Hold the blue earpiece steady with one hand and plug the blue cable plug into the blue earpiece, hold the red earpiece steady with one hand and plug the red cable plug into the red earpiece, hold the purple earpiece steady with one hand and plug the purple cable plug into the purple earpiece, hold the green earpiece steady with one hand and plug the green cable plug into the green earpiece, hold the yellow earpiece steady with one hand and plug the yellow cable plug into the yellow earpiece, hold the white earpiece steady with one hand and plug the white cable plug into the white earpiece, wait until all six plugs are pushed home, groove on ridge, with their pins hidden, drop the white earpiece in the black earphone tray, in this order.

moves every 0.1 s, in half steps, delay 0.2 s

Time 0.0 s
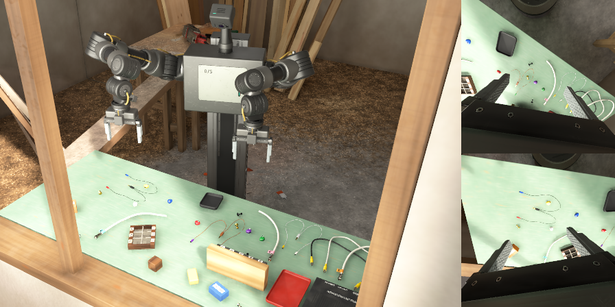C531 R396725646500600500599500486110e370651700 L517724614500600500599500486110e558651659

hold
R500496500 L500496500
R500486500e500488500 L500486500e500488500
R500472500e500474500 L501474502e500474500
R501460502e500460500 L501460502e500460500
R501450502e501452502 L501448502e498452501
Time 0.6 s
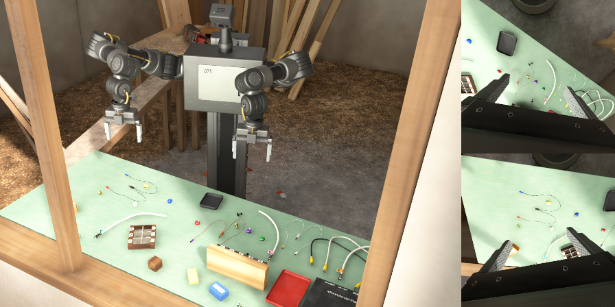C531 R396723646500600500599500486110e370650700 L517722614500600500599500486110e558651659

R501444502e503448501 L500442500e496448502
R500446500e503450501 L498446501e498450501
R500452500e500454500 L500454500e500454500
R500454500e500454500 L500454500e500454500
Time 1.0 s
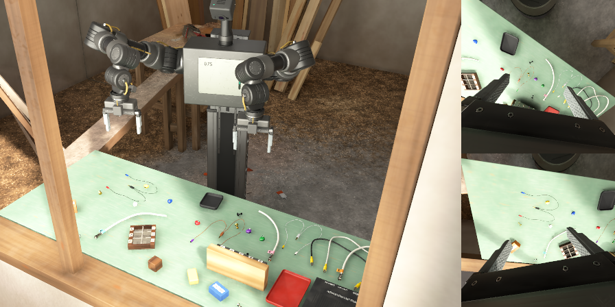C531 R396714646500600500599500486110e370641700 L517713614500600500599500486110e558642659

R500452500e500452500 L500454500e500452500
R500452500e500452500 L500452500e500452500
R500452500e500452500 L500452500e500452500
R500452500e500452500 L500452500e500452500
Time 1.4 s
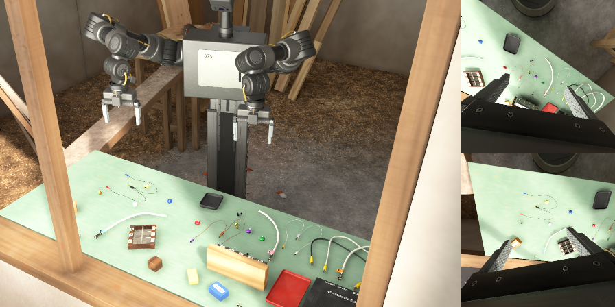C531 R396705646500600500599500486110e370632700 L517704614500600500599500486110e558633660

R500452500e500452500 L500452500e500452500
R500452500e500452500 L500452500e500452500
R501454502e500454500 L500452500e500452500
R501452502e500454500 L501452502e500454500
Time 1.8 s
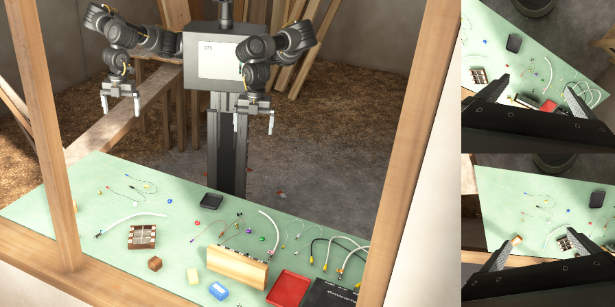C531 R396695646500600500599500486110e370623700 L517695614500600500599500486110e558624660

R501454502e500456500 L501454502e500456500
R500460500e499458498 L500462500e502460499
R502474499e496466497 L500474500e504466495
hold
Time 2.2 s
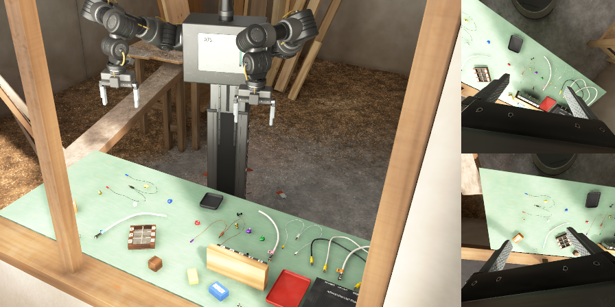C531 R396687646500600500599500486110e370614700 L517686614500600500599500486110e558615660

R500498500
hold
hold
hold
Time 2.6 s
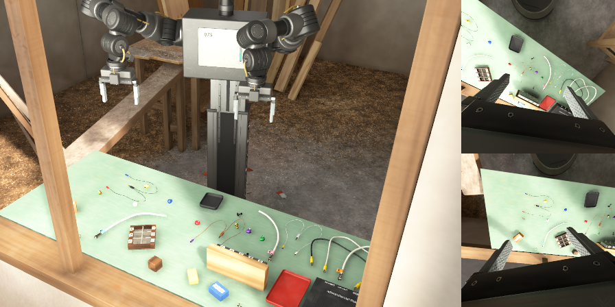C531 R396685646500600500599500486110e370610700 L517684614500600500599500486110e558611659

hold
B500500504
B500500516
B500500532
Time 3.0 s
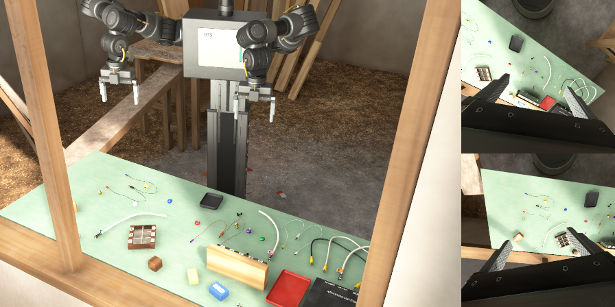C531 R396684646500600500599500486110e370610700 L517684614500600500599500486110e558611659

R505498497 L506500499 B500500547
R510498497 B500500558
L510500501 B500500567
B500500572
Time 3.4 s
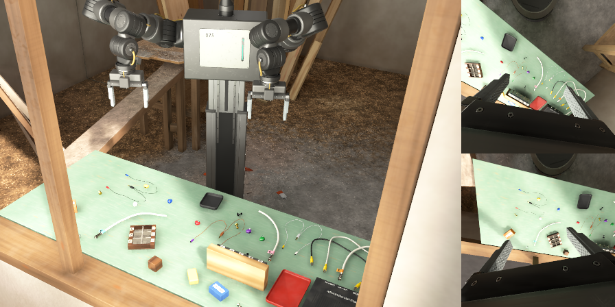C531 R409685636500600500600500496110e376610690 L532684617500600500600500496110e567611665

R501498502 B500500573
B500500571
B500500566
B500500555
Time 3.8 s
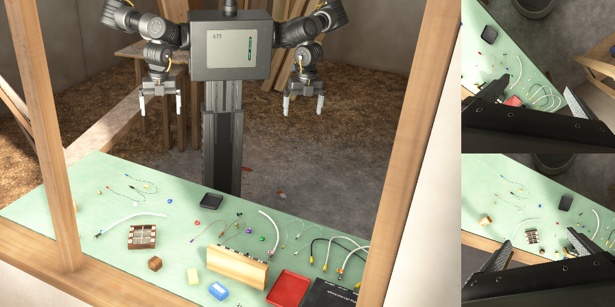C531 R440685622500600500599500517110e395610668 L564684629500600500599500517110e587611682

B501500543
R496500500 B501500528
R493500499 L494498497 B501500513
R490502499 L491498496 B504500503
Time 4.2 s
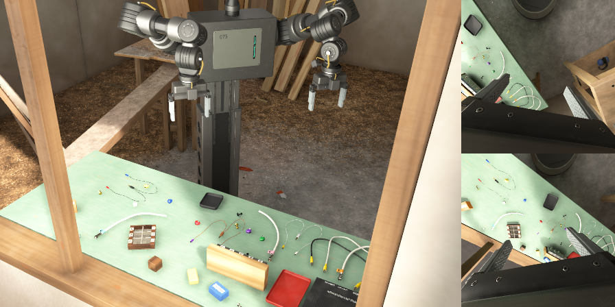C531 R464684616500600500595500532110e413610653 L585684641500600500595500532110e601611699

R493500499 B513500499
B525500500
B536500500
B545500500
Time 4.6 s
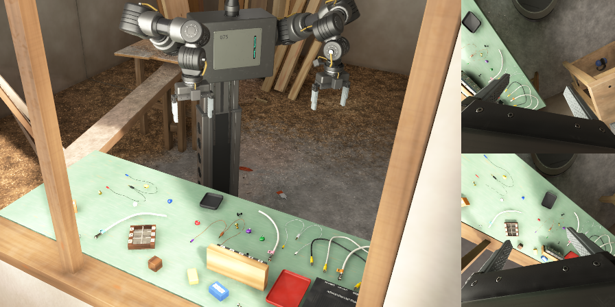C531 R465684613500600500594500533110e417610649 L586683640500600500594500533110e603611699

B553500500
B559500501
B562500501
R498500501 L500500500 B564500502
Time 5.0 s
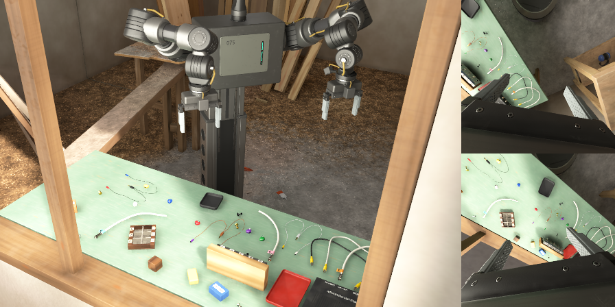C531 R473684593500600500594500533110e423610632 L594684620500600500594500533110e609611682

B565500502
B562500502
B558500502
B553500502
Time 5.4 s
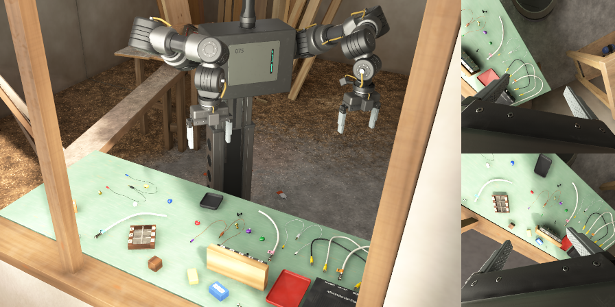C531 R482684568500600500594500533110e432610606 L603684595500600500594500533110e618611657

B544500501
B535500500
B526500500
B515500500
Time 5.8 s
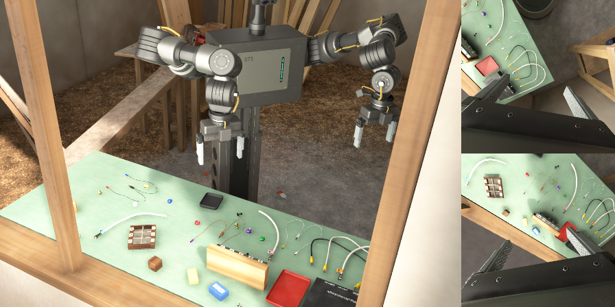C531 R489685547500600500594500534110e440610585 L611684575500600500594500534110e625611637

B505500499
B500500494
B499500486
B500500477
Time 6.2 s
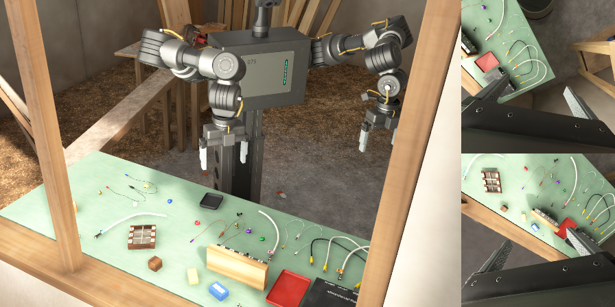C531 R491685542500600500594500534110e442610578 L613684570500600500594500534110e628611630

R496502497 L495500496 B500500469
B500500461
B500500454
B500500448
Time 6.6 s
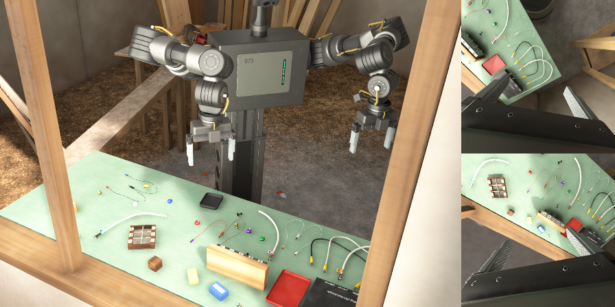C531 R480684545500600500596500527110e435610583 L603684564500600500596500527110e624611624

R496498505 L497498504 B499500442
B499500435
B500500430
L497500499 B501500426
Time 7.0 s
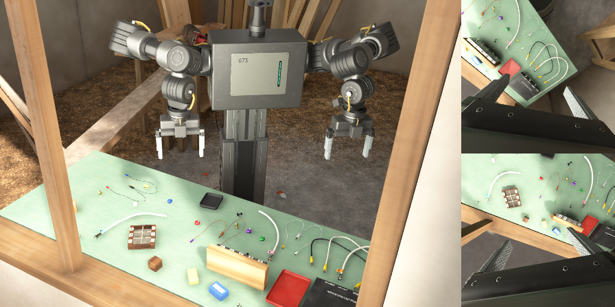C531 R456684554500600500599500511110e419610597 L581684553500600500599500511110e611611609

L497500499 B500500422
B500500419
B500500416
B500500414
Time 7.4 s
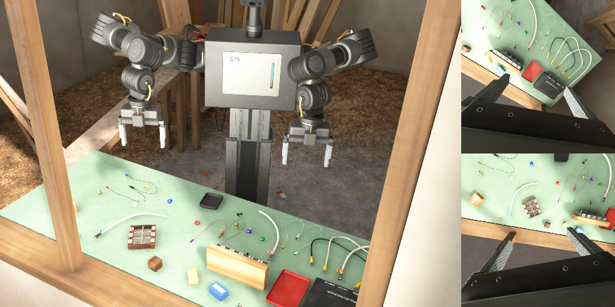C531 R425685571500600500599500489110e399610621 L547684542500600500599500489110e590611591

R499498503 B500500413
B500500414
L500500500 B500500414
B500500415
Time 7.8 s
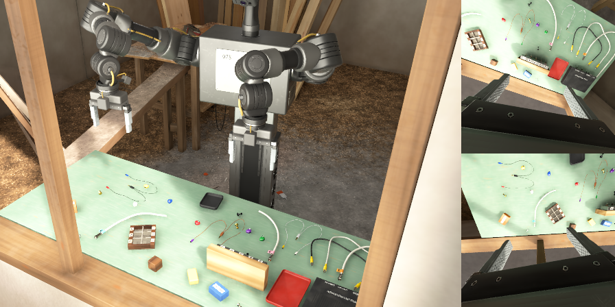C531 R396684598500600500594500465110e384610653 L507684541500600500594500465110e561611577

B500500417
B500500421
B500500425
B500500428
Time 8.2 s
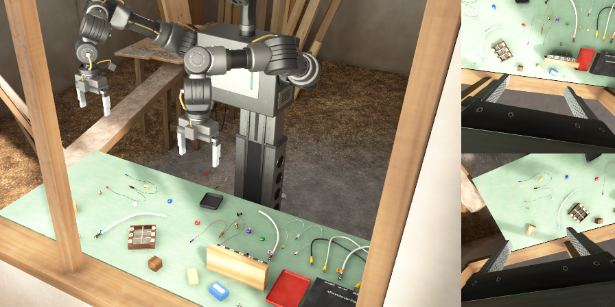C531 R376684631500600500582500443110e376610688 L469684548500600500582500443110e530611571

B500500432
R502500499 B500500439
B500500446
L504498498 B500500452
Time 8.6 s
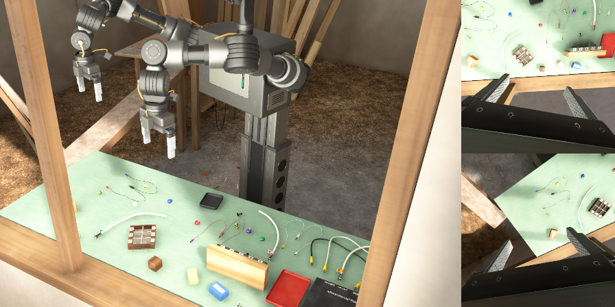C531 R365684662500600500569500427110e377610718 L439684562500600500569500427110e502611571

R503498496 B500500459
B500500467
B500500474
L504500498 B500500482
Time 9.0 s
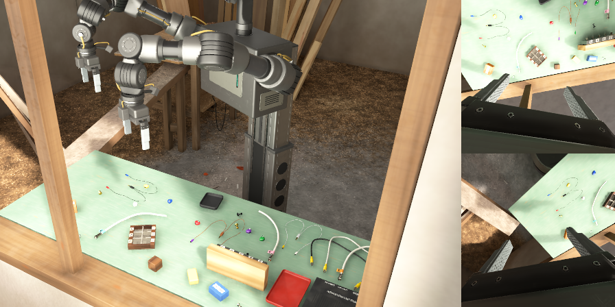C531 R361685683500600500559500419110e381610738 L422683574500600500559500419110e484611575

R503500496 B500500491
L503500496
hold
hold
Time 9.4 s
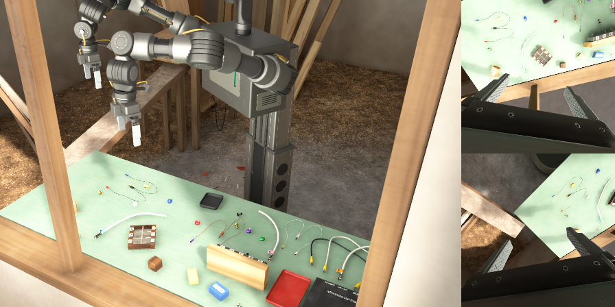C531 R361685690500600500555500416110e384610745 L417683578500600500555500416110e478611577

hold
hold
hold
R500506496498488501460e504494498 L506514490499510498460e500496500
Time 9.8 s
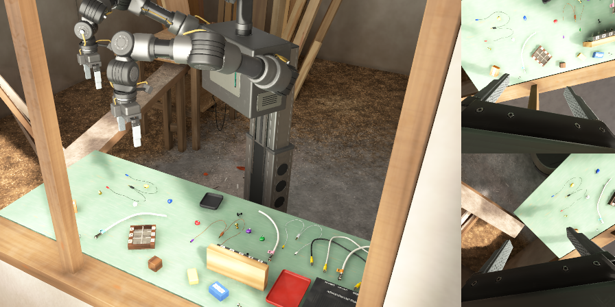C531 R361684689500600500555500416110e384610745 L417683577500600500555500416110e478611577

R500514491498474501460e507486496 L512532475495524496460e501496502
R499526482496452502460e510480490 L524564453493546490460e500500500
R498538476496432500460e506490485 L533588435489566488462e498514492
R497546474496418500460 L543602424489580483500e498530480
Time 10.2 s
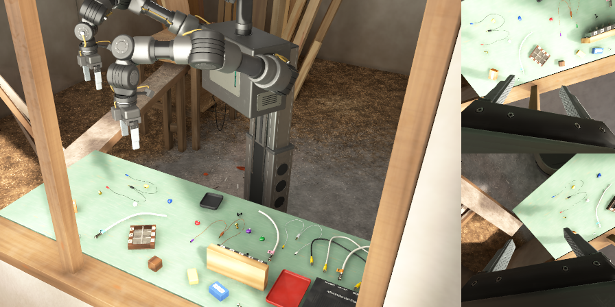C531 R361686688500600499564500423092e384609745 L418687575502600498546497411083e478610577

R497552474496412500460e486526487 L548606421490586481500e500544470
R498554476495412503460e484530488 L553606426492586481500e504550466
R499558478495410503472e486530487 L559602429496586480500e512554459
R504560482496410505500e484536488 L562594437498584480500e521558455
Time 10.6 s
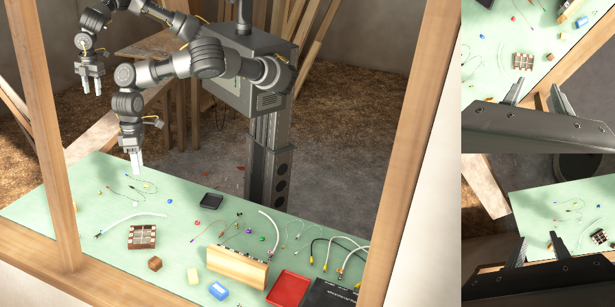C531 R361695683501600497594498466039e384609741 L426706561510599488496489401052e478615574

R506562485497410504500e483540489 L566588441500584479500e528560451
R508564489497412504500e483542489 L566586450503584480500e534558450
R508566493499412503500e484542488 L567582459506584481500e541554450
R512570498499410503500e482550492 L568578466508584485500e549554451
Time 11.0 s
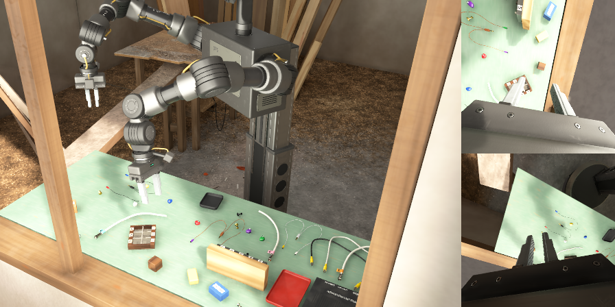C531 R361707680501600495597500524018e381616739 L438725549514597481442492419052e481626565

R514572501501410502500 L565574474510582485500e557554451
R517572507501410502500e487544489 L564572484511582487500e563558452
R518572508502410504500e488548491 L561572494513584491500e571568450
R520572512501410502500 L556570506515586494500e574566456
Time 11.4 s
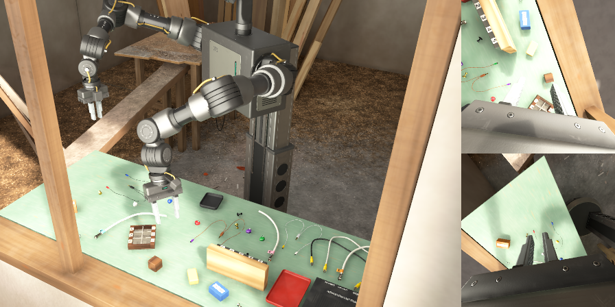C531 R363720679503600496567501574018e378625737 L450740542513597479408504461052e490636556

R521572514503410501500e489552492 L548568517514588497500e577562461
R525570516503410501500 L538562532514590501500e568548470
R527570517504410500500e495526496 L526560545515590506500e568550475
R526564515502410499500e496540488 L514552559513590511500e565546481
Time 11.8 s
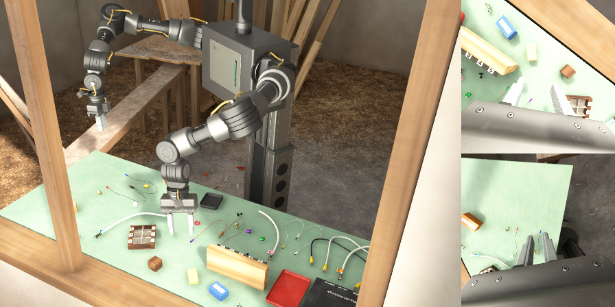C531 R367734681503600500514500599018e376633734 L460753543506598482402509517052e503648547

R528562514504410498500e495546491 L504550571511590517500
R528556510503410496500e494548494 L488542584509588520500
R528552510501410497500e499546489 L475536597509586525500
R528550505501410497500 L465530612506586528500
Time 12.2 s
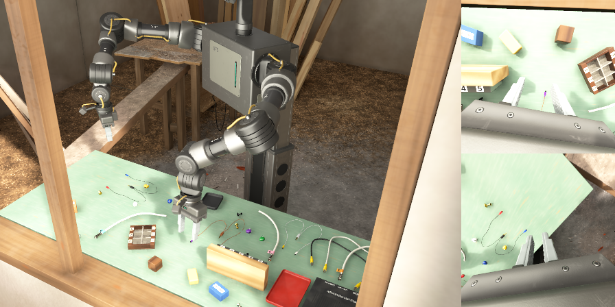C531 R372746684503600504456498590018e375642732 L463763555490599491428499570052e515658543

R527546504499410498500 L456526621505584534500
R528538496498410496500e500530487 L449516632500580538500e495542507
R528536494498412496500e499540494 L445510641500574543500e486546512
R527532487496410497500e501540490 L441502652500570546500
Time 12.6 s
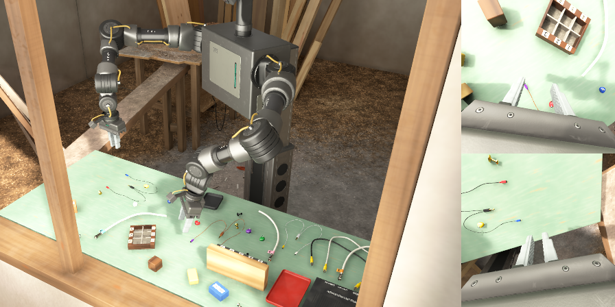C531 R377756685502600506413499550018e375648730 L456769576471595505477488597052e518665543

R525532484496410497500 L443496656500564546500
R525526479495410498500 L445488659498558547500
R528522476495412498500 L449482655499552548500
R529520473495410498500e505524484 L458490636500542543500e475576534
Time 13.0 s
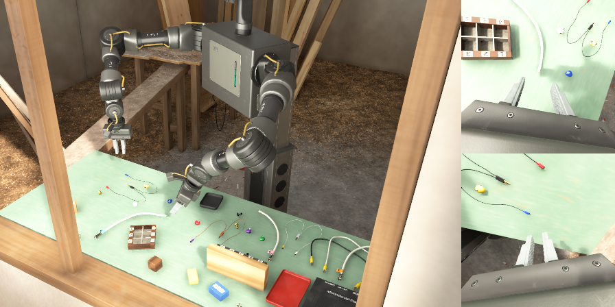C531 R382762682501600505400501493018e375655727 L446769604451584522525489596052e514674546

R528520471495412498500 L468504606500530534500e480570534
R523528476496424500500 L481518565501516522500e487554527
R518536479496442500500 L490524533502508512500
R511538487497464499500
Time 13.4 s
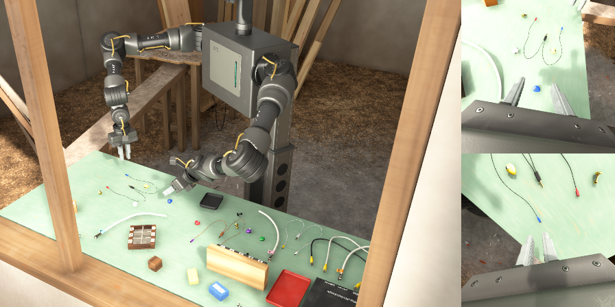C531 R388766677500600502421501439018e376658723 L439768628439571536550499587052e509688552

R506532494e504532498 L499508503
R500520500e501524506
R499508503500500500500
hold
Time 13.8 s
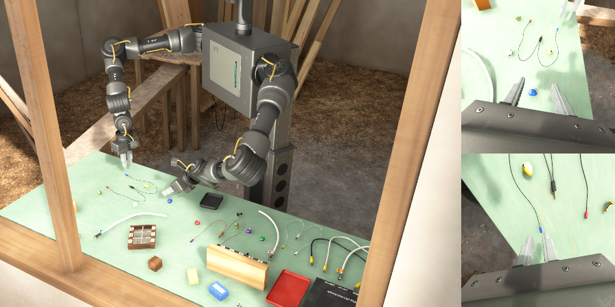C531 R390773675500600500436500423018e377663720 L438771630437568538552500586052e509693554

R502500499
R502500499
hold
R500500500500500500497 L500500500500500500479
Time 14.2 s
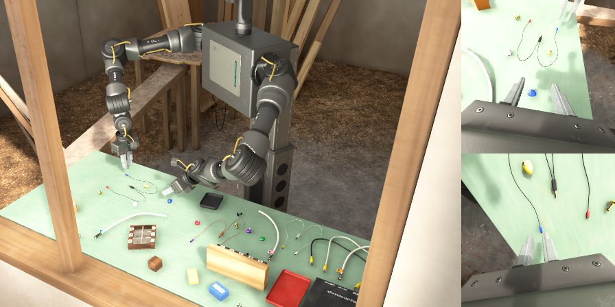C531 R390773675500600500436500423018e377664720 L438771630437568538552500586052e509693554

R499508498 L499506498
R500516496498498501500 L500516496
R501530493 L501530493500498500500
R501540490500498500500 L501540490
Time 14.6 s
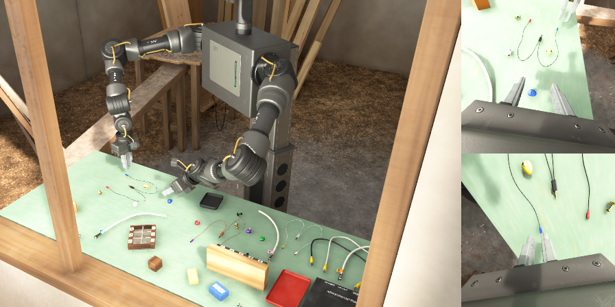C531 R389774675500600500436500423015e377665720 L438772630437568538552500586044e509693554

R500542491 L501542493
R501538493e509536495 L500538496
R499528498e506534506 L499528498
R501520502e503528510 L501518502
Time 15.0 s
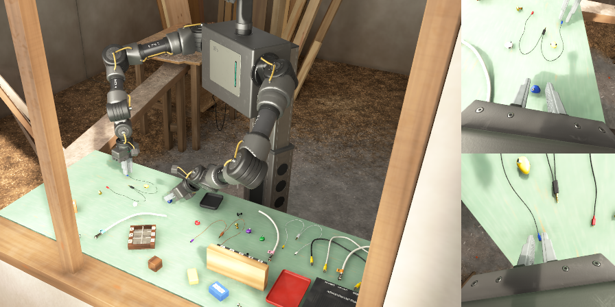C531 R390781673500600500437500422015e379670717 L438779629437568537551500586031e510697556

R498510501e501514506 L501510502
R501506502e501508502
hold
hold
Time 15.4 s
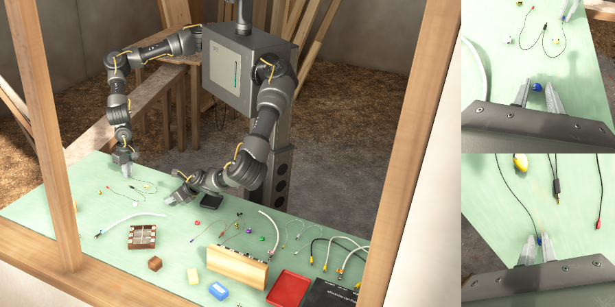C531 R389784673500600500437500422015e380675718 L438782629437568537551500586031e510700557

R500506500500500500485 L500502500499500498469
hold
hold
R500506500
hold
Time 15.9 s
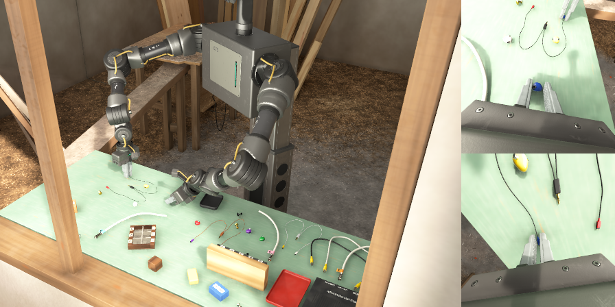C531 R390784673500600500437500422005e380675718 L438782629437568537551500586021e510699557

hold
R500494500 L500492500
R501484502500502500500 L499480503
R498470501500514500500 L491464509500496500500
R498466501500530500500 L481456524500492500500
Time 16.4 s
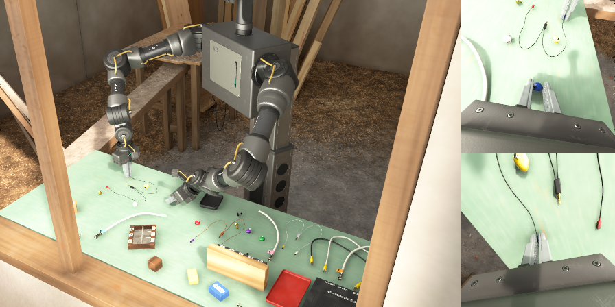C531 R390784673500600500437500422005e379675719 L438782629437569537551500586020e510699557

R499474503500552500500 L459462550500482500500
R496486505500570500500 L438476574500472500500e427534555
R494496506500580500500 L422490595500464500500e410554585
R494500506500584500500 L413496604500460500500e405562606
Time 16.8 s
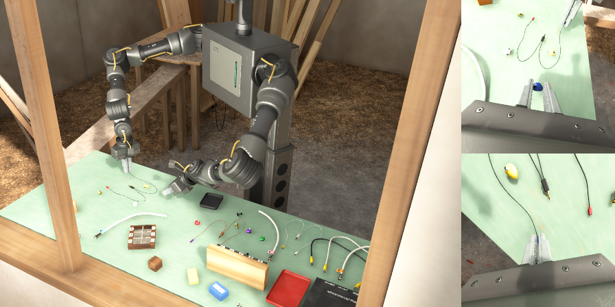C531 R389778673500600500420500439005e378672721 L433775635435569532544500590020e506698558

R497500506500584500500 L411498609500458500500
R496498505500584500500 L411498609498458501500
R497498504500584500500 L413498608498458501500
R497502504500584500500 L415502603498460501500
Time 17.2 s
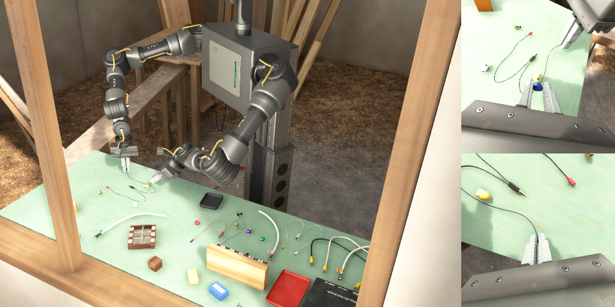C531 R388778674500600500400500490005e378675724 L417774654429569515520499598020e489709577

R496502505500586500500 L424510591500464500500
R496502505500586500500 L441518573500472500500
R495498503500586500500 L465530544500482500500
R499500503500584500500 L485538519
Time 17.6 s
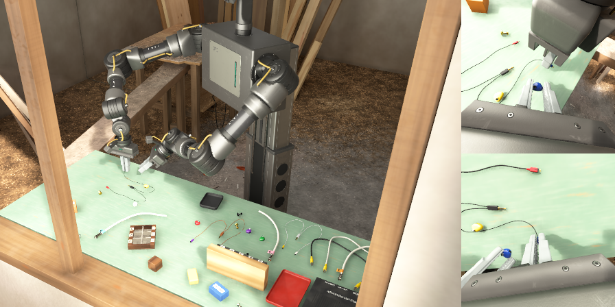C531 R387778675500600500411500545005e379679727 L402775673427569496495500600020e477718605

R496500502500586500500 L496534502
R497502504501584502500e504512507 L499524498
R497506504502578499500
R502510504500568500500 L500506500
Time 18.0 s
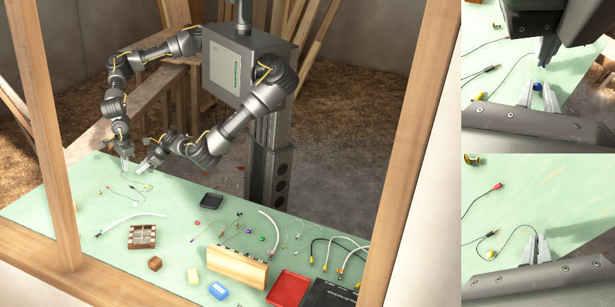C531 R387778676500600500448500585005e379682730 L399781677428568492490500599020e474720617

R509520504500548500500
R515524503500528500500
R517522502500512500500
R514516501
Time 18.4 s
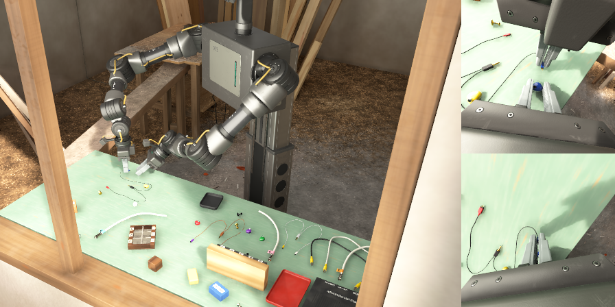C531 R387781677500600500486500599005e380685731 L399782677428569493490500599020e475720617

R507508501
R503504501500500500500
hold
hold
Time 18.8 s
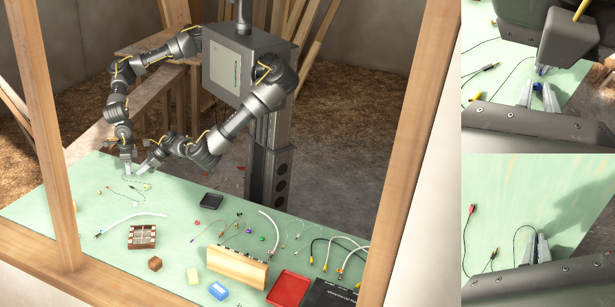C531 R390784677500600500489500599005e381688731 L399782677428569493490500599020e475720617

hold
R510500501500502500500
R518498504500504500500
R521498505
R515500503
R512502501
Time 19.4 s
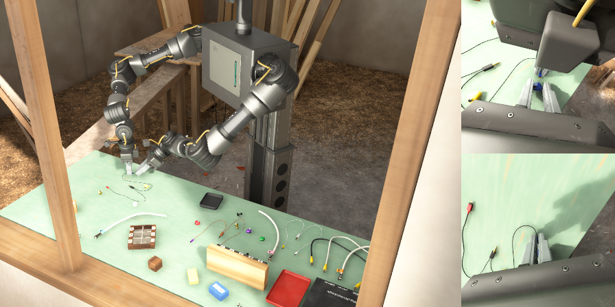C531 R391784677500600500490500600005e381689731 L399782677428569493490500599020e475720617

R509502500
R505500502
R504498503
R503498501
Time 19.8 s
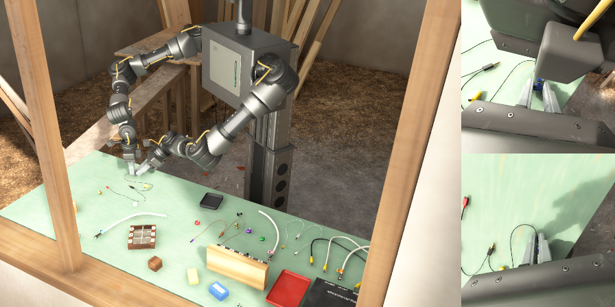C531 R393784677500600500491500600005e382689731 L399782677428569493490500599020e475720617

R504496498
R502496499
R503496501
R503498501
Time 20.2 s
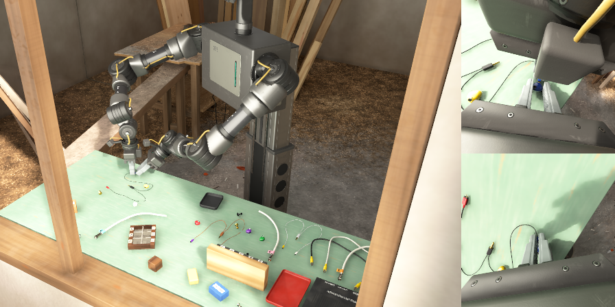C531 R394784678500600500491500600005e382689731 L399782678428569493490500599020e475720617

R504500498
R504502498
R503502501
R503502501
R504502500
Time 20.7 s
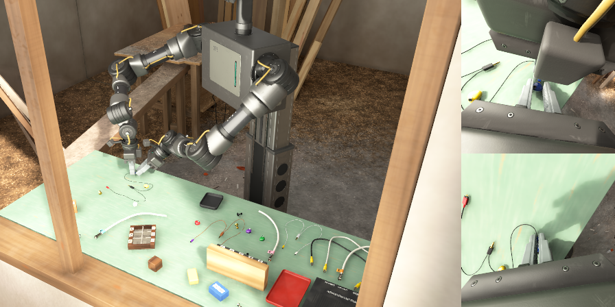C531 R394784677500600500491500600005e382689731 L399782677428569493490500599020e475720617

R507500501 L497498499
R510500501 L495498498
R512498501 L492498498
R514500501 L489500497
hold
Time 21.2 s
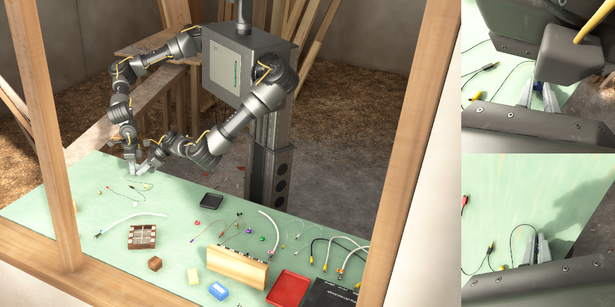C531 R394784678499600500491500600005e382689731 L399782678428569493490500599020e475720617

hold
hold
hold
R506498499 L494498497
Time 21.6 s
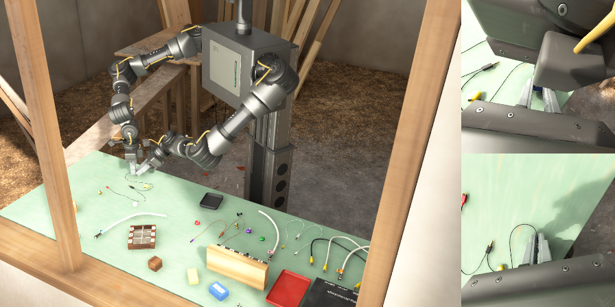C531 R395784678498600500491500600005e382690731 L399782678428569493490500600020e475720617

R504498498 L496498497
R499500498 L499500498
R497500499 L502500499
hold
hold
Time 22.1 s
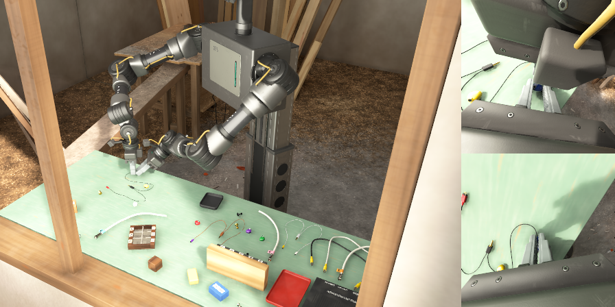C531 R394784678500600500491500600005e382689731 L399782677428569493490500599020e475720617

hold
R497500499501500502515 L502500499500500500515
R497500499501500502511 L502500499500500500512
hold
hold
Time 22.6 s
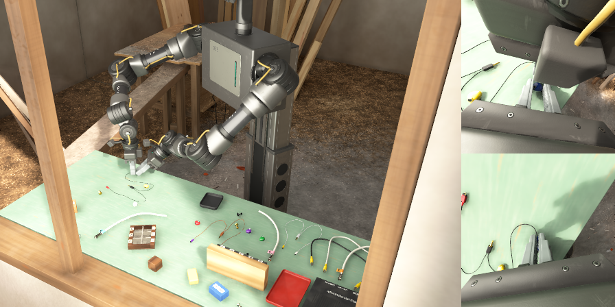C531 R394784678500600500491500600005e382689731 L399782677427568493490500599024e475720617

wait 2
R500496500 L503496501
R500490500499500498500 L503488501
R496476500 L507476501
R488462499499498498500e487466500 L513462500
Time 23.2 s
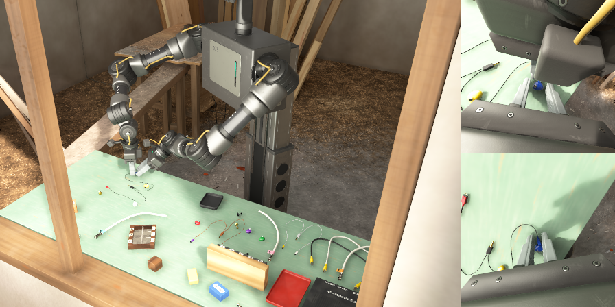C531 R394784677500600500491500600016e382689731 L399782677427568493490500599032e475720617

R483456493500486500503e485456492 L526458486500496500520
R482456487500470500500e487456484 L542460464500490500500
R481466478501448502500 L560472434500484500500
R478476471501430502500 L574482410500478500500
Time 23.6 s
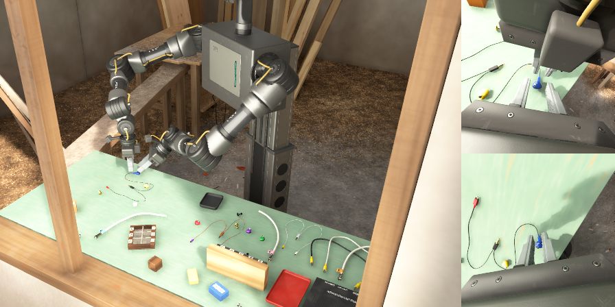C531 R392778677501600500488500599016e380684731 L402776677428568492489500599032e475719613

R477486467500418500500 L583492396500474500500
R476492463500412500500 L587496392500472500500
R477498465500410500500 L589500391500472500500
R477500465500412500500 L587500392500472500500
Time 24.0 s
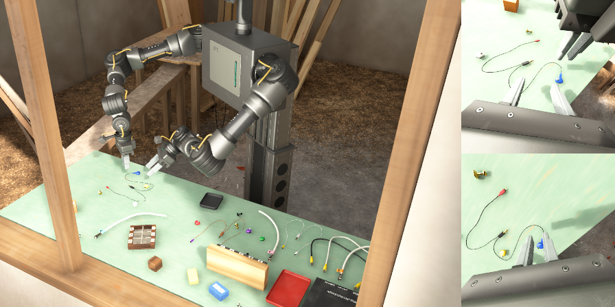C531 R388772672500600500449500586019e379678726 L415772662429568483477500597052e478716600

R477500467500412500500 L588500389498472501500e502448436
R478498464498410501500 L589500388497472499500e508450439
R478500464498410501500 L589500388499472498500e527462436
R477498465500410500500 L590500390499472498500e554480428
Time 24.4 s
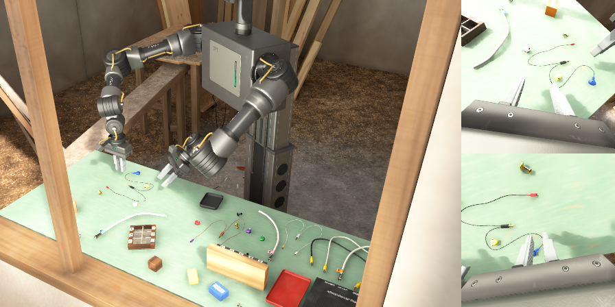C531 R383772666500600501410500544019e379674719 L431771641433568472460499592052e479707585

R477500465500412500500 L590500390500472500500e575492425
R477498465500412500500 L590500390500472500500e593498425
R477502465498412501500 L589500391500472500500e605500430
R479502466498414501500 L584500395499474498500e600494437
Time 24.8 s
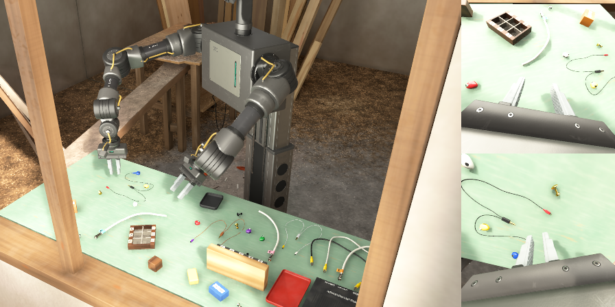C531 R379772659500600500401500487019e381671711 L447771621439568460445500583052e486701572

R480504472500428500500 L572500411499478498500e587494451
R487504480500448500500 L552498436499484498500e563494466
R492502489500470500500 L530500463498490501500e538496482
R495500496500486500500 L514500483e515498494
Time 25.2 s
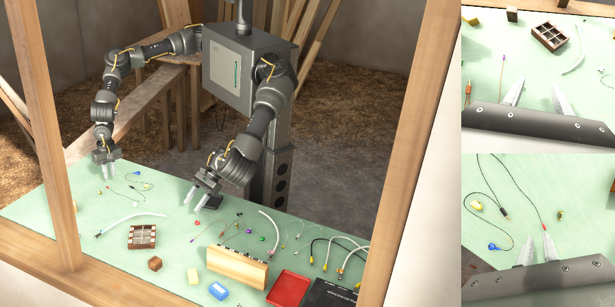C531 R375773653500600500423500437019e384668702 L463771601446568451432500573052e504699560

L504500495500498500500e504500500
Le502500499
hold
hold
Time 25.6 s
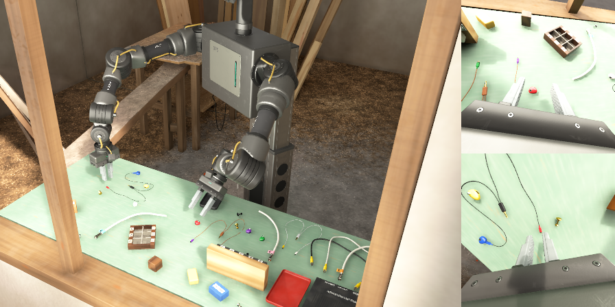C531 R373773651500600500432500427019e385667700 L467771596448568448429500570052e509698557

R501506497498500501496 L500506500500498500479
R502516495498498501500 L501516497500494500500
R502530492 L502530495500492500500
R503540489500498500500 L502538492500492500500
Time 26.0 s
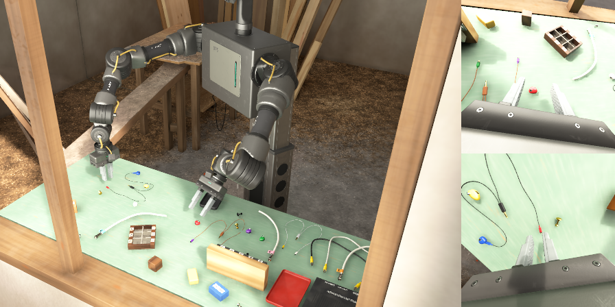C531 R374773651500600500432500427019e385668700 L467771595449568448428500570052e509698557

R502542492 L502540495500494500500
R500538496500498500500 L501536497
R500528500 L500528500
R500518500 L503518501
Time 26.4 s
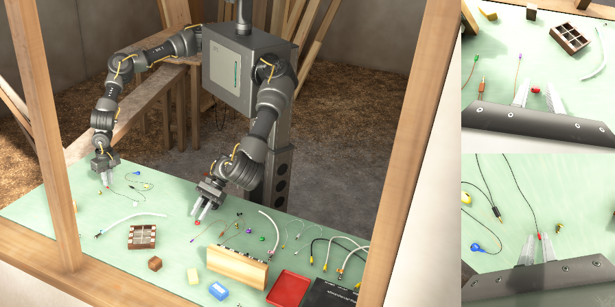C531 R374780649500600500433500426015e388673697 L467778594452568445425500566031e508701559

R500510500 L501510502
R500506500 L500506500
hold
hold
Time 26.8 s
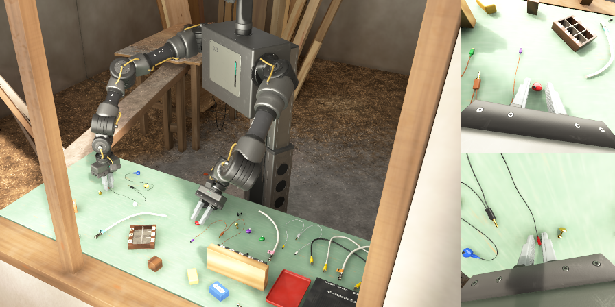C531 R374784649500600500433500425015e390676696 L467782594452568445425500566031e505702561

R500502500
R500502500500500500485 L500500500500500500469
hold
hold
hold
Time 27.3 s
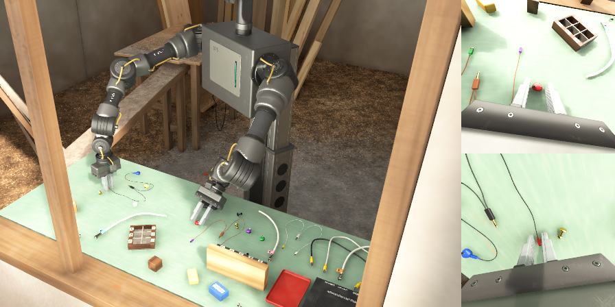C531 R374784649500600500433500425015e390676696 L467782594452568445425500566025e505702561

L500500500
hold
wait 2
R500492500 L500490500
R502482499500502500500 L498480501
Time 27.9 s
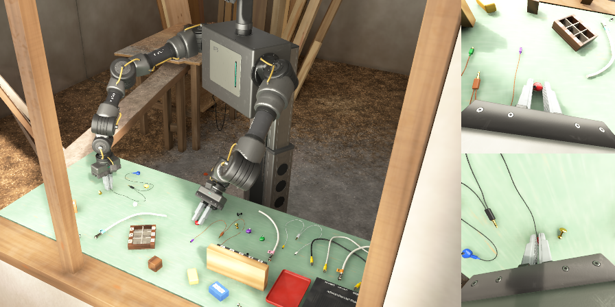C531 R374784649500600500433500425005e390676696 L467782594452568445425500566020e505702561

R502468495500514500500 L491466505500502500500
R504464491500530500500 L477460512500504500500
R505468484500552500500 L448466526500510500500
R506478477500570500500 L417478540498516501500
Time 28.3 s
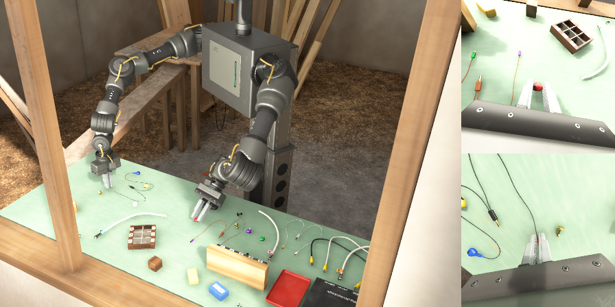C531 R374780649500600500430500429005e389674696 L466778595452568446425500566020e507702560

R505490472500582500500 L392490552498522501500
R504498470502586499500 L382494555500524500500
R507500471500586500500 L377496558501526502500
R509498470500586500500 L378498559501526502500
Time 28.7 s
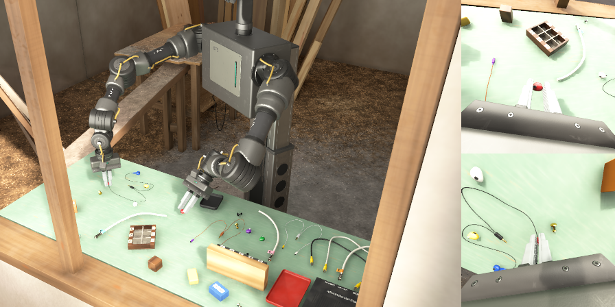C531 R375777644500600500405500468005e390674695 L451774603446568450433501574020e505705563

R509500470500584500500 L378498561501526502500
R507500471500586500500 L376498560500526500500
R507500471500586500500 L376498560500524500500e434498550
R507500471501586502500 L376500560500526500500e434494554
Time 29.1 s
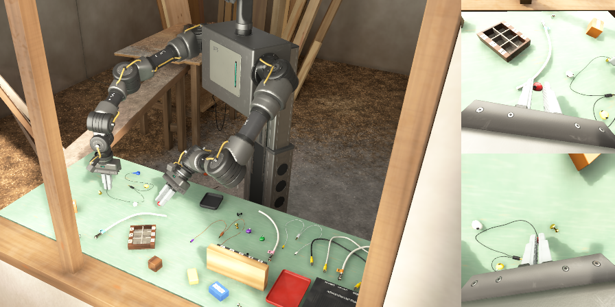C531 R376777638500600500403500524005e394679690 L428774614439568460445500584020e494707571

R506502469500586500500 L378500561502526499500e433488557
R509506470500584500500 L383500557501524502500e428476557
R509512475500578500500 L399508548501520502500
R512518480501568502500 L422518537500516500500
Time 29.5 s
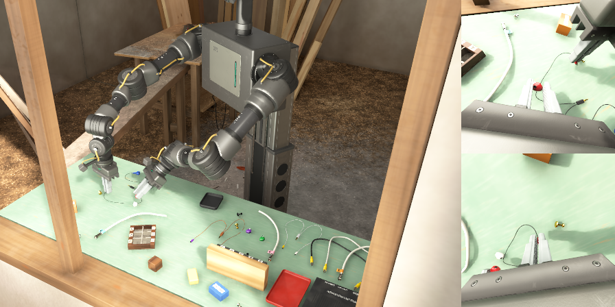C531 R378777633500600500431500573005e401682683 L404774625433568470460500592020e482706582

R516524487501550502500e554518462 L455530522500510500500
R517528493501528502500e525516487 L481536510
R516526500500512500500e498512505 L496532502
R513520502e491508512 L500524500
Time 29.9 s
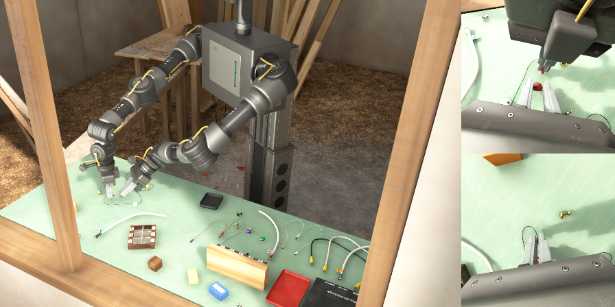C531 R380780629500600500466500594005e413685674 L391778632431568476468501595020e472704592

Re491502509
hold
hold
hold
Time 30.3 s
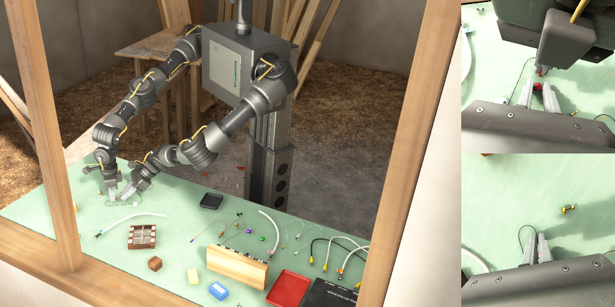C531 R382784629500600500469500595005e412687675 L391782632431568476468500595020e471705594

L500500500
R505502504
R511502508
R515498508
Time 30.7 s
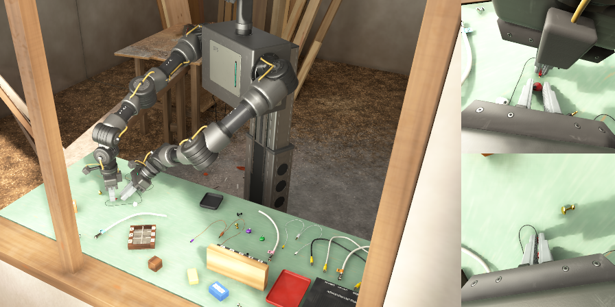C531 R382784629500600500469500595005e412687675 L391782632431568477468500595020e471705594

R515496506
R513498502
R510502501
hold
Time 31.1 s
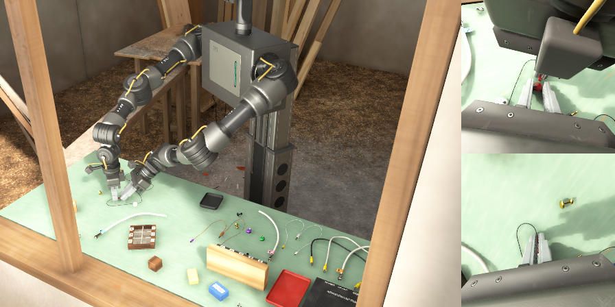C531 R384784631500600500469500595005e407686680 L391782632431568477468500595020e471705594

R504500503
R502498504
R503498501
R503496501
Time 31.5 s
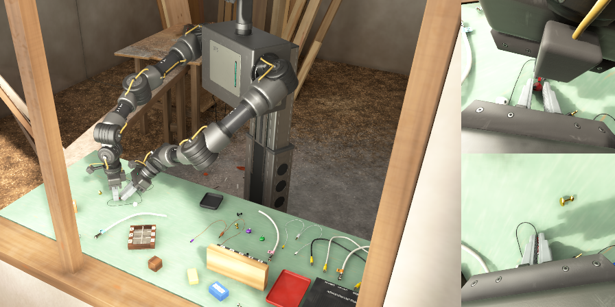C531 R385784631500600500469500595005e406686681 L391782632431568477468500595020e471705594

R503496501 L499500498500500500500
hold
R503498501
R503500501
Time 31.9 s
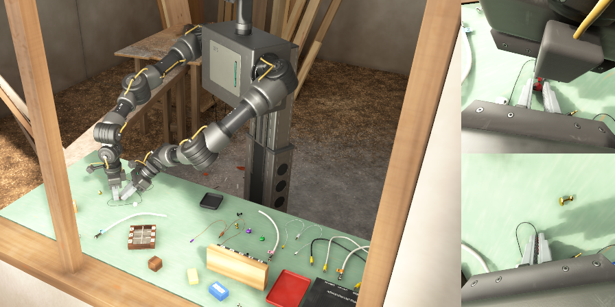C531 R385783631500600500469500595005e405686681 L391782632431568477468500595020e471705594

R501502502
R503504501
hold
R505502502
R506500503 L496500497
R509500504 L494500497
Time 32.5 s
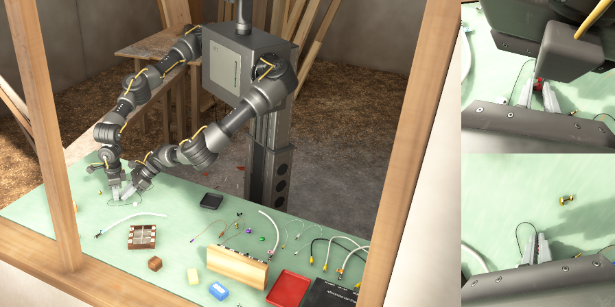C531 R385784631500600500469500595005e405686681 L391782632431568477469500595020e471705594

R511500503 L491500496
R514500504 L490500494
hold
hold
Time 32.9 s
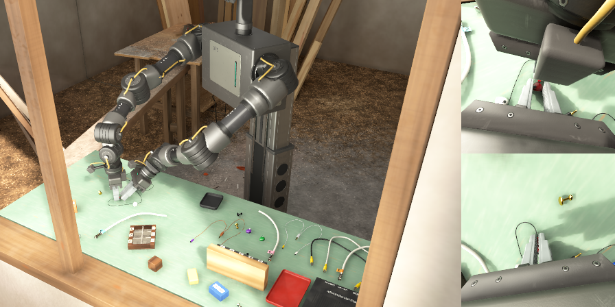C531 R386784631499600500469500595005e404686682 L391782632431569477469500595020e471705594

R513500502502500495500
hold
hold
hold
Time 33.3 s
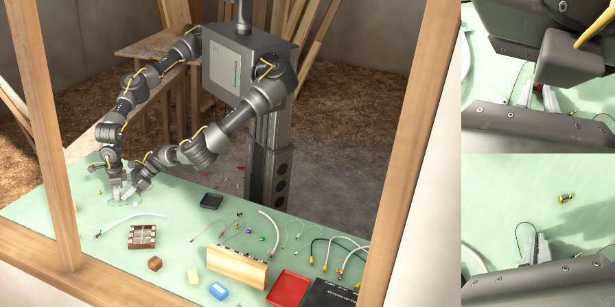C531 R386784631498600500469500595005e404686683 L391782632431569477469500595020e471705594

R507500501 L495500496
R504500500 L498500496
R502500499 L501500497
R499500498 L502500499
L503500501
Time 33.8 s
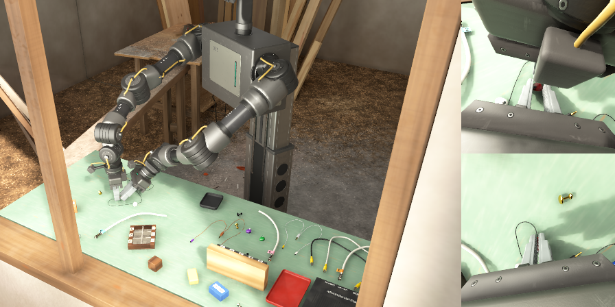C531 R386784631500600500469500595005e404686682 L391782632431568477469500595020e471705594

L503500501
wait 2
R498498501501500502514 L503500501500500500515
R498498501501500502511 L503500501500500500512
hold
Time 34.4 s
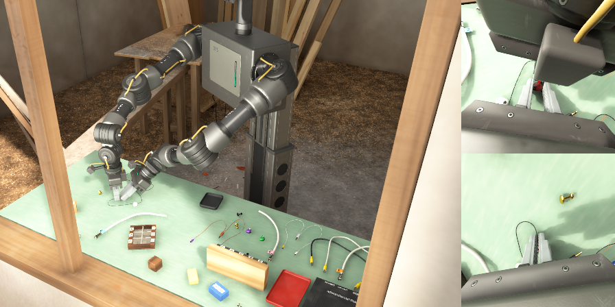C531 R386784631501600500469500595005e405686681 L391782632430568477468500595020e471705594

R498500501
R500498500 L500496500
R499492498499500498500 L500490500
R496478497 L503478501
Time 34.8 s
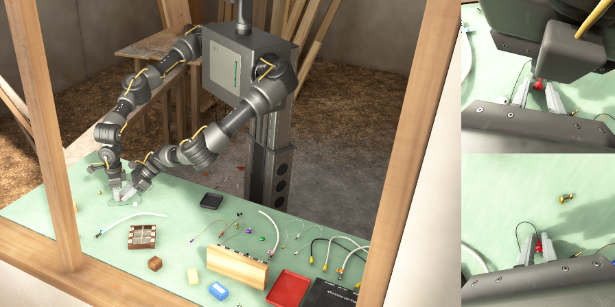C531 R386783631500600501469499595016e405686681 L391782632430568477468500595032e471705594

R491464496 L509464504
R488444495 L512446505
R490426494 L512430505
R492408498 L508414502
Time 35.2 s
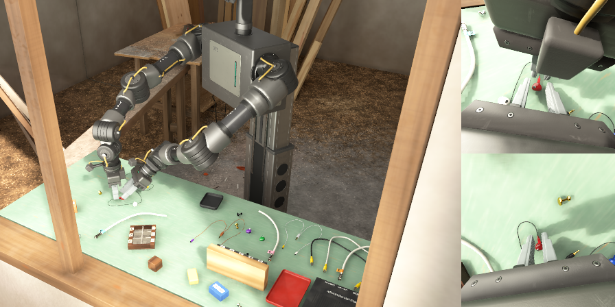C531 R385780631501600500469500595016e404684681 L392779632430568477468500595032e472704592

R496394500 L505402502
R498402501e467434515 L501408502
R500424500e479440507 L500428500
R503456501e489456501 L500458500
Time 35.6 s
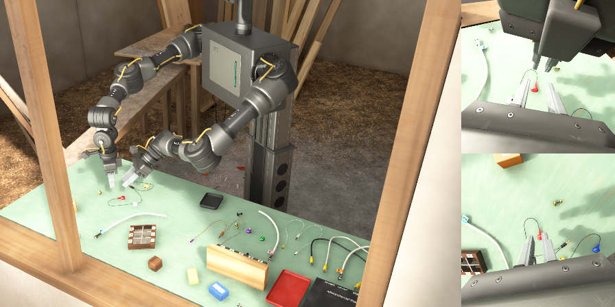C531 R383764630500600500469500595016e397674685 L394763633430568477469500595032e475703587

Re496478497 L499480498
hold
R500500500
hold
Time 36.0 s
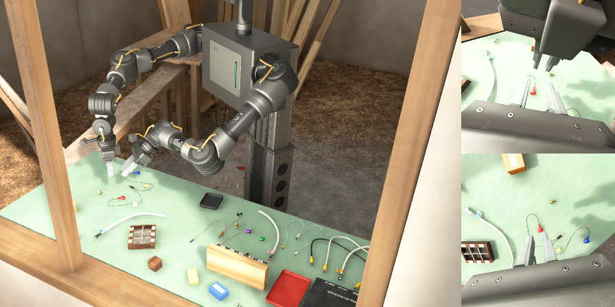C531 R383753630500600500469500595016e394665686 L394753633430568477469500595032e477707588

hold
B500500505
B500500515
B500500527
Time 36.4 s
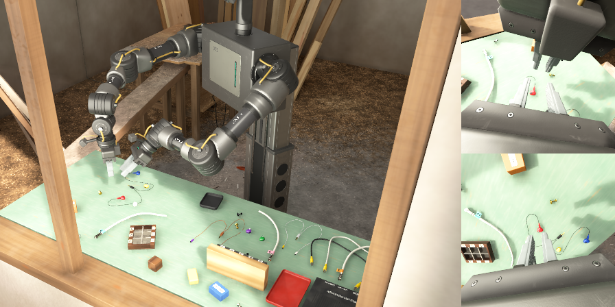C531 R383753630501600500469500595016e394665686 L393753633430568477468500595032e477707588

L503500496 B500500538
R503500496 B500500548
R503500496 L504500498 B500500558
B500500565
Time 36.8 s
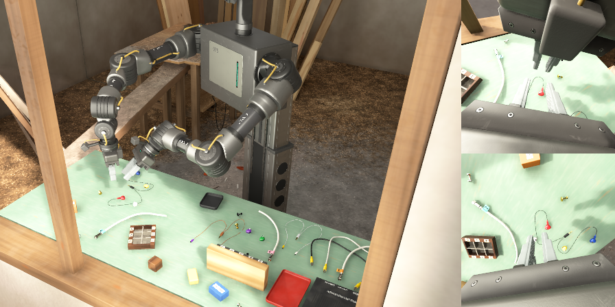C531 R388753621501600500463500593016e395665677 L398753625432568472462500592032e485707586

L502500499 B500500570
L502500499 B500500577
R502498499 B500500580
B500500582
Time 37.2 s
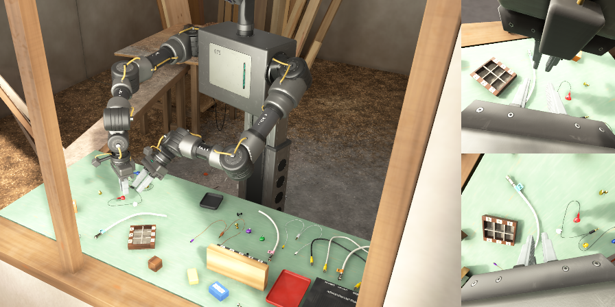C531 R405753598501600500446500584016e402665655 L414753603439568460446500584032e506707581

B500500583
R503500501 B500500581
R501500502 L501498502500498500500 B500500578
B500500573
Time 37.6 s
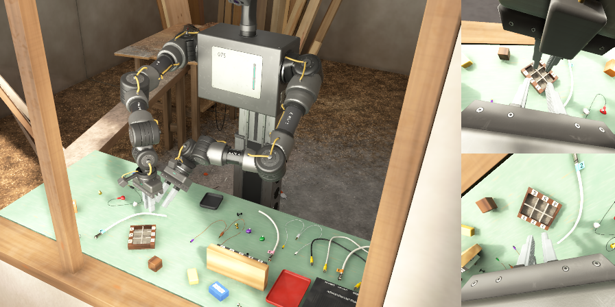C531 R432753574500600501428500569016e415665628 L440753581450568447427500569032e535707581

B500500567
L498500501 B500500561
R498500501 B500500552
B500500543
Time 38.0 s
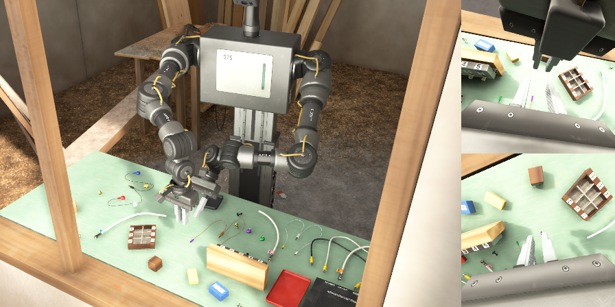C531 R461753558500600501415500552016e433665608 L467753567463568437414500551032e559708588

R496500502 L496500502 B500500533
B500500521
R496498500 L496500502500502500500 B500500510
R496500500 L496498500
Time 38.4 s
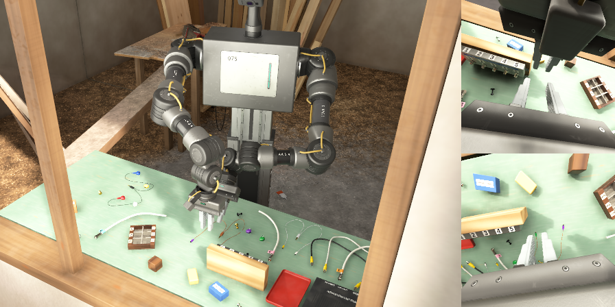C531 R480753552500600501409500541016e446665597 L485753561471568433408500539032e573708594

R496500500
hold
hold
hold
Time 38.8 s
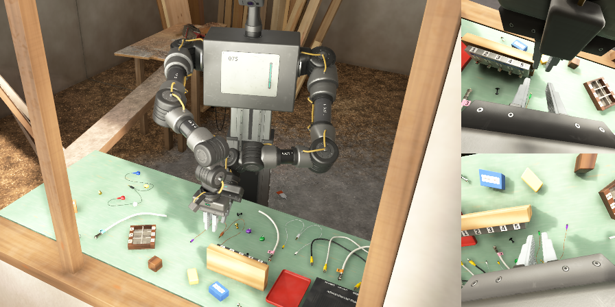C531 R482754551500600501408500539016e447665596 L486753561472568432408500538032e575707595

R499500503500490500503 L512506509500490500520
R495500507500476500500 L525514521500478500500
R491498512500454500500e479482502 L546530539500460500500
R486496517498436501500 L567540552500444500500
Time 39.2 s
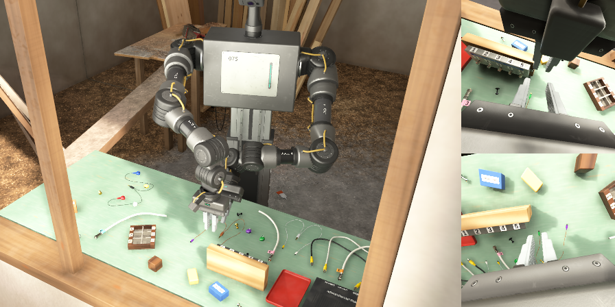C531 R482754551500600501407500537016e447665596 L487753561473568432407500537035e575708595

R484496520498422501500 L584550566500430500500
R485498522500416500500 L590552570499424498500
R485500522500416500500 L587552569499424498500
R485502522502418499500 L580550564499430498500
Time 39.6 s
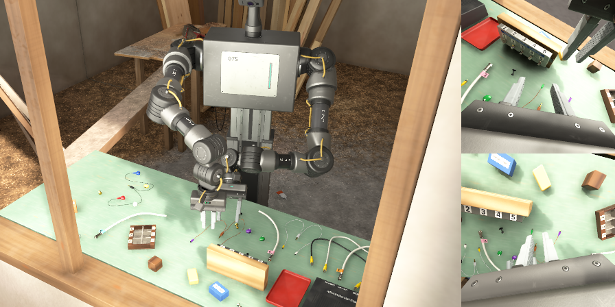C531 R480753554499600500400499500019e442662596 L498760570496569427400499505052e574723608

R485500519500428500500 L561536546499448498500
R488498516500438500500 L537520530499468498500e504502503
R491500514500444500500 L520512516500480500500e512474464
R488500516502438499500 L515510510500488500500e511468458
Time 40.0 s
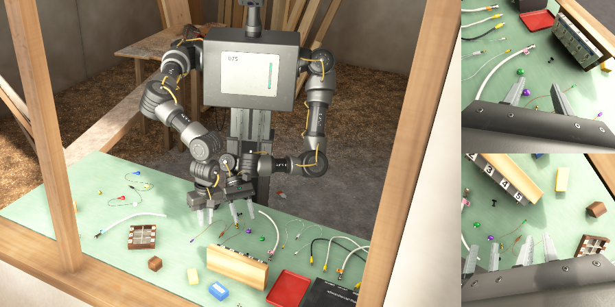C531 R477753558500600500414500449019e437658596 L513769581528568433408500462052e573732620

R486500517502428499500 L510506501
R484500520500418500500
R485498522499416498500
R483498523500416500500
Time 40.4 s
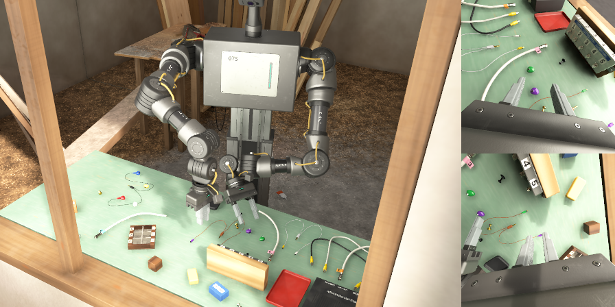C531 R474753561500600500442500419019e434655597 L517771584534568435412500453052e575728614

R483500523500416500500
R485500522500416500500
R485502522500416500500
R485514522500416500500
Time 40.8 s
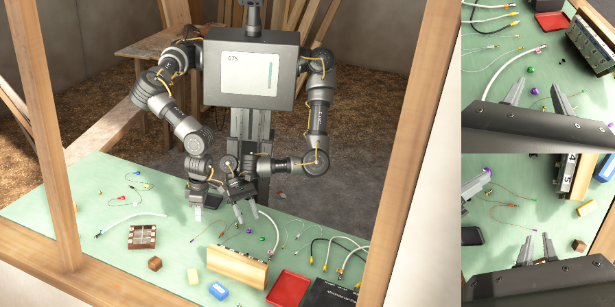C531 R471753565500600500494500400019e431651597 L516771584534568435412500453052e575728614

R485534522500416500500
R485564522502418499500e508522498
R485588519500422500500
R488586516500436500500 L500500500
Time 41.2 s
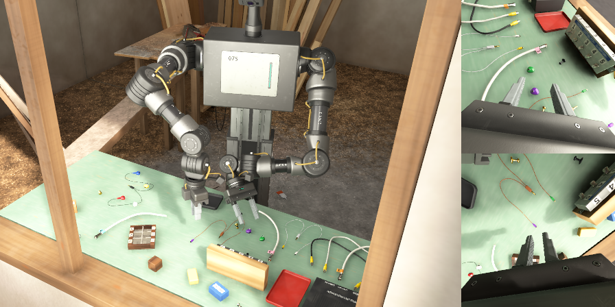C531 R468756569500600499548499412019e429648598 L516771584534568435412500453052e575728614

R492564511500456500500
R495534507500476500500
R497514504
hold
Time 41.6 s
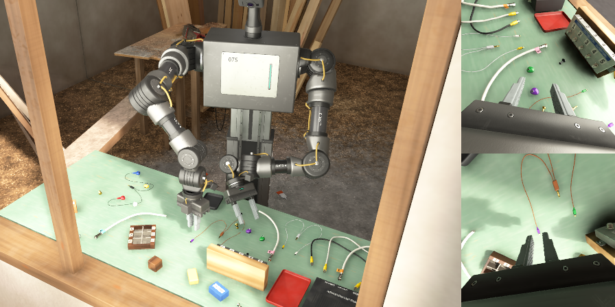C531 R466771572500600500580500440019e431656597 L516771584534568435411500453052e575728614

hold
hold
hold
R500506500500500500496 L500506500500502500479
R500516500 L500516500500504500500
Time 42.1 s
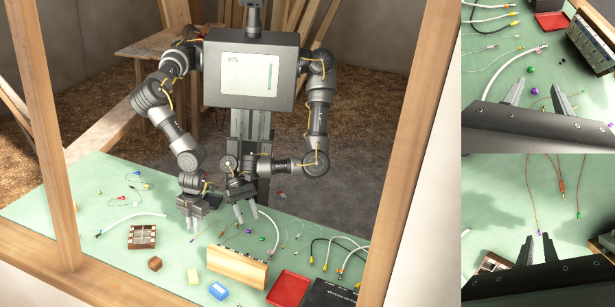C531 R466773573500600500583500444019e432657597 L516771584534568435412500453052e575728614

R502530499 L502530499500506500500
R501540497 L501538497500508500500
R499544498 L502540499
R499538498 L500536500
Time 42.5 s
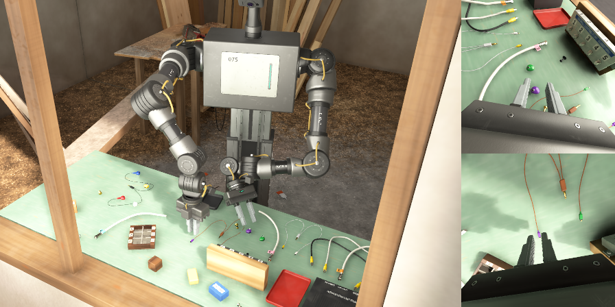C531 R466776573500600500583500444015e432660597 L516775584532568434410500456031e575728614

R500526500 L500528500
R501516502 L498518501
R501510502 L501510502
R500506500 L499506503
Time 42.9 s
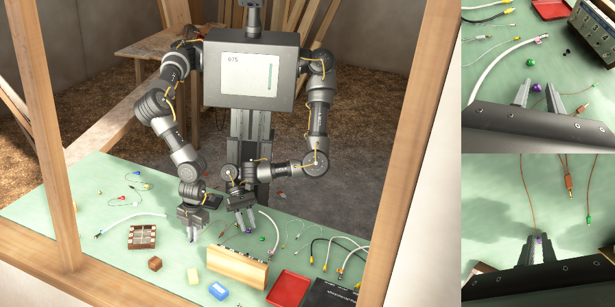C531 R466783572500600500583500444015e434666597 L516781583531568434409500458031e575729614

hold
R500500500
hold
R500500500500500500485 L500500500500502500469
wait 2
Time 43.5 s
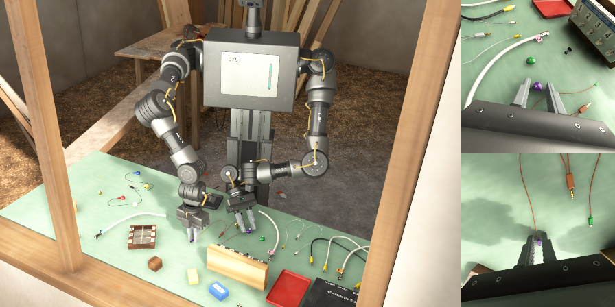C531 R466784573500600500583500444015e435667597 L516782583531568434409500458031e575729615

hold
hold
hold
hold
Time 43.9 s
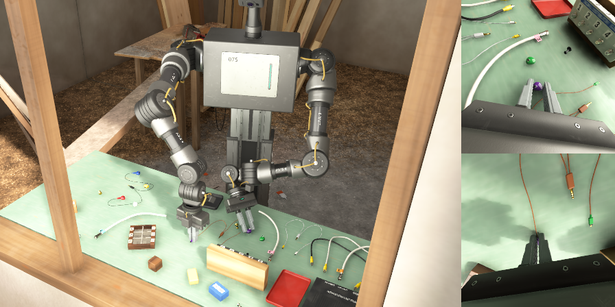C531 R466784573500600500583500444005e435667597 L516782583530568434409500458020e575729614

hold
R500492500 L500492500
R500482500500504500500 L500482500
R500472500500516500500 L496466500500506500500
R501470502500532500500 L490460499500514500500e511484487
R500478500500554500500 L476464493500534500500
R500488500500572500500 L461476487500554500500
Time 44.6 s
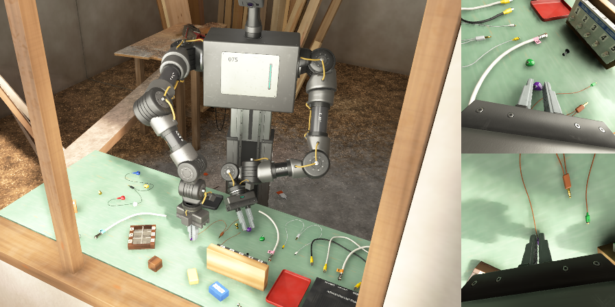C531 R466781572500600500581500441005e434665597 L516779583530568433409500459020e576729614

R500498500500584500500e473532510 L448488485500572500500
R500500500500588500500 L441494484500580500500
R500500500500588500500 L438498486500584500500
R500500500500588500500 L438500486501584502500
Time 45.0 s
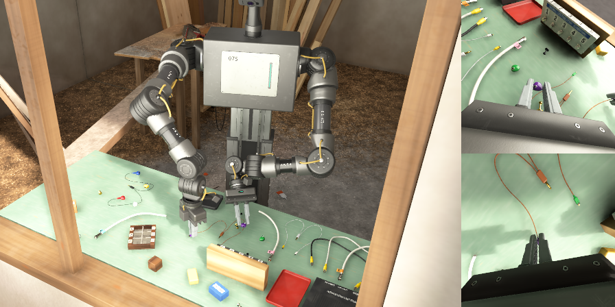C531 R466778572500600500549500413005e430666598 L510774582508568427401500489020e580723608

R500500500500588500500 L439502488503586501500e464340396
R500500500500588500500 L443502483504586498500e460346417
R500500500500588500500 L443502483504584498500e490398453
R501500502500588500500 L443498483502584499500e520450478
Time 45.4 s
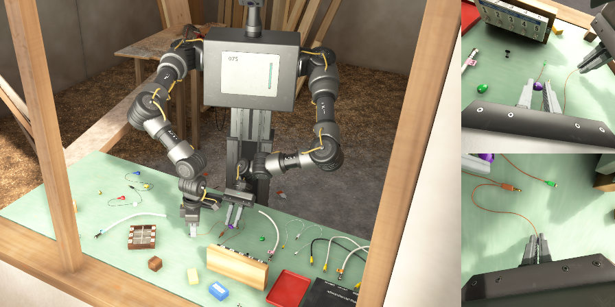C531 R466778572500600500492500400005e426671600 L498774579468567433410500543020e578700590

R503500501500588500500 L441498484501586502500e533486494
R502500499500588500500 L441498484499584503500e528504501
R501500497500588500500 L451508485501570502500e512514505
R500500500500588500500 L463518490501552502500e489514506
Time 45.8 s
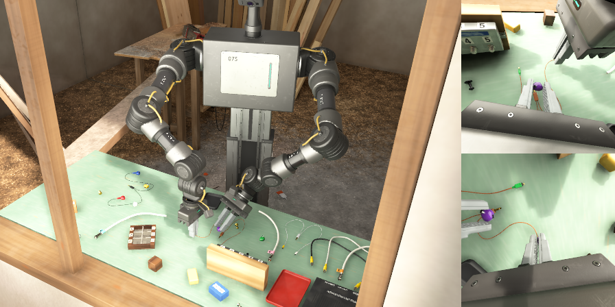C531 R466779573500600500439500421005e424676602 L487774576440569460445501584020e578687584

R500500500500590500500 L478530494501532502500e481518508
R501500502500590500500 L488534499e487530514
R501500502500588500500 L496532502e500536516
R500500500500588500500 L500520500e505530513
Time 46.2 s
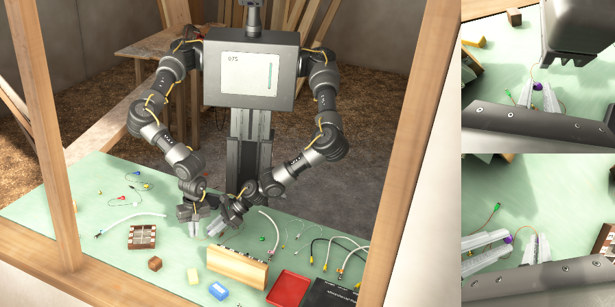C531 R466778572500600500405500468005e423680603 L479778574429568485479500598020e578689585

R500500500501588502500 L502512499
R500500500501588502500
R503500501500588500500
R500500500500588500500e499506503
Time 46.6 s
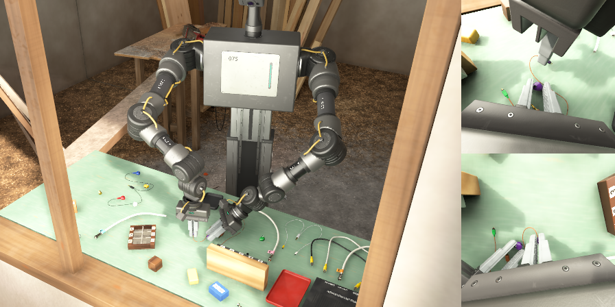C531 R466778572500600500403500525005e422684605 L479782574428568486481500598020e578695587

R500500500500588500500e500498500
R500500500500588500500e503492496
R503504501500582500500
R505508502500572500500
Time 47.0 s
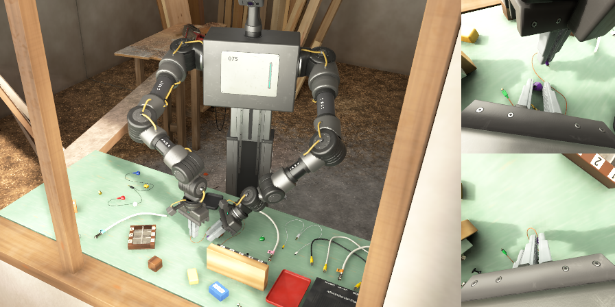C531 R466779572500600500433500575005e423686606 L479782574428568486481500598020e578695587

R513516502500552500500
R515522503500532500500
R518522504
R513518502
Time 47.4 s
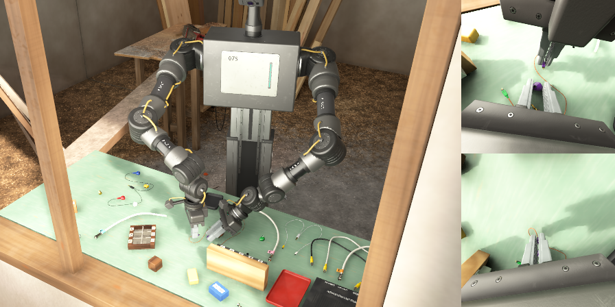C531 R467780572500600500475500597005e424688606 L479782574428568486481500598020e578695587

R507510501
hold
hold
hold
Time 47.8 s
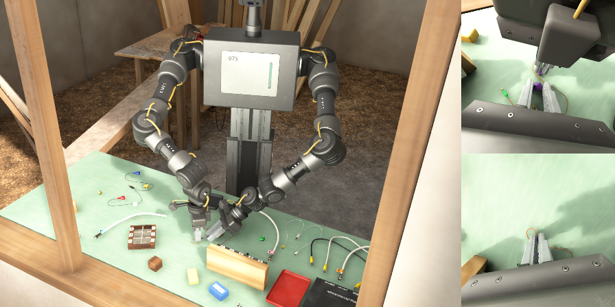C531 R470784573500600500481500598005e426690606 L479782574428568486481500598020e578695587

R508500502500502500500
R516498505
R518498504
R514500504
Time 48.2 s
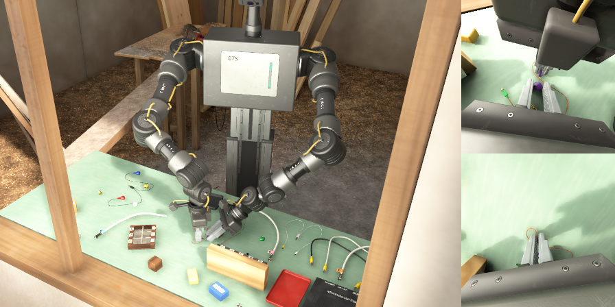C531 R471784573500600500481500598005e427691606 L479782574428568486481500598020e578695587

R510502501
R507502501
R505500502
R502498504
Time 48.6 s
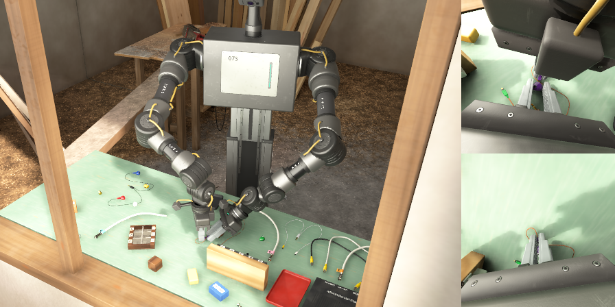C531 R473784573500600500482500598005e428691606 L479782574428568486481500598020e578695587

R503496501
hold
R503496501
R502496504
R503496501
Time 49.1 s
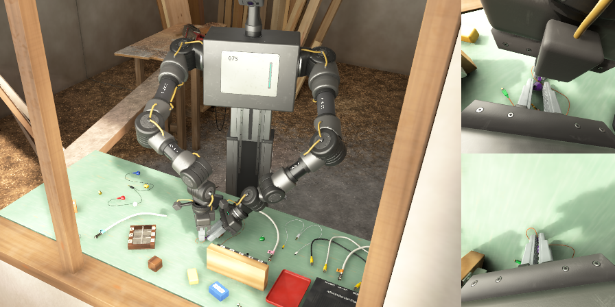C531 R473784573499600500482500598005e429691606 L479782574428568486481500598020e578695587

R502498499
R503502501
hold
R504502503
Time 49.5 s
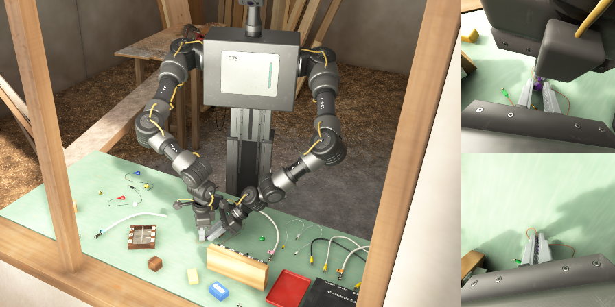C531 R473783573499600500482500598005e429691606 L479782574428568486481500598020e578695587

R503502501
R505500502 L496498500
R508500502 L495500498
R511498503 L492500498
R513498502 L489500497
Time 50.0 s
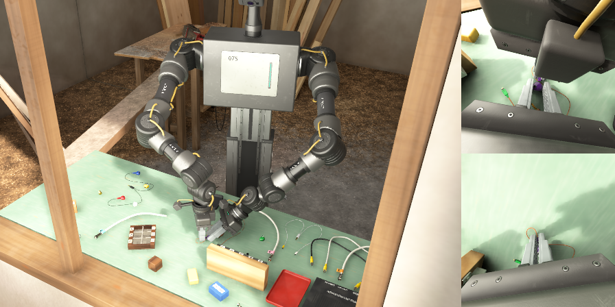C531 R474784574499600500482500598005e429691606 L479782574429569486481500598020e578695587

R514500504
hold
hold
R508498502 L490498499
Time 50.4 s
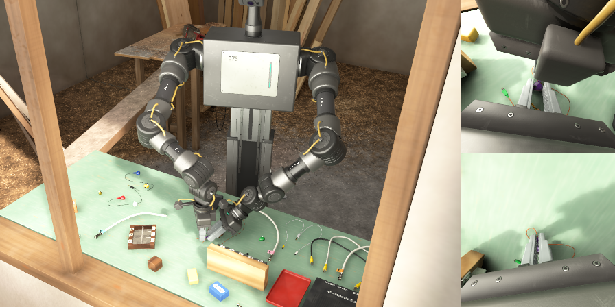C531 R474784574498600500482500598005e430691606 L479782574429569486481500598020e578694587

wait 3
R507498501 L495498498
R503498501 L497498499
R500498500 L500500500
R498500501 L501500502
R498500501 L503500501
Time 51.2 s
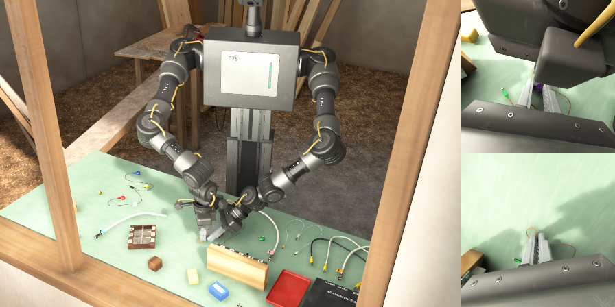C531 R474784574499600500482500598005e430691606 L479782574429569486481500598020e578694587

hold
hold
R497500499500500500514 L503500501500500500514
R497500499500500500511 L503500501500500500512
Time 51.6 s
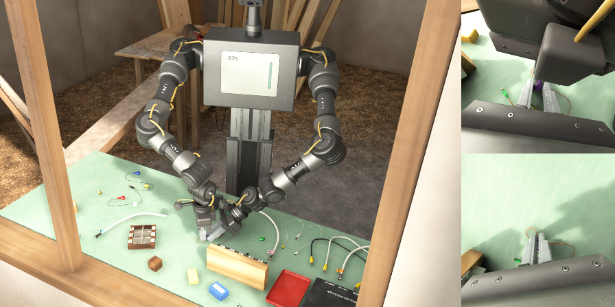C531 R474784574500600500481500598005e429691606 L479782574428568486481500598020e578695587

hold
hold
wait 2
R500496500 L500496500
R498488501 L500488500
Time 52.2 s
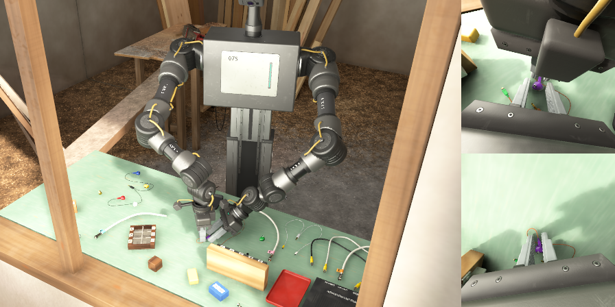C531 R474784574500600500481500598016e429691606 L479782574428568486481500598032e578695587

R496476500e489478492 L505476502
R488462499e482458487 L511462503499500498500
R472452499500500500503e468444488 L516458505501496490520
R449450503e450440495 L517462502506490478500
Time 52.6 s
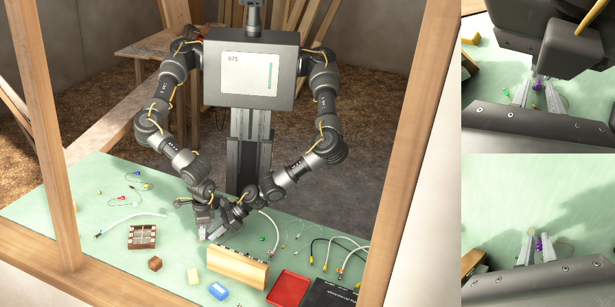C531 R473781574500600500481500598016e428690606 L480780574428568486481500598032e579693587

R422460508e430450509 L517476502511484462500
R399472511 L516486500515480448500
R400482513 L518494499518476440500
R419488510 L520496498523472438500
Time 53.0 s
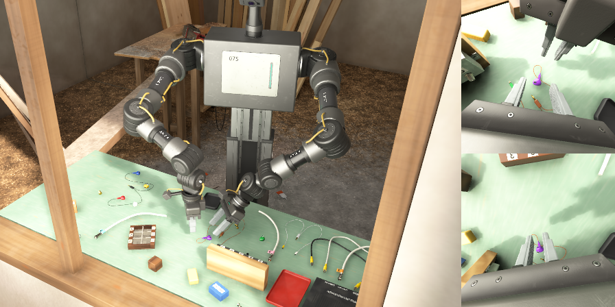C531 R463772574500600500482500598019e419679605 L484773575441579485474499596052e578684583

R454494507 L522496499526468438500
R481498503 L529496498527466445500
L537496501525454457500
R502500499 L547498499519438472500
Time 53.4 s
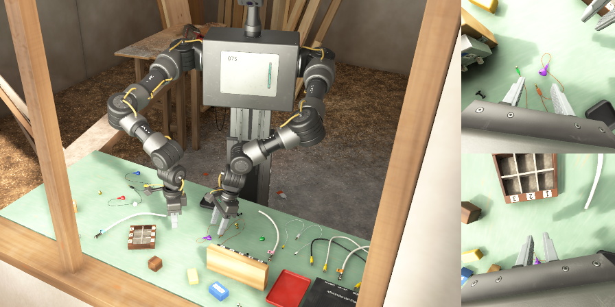C531 R449770576501600500482500598019e406676610 L487772574478597490456499590052e558674583

L556498502510426485500
L564500500505418493500
L566500501504412498500
L568500500502410499500
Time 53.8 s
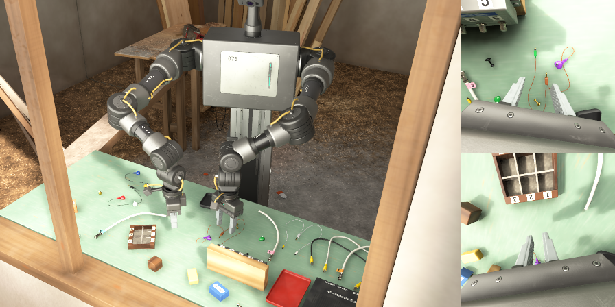C531 R449770576500600500481500598019e406676610 L496772574497600497424500565052e550673585

L566500501502410499500
L565502499502410499500e561516492
L565500499500412500500e559502491
L565500499497414499500e550494491
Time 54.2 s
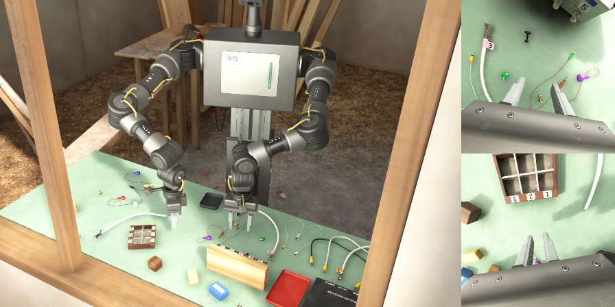C531 R449770576500600500482500598019e406676610 L509772574499600497401500512052e562677583

L559500500488420495500e533486494
L552500499478430489500e499474494
L541498500467440481500e452460496
L537498501462448473500e409456504
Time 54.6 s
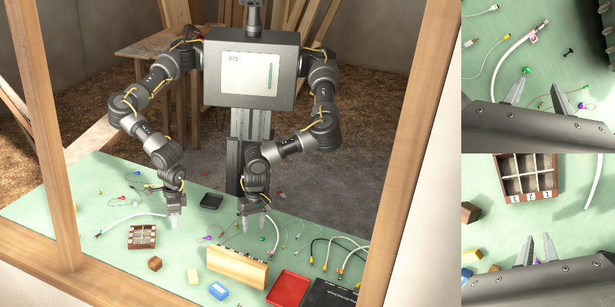C531 R449770576500600500482500598019e406676610 L521772574503600493409500458052e572677581

L528498501464458472500e391466513
L520498498473470476500e408484518
L512498498484482484500e438494515
hold
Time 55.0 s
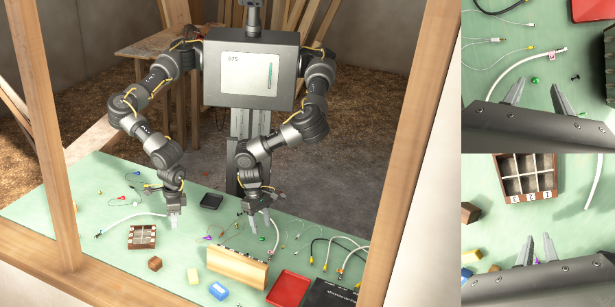C531 R449770576500600500482500598019e406676610 L527772574523594475427500432052e560670582

hold
hold
hold
L500506500500502500479
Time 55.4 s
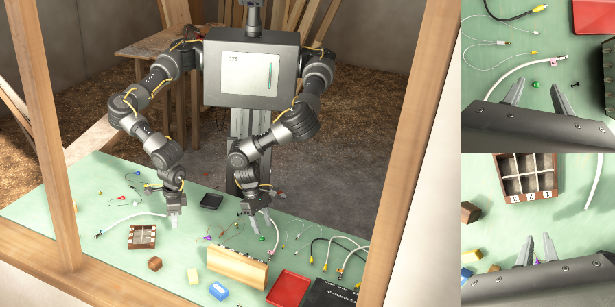C531 R449770576500600500482500598019e406676610 L528772573529591472431500428052e552669584

L500516500500506500500
L502530499500508500500
L500538500500510500500
L500540500
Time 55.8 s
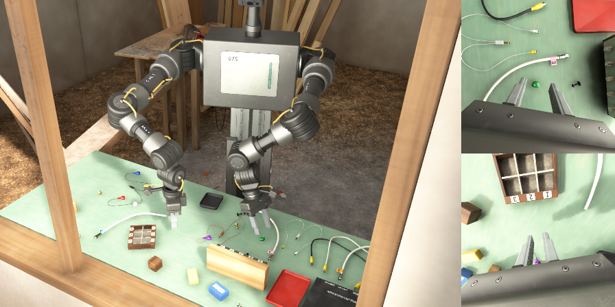C531 R449770576500600500482500598019e406676610 L528774573529591471429500429038e552670584

L499538503
L500528500
L500518500
L500508500
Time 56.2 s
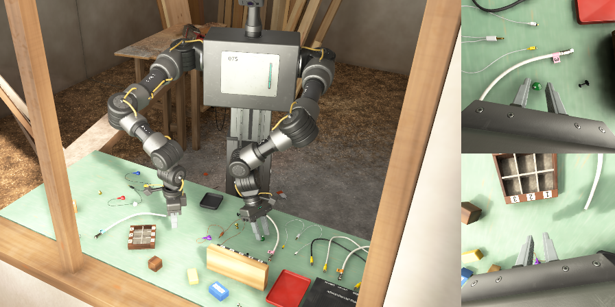C531 R449770576500600500482500598019e406676610 L528781573528591470427500432031e552675585

L501506502
hold
hold
hold
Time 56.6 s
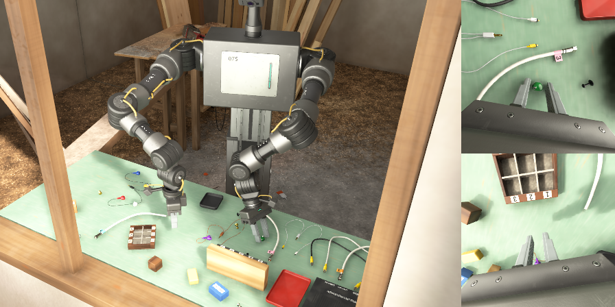C531 R449770576500600500482500598019e406676610 L528783573528591470427500432031e551677586

L500500500500500500469
hold
hold
hold
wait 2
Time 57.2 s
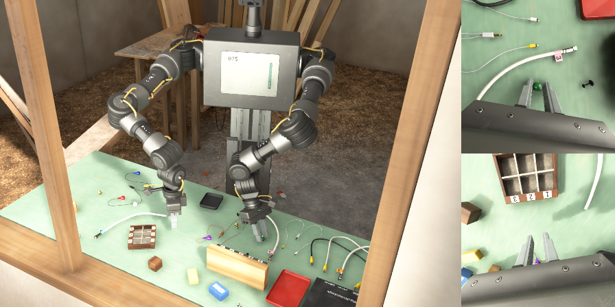C531 R449770576500600500482500598019e406676610 L528783573528591470427500432021e551678586

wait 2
R500484500 L498494501
R500466500 L497488504
R500438500e491442491 L494476506
R500420500e492420489 L493468508
R500424500e496416488 L492460507
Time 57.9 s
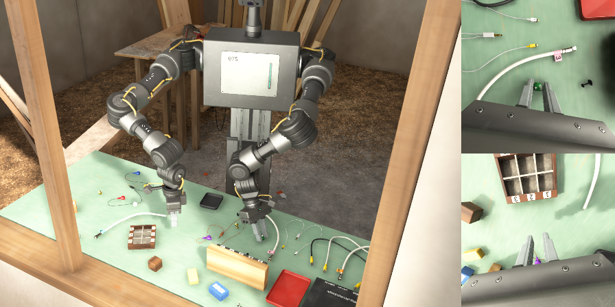C531 R449768576500600500482500598019e405675610 L528782573528591470427500432020e551677586

R501446502 L493460508
R501472502 L495464507
L496472505
hold
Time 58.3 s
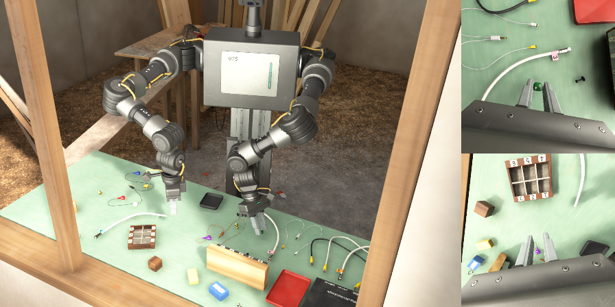C531 R449755576500600500482500598019e404661608 L527776575528591470427500432020e551672585

hold
hold
hold
hold
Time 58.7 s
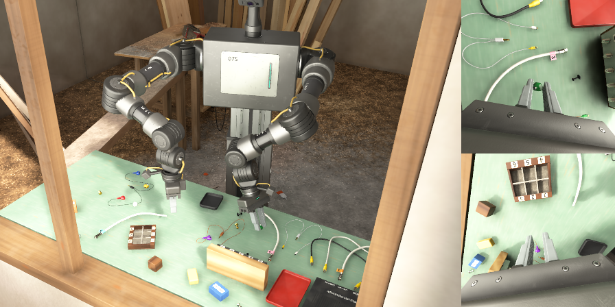C531 R449753576500600500482500598019e404660608 L526772575528591470427500432020e551670584

B500500506
B500500520
R502500499 B500500537
L506500499 B500500549
R508498498 B500500549
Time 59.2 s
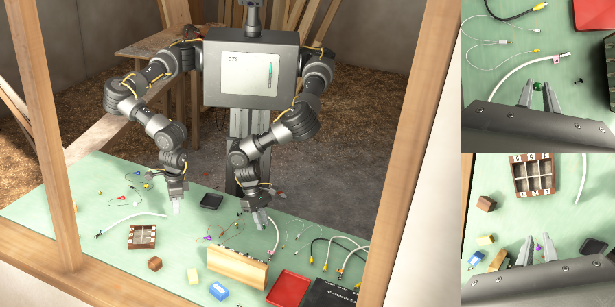C531 R453753574501600500478500598019e406660606 L530772576529591471429500429020e553670585

B500500538
R498500501 B500500519
R492500502
L491498500
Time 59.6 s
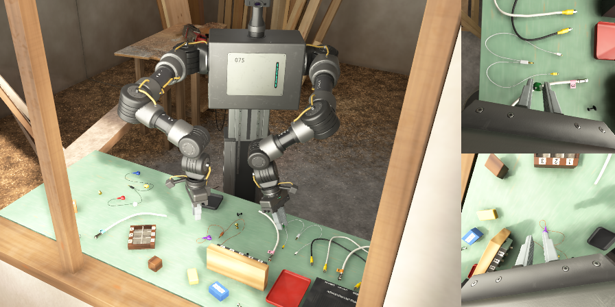C531 R471753566500600500466500594019e419660592 L547772578532592475439500421020e568670590

hold
hold
hold
L503500501
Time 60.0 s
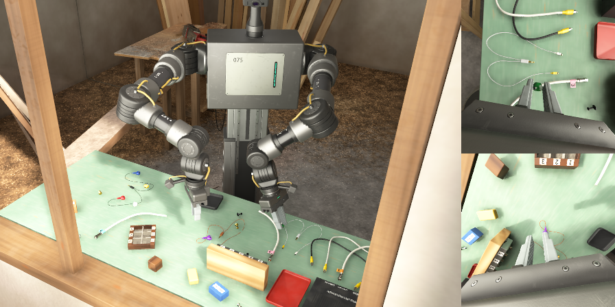C531 R469753567500600500466500594019e420660591 L545772578532591475439500421020e569670591

R498500501
hold
R498500501
hold
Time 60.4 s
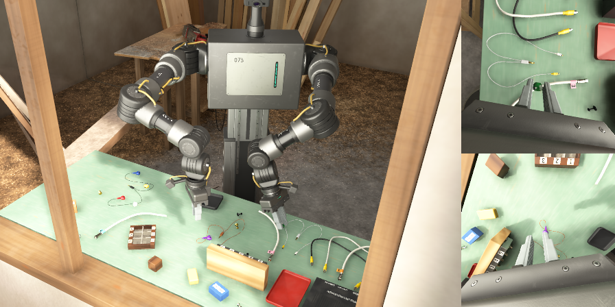C531 R470753567500600500466500594019e420660591 L546772578532591475439500421020e569670591

hold
R503502501500490500500 L497500499500510500500
R504504500500476500500 L494500497500522500500
R508508498500454500500 L488500491500544500500
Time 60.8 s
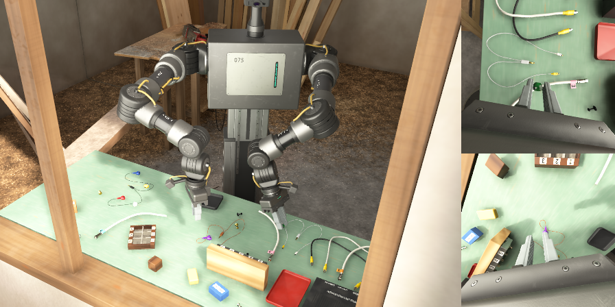C531 R470753567500600500466500594019e420660591 L546772578532591475439500421020e569670591

R512510498500436500500 L483500486500564500500
R515514499498422501500 L478502485500578500500
R517514498498416501500 L478502485501584502500e556500495
R515514499500414500500 L477502483499584503500e578512497
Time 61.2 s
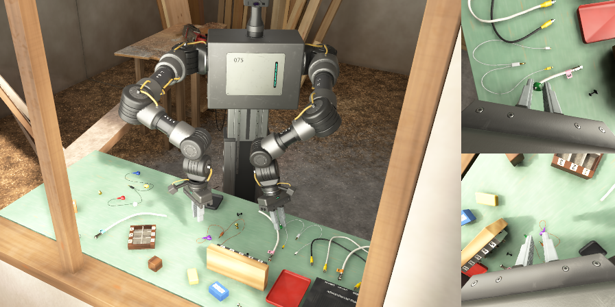C531 R471755566500600500438500578019e422660590 L543772576523591466417501444020e570668590

R517514498500414500500 L477502483499584503500e588512498
R517514498500414500500 L476504481499586503500e590514503
R517514498499414498500 L475502484501586502500e587508505
R515514499500414500500 L474502482501588502500e587512510
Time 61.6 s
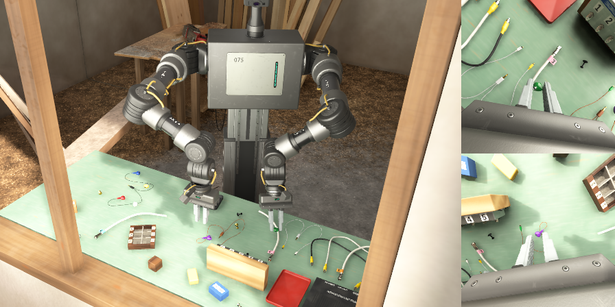C531 R474758566500600500405500533019e426659589 L539773573502591459400500496020e582669589

R515516499500416500500 L474502482501586502500e570500508
R517516498500416500500 L476502481499586503500e560508511
R514514497500414500500 L476502481499586503500e543506508
R515514499499414498500 L474502482499588503500e525500505
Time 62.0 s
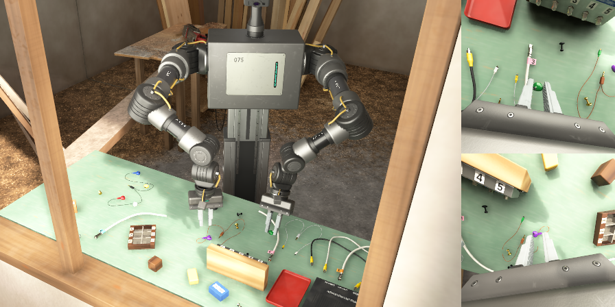C531 R477761565500600500403500477019e431658588 L534774570480592465414500550020e596670590

R515514499499414498500 L476500481501586502500e511504503
R515516499500414500500 L475500484500588500500e493502499
R514514497500416500500 L475502484500586500500e469496494
R515514499500414500500e523504497 L475506484500586500500e450496491
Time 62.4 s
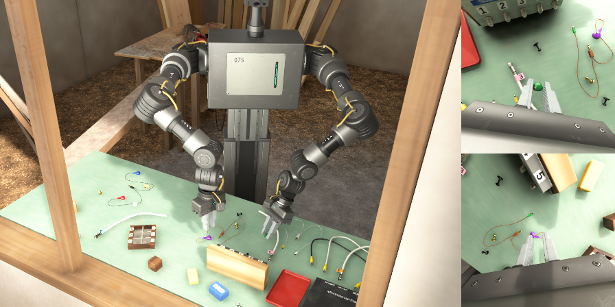C531 R480764565500600500430500428019e435657586 L529774566464591482455500589020e602671591

R515514499500414500500e519506497 L479506482500582500500e442506493
R515516499500416500500e515516499 L481512485500570500500e442522497
R515516499500414500500e517514498 L484520491500556500500e442528502
R515516499500414500500e515514499 L491534496500532500500e452532503
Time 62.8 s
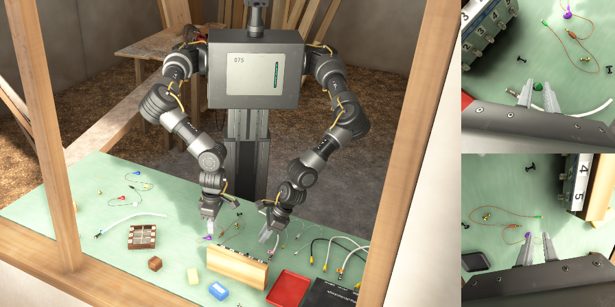C531 R483766564500600500480500402019e440657585 L525775563460591503508500600020e594671590

R516514496500414500500e516512500 L496538497500514500500
R517514498500416500500 L500534500
R517514498500414500500 L500522500
R515514499500416500500 L500512500
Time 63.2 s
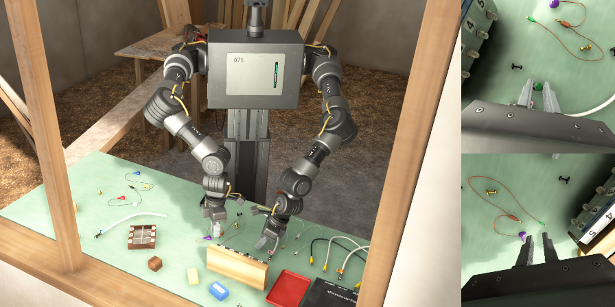C531 R486770564500600500535500406019e444660585 L523781562461591512528500596020e585676591

R513512500500422500500
R511508499499440498500
R508506498499460498500
R504504498500480500500
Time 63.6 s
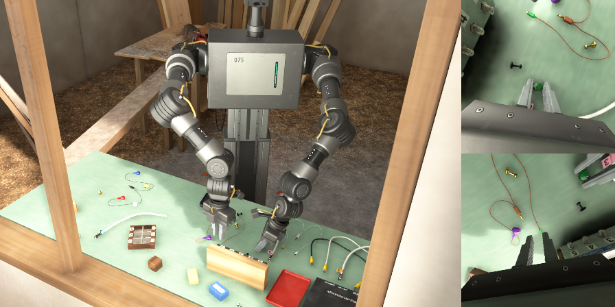C531 R489772564500600500578500437019e449660585 L523783562461591511528500596020e584679592

hold
hold
hold
L500500500500500500515
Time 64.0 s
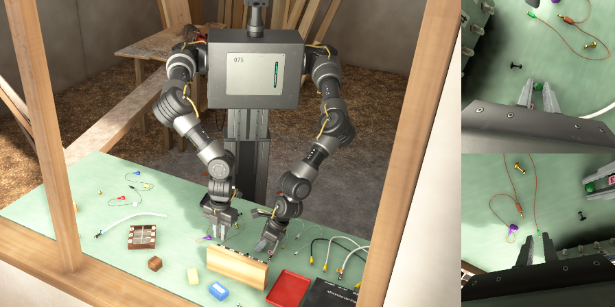C531 R490773563500600500585500448019e452659585 L523783562461591511528500596020e584679592

L500500500500500500511
hold
hold
hold
hold
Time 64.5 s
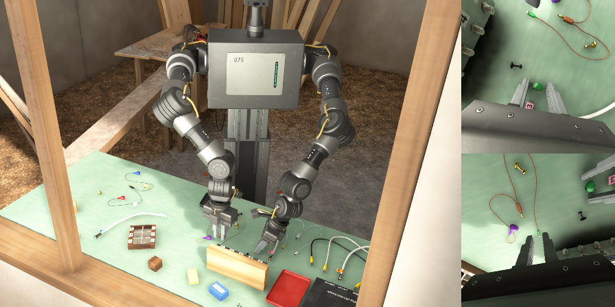C531 R489773563500600500585500448019e452659585 L523783562461591511528500596033e583679592

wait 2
R500502500500500500496
R500510500500498500500
R501522502 L500498500499500503500
R500536500500498500500 L500498500502500508500
R500542500500498500500 L501498502505500518500
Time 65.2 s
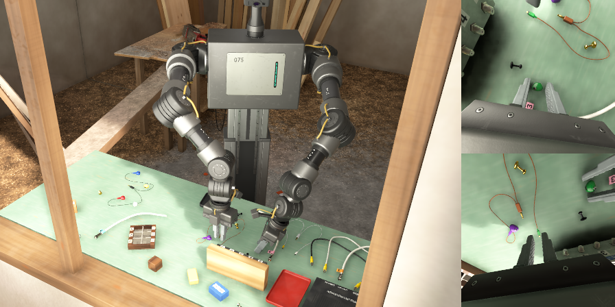C531 R489774563500600500586500448015e452660585 L523783562461591511528500596031e583679592

R500542500 L501496502510500531500
R500532500 L502496499510500540500
R501522502 L502496499512500543500
R501512502 L500498500509500538500
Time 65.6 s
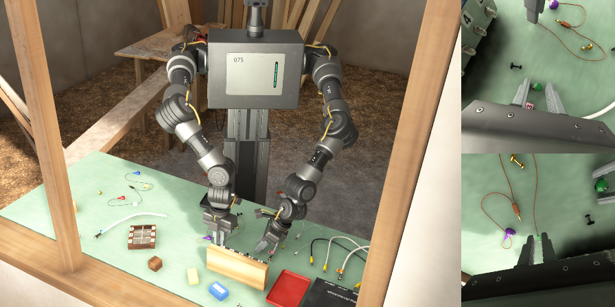C531 R489781563500600501586500449015e454666585 L523783562452587514528500596031e588681592

R500508500 L500498500507500530500
L498500501505500518500
R498502501 L500500500502500508500
hold
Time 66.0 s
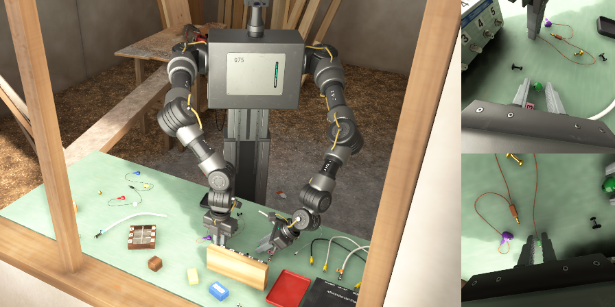C531 R490784563500600500586500449015e454668586 L523782562432571520528500596031e593690596

hold
R500500500500500500485 L500500500500500500469
L500500500
hold
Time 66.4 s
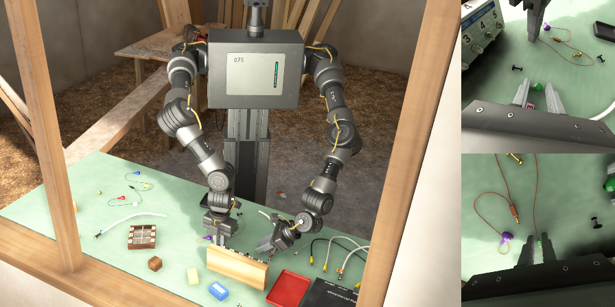C531 R489784563500600500586500449015e454669586 L523782562430568520528500596031e594691597

hold
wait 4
R500492500
R503482501500504500500
R504470500500516500500
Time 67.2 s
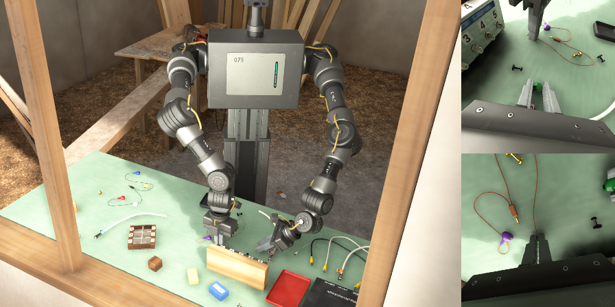C531 R489784563500600500586500450005e454669586 L523782562430568520528500596020e593691597

R505466502500532500500
R508472502500554500500
R513480502500572500500
R513490502500582500500
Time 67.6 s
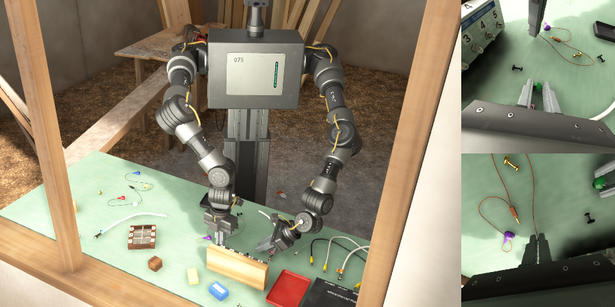C531 R490780563500600500581500441005e453666585 L523782562430568520528500596020e593691597

R514492501500584500500
R515496503500586500500
R517498502500586500500
R514498501500588500500
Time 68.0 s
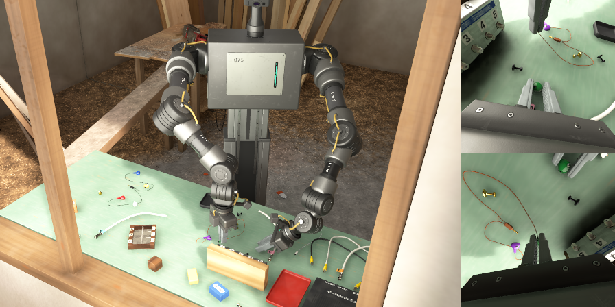C531 R492777564500600500542500409005e451667585 L523782562430568520528500596020e593691597

R514500501500588500500
R514500501500588500500
R514500501500588500500
R514500501500586500500
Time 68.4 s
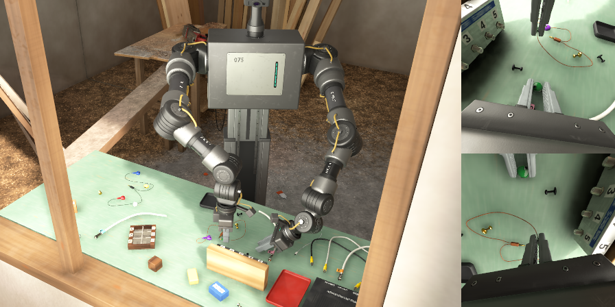C531 R495776564500600500486500401005e451672586 L523782562430568520528500596020e593691597

R514500504500586500500
R515500503500586500500
R514500501500588500500
R514500501500588500500
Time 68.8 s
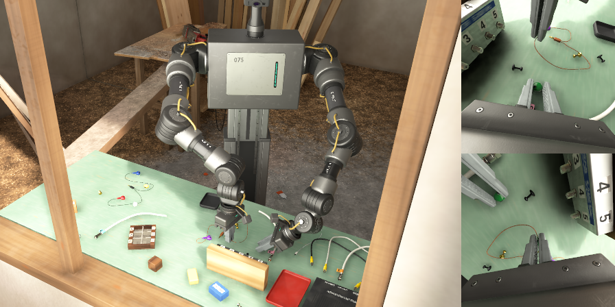C531 R498776564500600500435500424005e451677587 L523782562430568520528500596020e593691597

R515500503500588500500
R515500503500586500500
R515500503501586502500
R514500501501588502500e515510503
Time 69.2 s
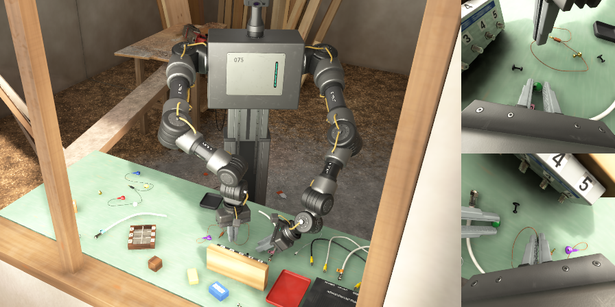C531 R501776564501600500404500473005e452681589 L523782562430568520528500596020e593691597

R514500501500588500500e515498499
R515500503500588500500e513500500
R515498503500586500500e513496500
R515500503500588500500e514504501
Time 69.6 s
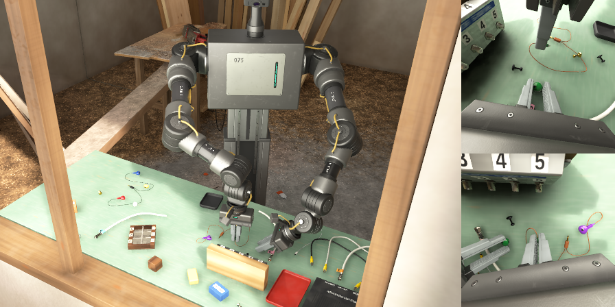C531 R504777565500600500404500530005e454684589 L523782562430568520528500596020e594691596

R514500501500588500500e515494499
R515502503500588500500
R514502501500588500500
R515506503500588500500e515506503
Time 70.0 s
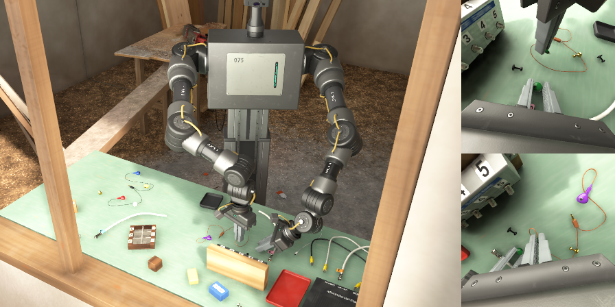C531 R507777565500600500436500577005e457684589 L523782562430568520528500596020e594691596

R514508501500586500500
R516510500500580500500
R516514500500572500500
R518520499500552500500
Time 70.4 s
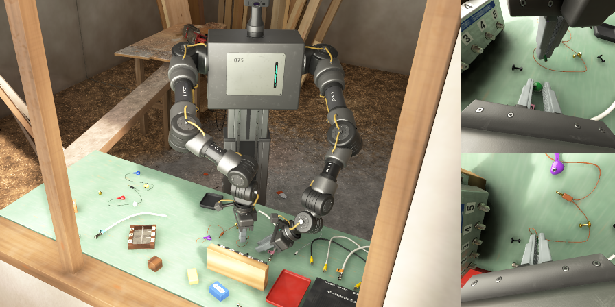C531 R510777565500600500488500599005e460685590 L523782562430568520528500596020e594691596

R521526498500530500500
R519524497500512500500
R512518498500504500500
R506510499
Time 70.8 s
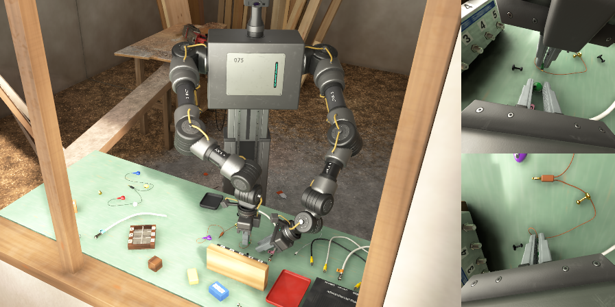C531 R513781565500600500525500597005e464689592 L523782562430568520528500596020e594691596

hold
R500500500
hold
hold
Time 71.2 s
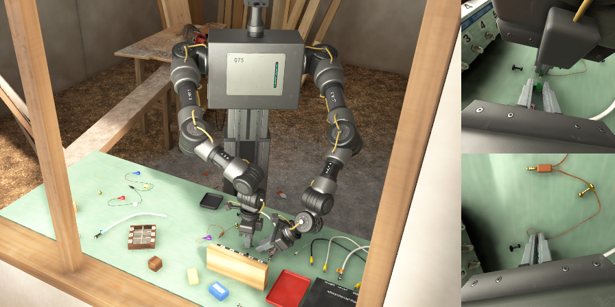C531 R515784565500600500527500596005e467690593 L523782562430568520528500596020e594691596

R508500498500504500500
R516500496500506500500
R519500497
R514500497
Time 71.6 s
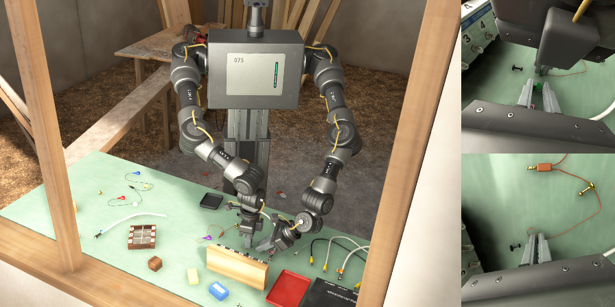C531 R515784564500600500528500596005e467690593 L523782562430568520528500596020e594691596

R509500495
R507502496
R504500500
hold
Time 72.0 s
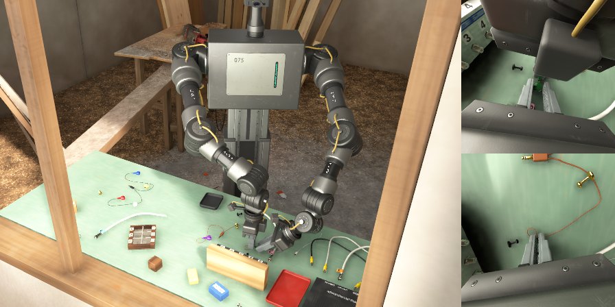C531 R518784564500600500529500596005e471690594 L524782562430569520528500596020e594691596

R503496501
R502496499
hold
R503496501
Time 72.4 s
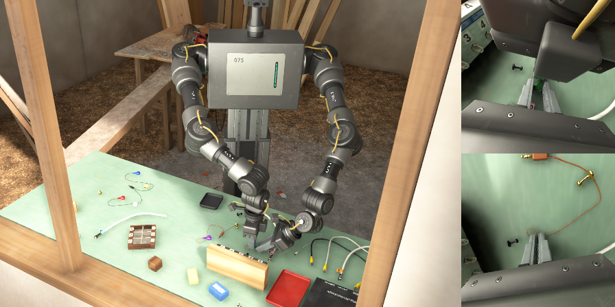C531 R518784564500600500529500596005e472690594 L524782562430569520528500596020e594691596

hold
R502498499
R502500499
R503502501
R503502501
R504502498 L496500502
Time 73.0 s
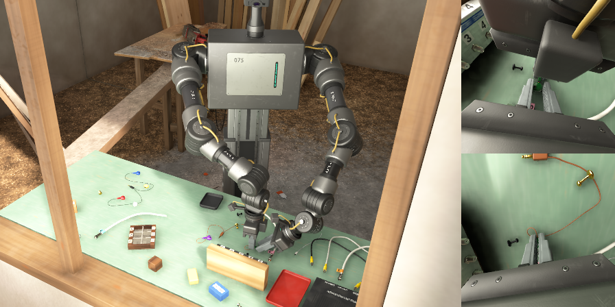C531 R518784564500600500529500596005e472690594 L524782562430569520528500596020e594691596

R506500499 L495500503
R508498498 L493500504
R510498497 L490500503
R512498496 L488500504
hold
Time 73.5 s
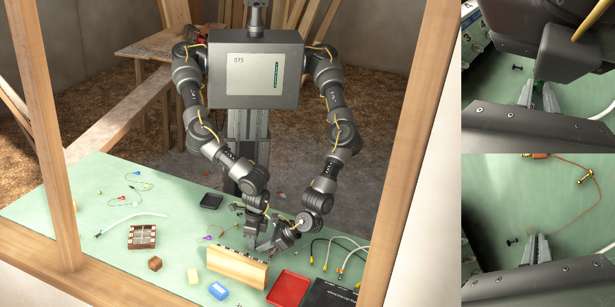C531 R518784564499600500529500596005e473690594 L524782562430569520528500596020e594691596

hold
hold
R506498499 L493500504
R503498501 L495500503
R501498502 L499500503
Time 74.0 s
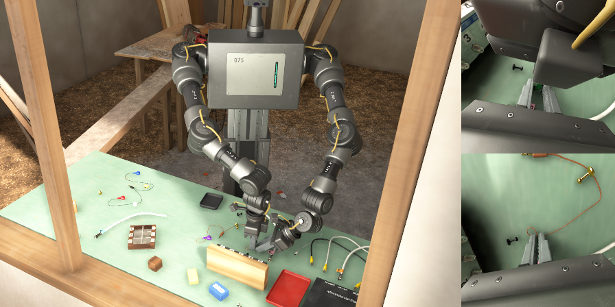C531 R519784563499600500529500596005e474690594 L523782562431569520528500596020e594691596

R496498502 L501500502
hold
hold
hold
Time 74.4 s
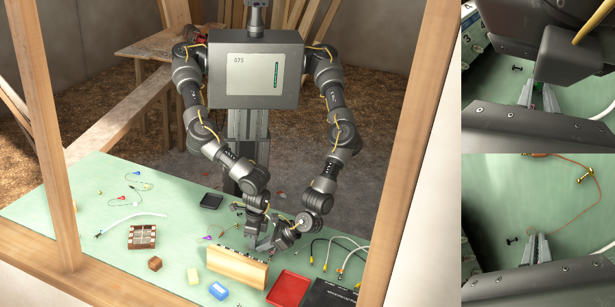C531 R519784564500600500529500596005e473690594 L523782562430568520528500596020e594691596

R497500499500500500514 L502502499500500500515
R497500499500500500511 L502502499500500500512
hold
hold
R501496502 L501494502
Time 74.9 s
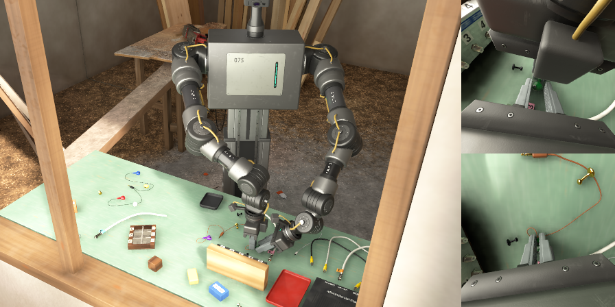C531 R518784564500600500529500596015e472690594 L524782562430568520528500596032e594692597

R499488503 L503486501
R495476503 L506474499
R488462504e474474485 L512460496499498498500
R474456514500494500536e456466478 L514456497499492489486
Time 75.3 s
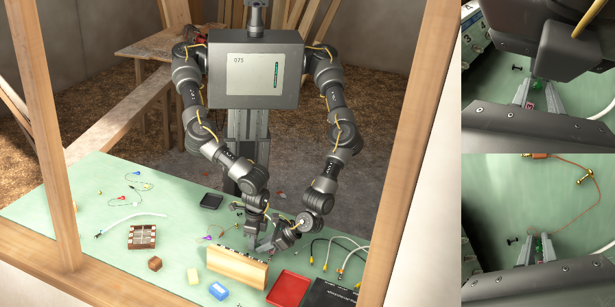C531 R518783564500600500529500596016e472690593 L524782562430568521528500596032e595691596

R457458530500486500500e432456475 L517462498495482478500
R435468551500476500500e414456476 L516476500494470464500
R415476569500466500500e396462484 L516486500495460453500
R402486583503458501500e386478496 L515492503497452445500
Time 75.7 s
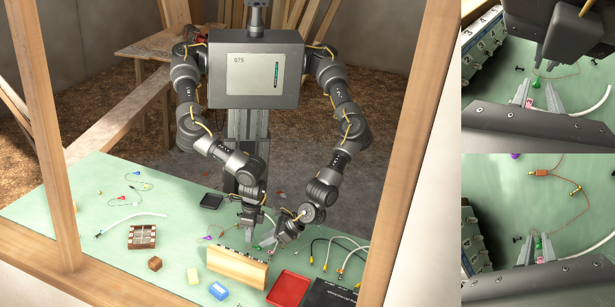C531 R514776566500600499525501597021e463684590 L527775561433573516523500597028e602683594

R397492587503456501500e385490505 L514494504500450441500
R395498587502456499500e389494513 L515496503504450441500
R395500587500456500500e392496520 L516498500510450442500
R397500587500456500500 L519498501515444451500
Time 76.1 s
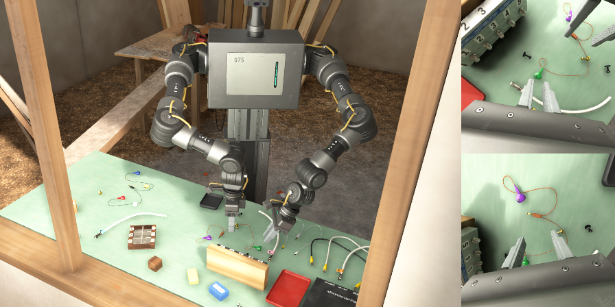C531 R497772581500600500501500600052e443679589 L530773562459591498494499600018e601673592

R399500586503456501500 L520496503516436462500
R397502587503456501500 L525496505512424475500
R399500586501456502500 L528496505507416487500
R400500588501456502500 L530496504504412495500
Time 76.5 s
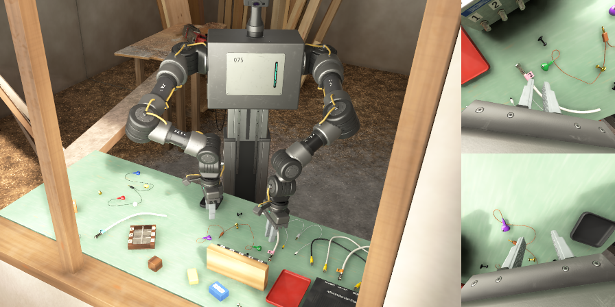C531 R478772597500600499472501596052e423678593 L533772562491600497458499591018e585669589

R400500588501456502500 L531496506502410499500
R397502587500456500500 L531498506502408499500
R396500586500456500500 L530496504502408499500
R396500586500456500500 L530496504502408499500
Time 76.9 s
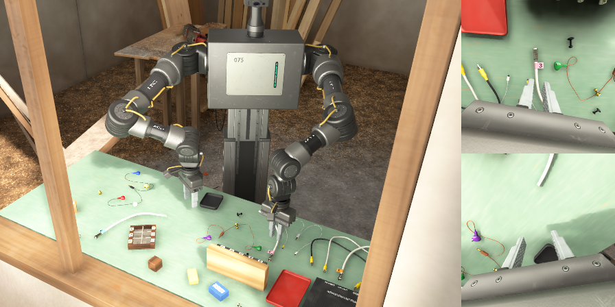C531 R459772614500600500446500584052e404679603 L538771563498600498416500554018e586672590

R399500586500456500500 L530494504500408500500
R399500586501456502500 L531496506500408500500
R399500586501456502500 L531496506500410500500
R399502586500456500500 L530496504502408499500e522494502
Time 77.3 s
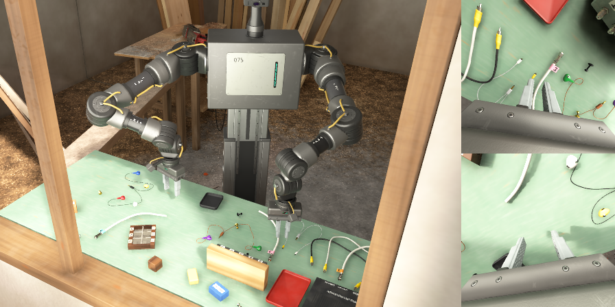C531 R439772630500600500424501565052e383679622 L544770563500600498400500496018e593676591

R402502583500458500500 L528496505502410499500e522490502
R415502569500464500500 L530494504500410500500e522484499
R438502549500474500500 L531496506501408502500e530496504
R468500529500484500500 L531496503501408502500e526490502
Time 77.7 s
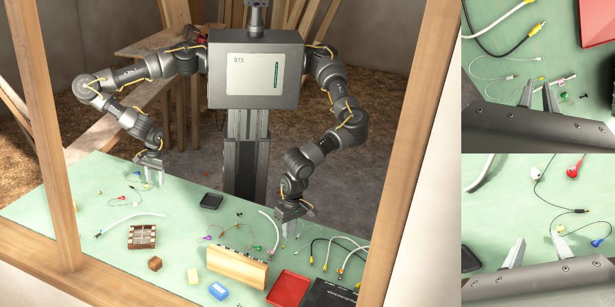C531 R421772647500600500409500541052e365672652 L550770564501600499420500441018e597677592

R488500511 L530498502501408502500e528498505
L530496502500410500500e528496505
L530496504500408500500e528494505
L530494504500410500500e528492505
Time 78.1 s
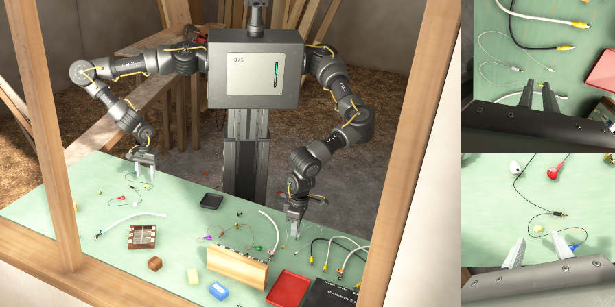C531 R412773654500600500404500529052e361665665 L555769565501600499468500405018e603675592

L531494506501408502500e531490506
L530496504501410502500e529494507
L531496503501408502500e530502509
L530496504500410500500e527498508
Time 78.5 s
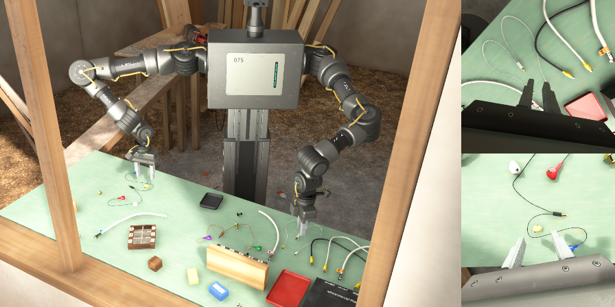C531 R412773654500600500404500529052e361665665 L561768566501600500527500404018e608674594

L528496505500412500500e527494508
L523496506500426500500e525496509
L518498504500446500500e517502507
L510498501500468500500
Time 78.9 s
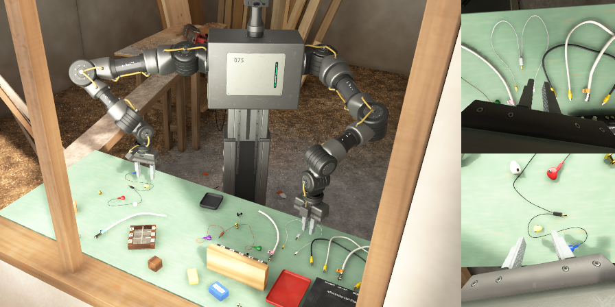C531 R412773654500600500404500529052e361665665 L567767566500600500576500435018e614674595

hold
L502500499500496500500
hold
hold
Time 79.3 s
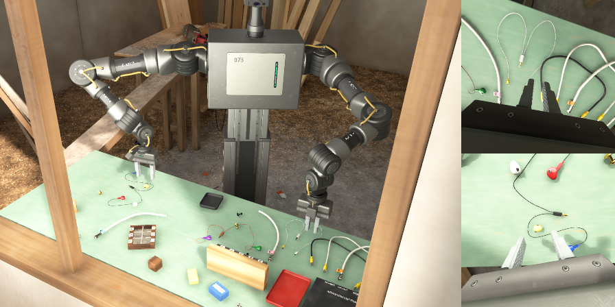C531 R412773654500600500404500529052e361665665 L569767567500600500591500457018e616674596

R500506500500498500479
R501514497500496500500
R501528497500494500500
R499536498500494500500
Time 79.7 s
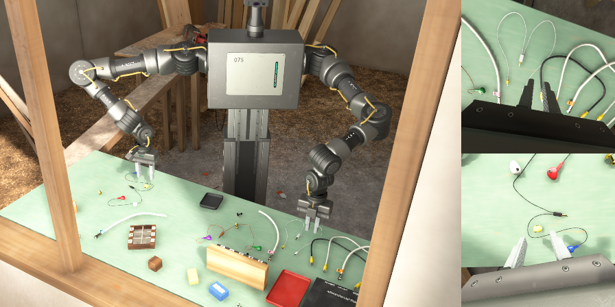C531 R412773654500600500404500529040e361665665 L569767567500600500591500458018e616674596

R497540499
R499534498499498498500
R500526500
R503516501
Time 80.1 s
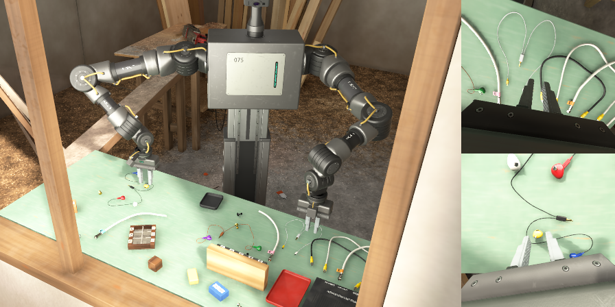C531 R412780653500600500403500526031e362669662 L569767567500600500591500458018e616674596

R500510500
R500506500
hold
hold
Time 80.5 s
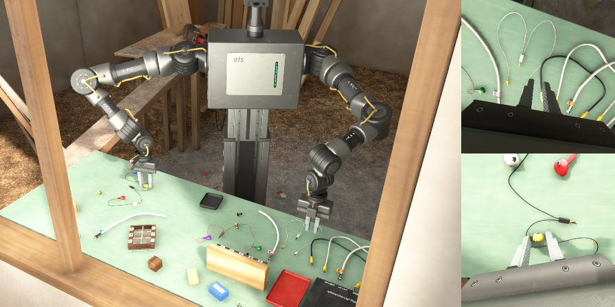C531 R412783653500600500403500525031e363671661 L569767567500600500591500458018e616674596

hold
R500500500500500500469
hold
hold
hold
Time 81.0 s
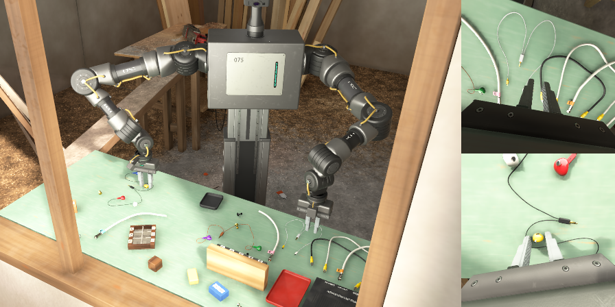C531 R412784653500600500403500525022e363671661 L569767567500600500591500458018e616674596

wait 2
R500490500
R502480499500498500500
R510464493500494500500
R523458483500486500500
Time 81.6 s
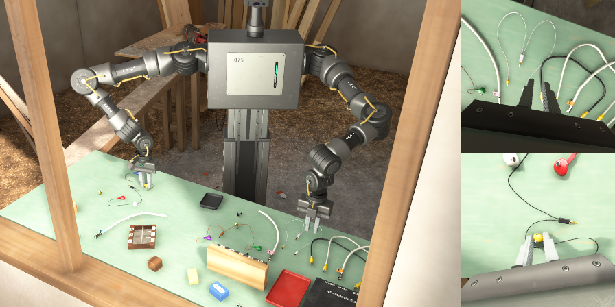C531 R412783653500600500403501525021e363671661 L569767567500600500591500458018e616674596

R550462462500470500500
R577472440501454502500
R597484423501442502500e568556345
R605492413501436502500e591552328
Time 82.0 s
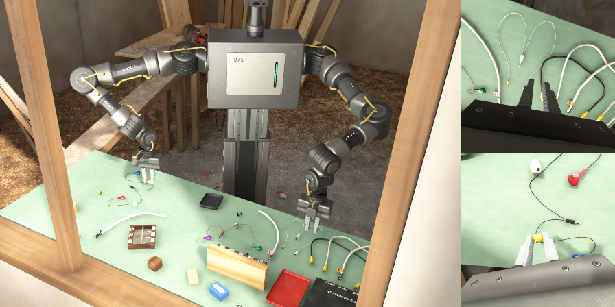C531 R418776649501600499401501512020e363670659 L569767567500600500591500458018e616674596

R607498412501432502500e607540333
R610498413500432500500e617526350
R611498415500432500500
R610498413500432500500
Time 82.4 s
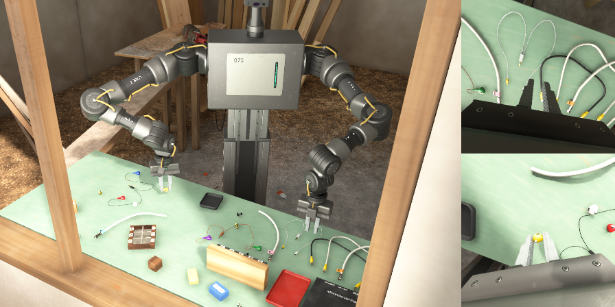C531 R437774633500600500405500470020e378680630 L569767567500600500591500458018e616674596

R610500413500432500500
R610500413500432500500
R608500414500434500500
R610498413499432498500
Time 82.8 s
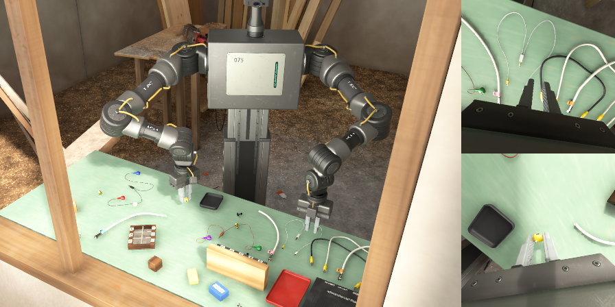C531 R458774616500600501427500432020e400682607 L569767567500600500591500458018e616674596

R608498414497432499500e608486448
R609500416497434499500e612484455
R610500413500432500500
R610500413500432500500
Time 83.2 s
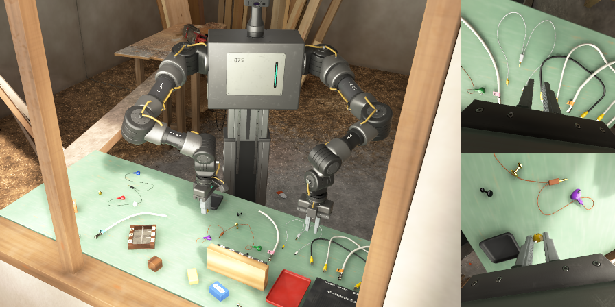C531 R478774599500600500464500407020e421681595 L569767567500600500591500458018e616674596

R608502414499432498500
R606506418499434498500
R593514427499442498500
R573522442497454499500
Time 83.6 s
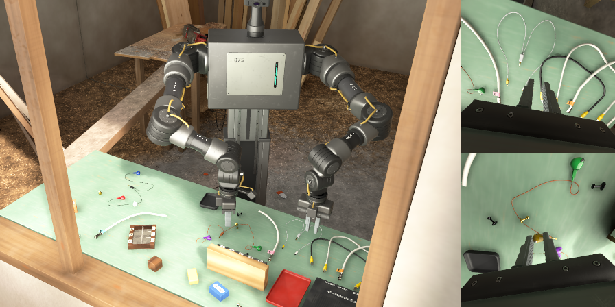C531 R499775583500600501508501400020e443678588 L569767567500600500591500458018e616674596

R543534466497472499500
R517540486
R503536496
R497524499500500500515
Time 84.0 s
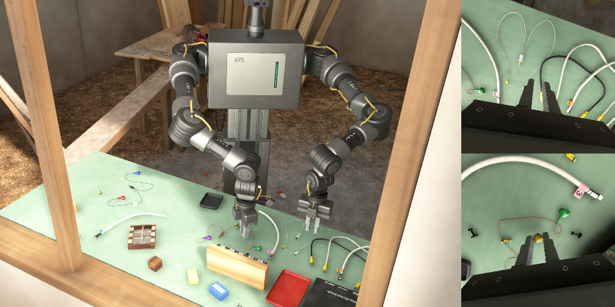C531 R512779573500600500534500406020e461678588 L569767567500600500591500458018e616674596

R498512501500500500511
R500504500
hold
L498500501
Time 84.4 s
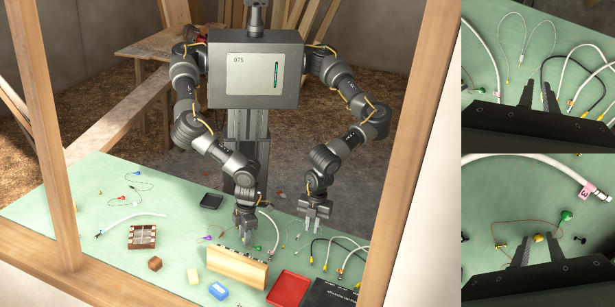C531 R512784572500600500534500406033e463681589 L569767567500600500591500457018e616674596

L487502500
R498500501501500497500 L473506501
R500498500502500492500 L449514498
R500498500507500483500 L428520498
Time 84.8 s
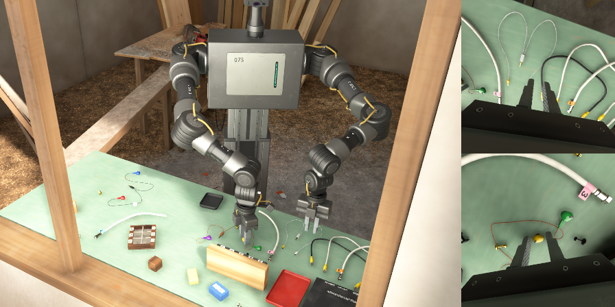C531 R512784572500600500534500406031e463681589 L568767567500600500591500458018e616674596

R500496500513500466500 L414522497
R499496503520500448500 L414522497
R501496502523500438500 L431518499
R503496501526500434500 L454512500
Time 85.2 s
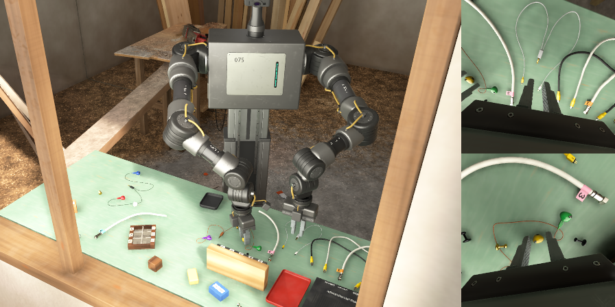C531 R512783573515599506534500406031e456682589 L555771566500600500591500458018e605677593

R504496500524500435500 L479506500
R505496502523500438500 L494502501
R503496501516500450500
R500498500511500467469
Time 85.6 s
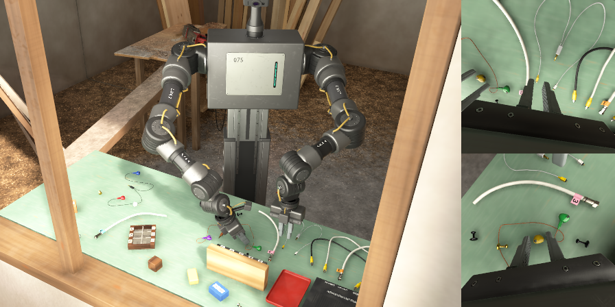C531 R513782573553582520535500406031e438689593 L547773566500600500591500458018e595680593

R500498500506500481500
hold
hold
hold
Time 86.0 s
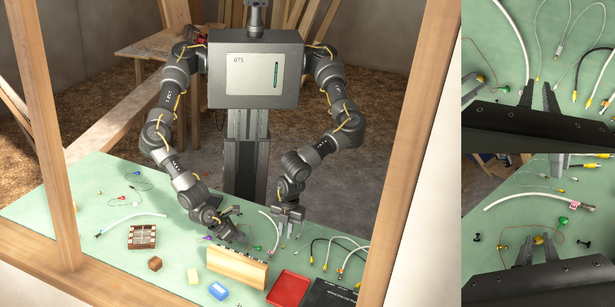C531 R513782573569568525535500406021e433695597 L547773566500600500591500458018e595680593

L500500500
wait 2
L500508500500500500497
L500516500
L500530500500498500500
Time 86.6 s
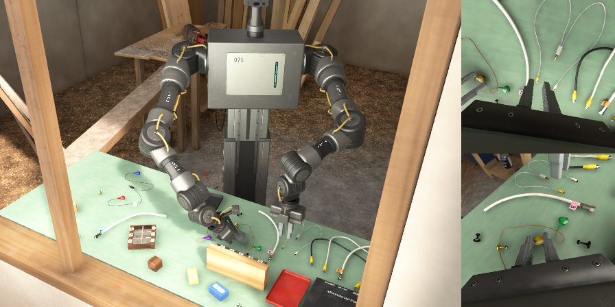C531 R513782573569568525535500406021e433696597 L547773566500600500591500458018e595680593

L500538500
L500542500
L500536500
L500528500
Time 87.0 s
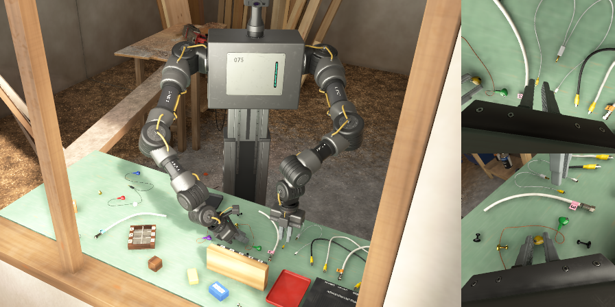C531 R513782573569568525535500406021e433696597 L547778566500600500591500458015e594683593

L500518500
L500510500
L500506500
hold
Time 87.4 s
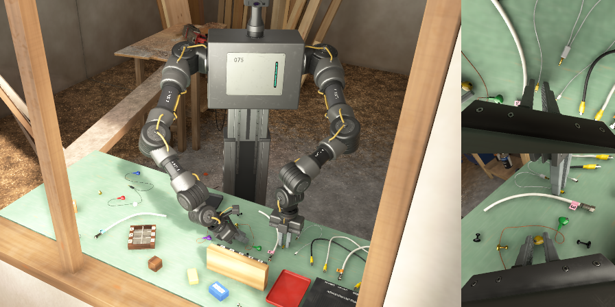C531 R513782573569568525535500406021e433696597 L547784566500600500591500458015e592687594

hold
hold
L500500500500500500485
hold
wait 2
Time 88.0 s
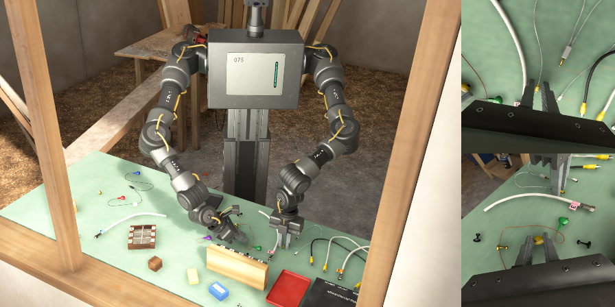C531 R513782573569568525535500406021e433696597 L547784566500600500591500458015e592687595

hold
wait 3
L500490500e503488496
L496480502500504500500e503482494
L484466509500518500500e500474491
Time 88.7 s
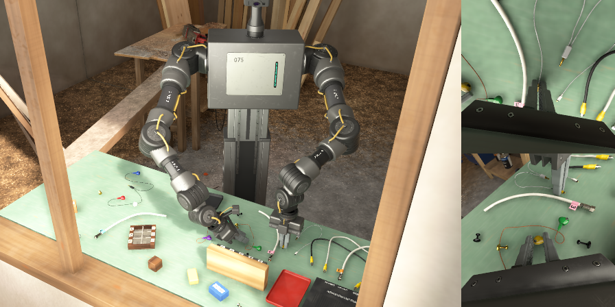C531 R513782573569568525535500406021e433696597 L547784566500600500591500458005e592687595

L467460518500536500500e487472489
L441466530500560500500e464472488
R500500500 L423482539502576499500e442478490
L415500541502582499500
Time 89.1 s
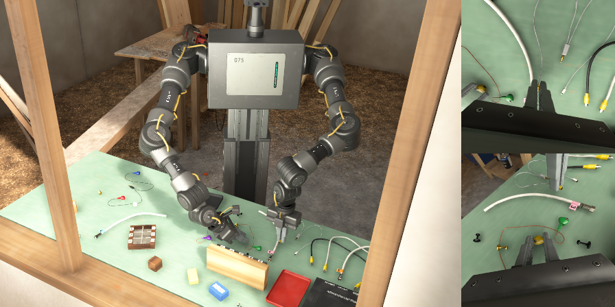C531 R513782573569568525535500406021e433696597 L543778568500600500584500445005e592683593

L419514535500578500500
L433526523500558500500
L451532511500534500500
L471528502500514500500
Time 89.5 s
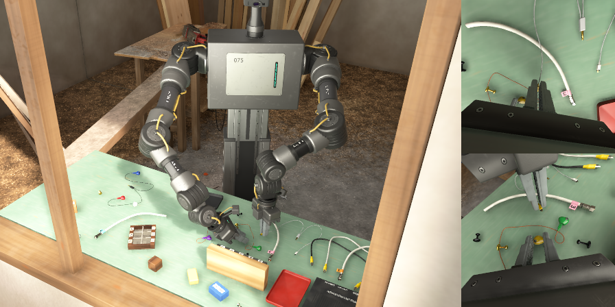C531 R513782573569568525535500406021e433696597 L527779575500600500545500411005e580680592

L484520500
L495510498
L497504499
hold
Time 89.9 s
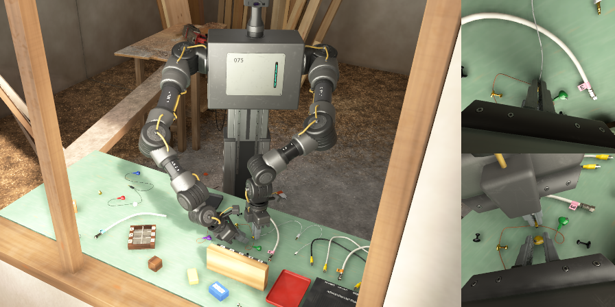C531 R513782573569568525535500406021e433696597 L522783576501600500536500407005e571683594

hold
L491500496500502500500
L485500492
L483500493
L486500496
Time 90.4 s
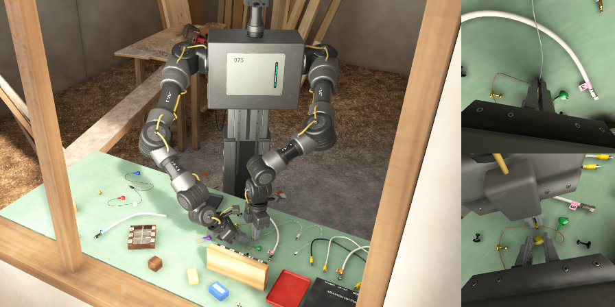C531 R513782573569568525535500406021e433696597 L522784576500600500536500407005e570684594

L490502499
L495502498
L496500497
L498498496
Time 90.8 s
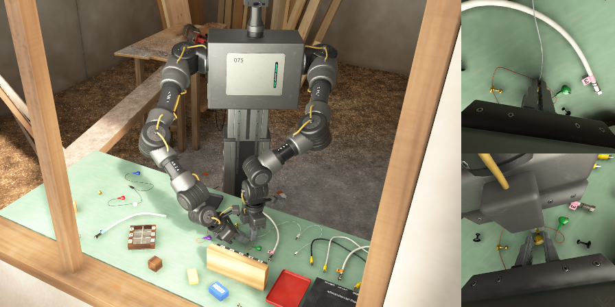C531 R513782573569568525535500406021e433696597 L519784575501600500535500406005e567684595

L497496499
L498496501
L498496501
L499496498
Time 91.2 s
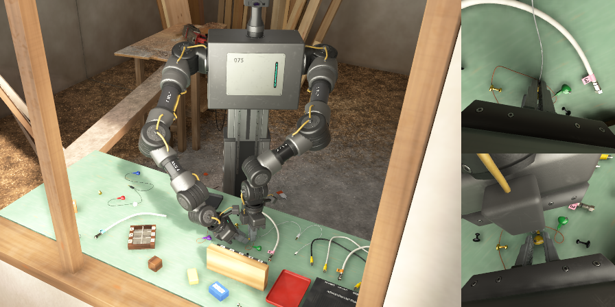C531 R513782573569568525535500406021e433696597 L518784574501600500535500406005e566684595

L499498498
L498500501
L497502499
L499502498
L499502498
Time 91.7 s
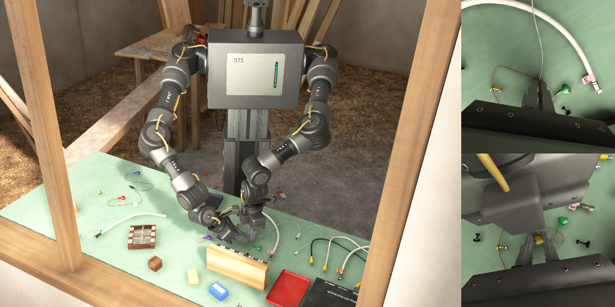C531 R513782573569568525535500406021e433696597 L518784574501600500535500406005e566684595

L497502499
R505500504 L496500500
R506500503 L492500498
R509500504 L491498496
R512500505 L488498495
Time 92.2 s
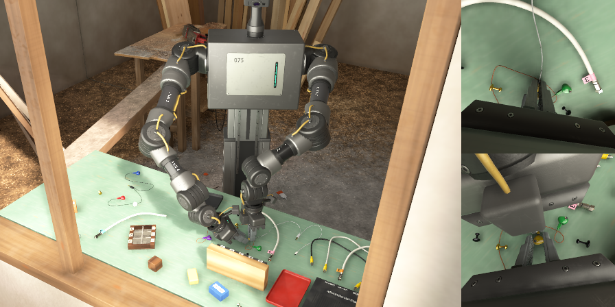C531 R512782573569568525534500406021e433696597 L518784574501600500535500406005e566684595

hold
hold
hold
hold
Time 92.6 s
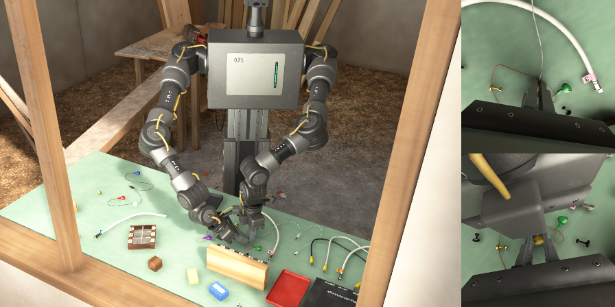C531 R512782573568569525534500406021e433696597 L518784574502600501535500406005e564684595

R507500505 L496500500
R504500503 L498500501
R501500502 L501500502
R498500501 L503500501
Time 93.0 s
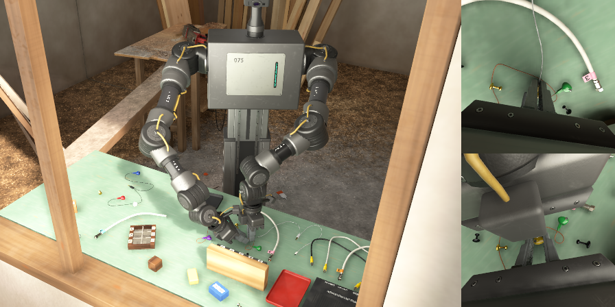C531 R513782573568569525534500406021e433696597 L518784574501600500535500406005e564684595

L504500503
hold
R497500499
hold
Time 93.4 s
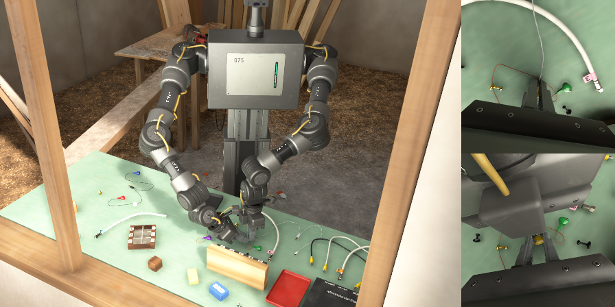C531 R513782573569568525535500406021e433696597 L518784574500600500535500406005e566684595

hold
R497500499501500502515 L504500500500500500514
R497500499501500502512 L503500501500500500511
hold
L500500500
R500496500 L500496500
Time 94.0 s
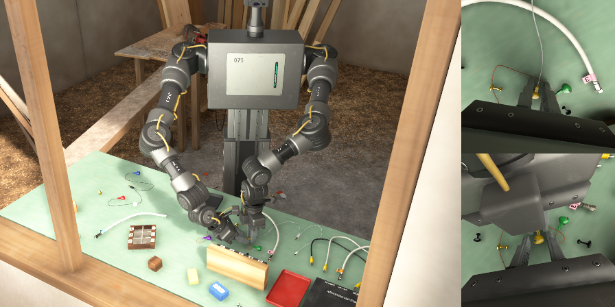C531 R513782573569568526535500406034e433696597 L518784574500600500535500406018e566684595

R500488500 L501490502
R495476498499500498500 L504478503
R487462498 L511466503
R471456505500502500520 L522456499500496500503
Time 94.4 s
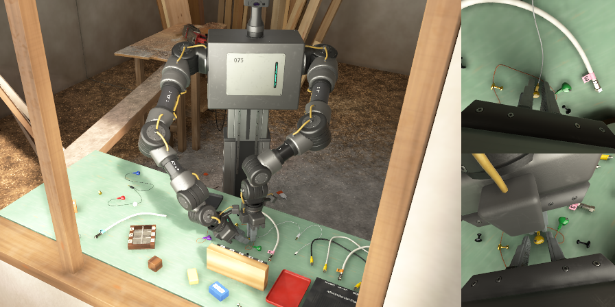C531 R512781573569568526535500406033e433695597 L518783574500600500535500406016e567684595

R450460516500504500500 L536454494500490500500e543462483
R420472532500508500500 L558462482500480500500e560468486
R398482546500510500500 L580472468500470500500
R382490555502512499500 L598484458500462500500
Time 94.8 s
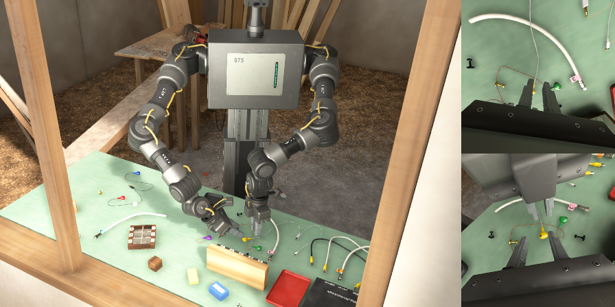C531 R506774574569568524533500406048e424691598 L523775574500600500539500408019e572679592

R378496559502512499500 L606492452500458500500
R378498559502512499500 L609500453500458500500
R378498559500512500500 L604504453500460500500
R378498559500512500500 L588504461500466500500
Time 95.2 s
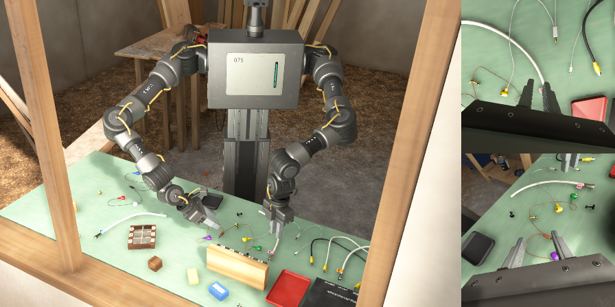C531 R484772585571568518525500403053e401688609 L541772565500600500560500420019e587676591

R376500560500512500500 L566504471500474500500
R376500560502512499500 L539504484500484500500
R376500560502512499500
R378498559500512500500 L504500498
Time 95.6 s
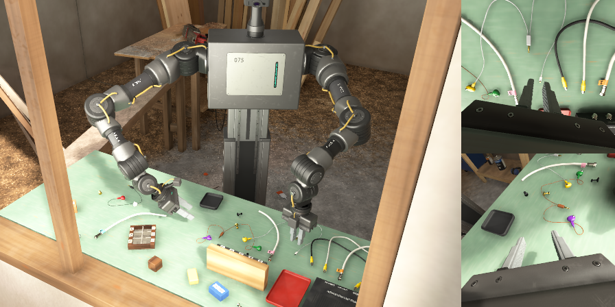C531 R460772596572568512517500401053e382684625 L557773559500600500576500435019e599677592

R378498559500512500500
R377498558500512500500
R379500558500512500500
R379500558500512500500
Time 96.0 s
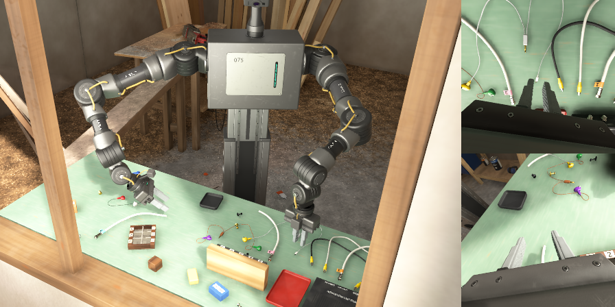C531 R437771608573568506509500400053e370677643 L558773558500600500577500436019e600677592

R383498557500512500500
R399498548501512502500
R426498535
R459500520500504500500
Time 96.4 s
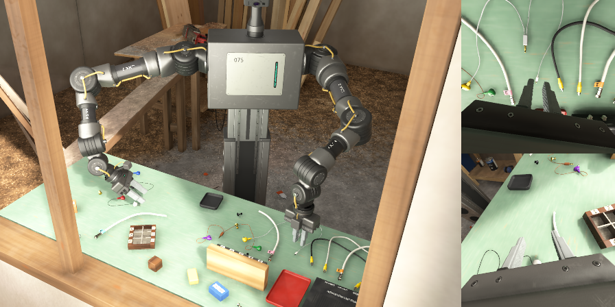C531 R414771619573568500501500400053e364670657 L558773558500600500577500436019e600677592

hold
R496500502
hold
hold
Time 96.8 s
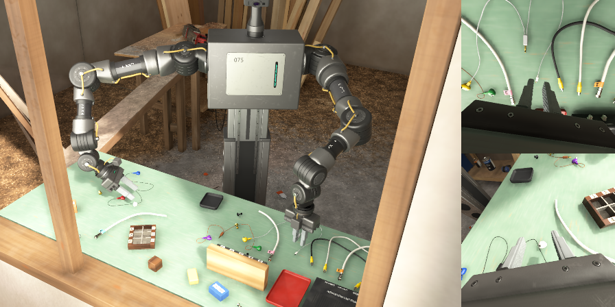C531 R407771623573568498498500400053e362668662 L558773558500600500577500436019e600677592

R500506500500498500479 L500506500500500500496
R501516497500496500500 L500516500500498500500
R503530496502492499500 L500532500
R503540496502490499500 L500540500500496500500
R502542499 L501544502e487522505
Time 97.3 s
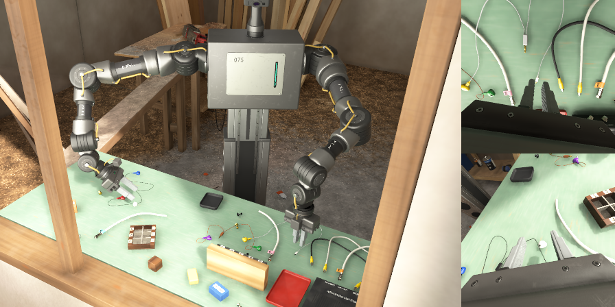C531 R407772623573568499499500400043e362669661 L558774558500600500577500436015e599678592

R500536500 L500536500
R501526502 L499528503
R501518502 L499516503
L503510501
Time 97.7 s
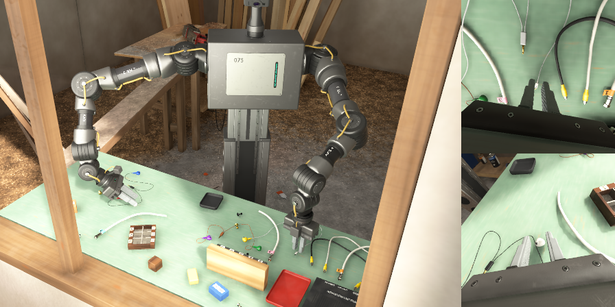C531 R407779622574568503504500400032e365675656 L558782558500600500578500437015e597682593

R501506497 L502506499
hold
R500502500
hold
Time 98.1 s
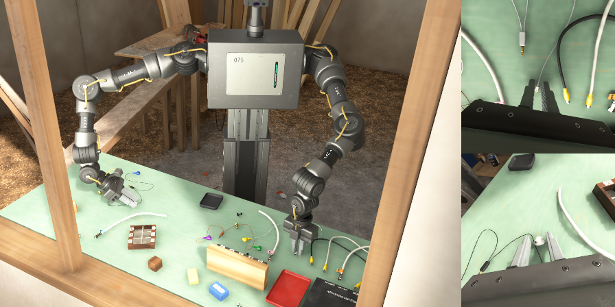C531 R407782622573568503503500400032e366676655 L558784558500600500578500437015e596683594

R501500502500500500469 L500500500500500500485
hold
hold
hold
hold
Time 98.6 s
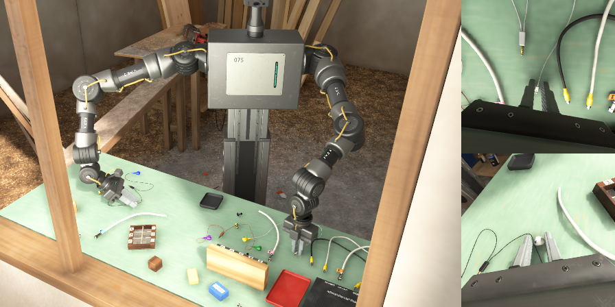C531 R407782622573568503503500400021e366677654 L558784558500600500578500437008e596684594

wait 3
R500490500
R502480499
R513466495
R530458488
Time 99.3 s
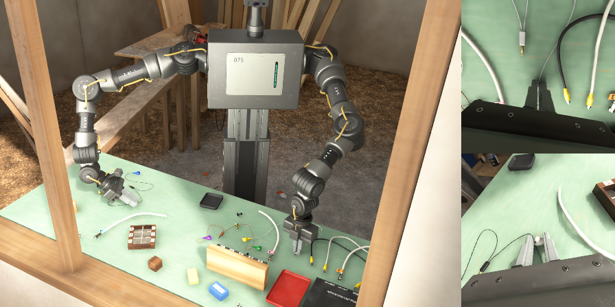C531 R407781622573568503503500400021e366676655 L558784558500600500578500437005e596684594

R562464476500502500500
R590478460500504500500e505498479
R618490450500504500500
R626496443500504500500
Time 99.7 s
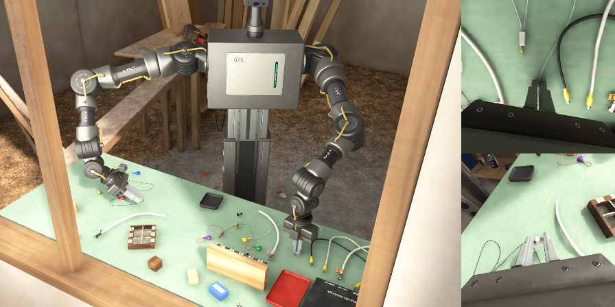C531 R414775619573568502503500400021e364672656 L558784558500600500578500437005e596684594

R631498443499506498500
R629500444
R632498445500506500500
R632498445500506500500
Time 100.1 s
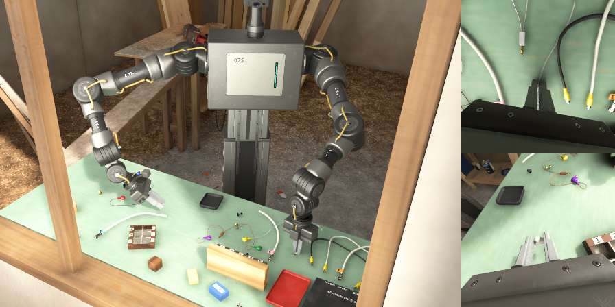C531 R438774608573568500500501400021e368677648 L558784558500600500578500437005e596684594

R631498443
R631500443498504501500
R629500444498504501500e568538424
R632500445500506500500e577536424
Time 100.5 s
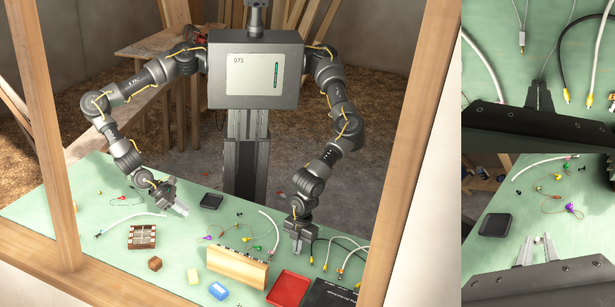C531 R463774597574568498497501400021e376685636 L558784558500600500578500437005e596684594

R629498444500506500500
R630498446500506500500
R632498445498506501500 L500492500
R632500445 L500480500500504500500
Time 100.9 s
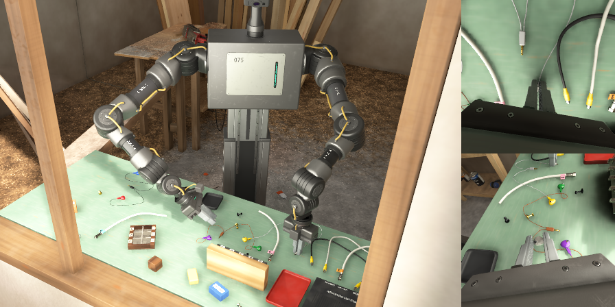C531 R488774586573568496494501400021e390692621 L558784558500600500578500437005e596683594

R631498443498504501500 L504470498500516500500
R629498444500506500500 L510466497500534500500
R628500447500506500500 L516474496500556500500
R630500446500506500500 L519484494500576500500
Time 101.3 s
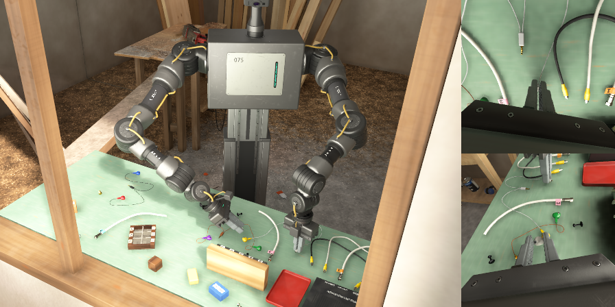C531 R513774575573568494491500400021e410698609 L558780558500600500574500432005e597681593

R631500443498506501500 L519494494501586502500e505470493
R627500445498506501500 L523498492500588500500
R609508453 L519504492500584500500
R587516464500504500500 L515510494500576500500
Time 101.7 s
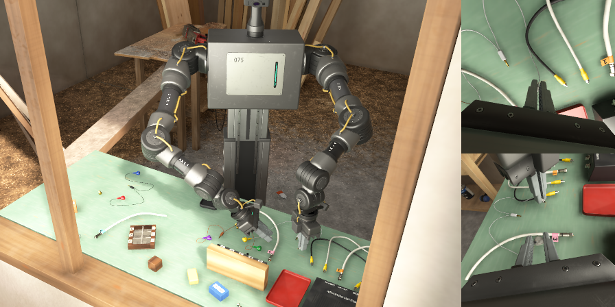C531 R537774564573568491487501401021e434701600 L562778557500600500533500406005e599676592

R554530478 L501522497500556500500
R524538489 L491528500500534500500
R503536496 L485526501
R497524499 L487518500
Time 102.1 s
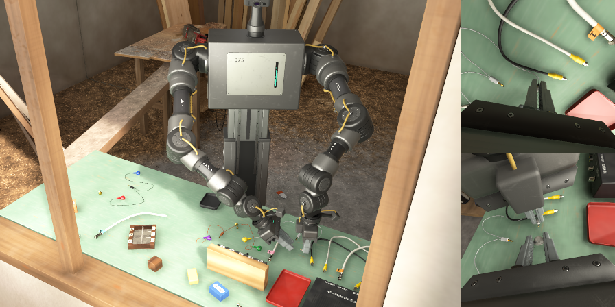C531 R553778558572568490485501401021e455702598 L564780556499600500489500401005e598674591

R498512501
L498504501
hold
R500500500
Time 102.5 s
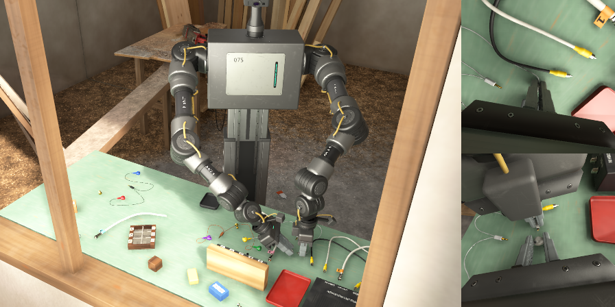C531 R552782558573568490485501401021e459705600 L561784556500600500485500401005e595676591

hold
L495498503
L487498505
L482498505
L481500503
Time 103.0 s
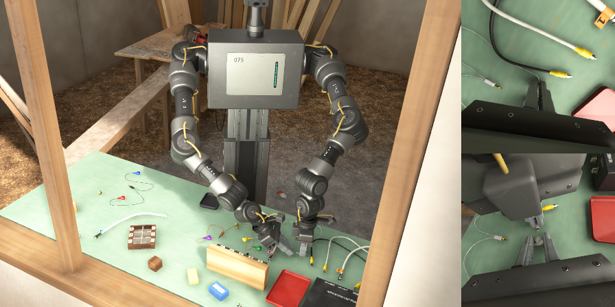C531 R552782558573568490485501401021e459705600 L561784556500600500486500401005e595677592

L488500502
L490502503
hold
L496500500
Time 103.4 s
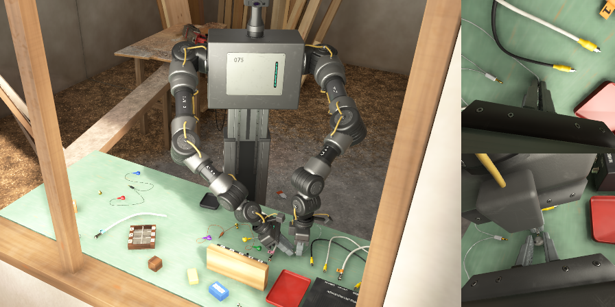C531 R552782558573568490485501401021e459705600 L558784556500600500486500401005e593677591

L497498499
L496496502
hold
L497496499
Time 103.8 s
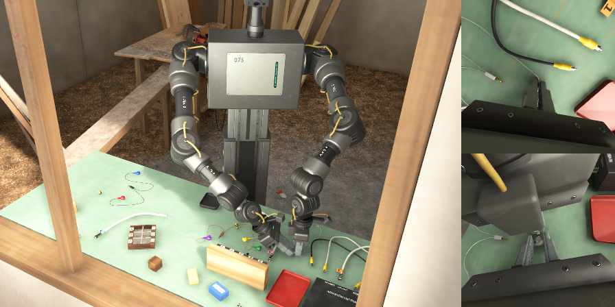C531 R552782558572568490485501401021e459705600 L558784556500600500486500401005e592677591

hold
L498498501
L498500501
L498502501
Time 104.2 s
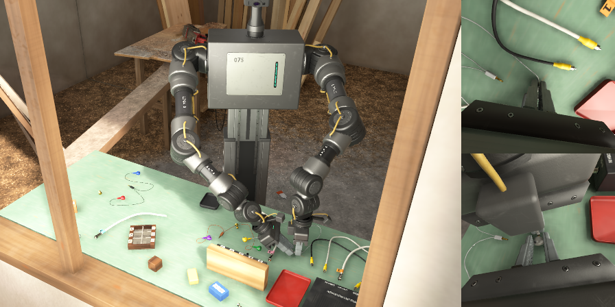C531 R552782558573568490485501401021e458705600 L558783556500600500486500401005e592677591

L497502499
L496502502
R503500501
R504500500 L492500502
R507500501 L490500503
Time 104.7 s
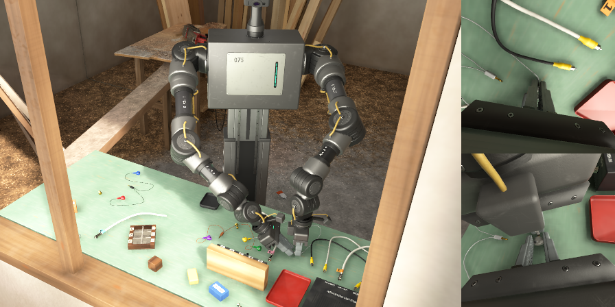C531 R552782558572568490485501401021e459705600 L558784556500600500486500401005e592677591

R511500499 L488498502
L488500502
hold
R512500501499500498500
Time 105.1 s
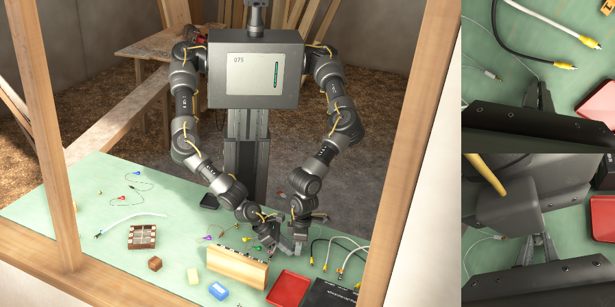C531 R552782558572569490485501401021e459704599 L557784557501600500486500401005e591677591

hold
L490498503
hold
hold
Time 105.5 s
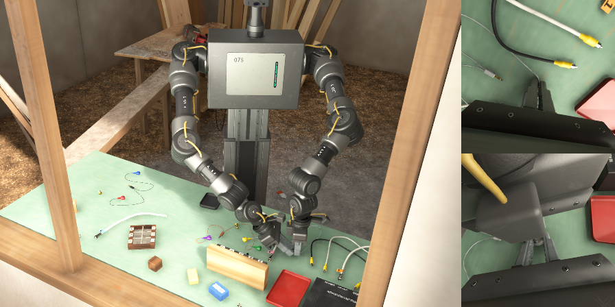C531 R553782558572569490485500401021e459704599 L557784557501600500486500401005e591677591

R504500500 L495498503
R503500501 L496498502
R500500500 L500498500
R498500501 L503498501
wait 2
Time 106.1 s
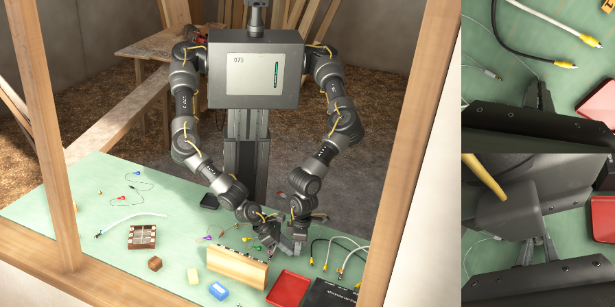C531 R553782558572568490485500401021e459704599 L557784557500600500486500401005e591677591

hold
L502500499500500500514
L503500501500500500511
hold
R498500501
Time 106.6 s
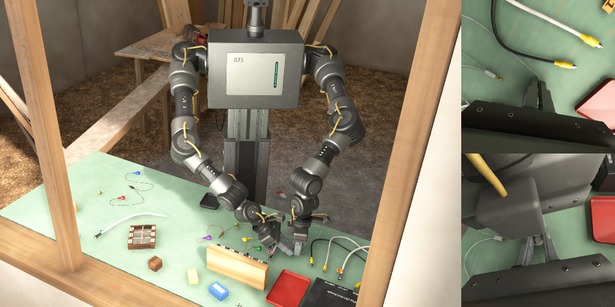C531 R553782558573568489485500401021e459705600 L557784557499600500486500401005e592677591

L500498500
L502492499
R500498500 L504482498
R503486501 L511466499e518468495
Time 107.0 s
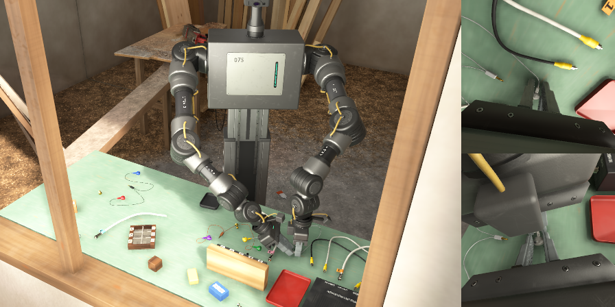C531 R552782558572568489485500401021e458705600 L557784557499600500486500401016e592677591

R503470501 L522450499
R497444506500502500500 L543434500
R485420515 L562424501
R469402531499506498500 L583416503
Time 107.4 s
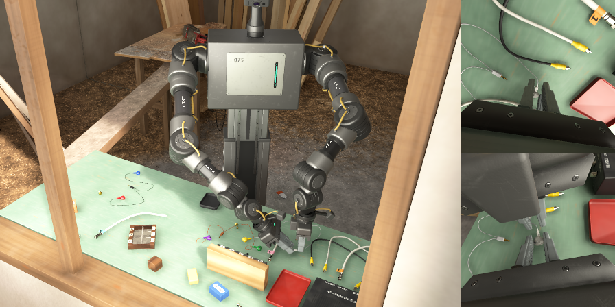C531 R553779558572568489485500401021e457704599 L560777556499600500486500401016e596672591

R454398545500508500500 L589418504
R444398556500512500500 L574434506
R438404561500512500500 L550454505
R429430570502514499500 L524478503
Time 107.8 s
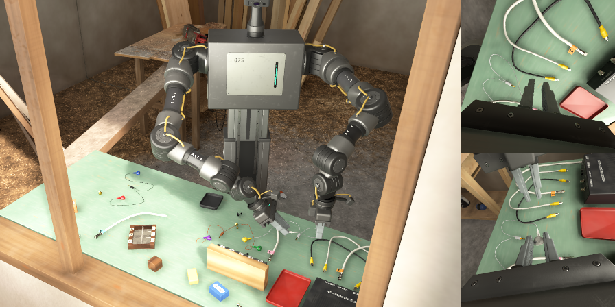C531 R546761564572568486480500402021e443698596 L575761557499600500486500401016e611660592

R421456577502514499500
R412486586502516499500
R408506591500518500500 L500500500
R404518595500520500500
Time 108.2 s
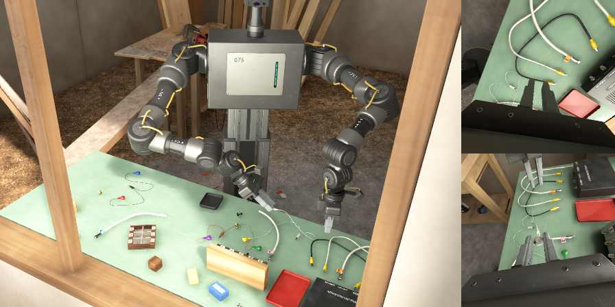C531 R532748578570568479471500404021e424694599 L580757557499600500486500401016e617656594

R404518595500520500500e403528577
R404518595500520500500 Le496494497
R404518595502520499500
R405522593502520499500
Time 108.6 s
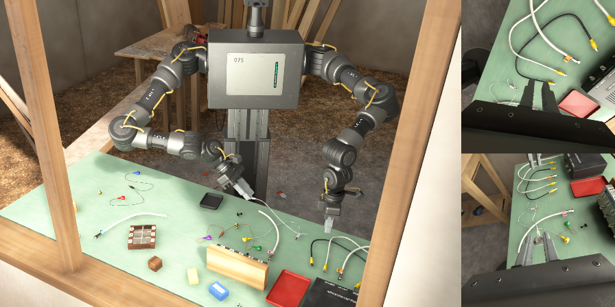C531 R515751596567568470459500409021e405699612 L580757557499600500486500401016e617656594

R406528592500518500500
R412546586500518500500
R418564580498518501500
R425576572498516501500
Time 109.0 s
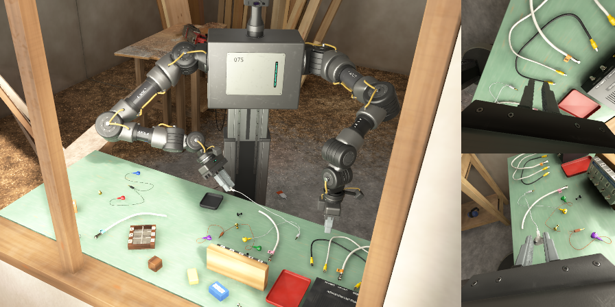C531 R497755613563568462448501415021e388704635 L580757557499600500486500401016e617655594

R432580564498514501500
R449566548498510501500
R465546532498508501500
R484522516
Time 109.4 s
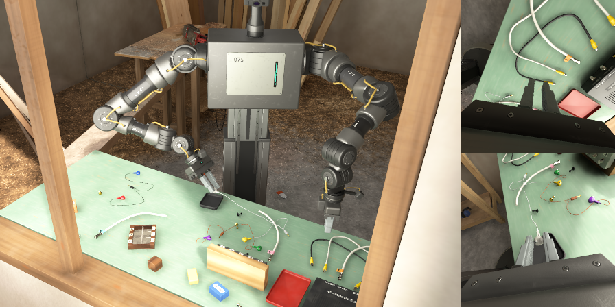C531 R483769627558569456440501420021e379708662 L580757557499600500486500401016e617655594

R494510506500502500500
hold
R500500500
hold
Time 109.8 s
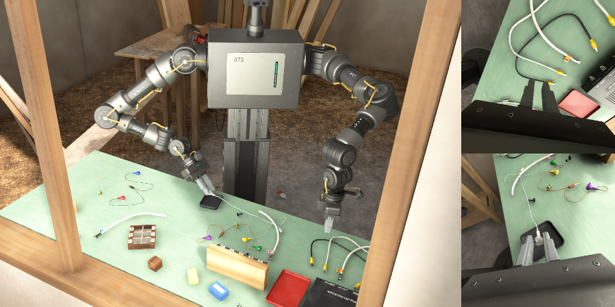C531 R480773630557568454438500422021e378709669 L580757557499600500486500401016e617655594

R500504500
R501510497
R501522497
R500532496
R501534497e510512493
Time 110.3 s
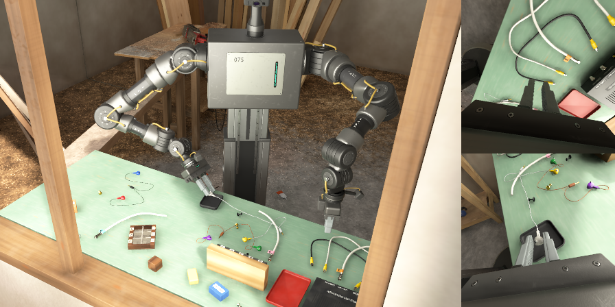C531 R480774630557568454438500422021e378709669 L580757557499600500486500401016e617655594

R502528499
R500516500
hold
R498502501500500500514
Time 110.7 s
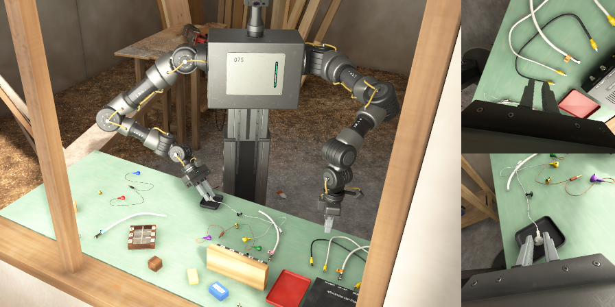C531 R480780629557568455438500422021e380711668 L580757557499600500486500401016e617655594

R500500500500500500509
R500500500
hold
hold
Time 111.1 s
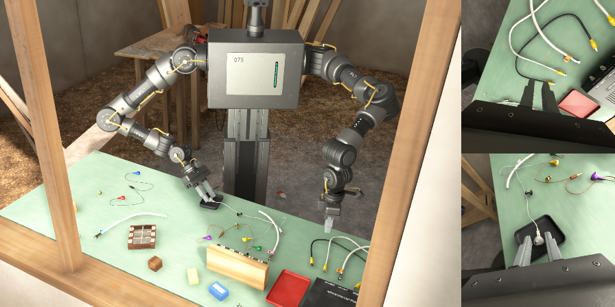C531 R480781629557568455438500422030e380711668 L580757557499600500486500401016e617655594

hold
R498494501
R496484505
R492468507
R489454508504500503500
R490438507511500512500
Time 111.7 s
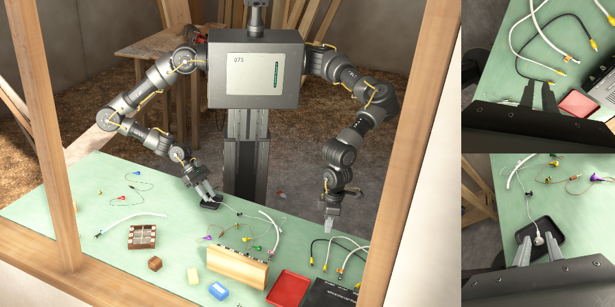C531 R480780629557568455438500422030e380711668 L580757557499600500486500401016e617655594

R494428506519500522500
R500432504521500525500
R498452501517500523500
R498476496
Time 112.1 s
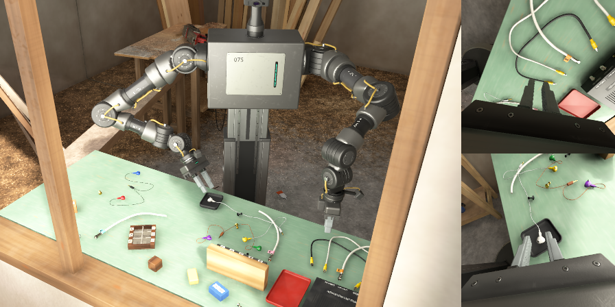C531 R478769631553575459438501422030e376706665 L580757557499600500486500401016e617655594

R496492497504500507500
hold
R499500503
hold
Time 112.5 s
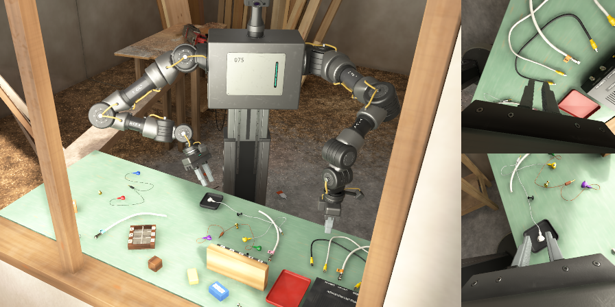C531 R478763631544582465437500422030e377702654 L580757557499600500486500401016e617655594

hold
hold
hold
hold
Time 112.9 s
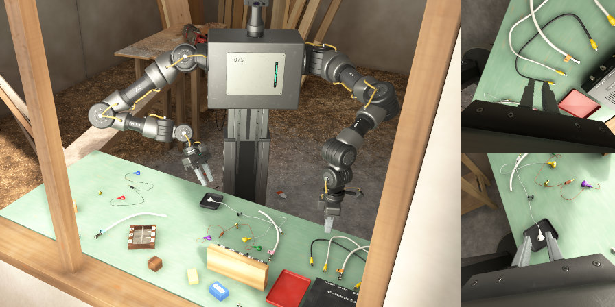C531 R478763631544583465437500422030e377702653 L580757557499600500486500401016e617655594

hold
hold
hold
hold
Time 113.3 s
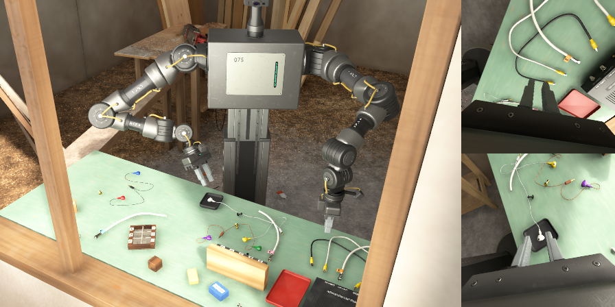C531 R478763631544583465438500422030e377702653 L580757557499600500486500401016e617655594

hold
hold
hold
hold
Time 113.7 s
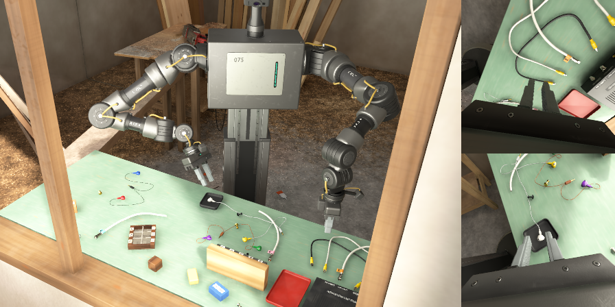C531 R478763631544583465438500422030e377702653 L580757557499600500486500401016e617655594

done
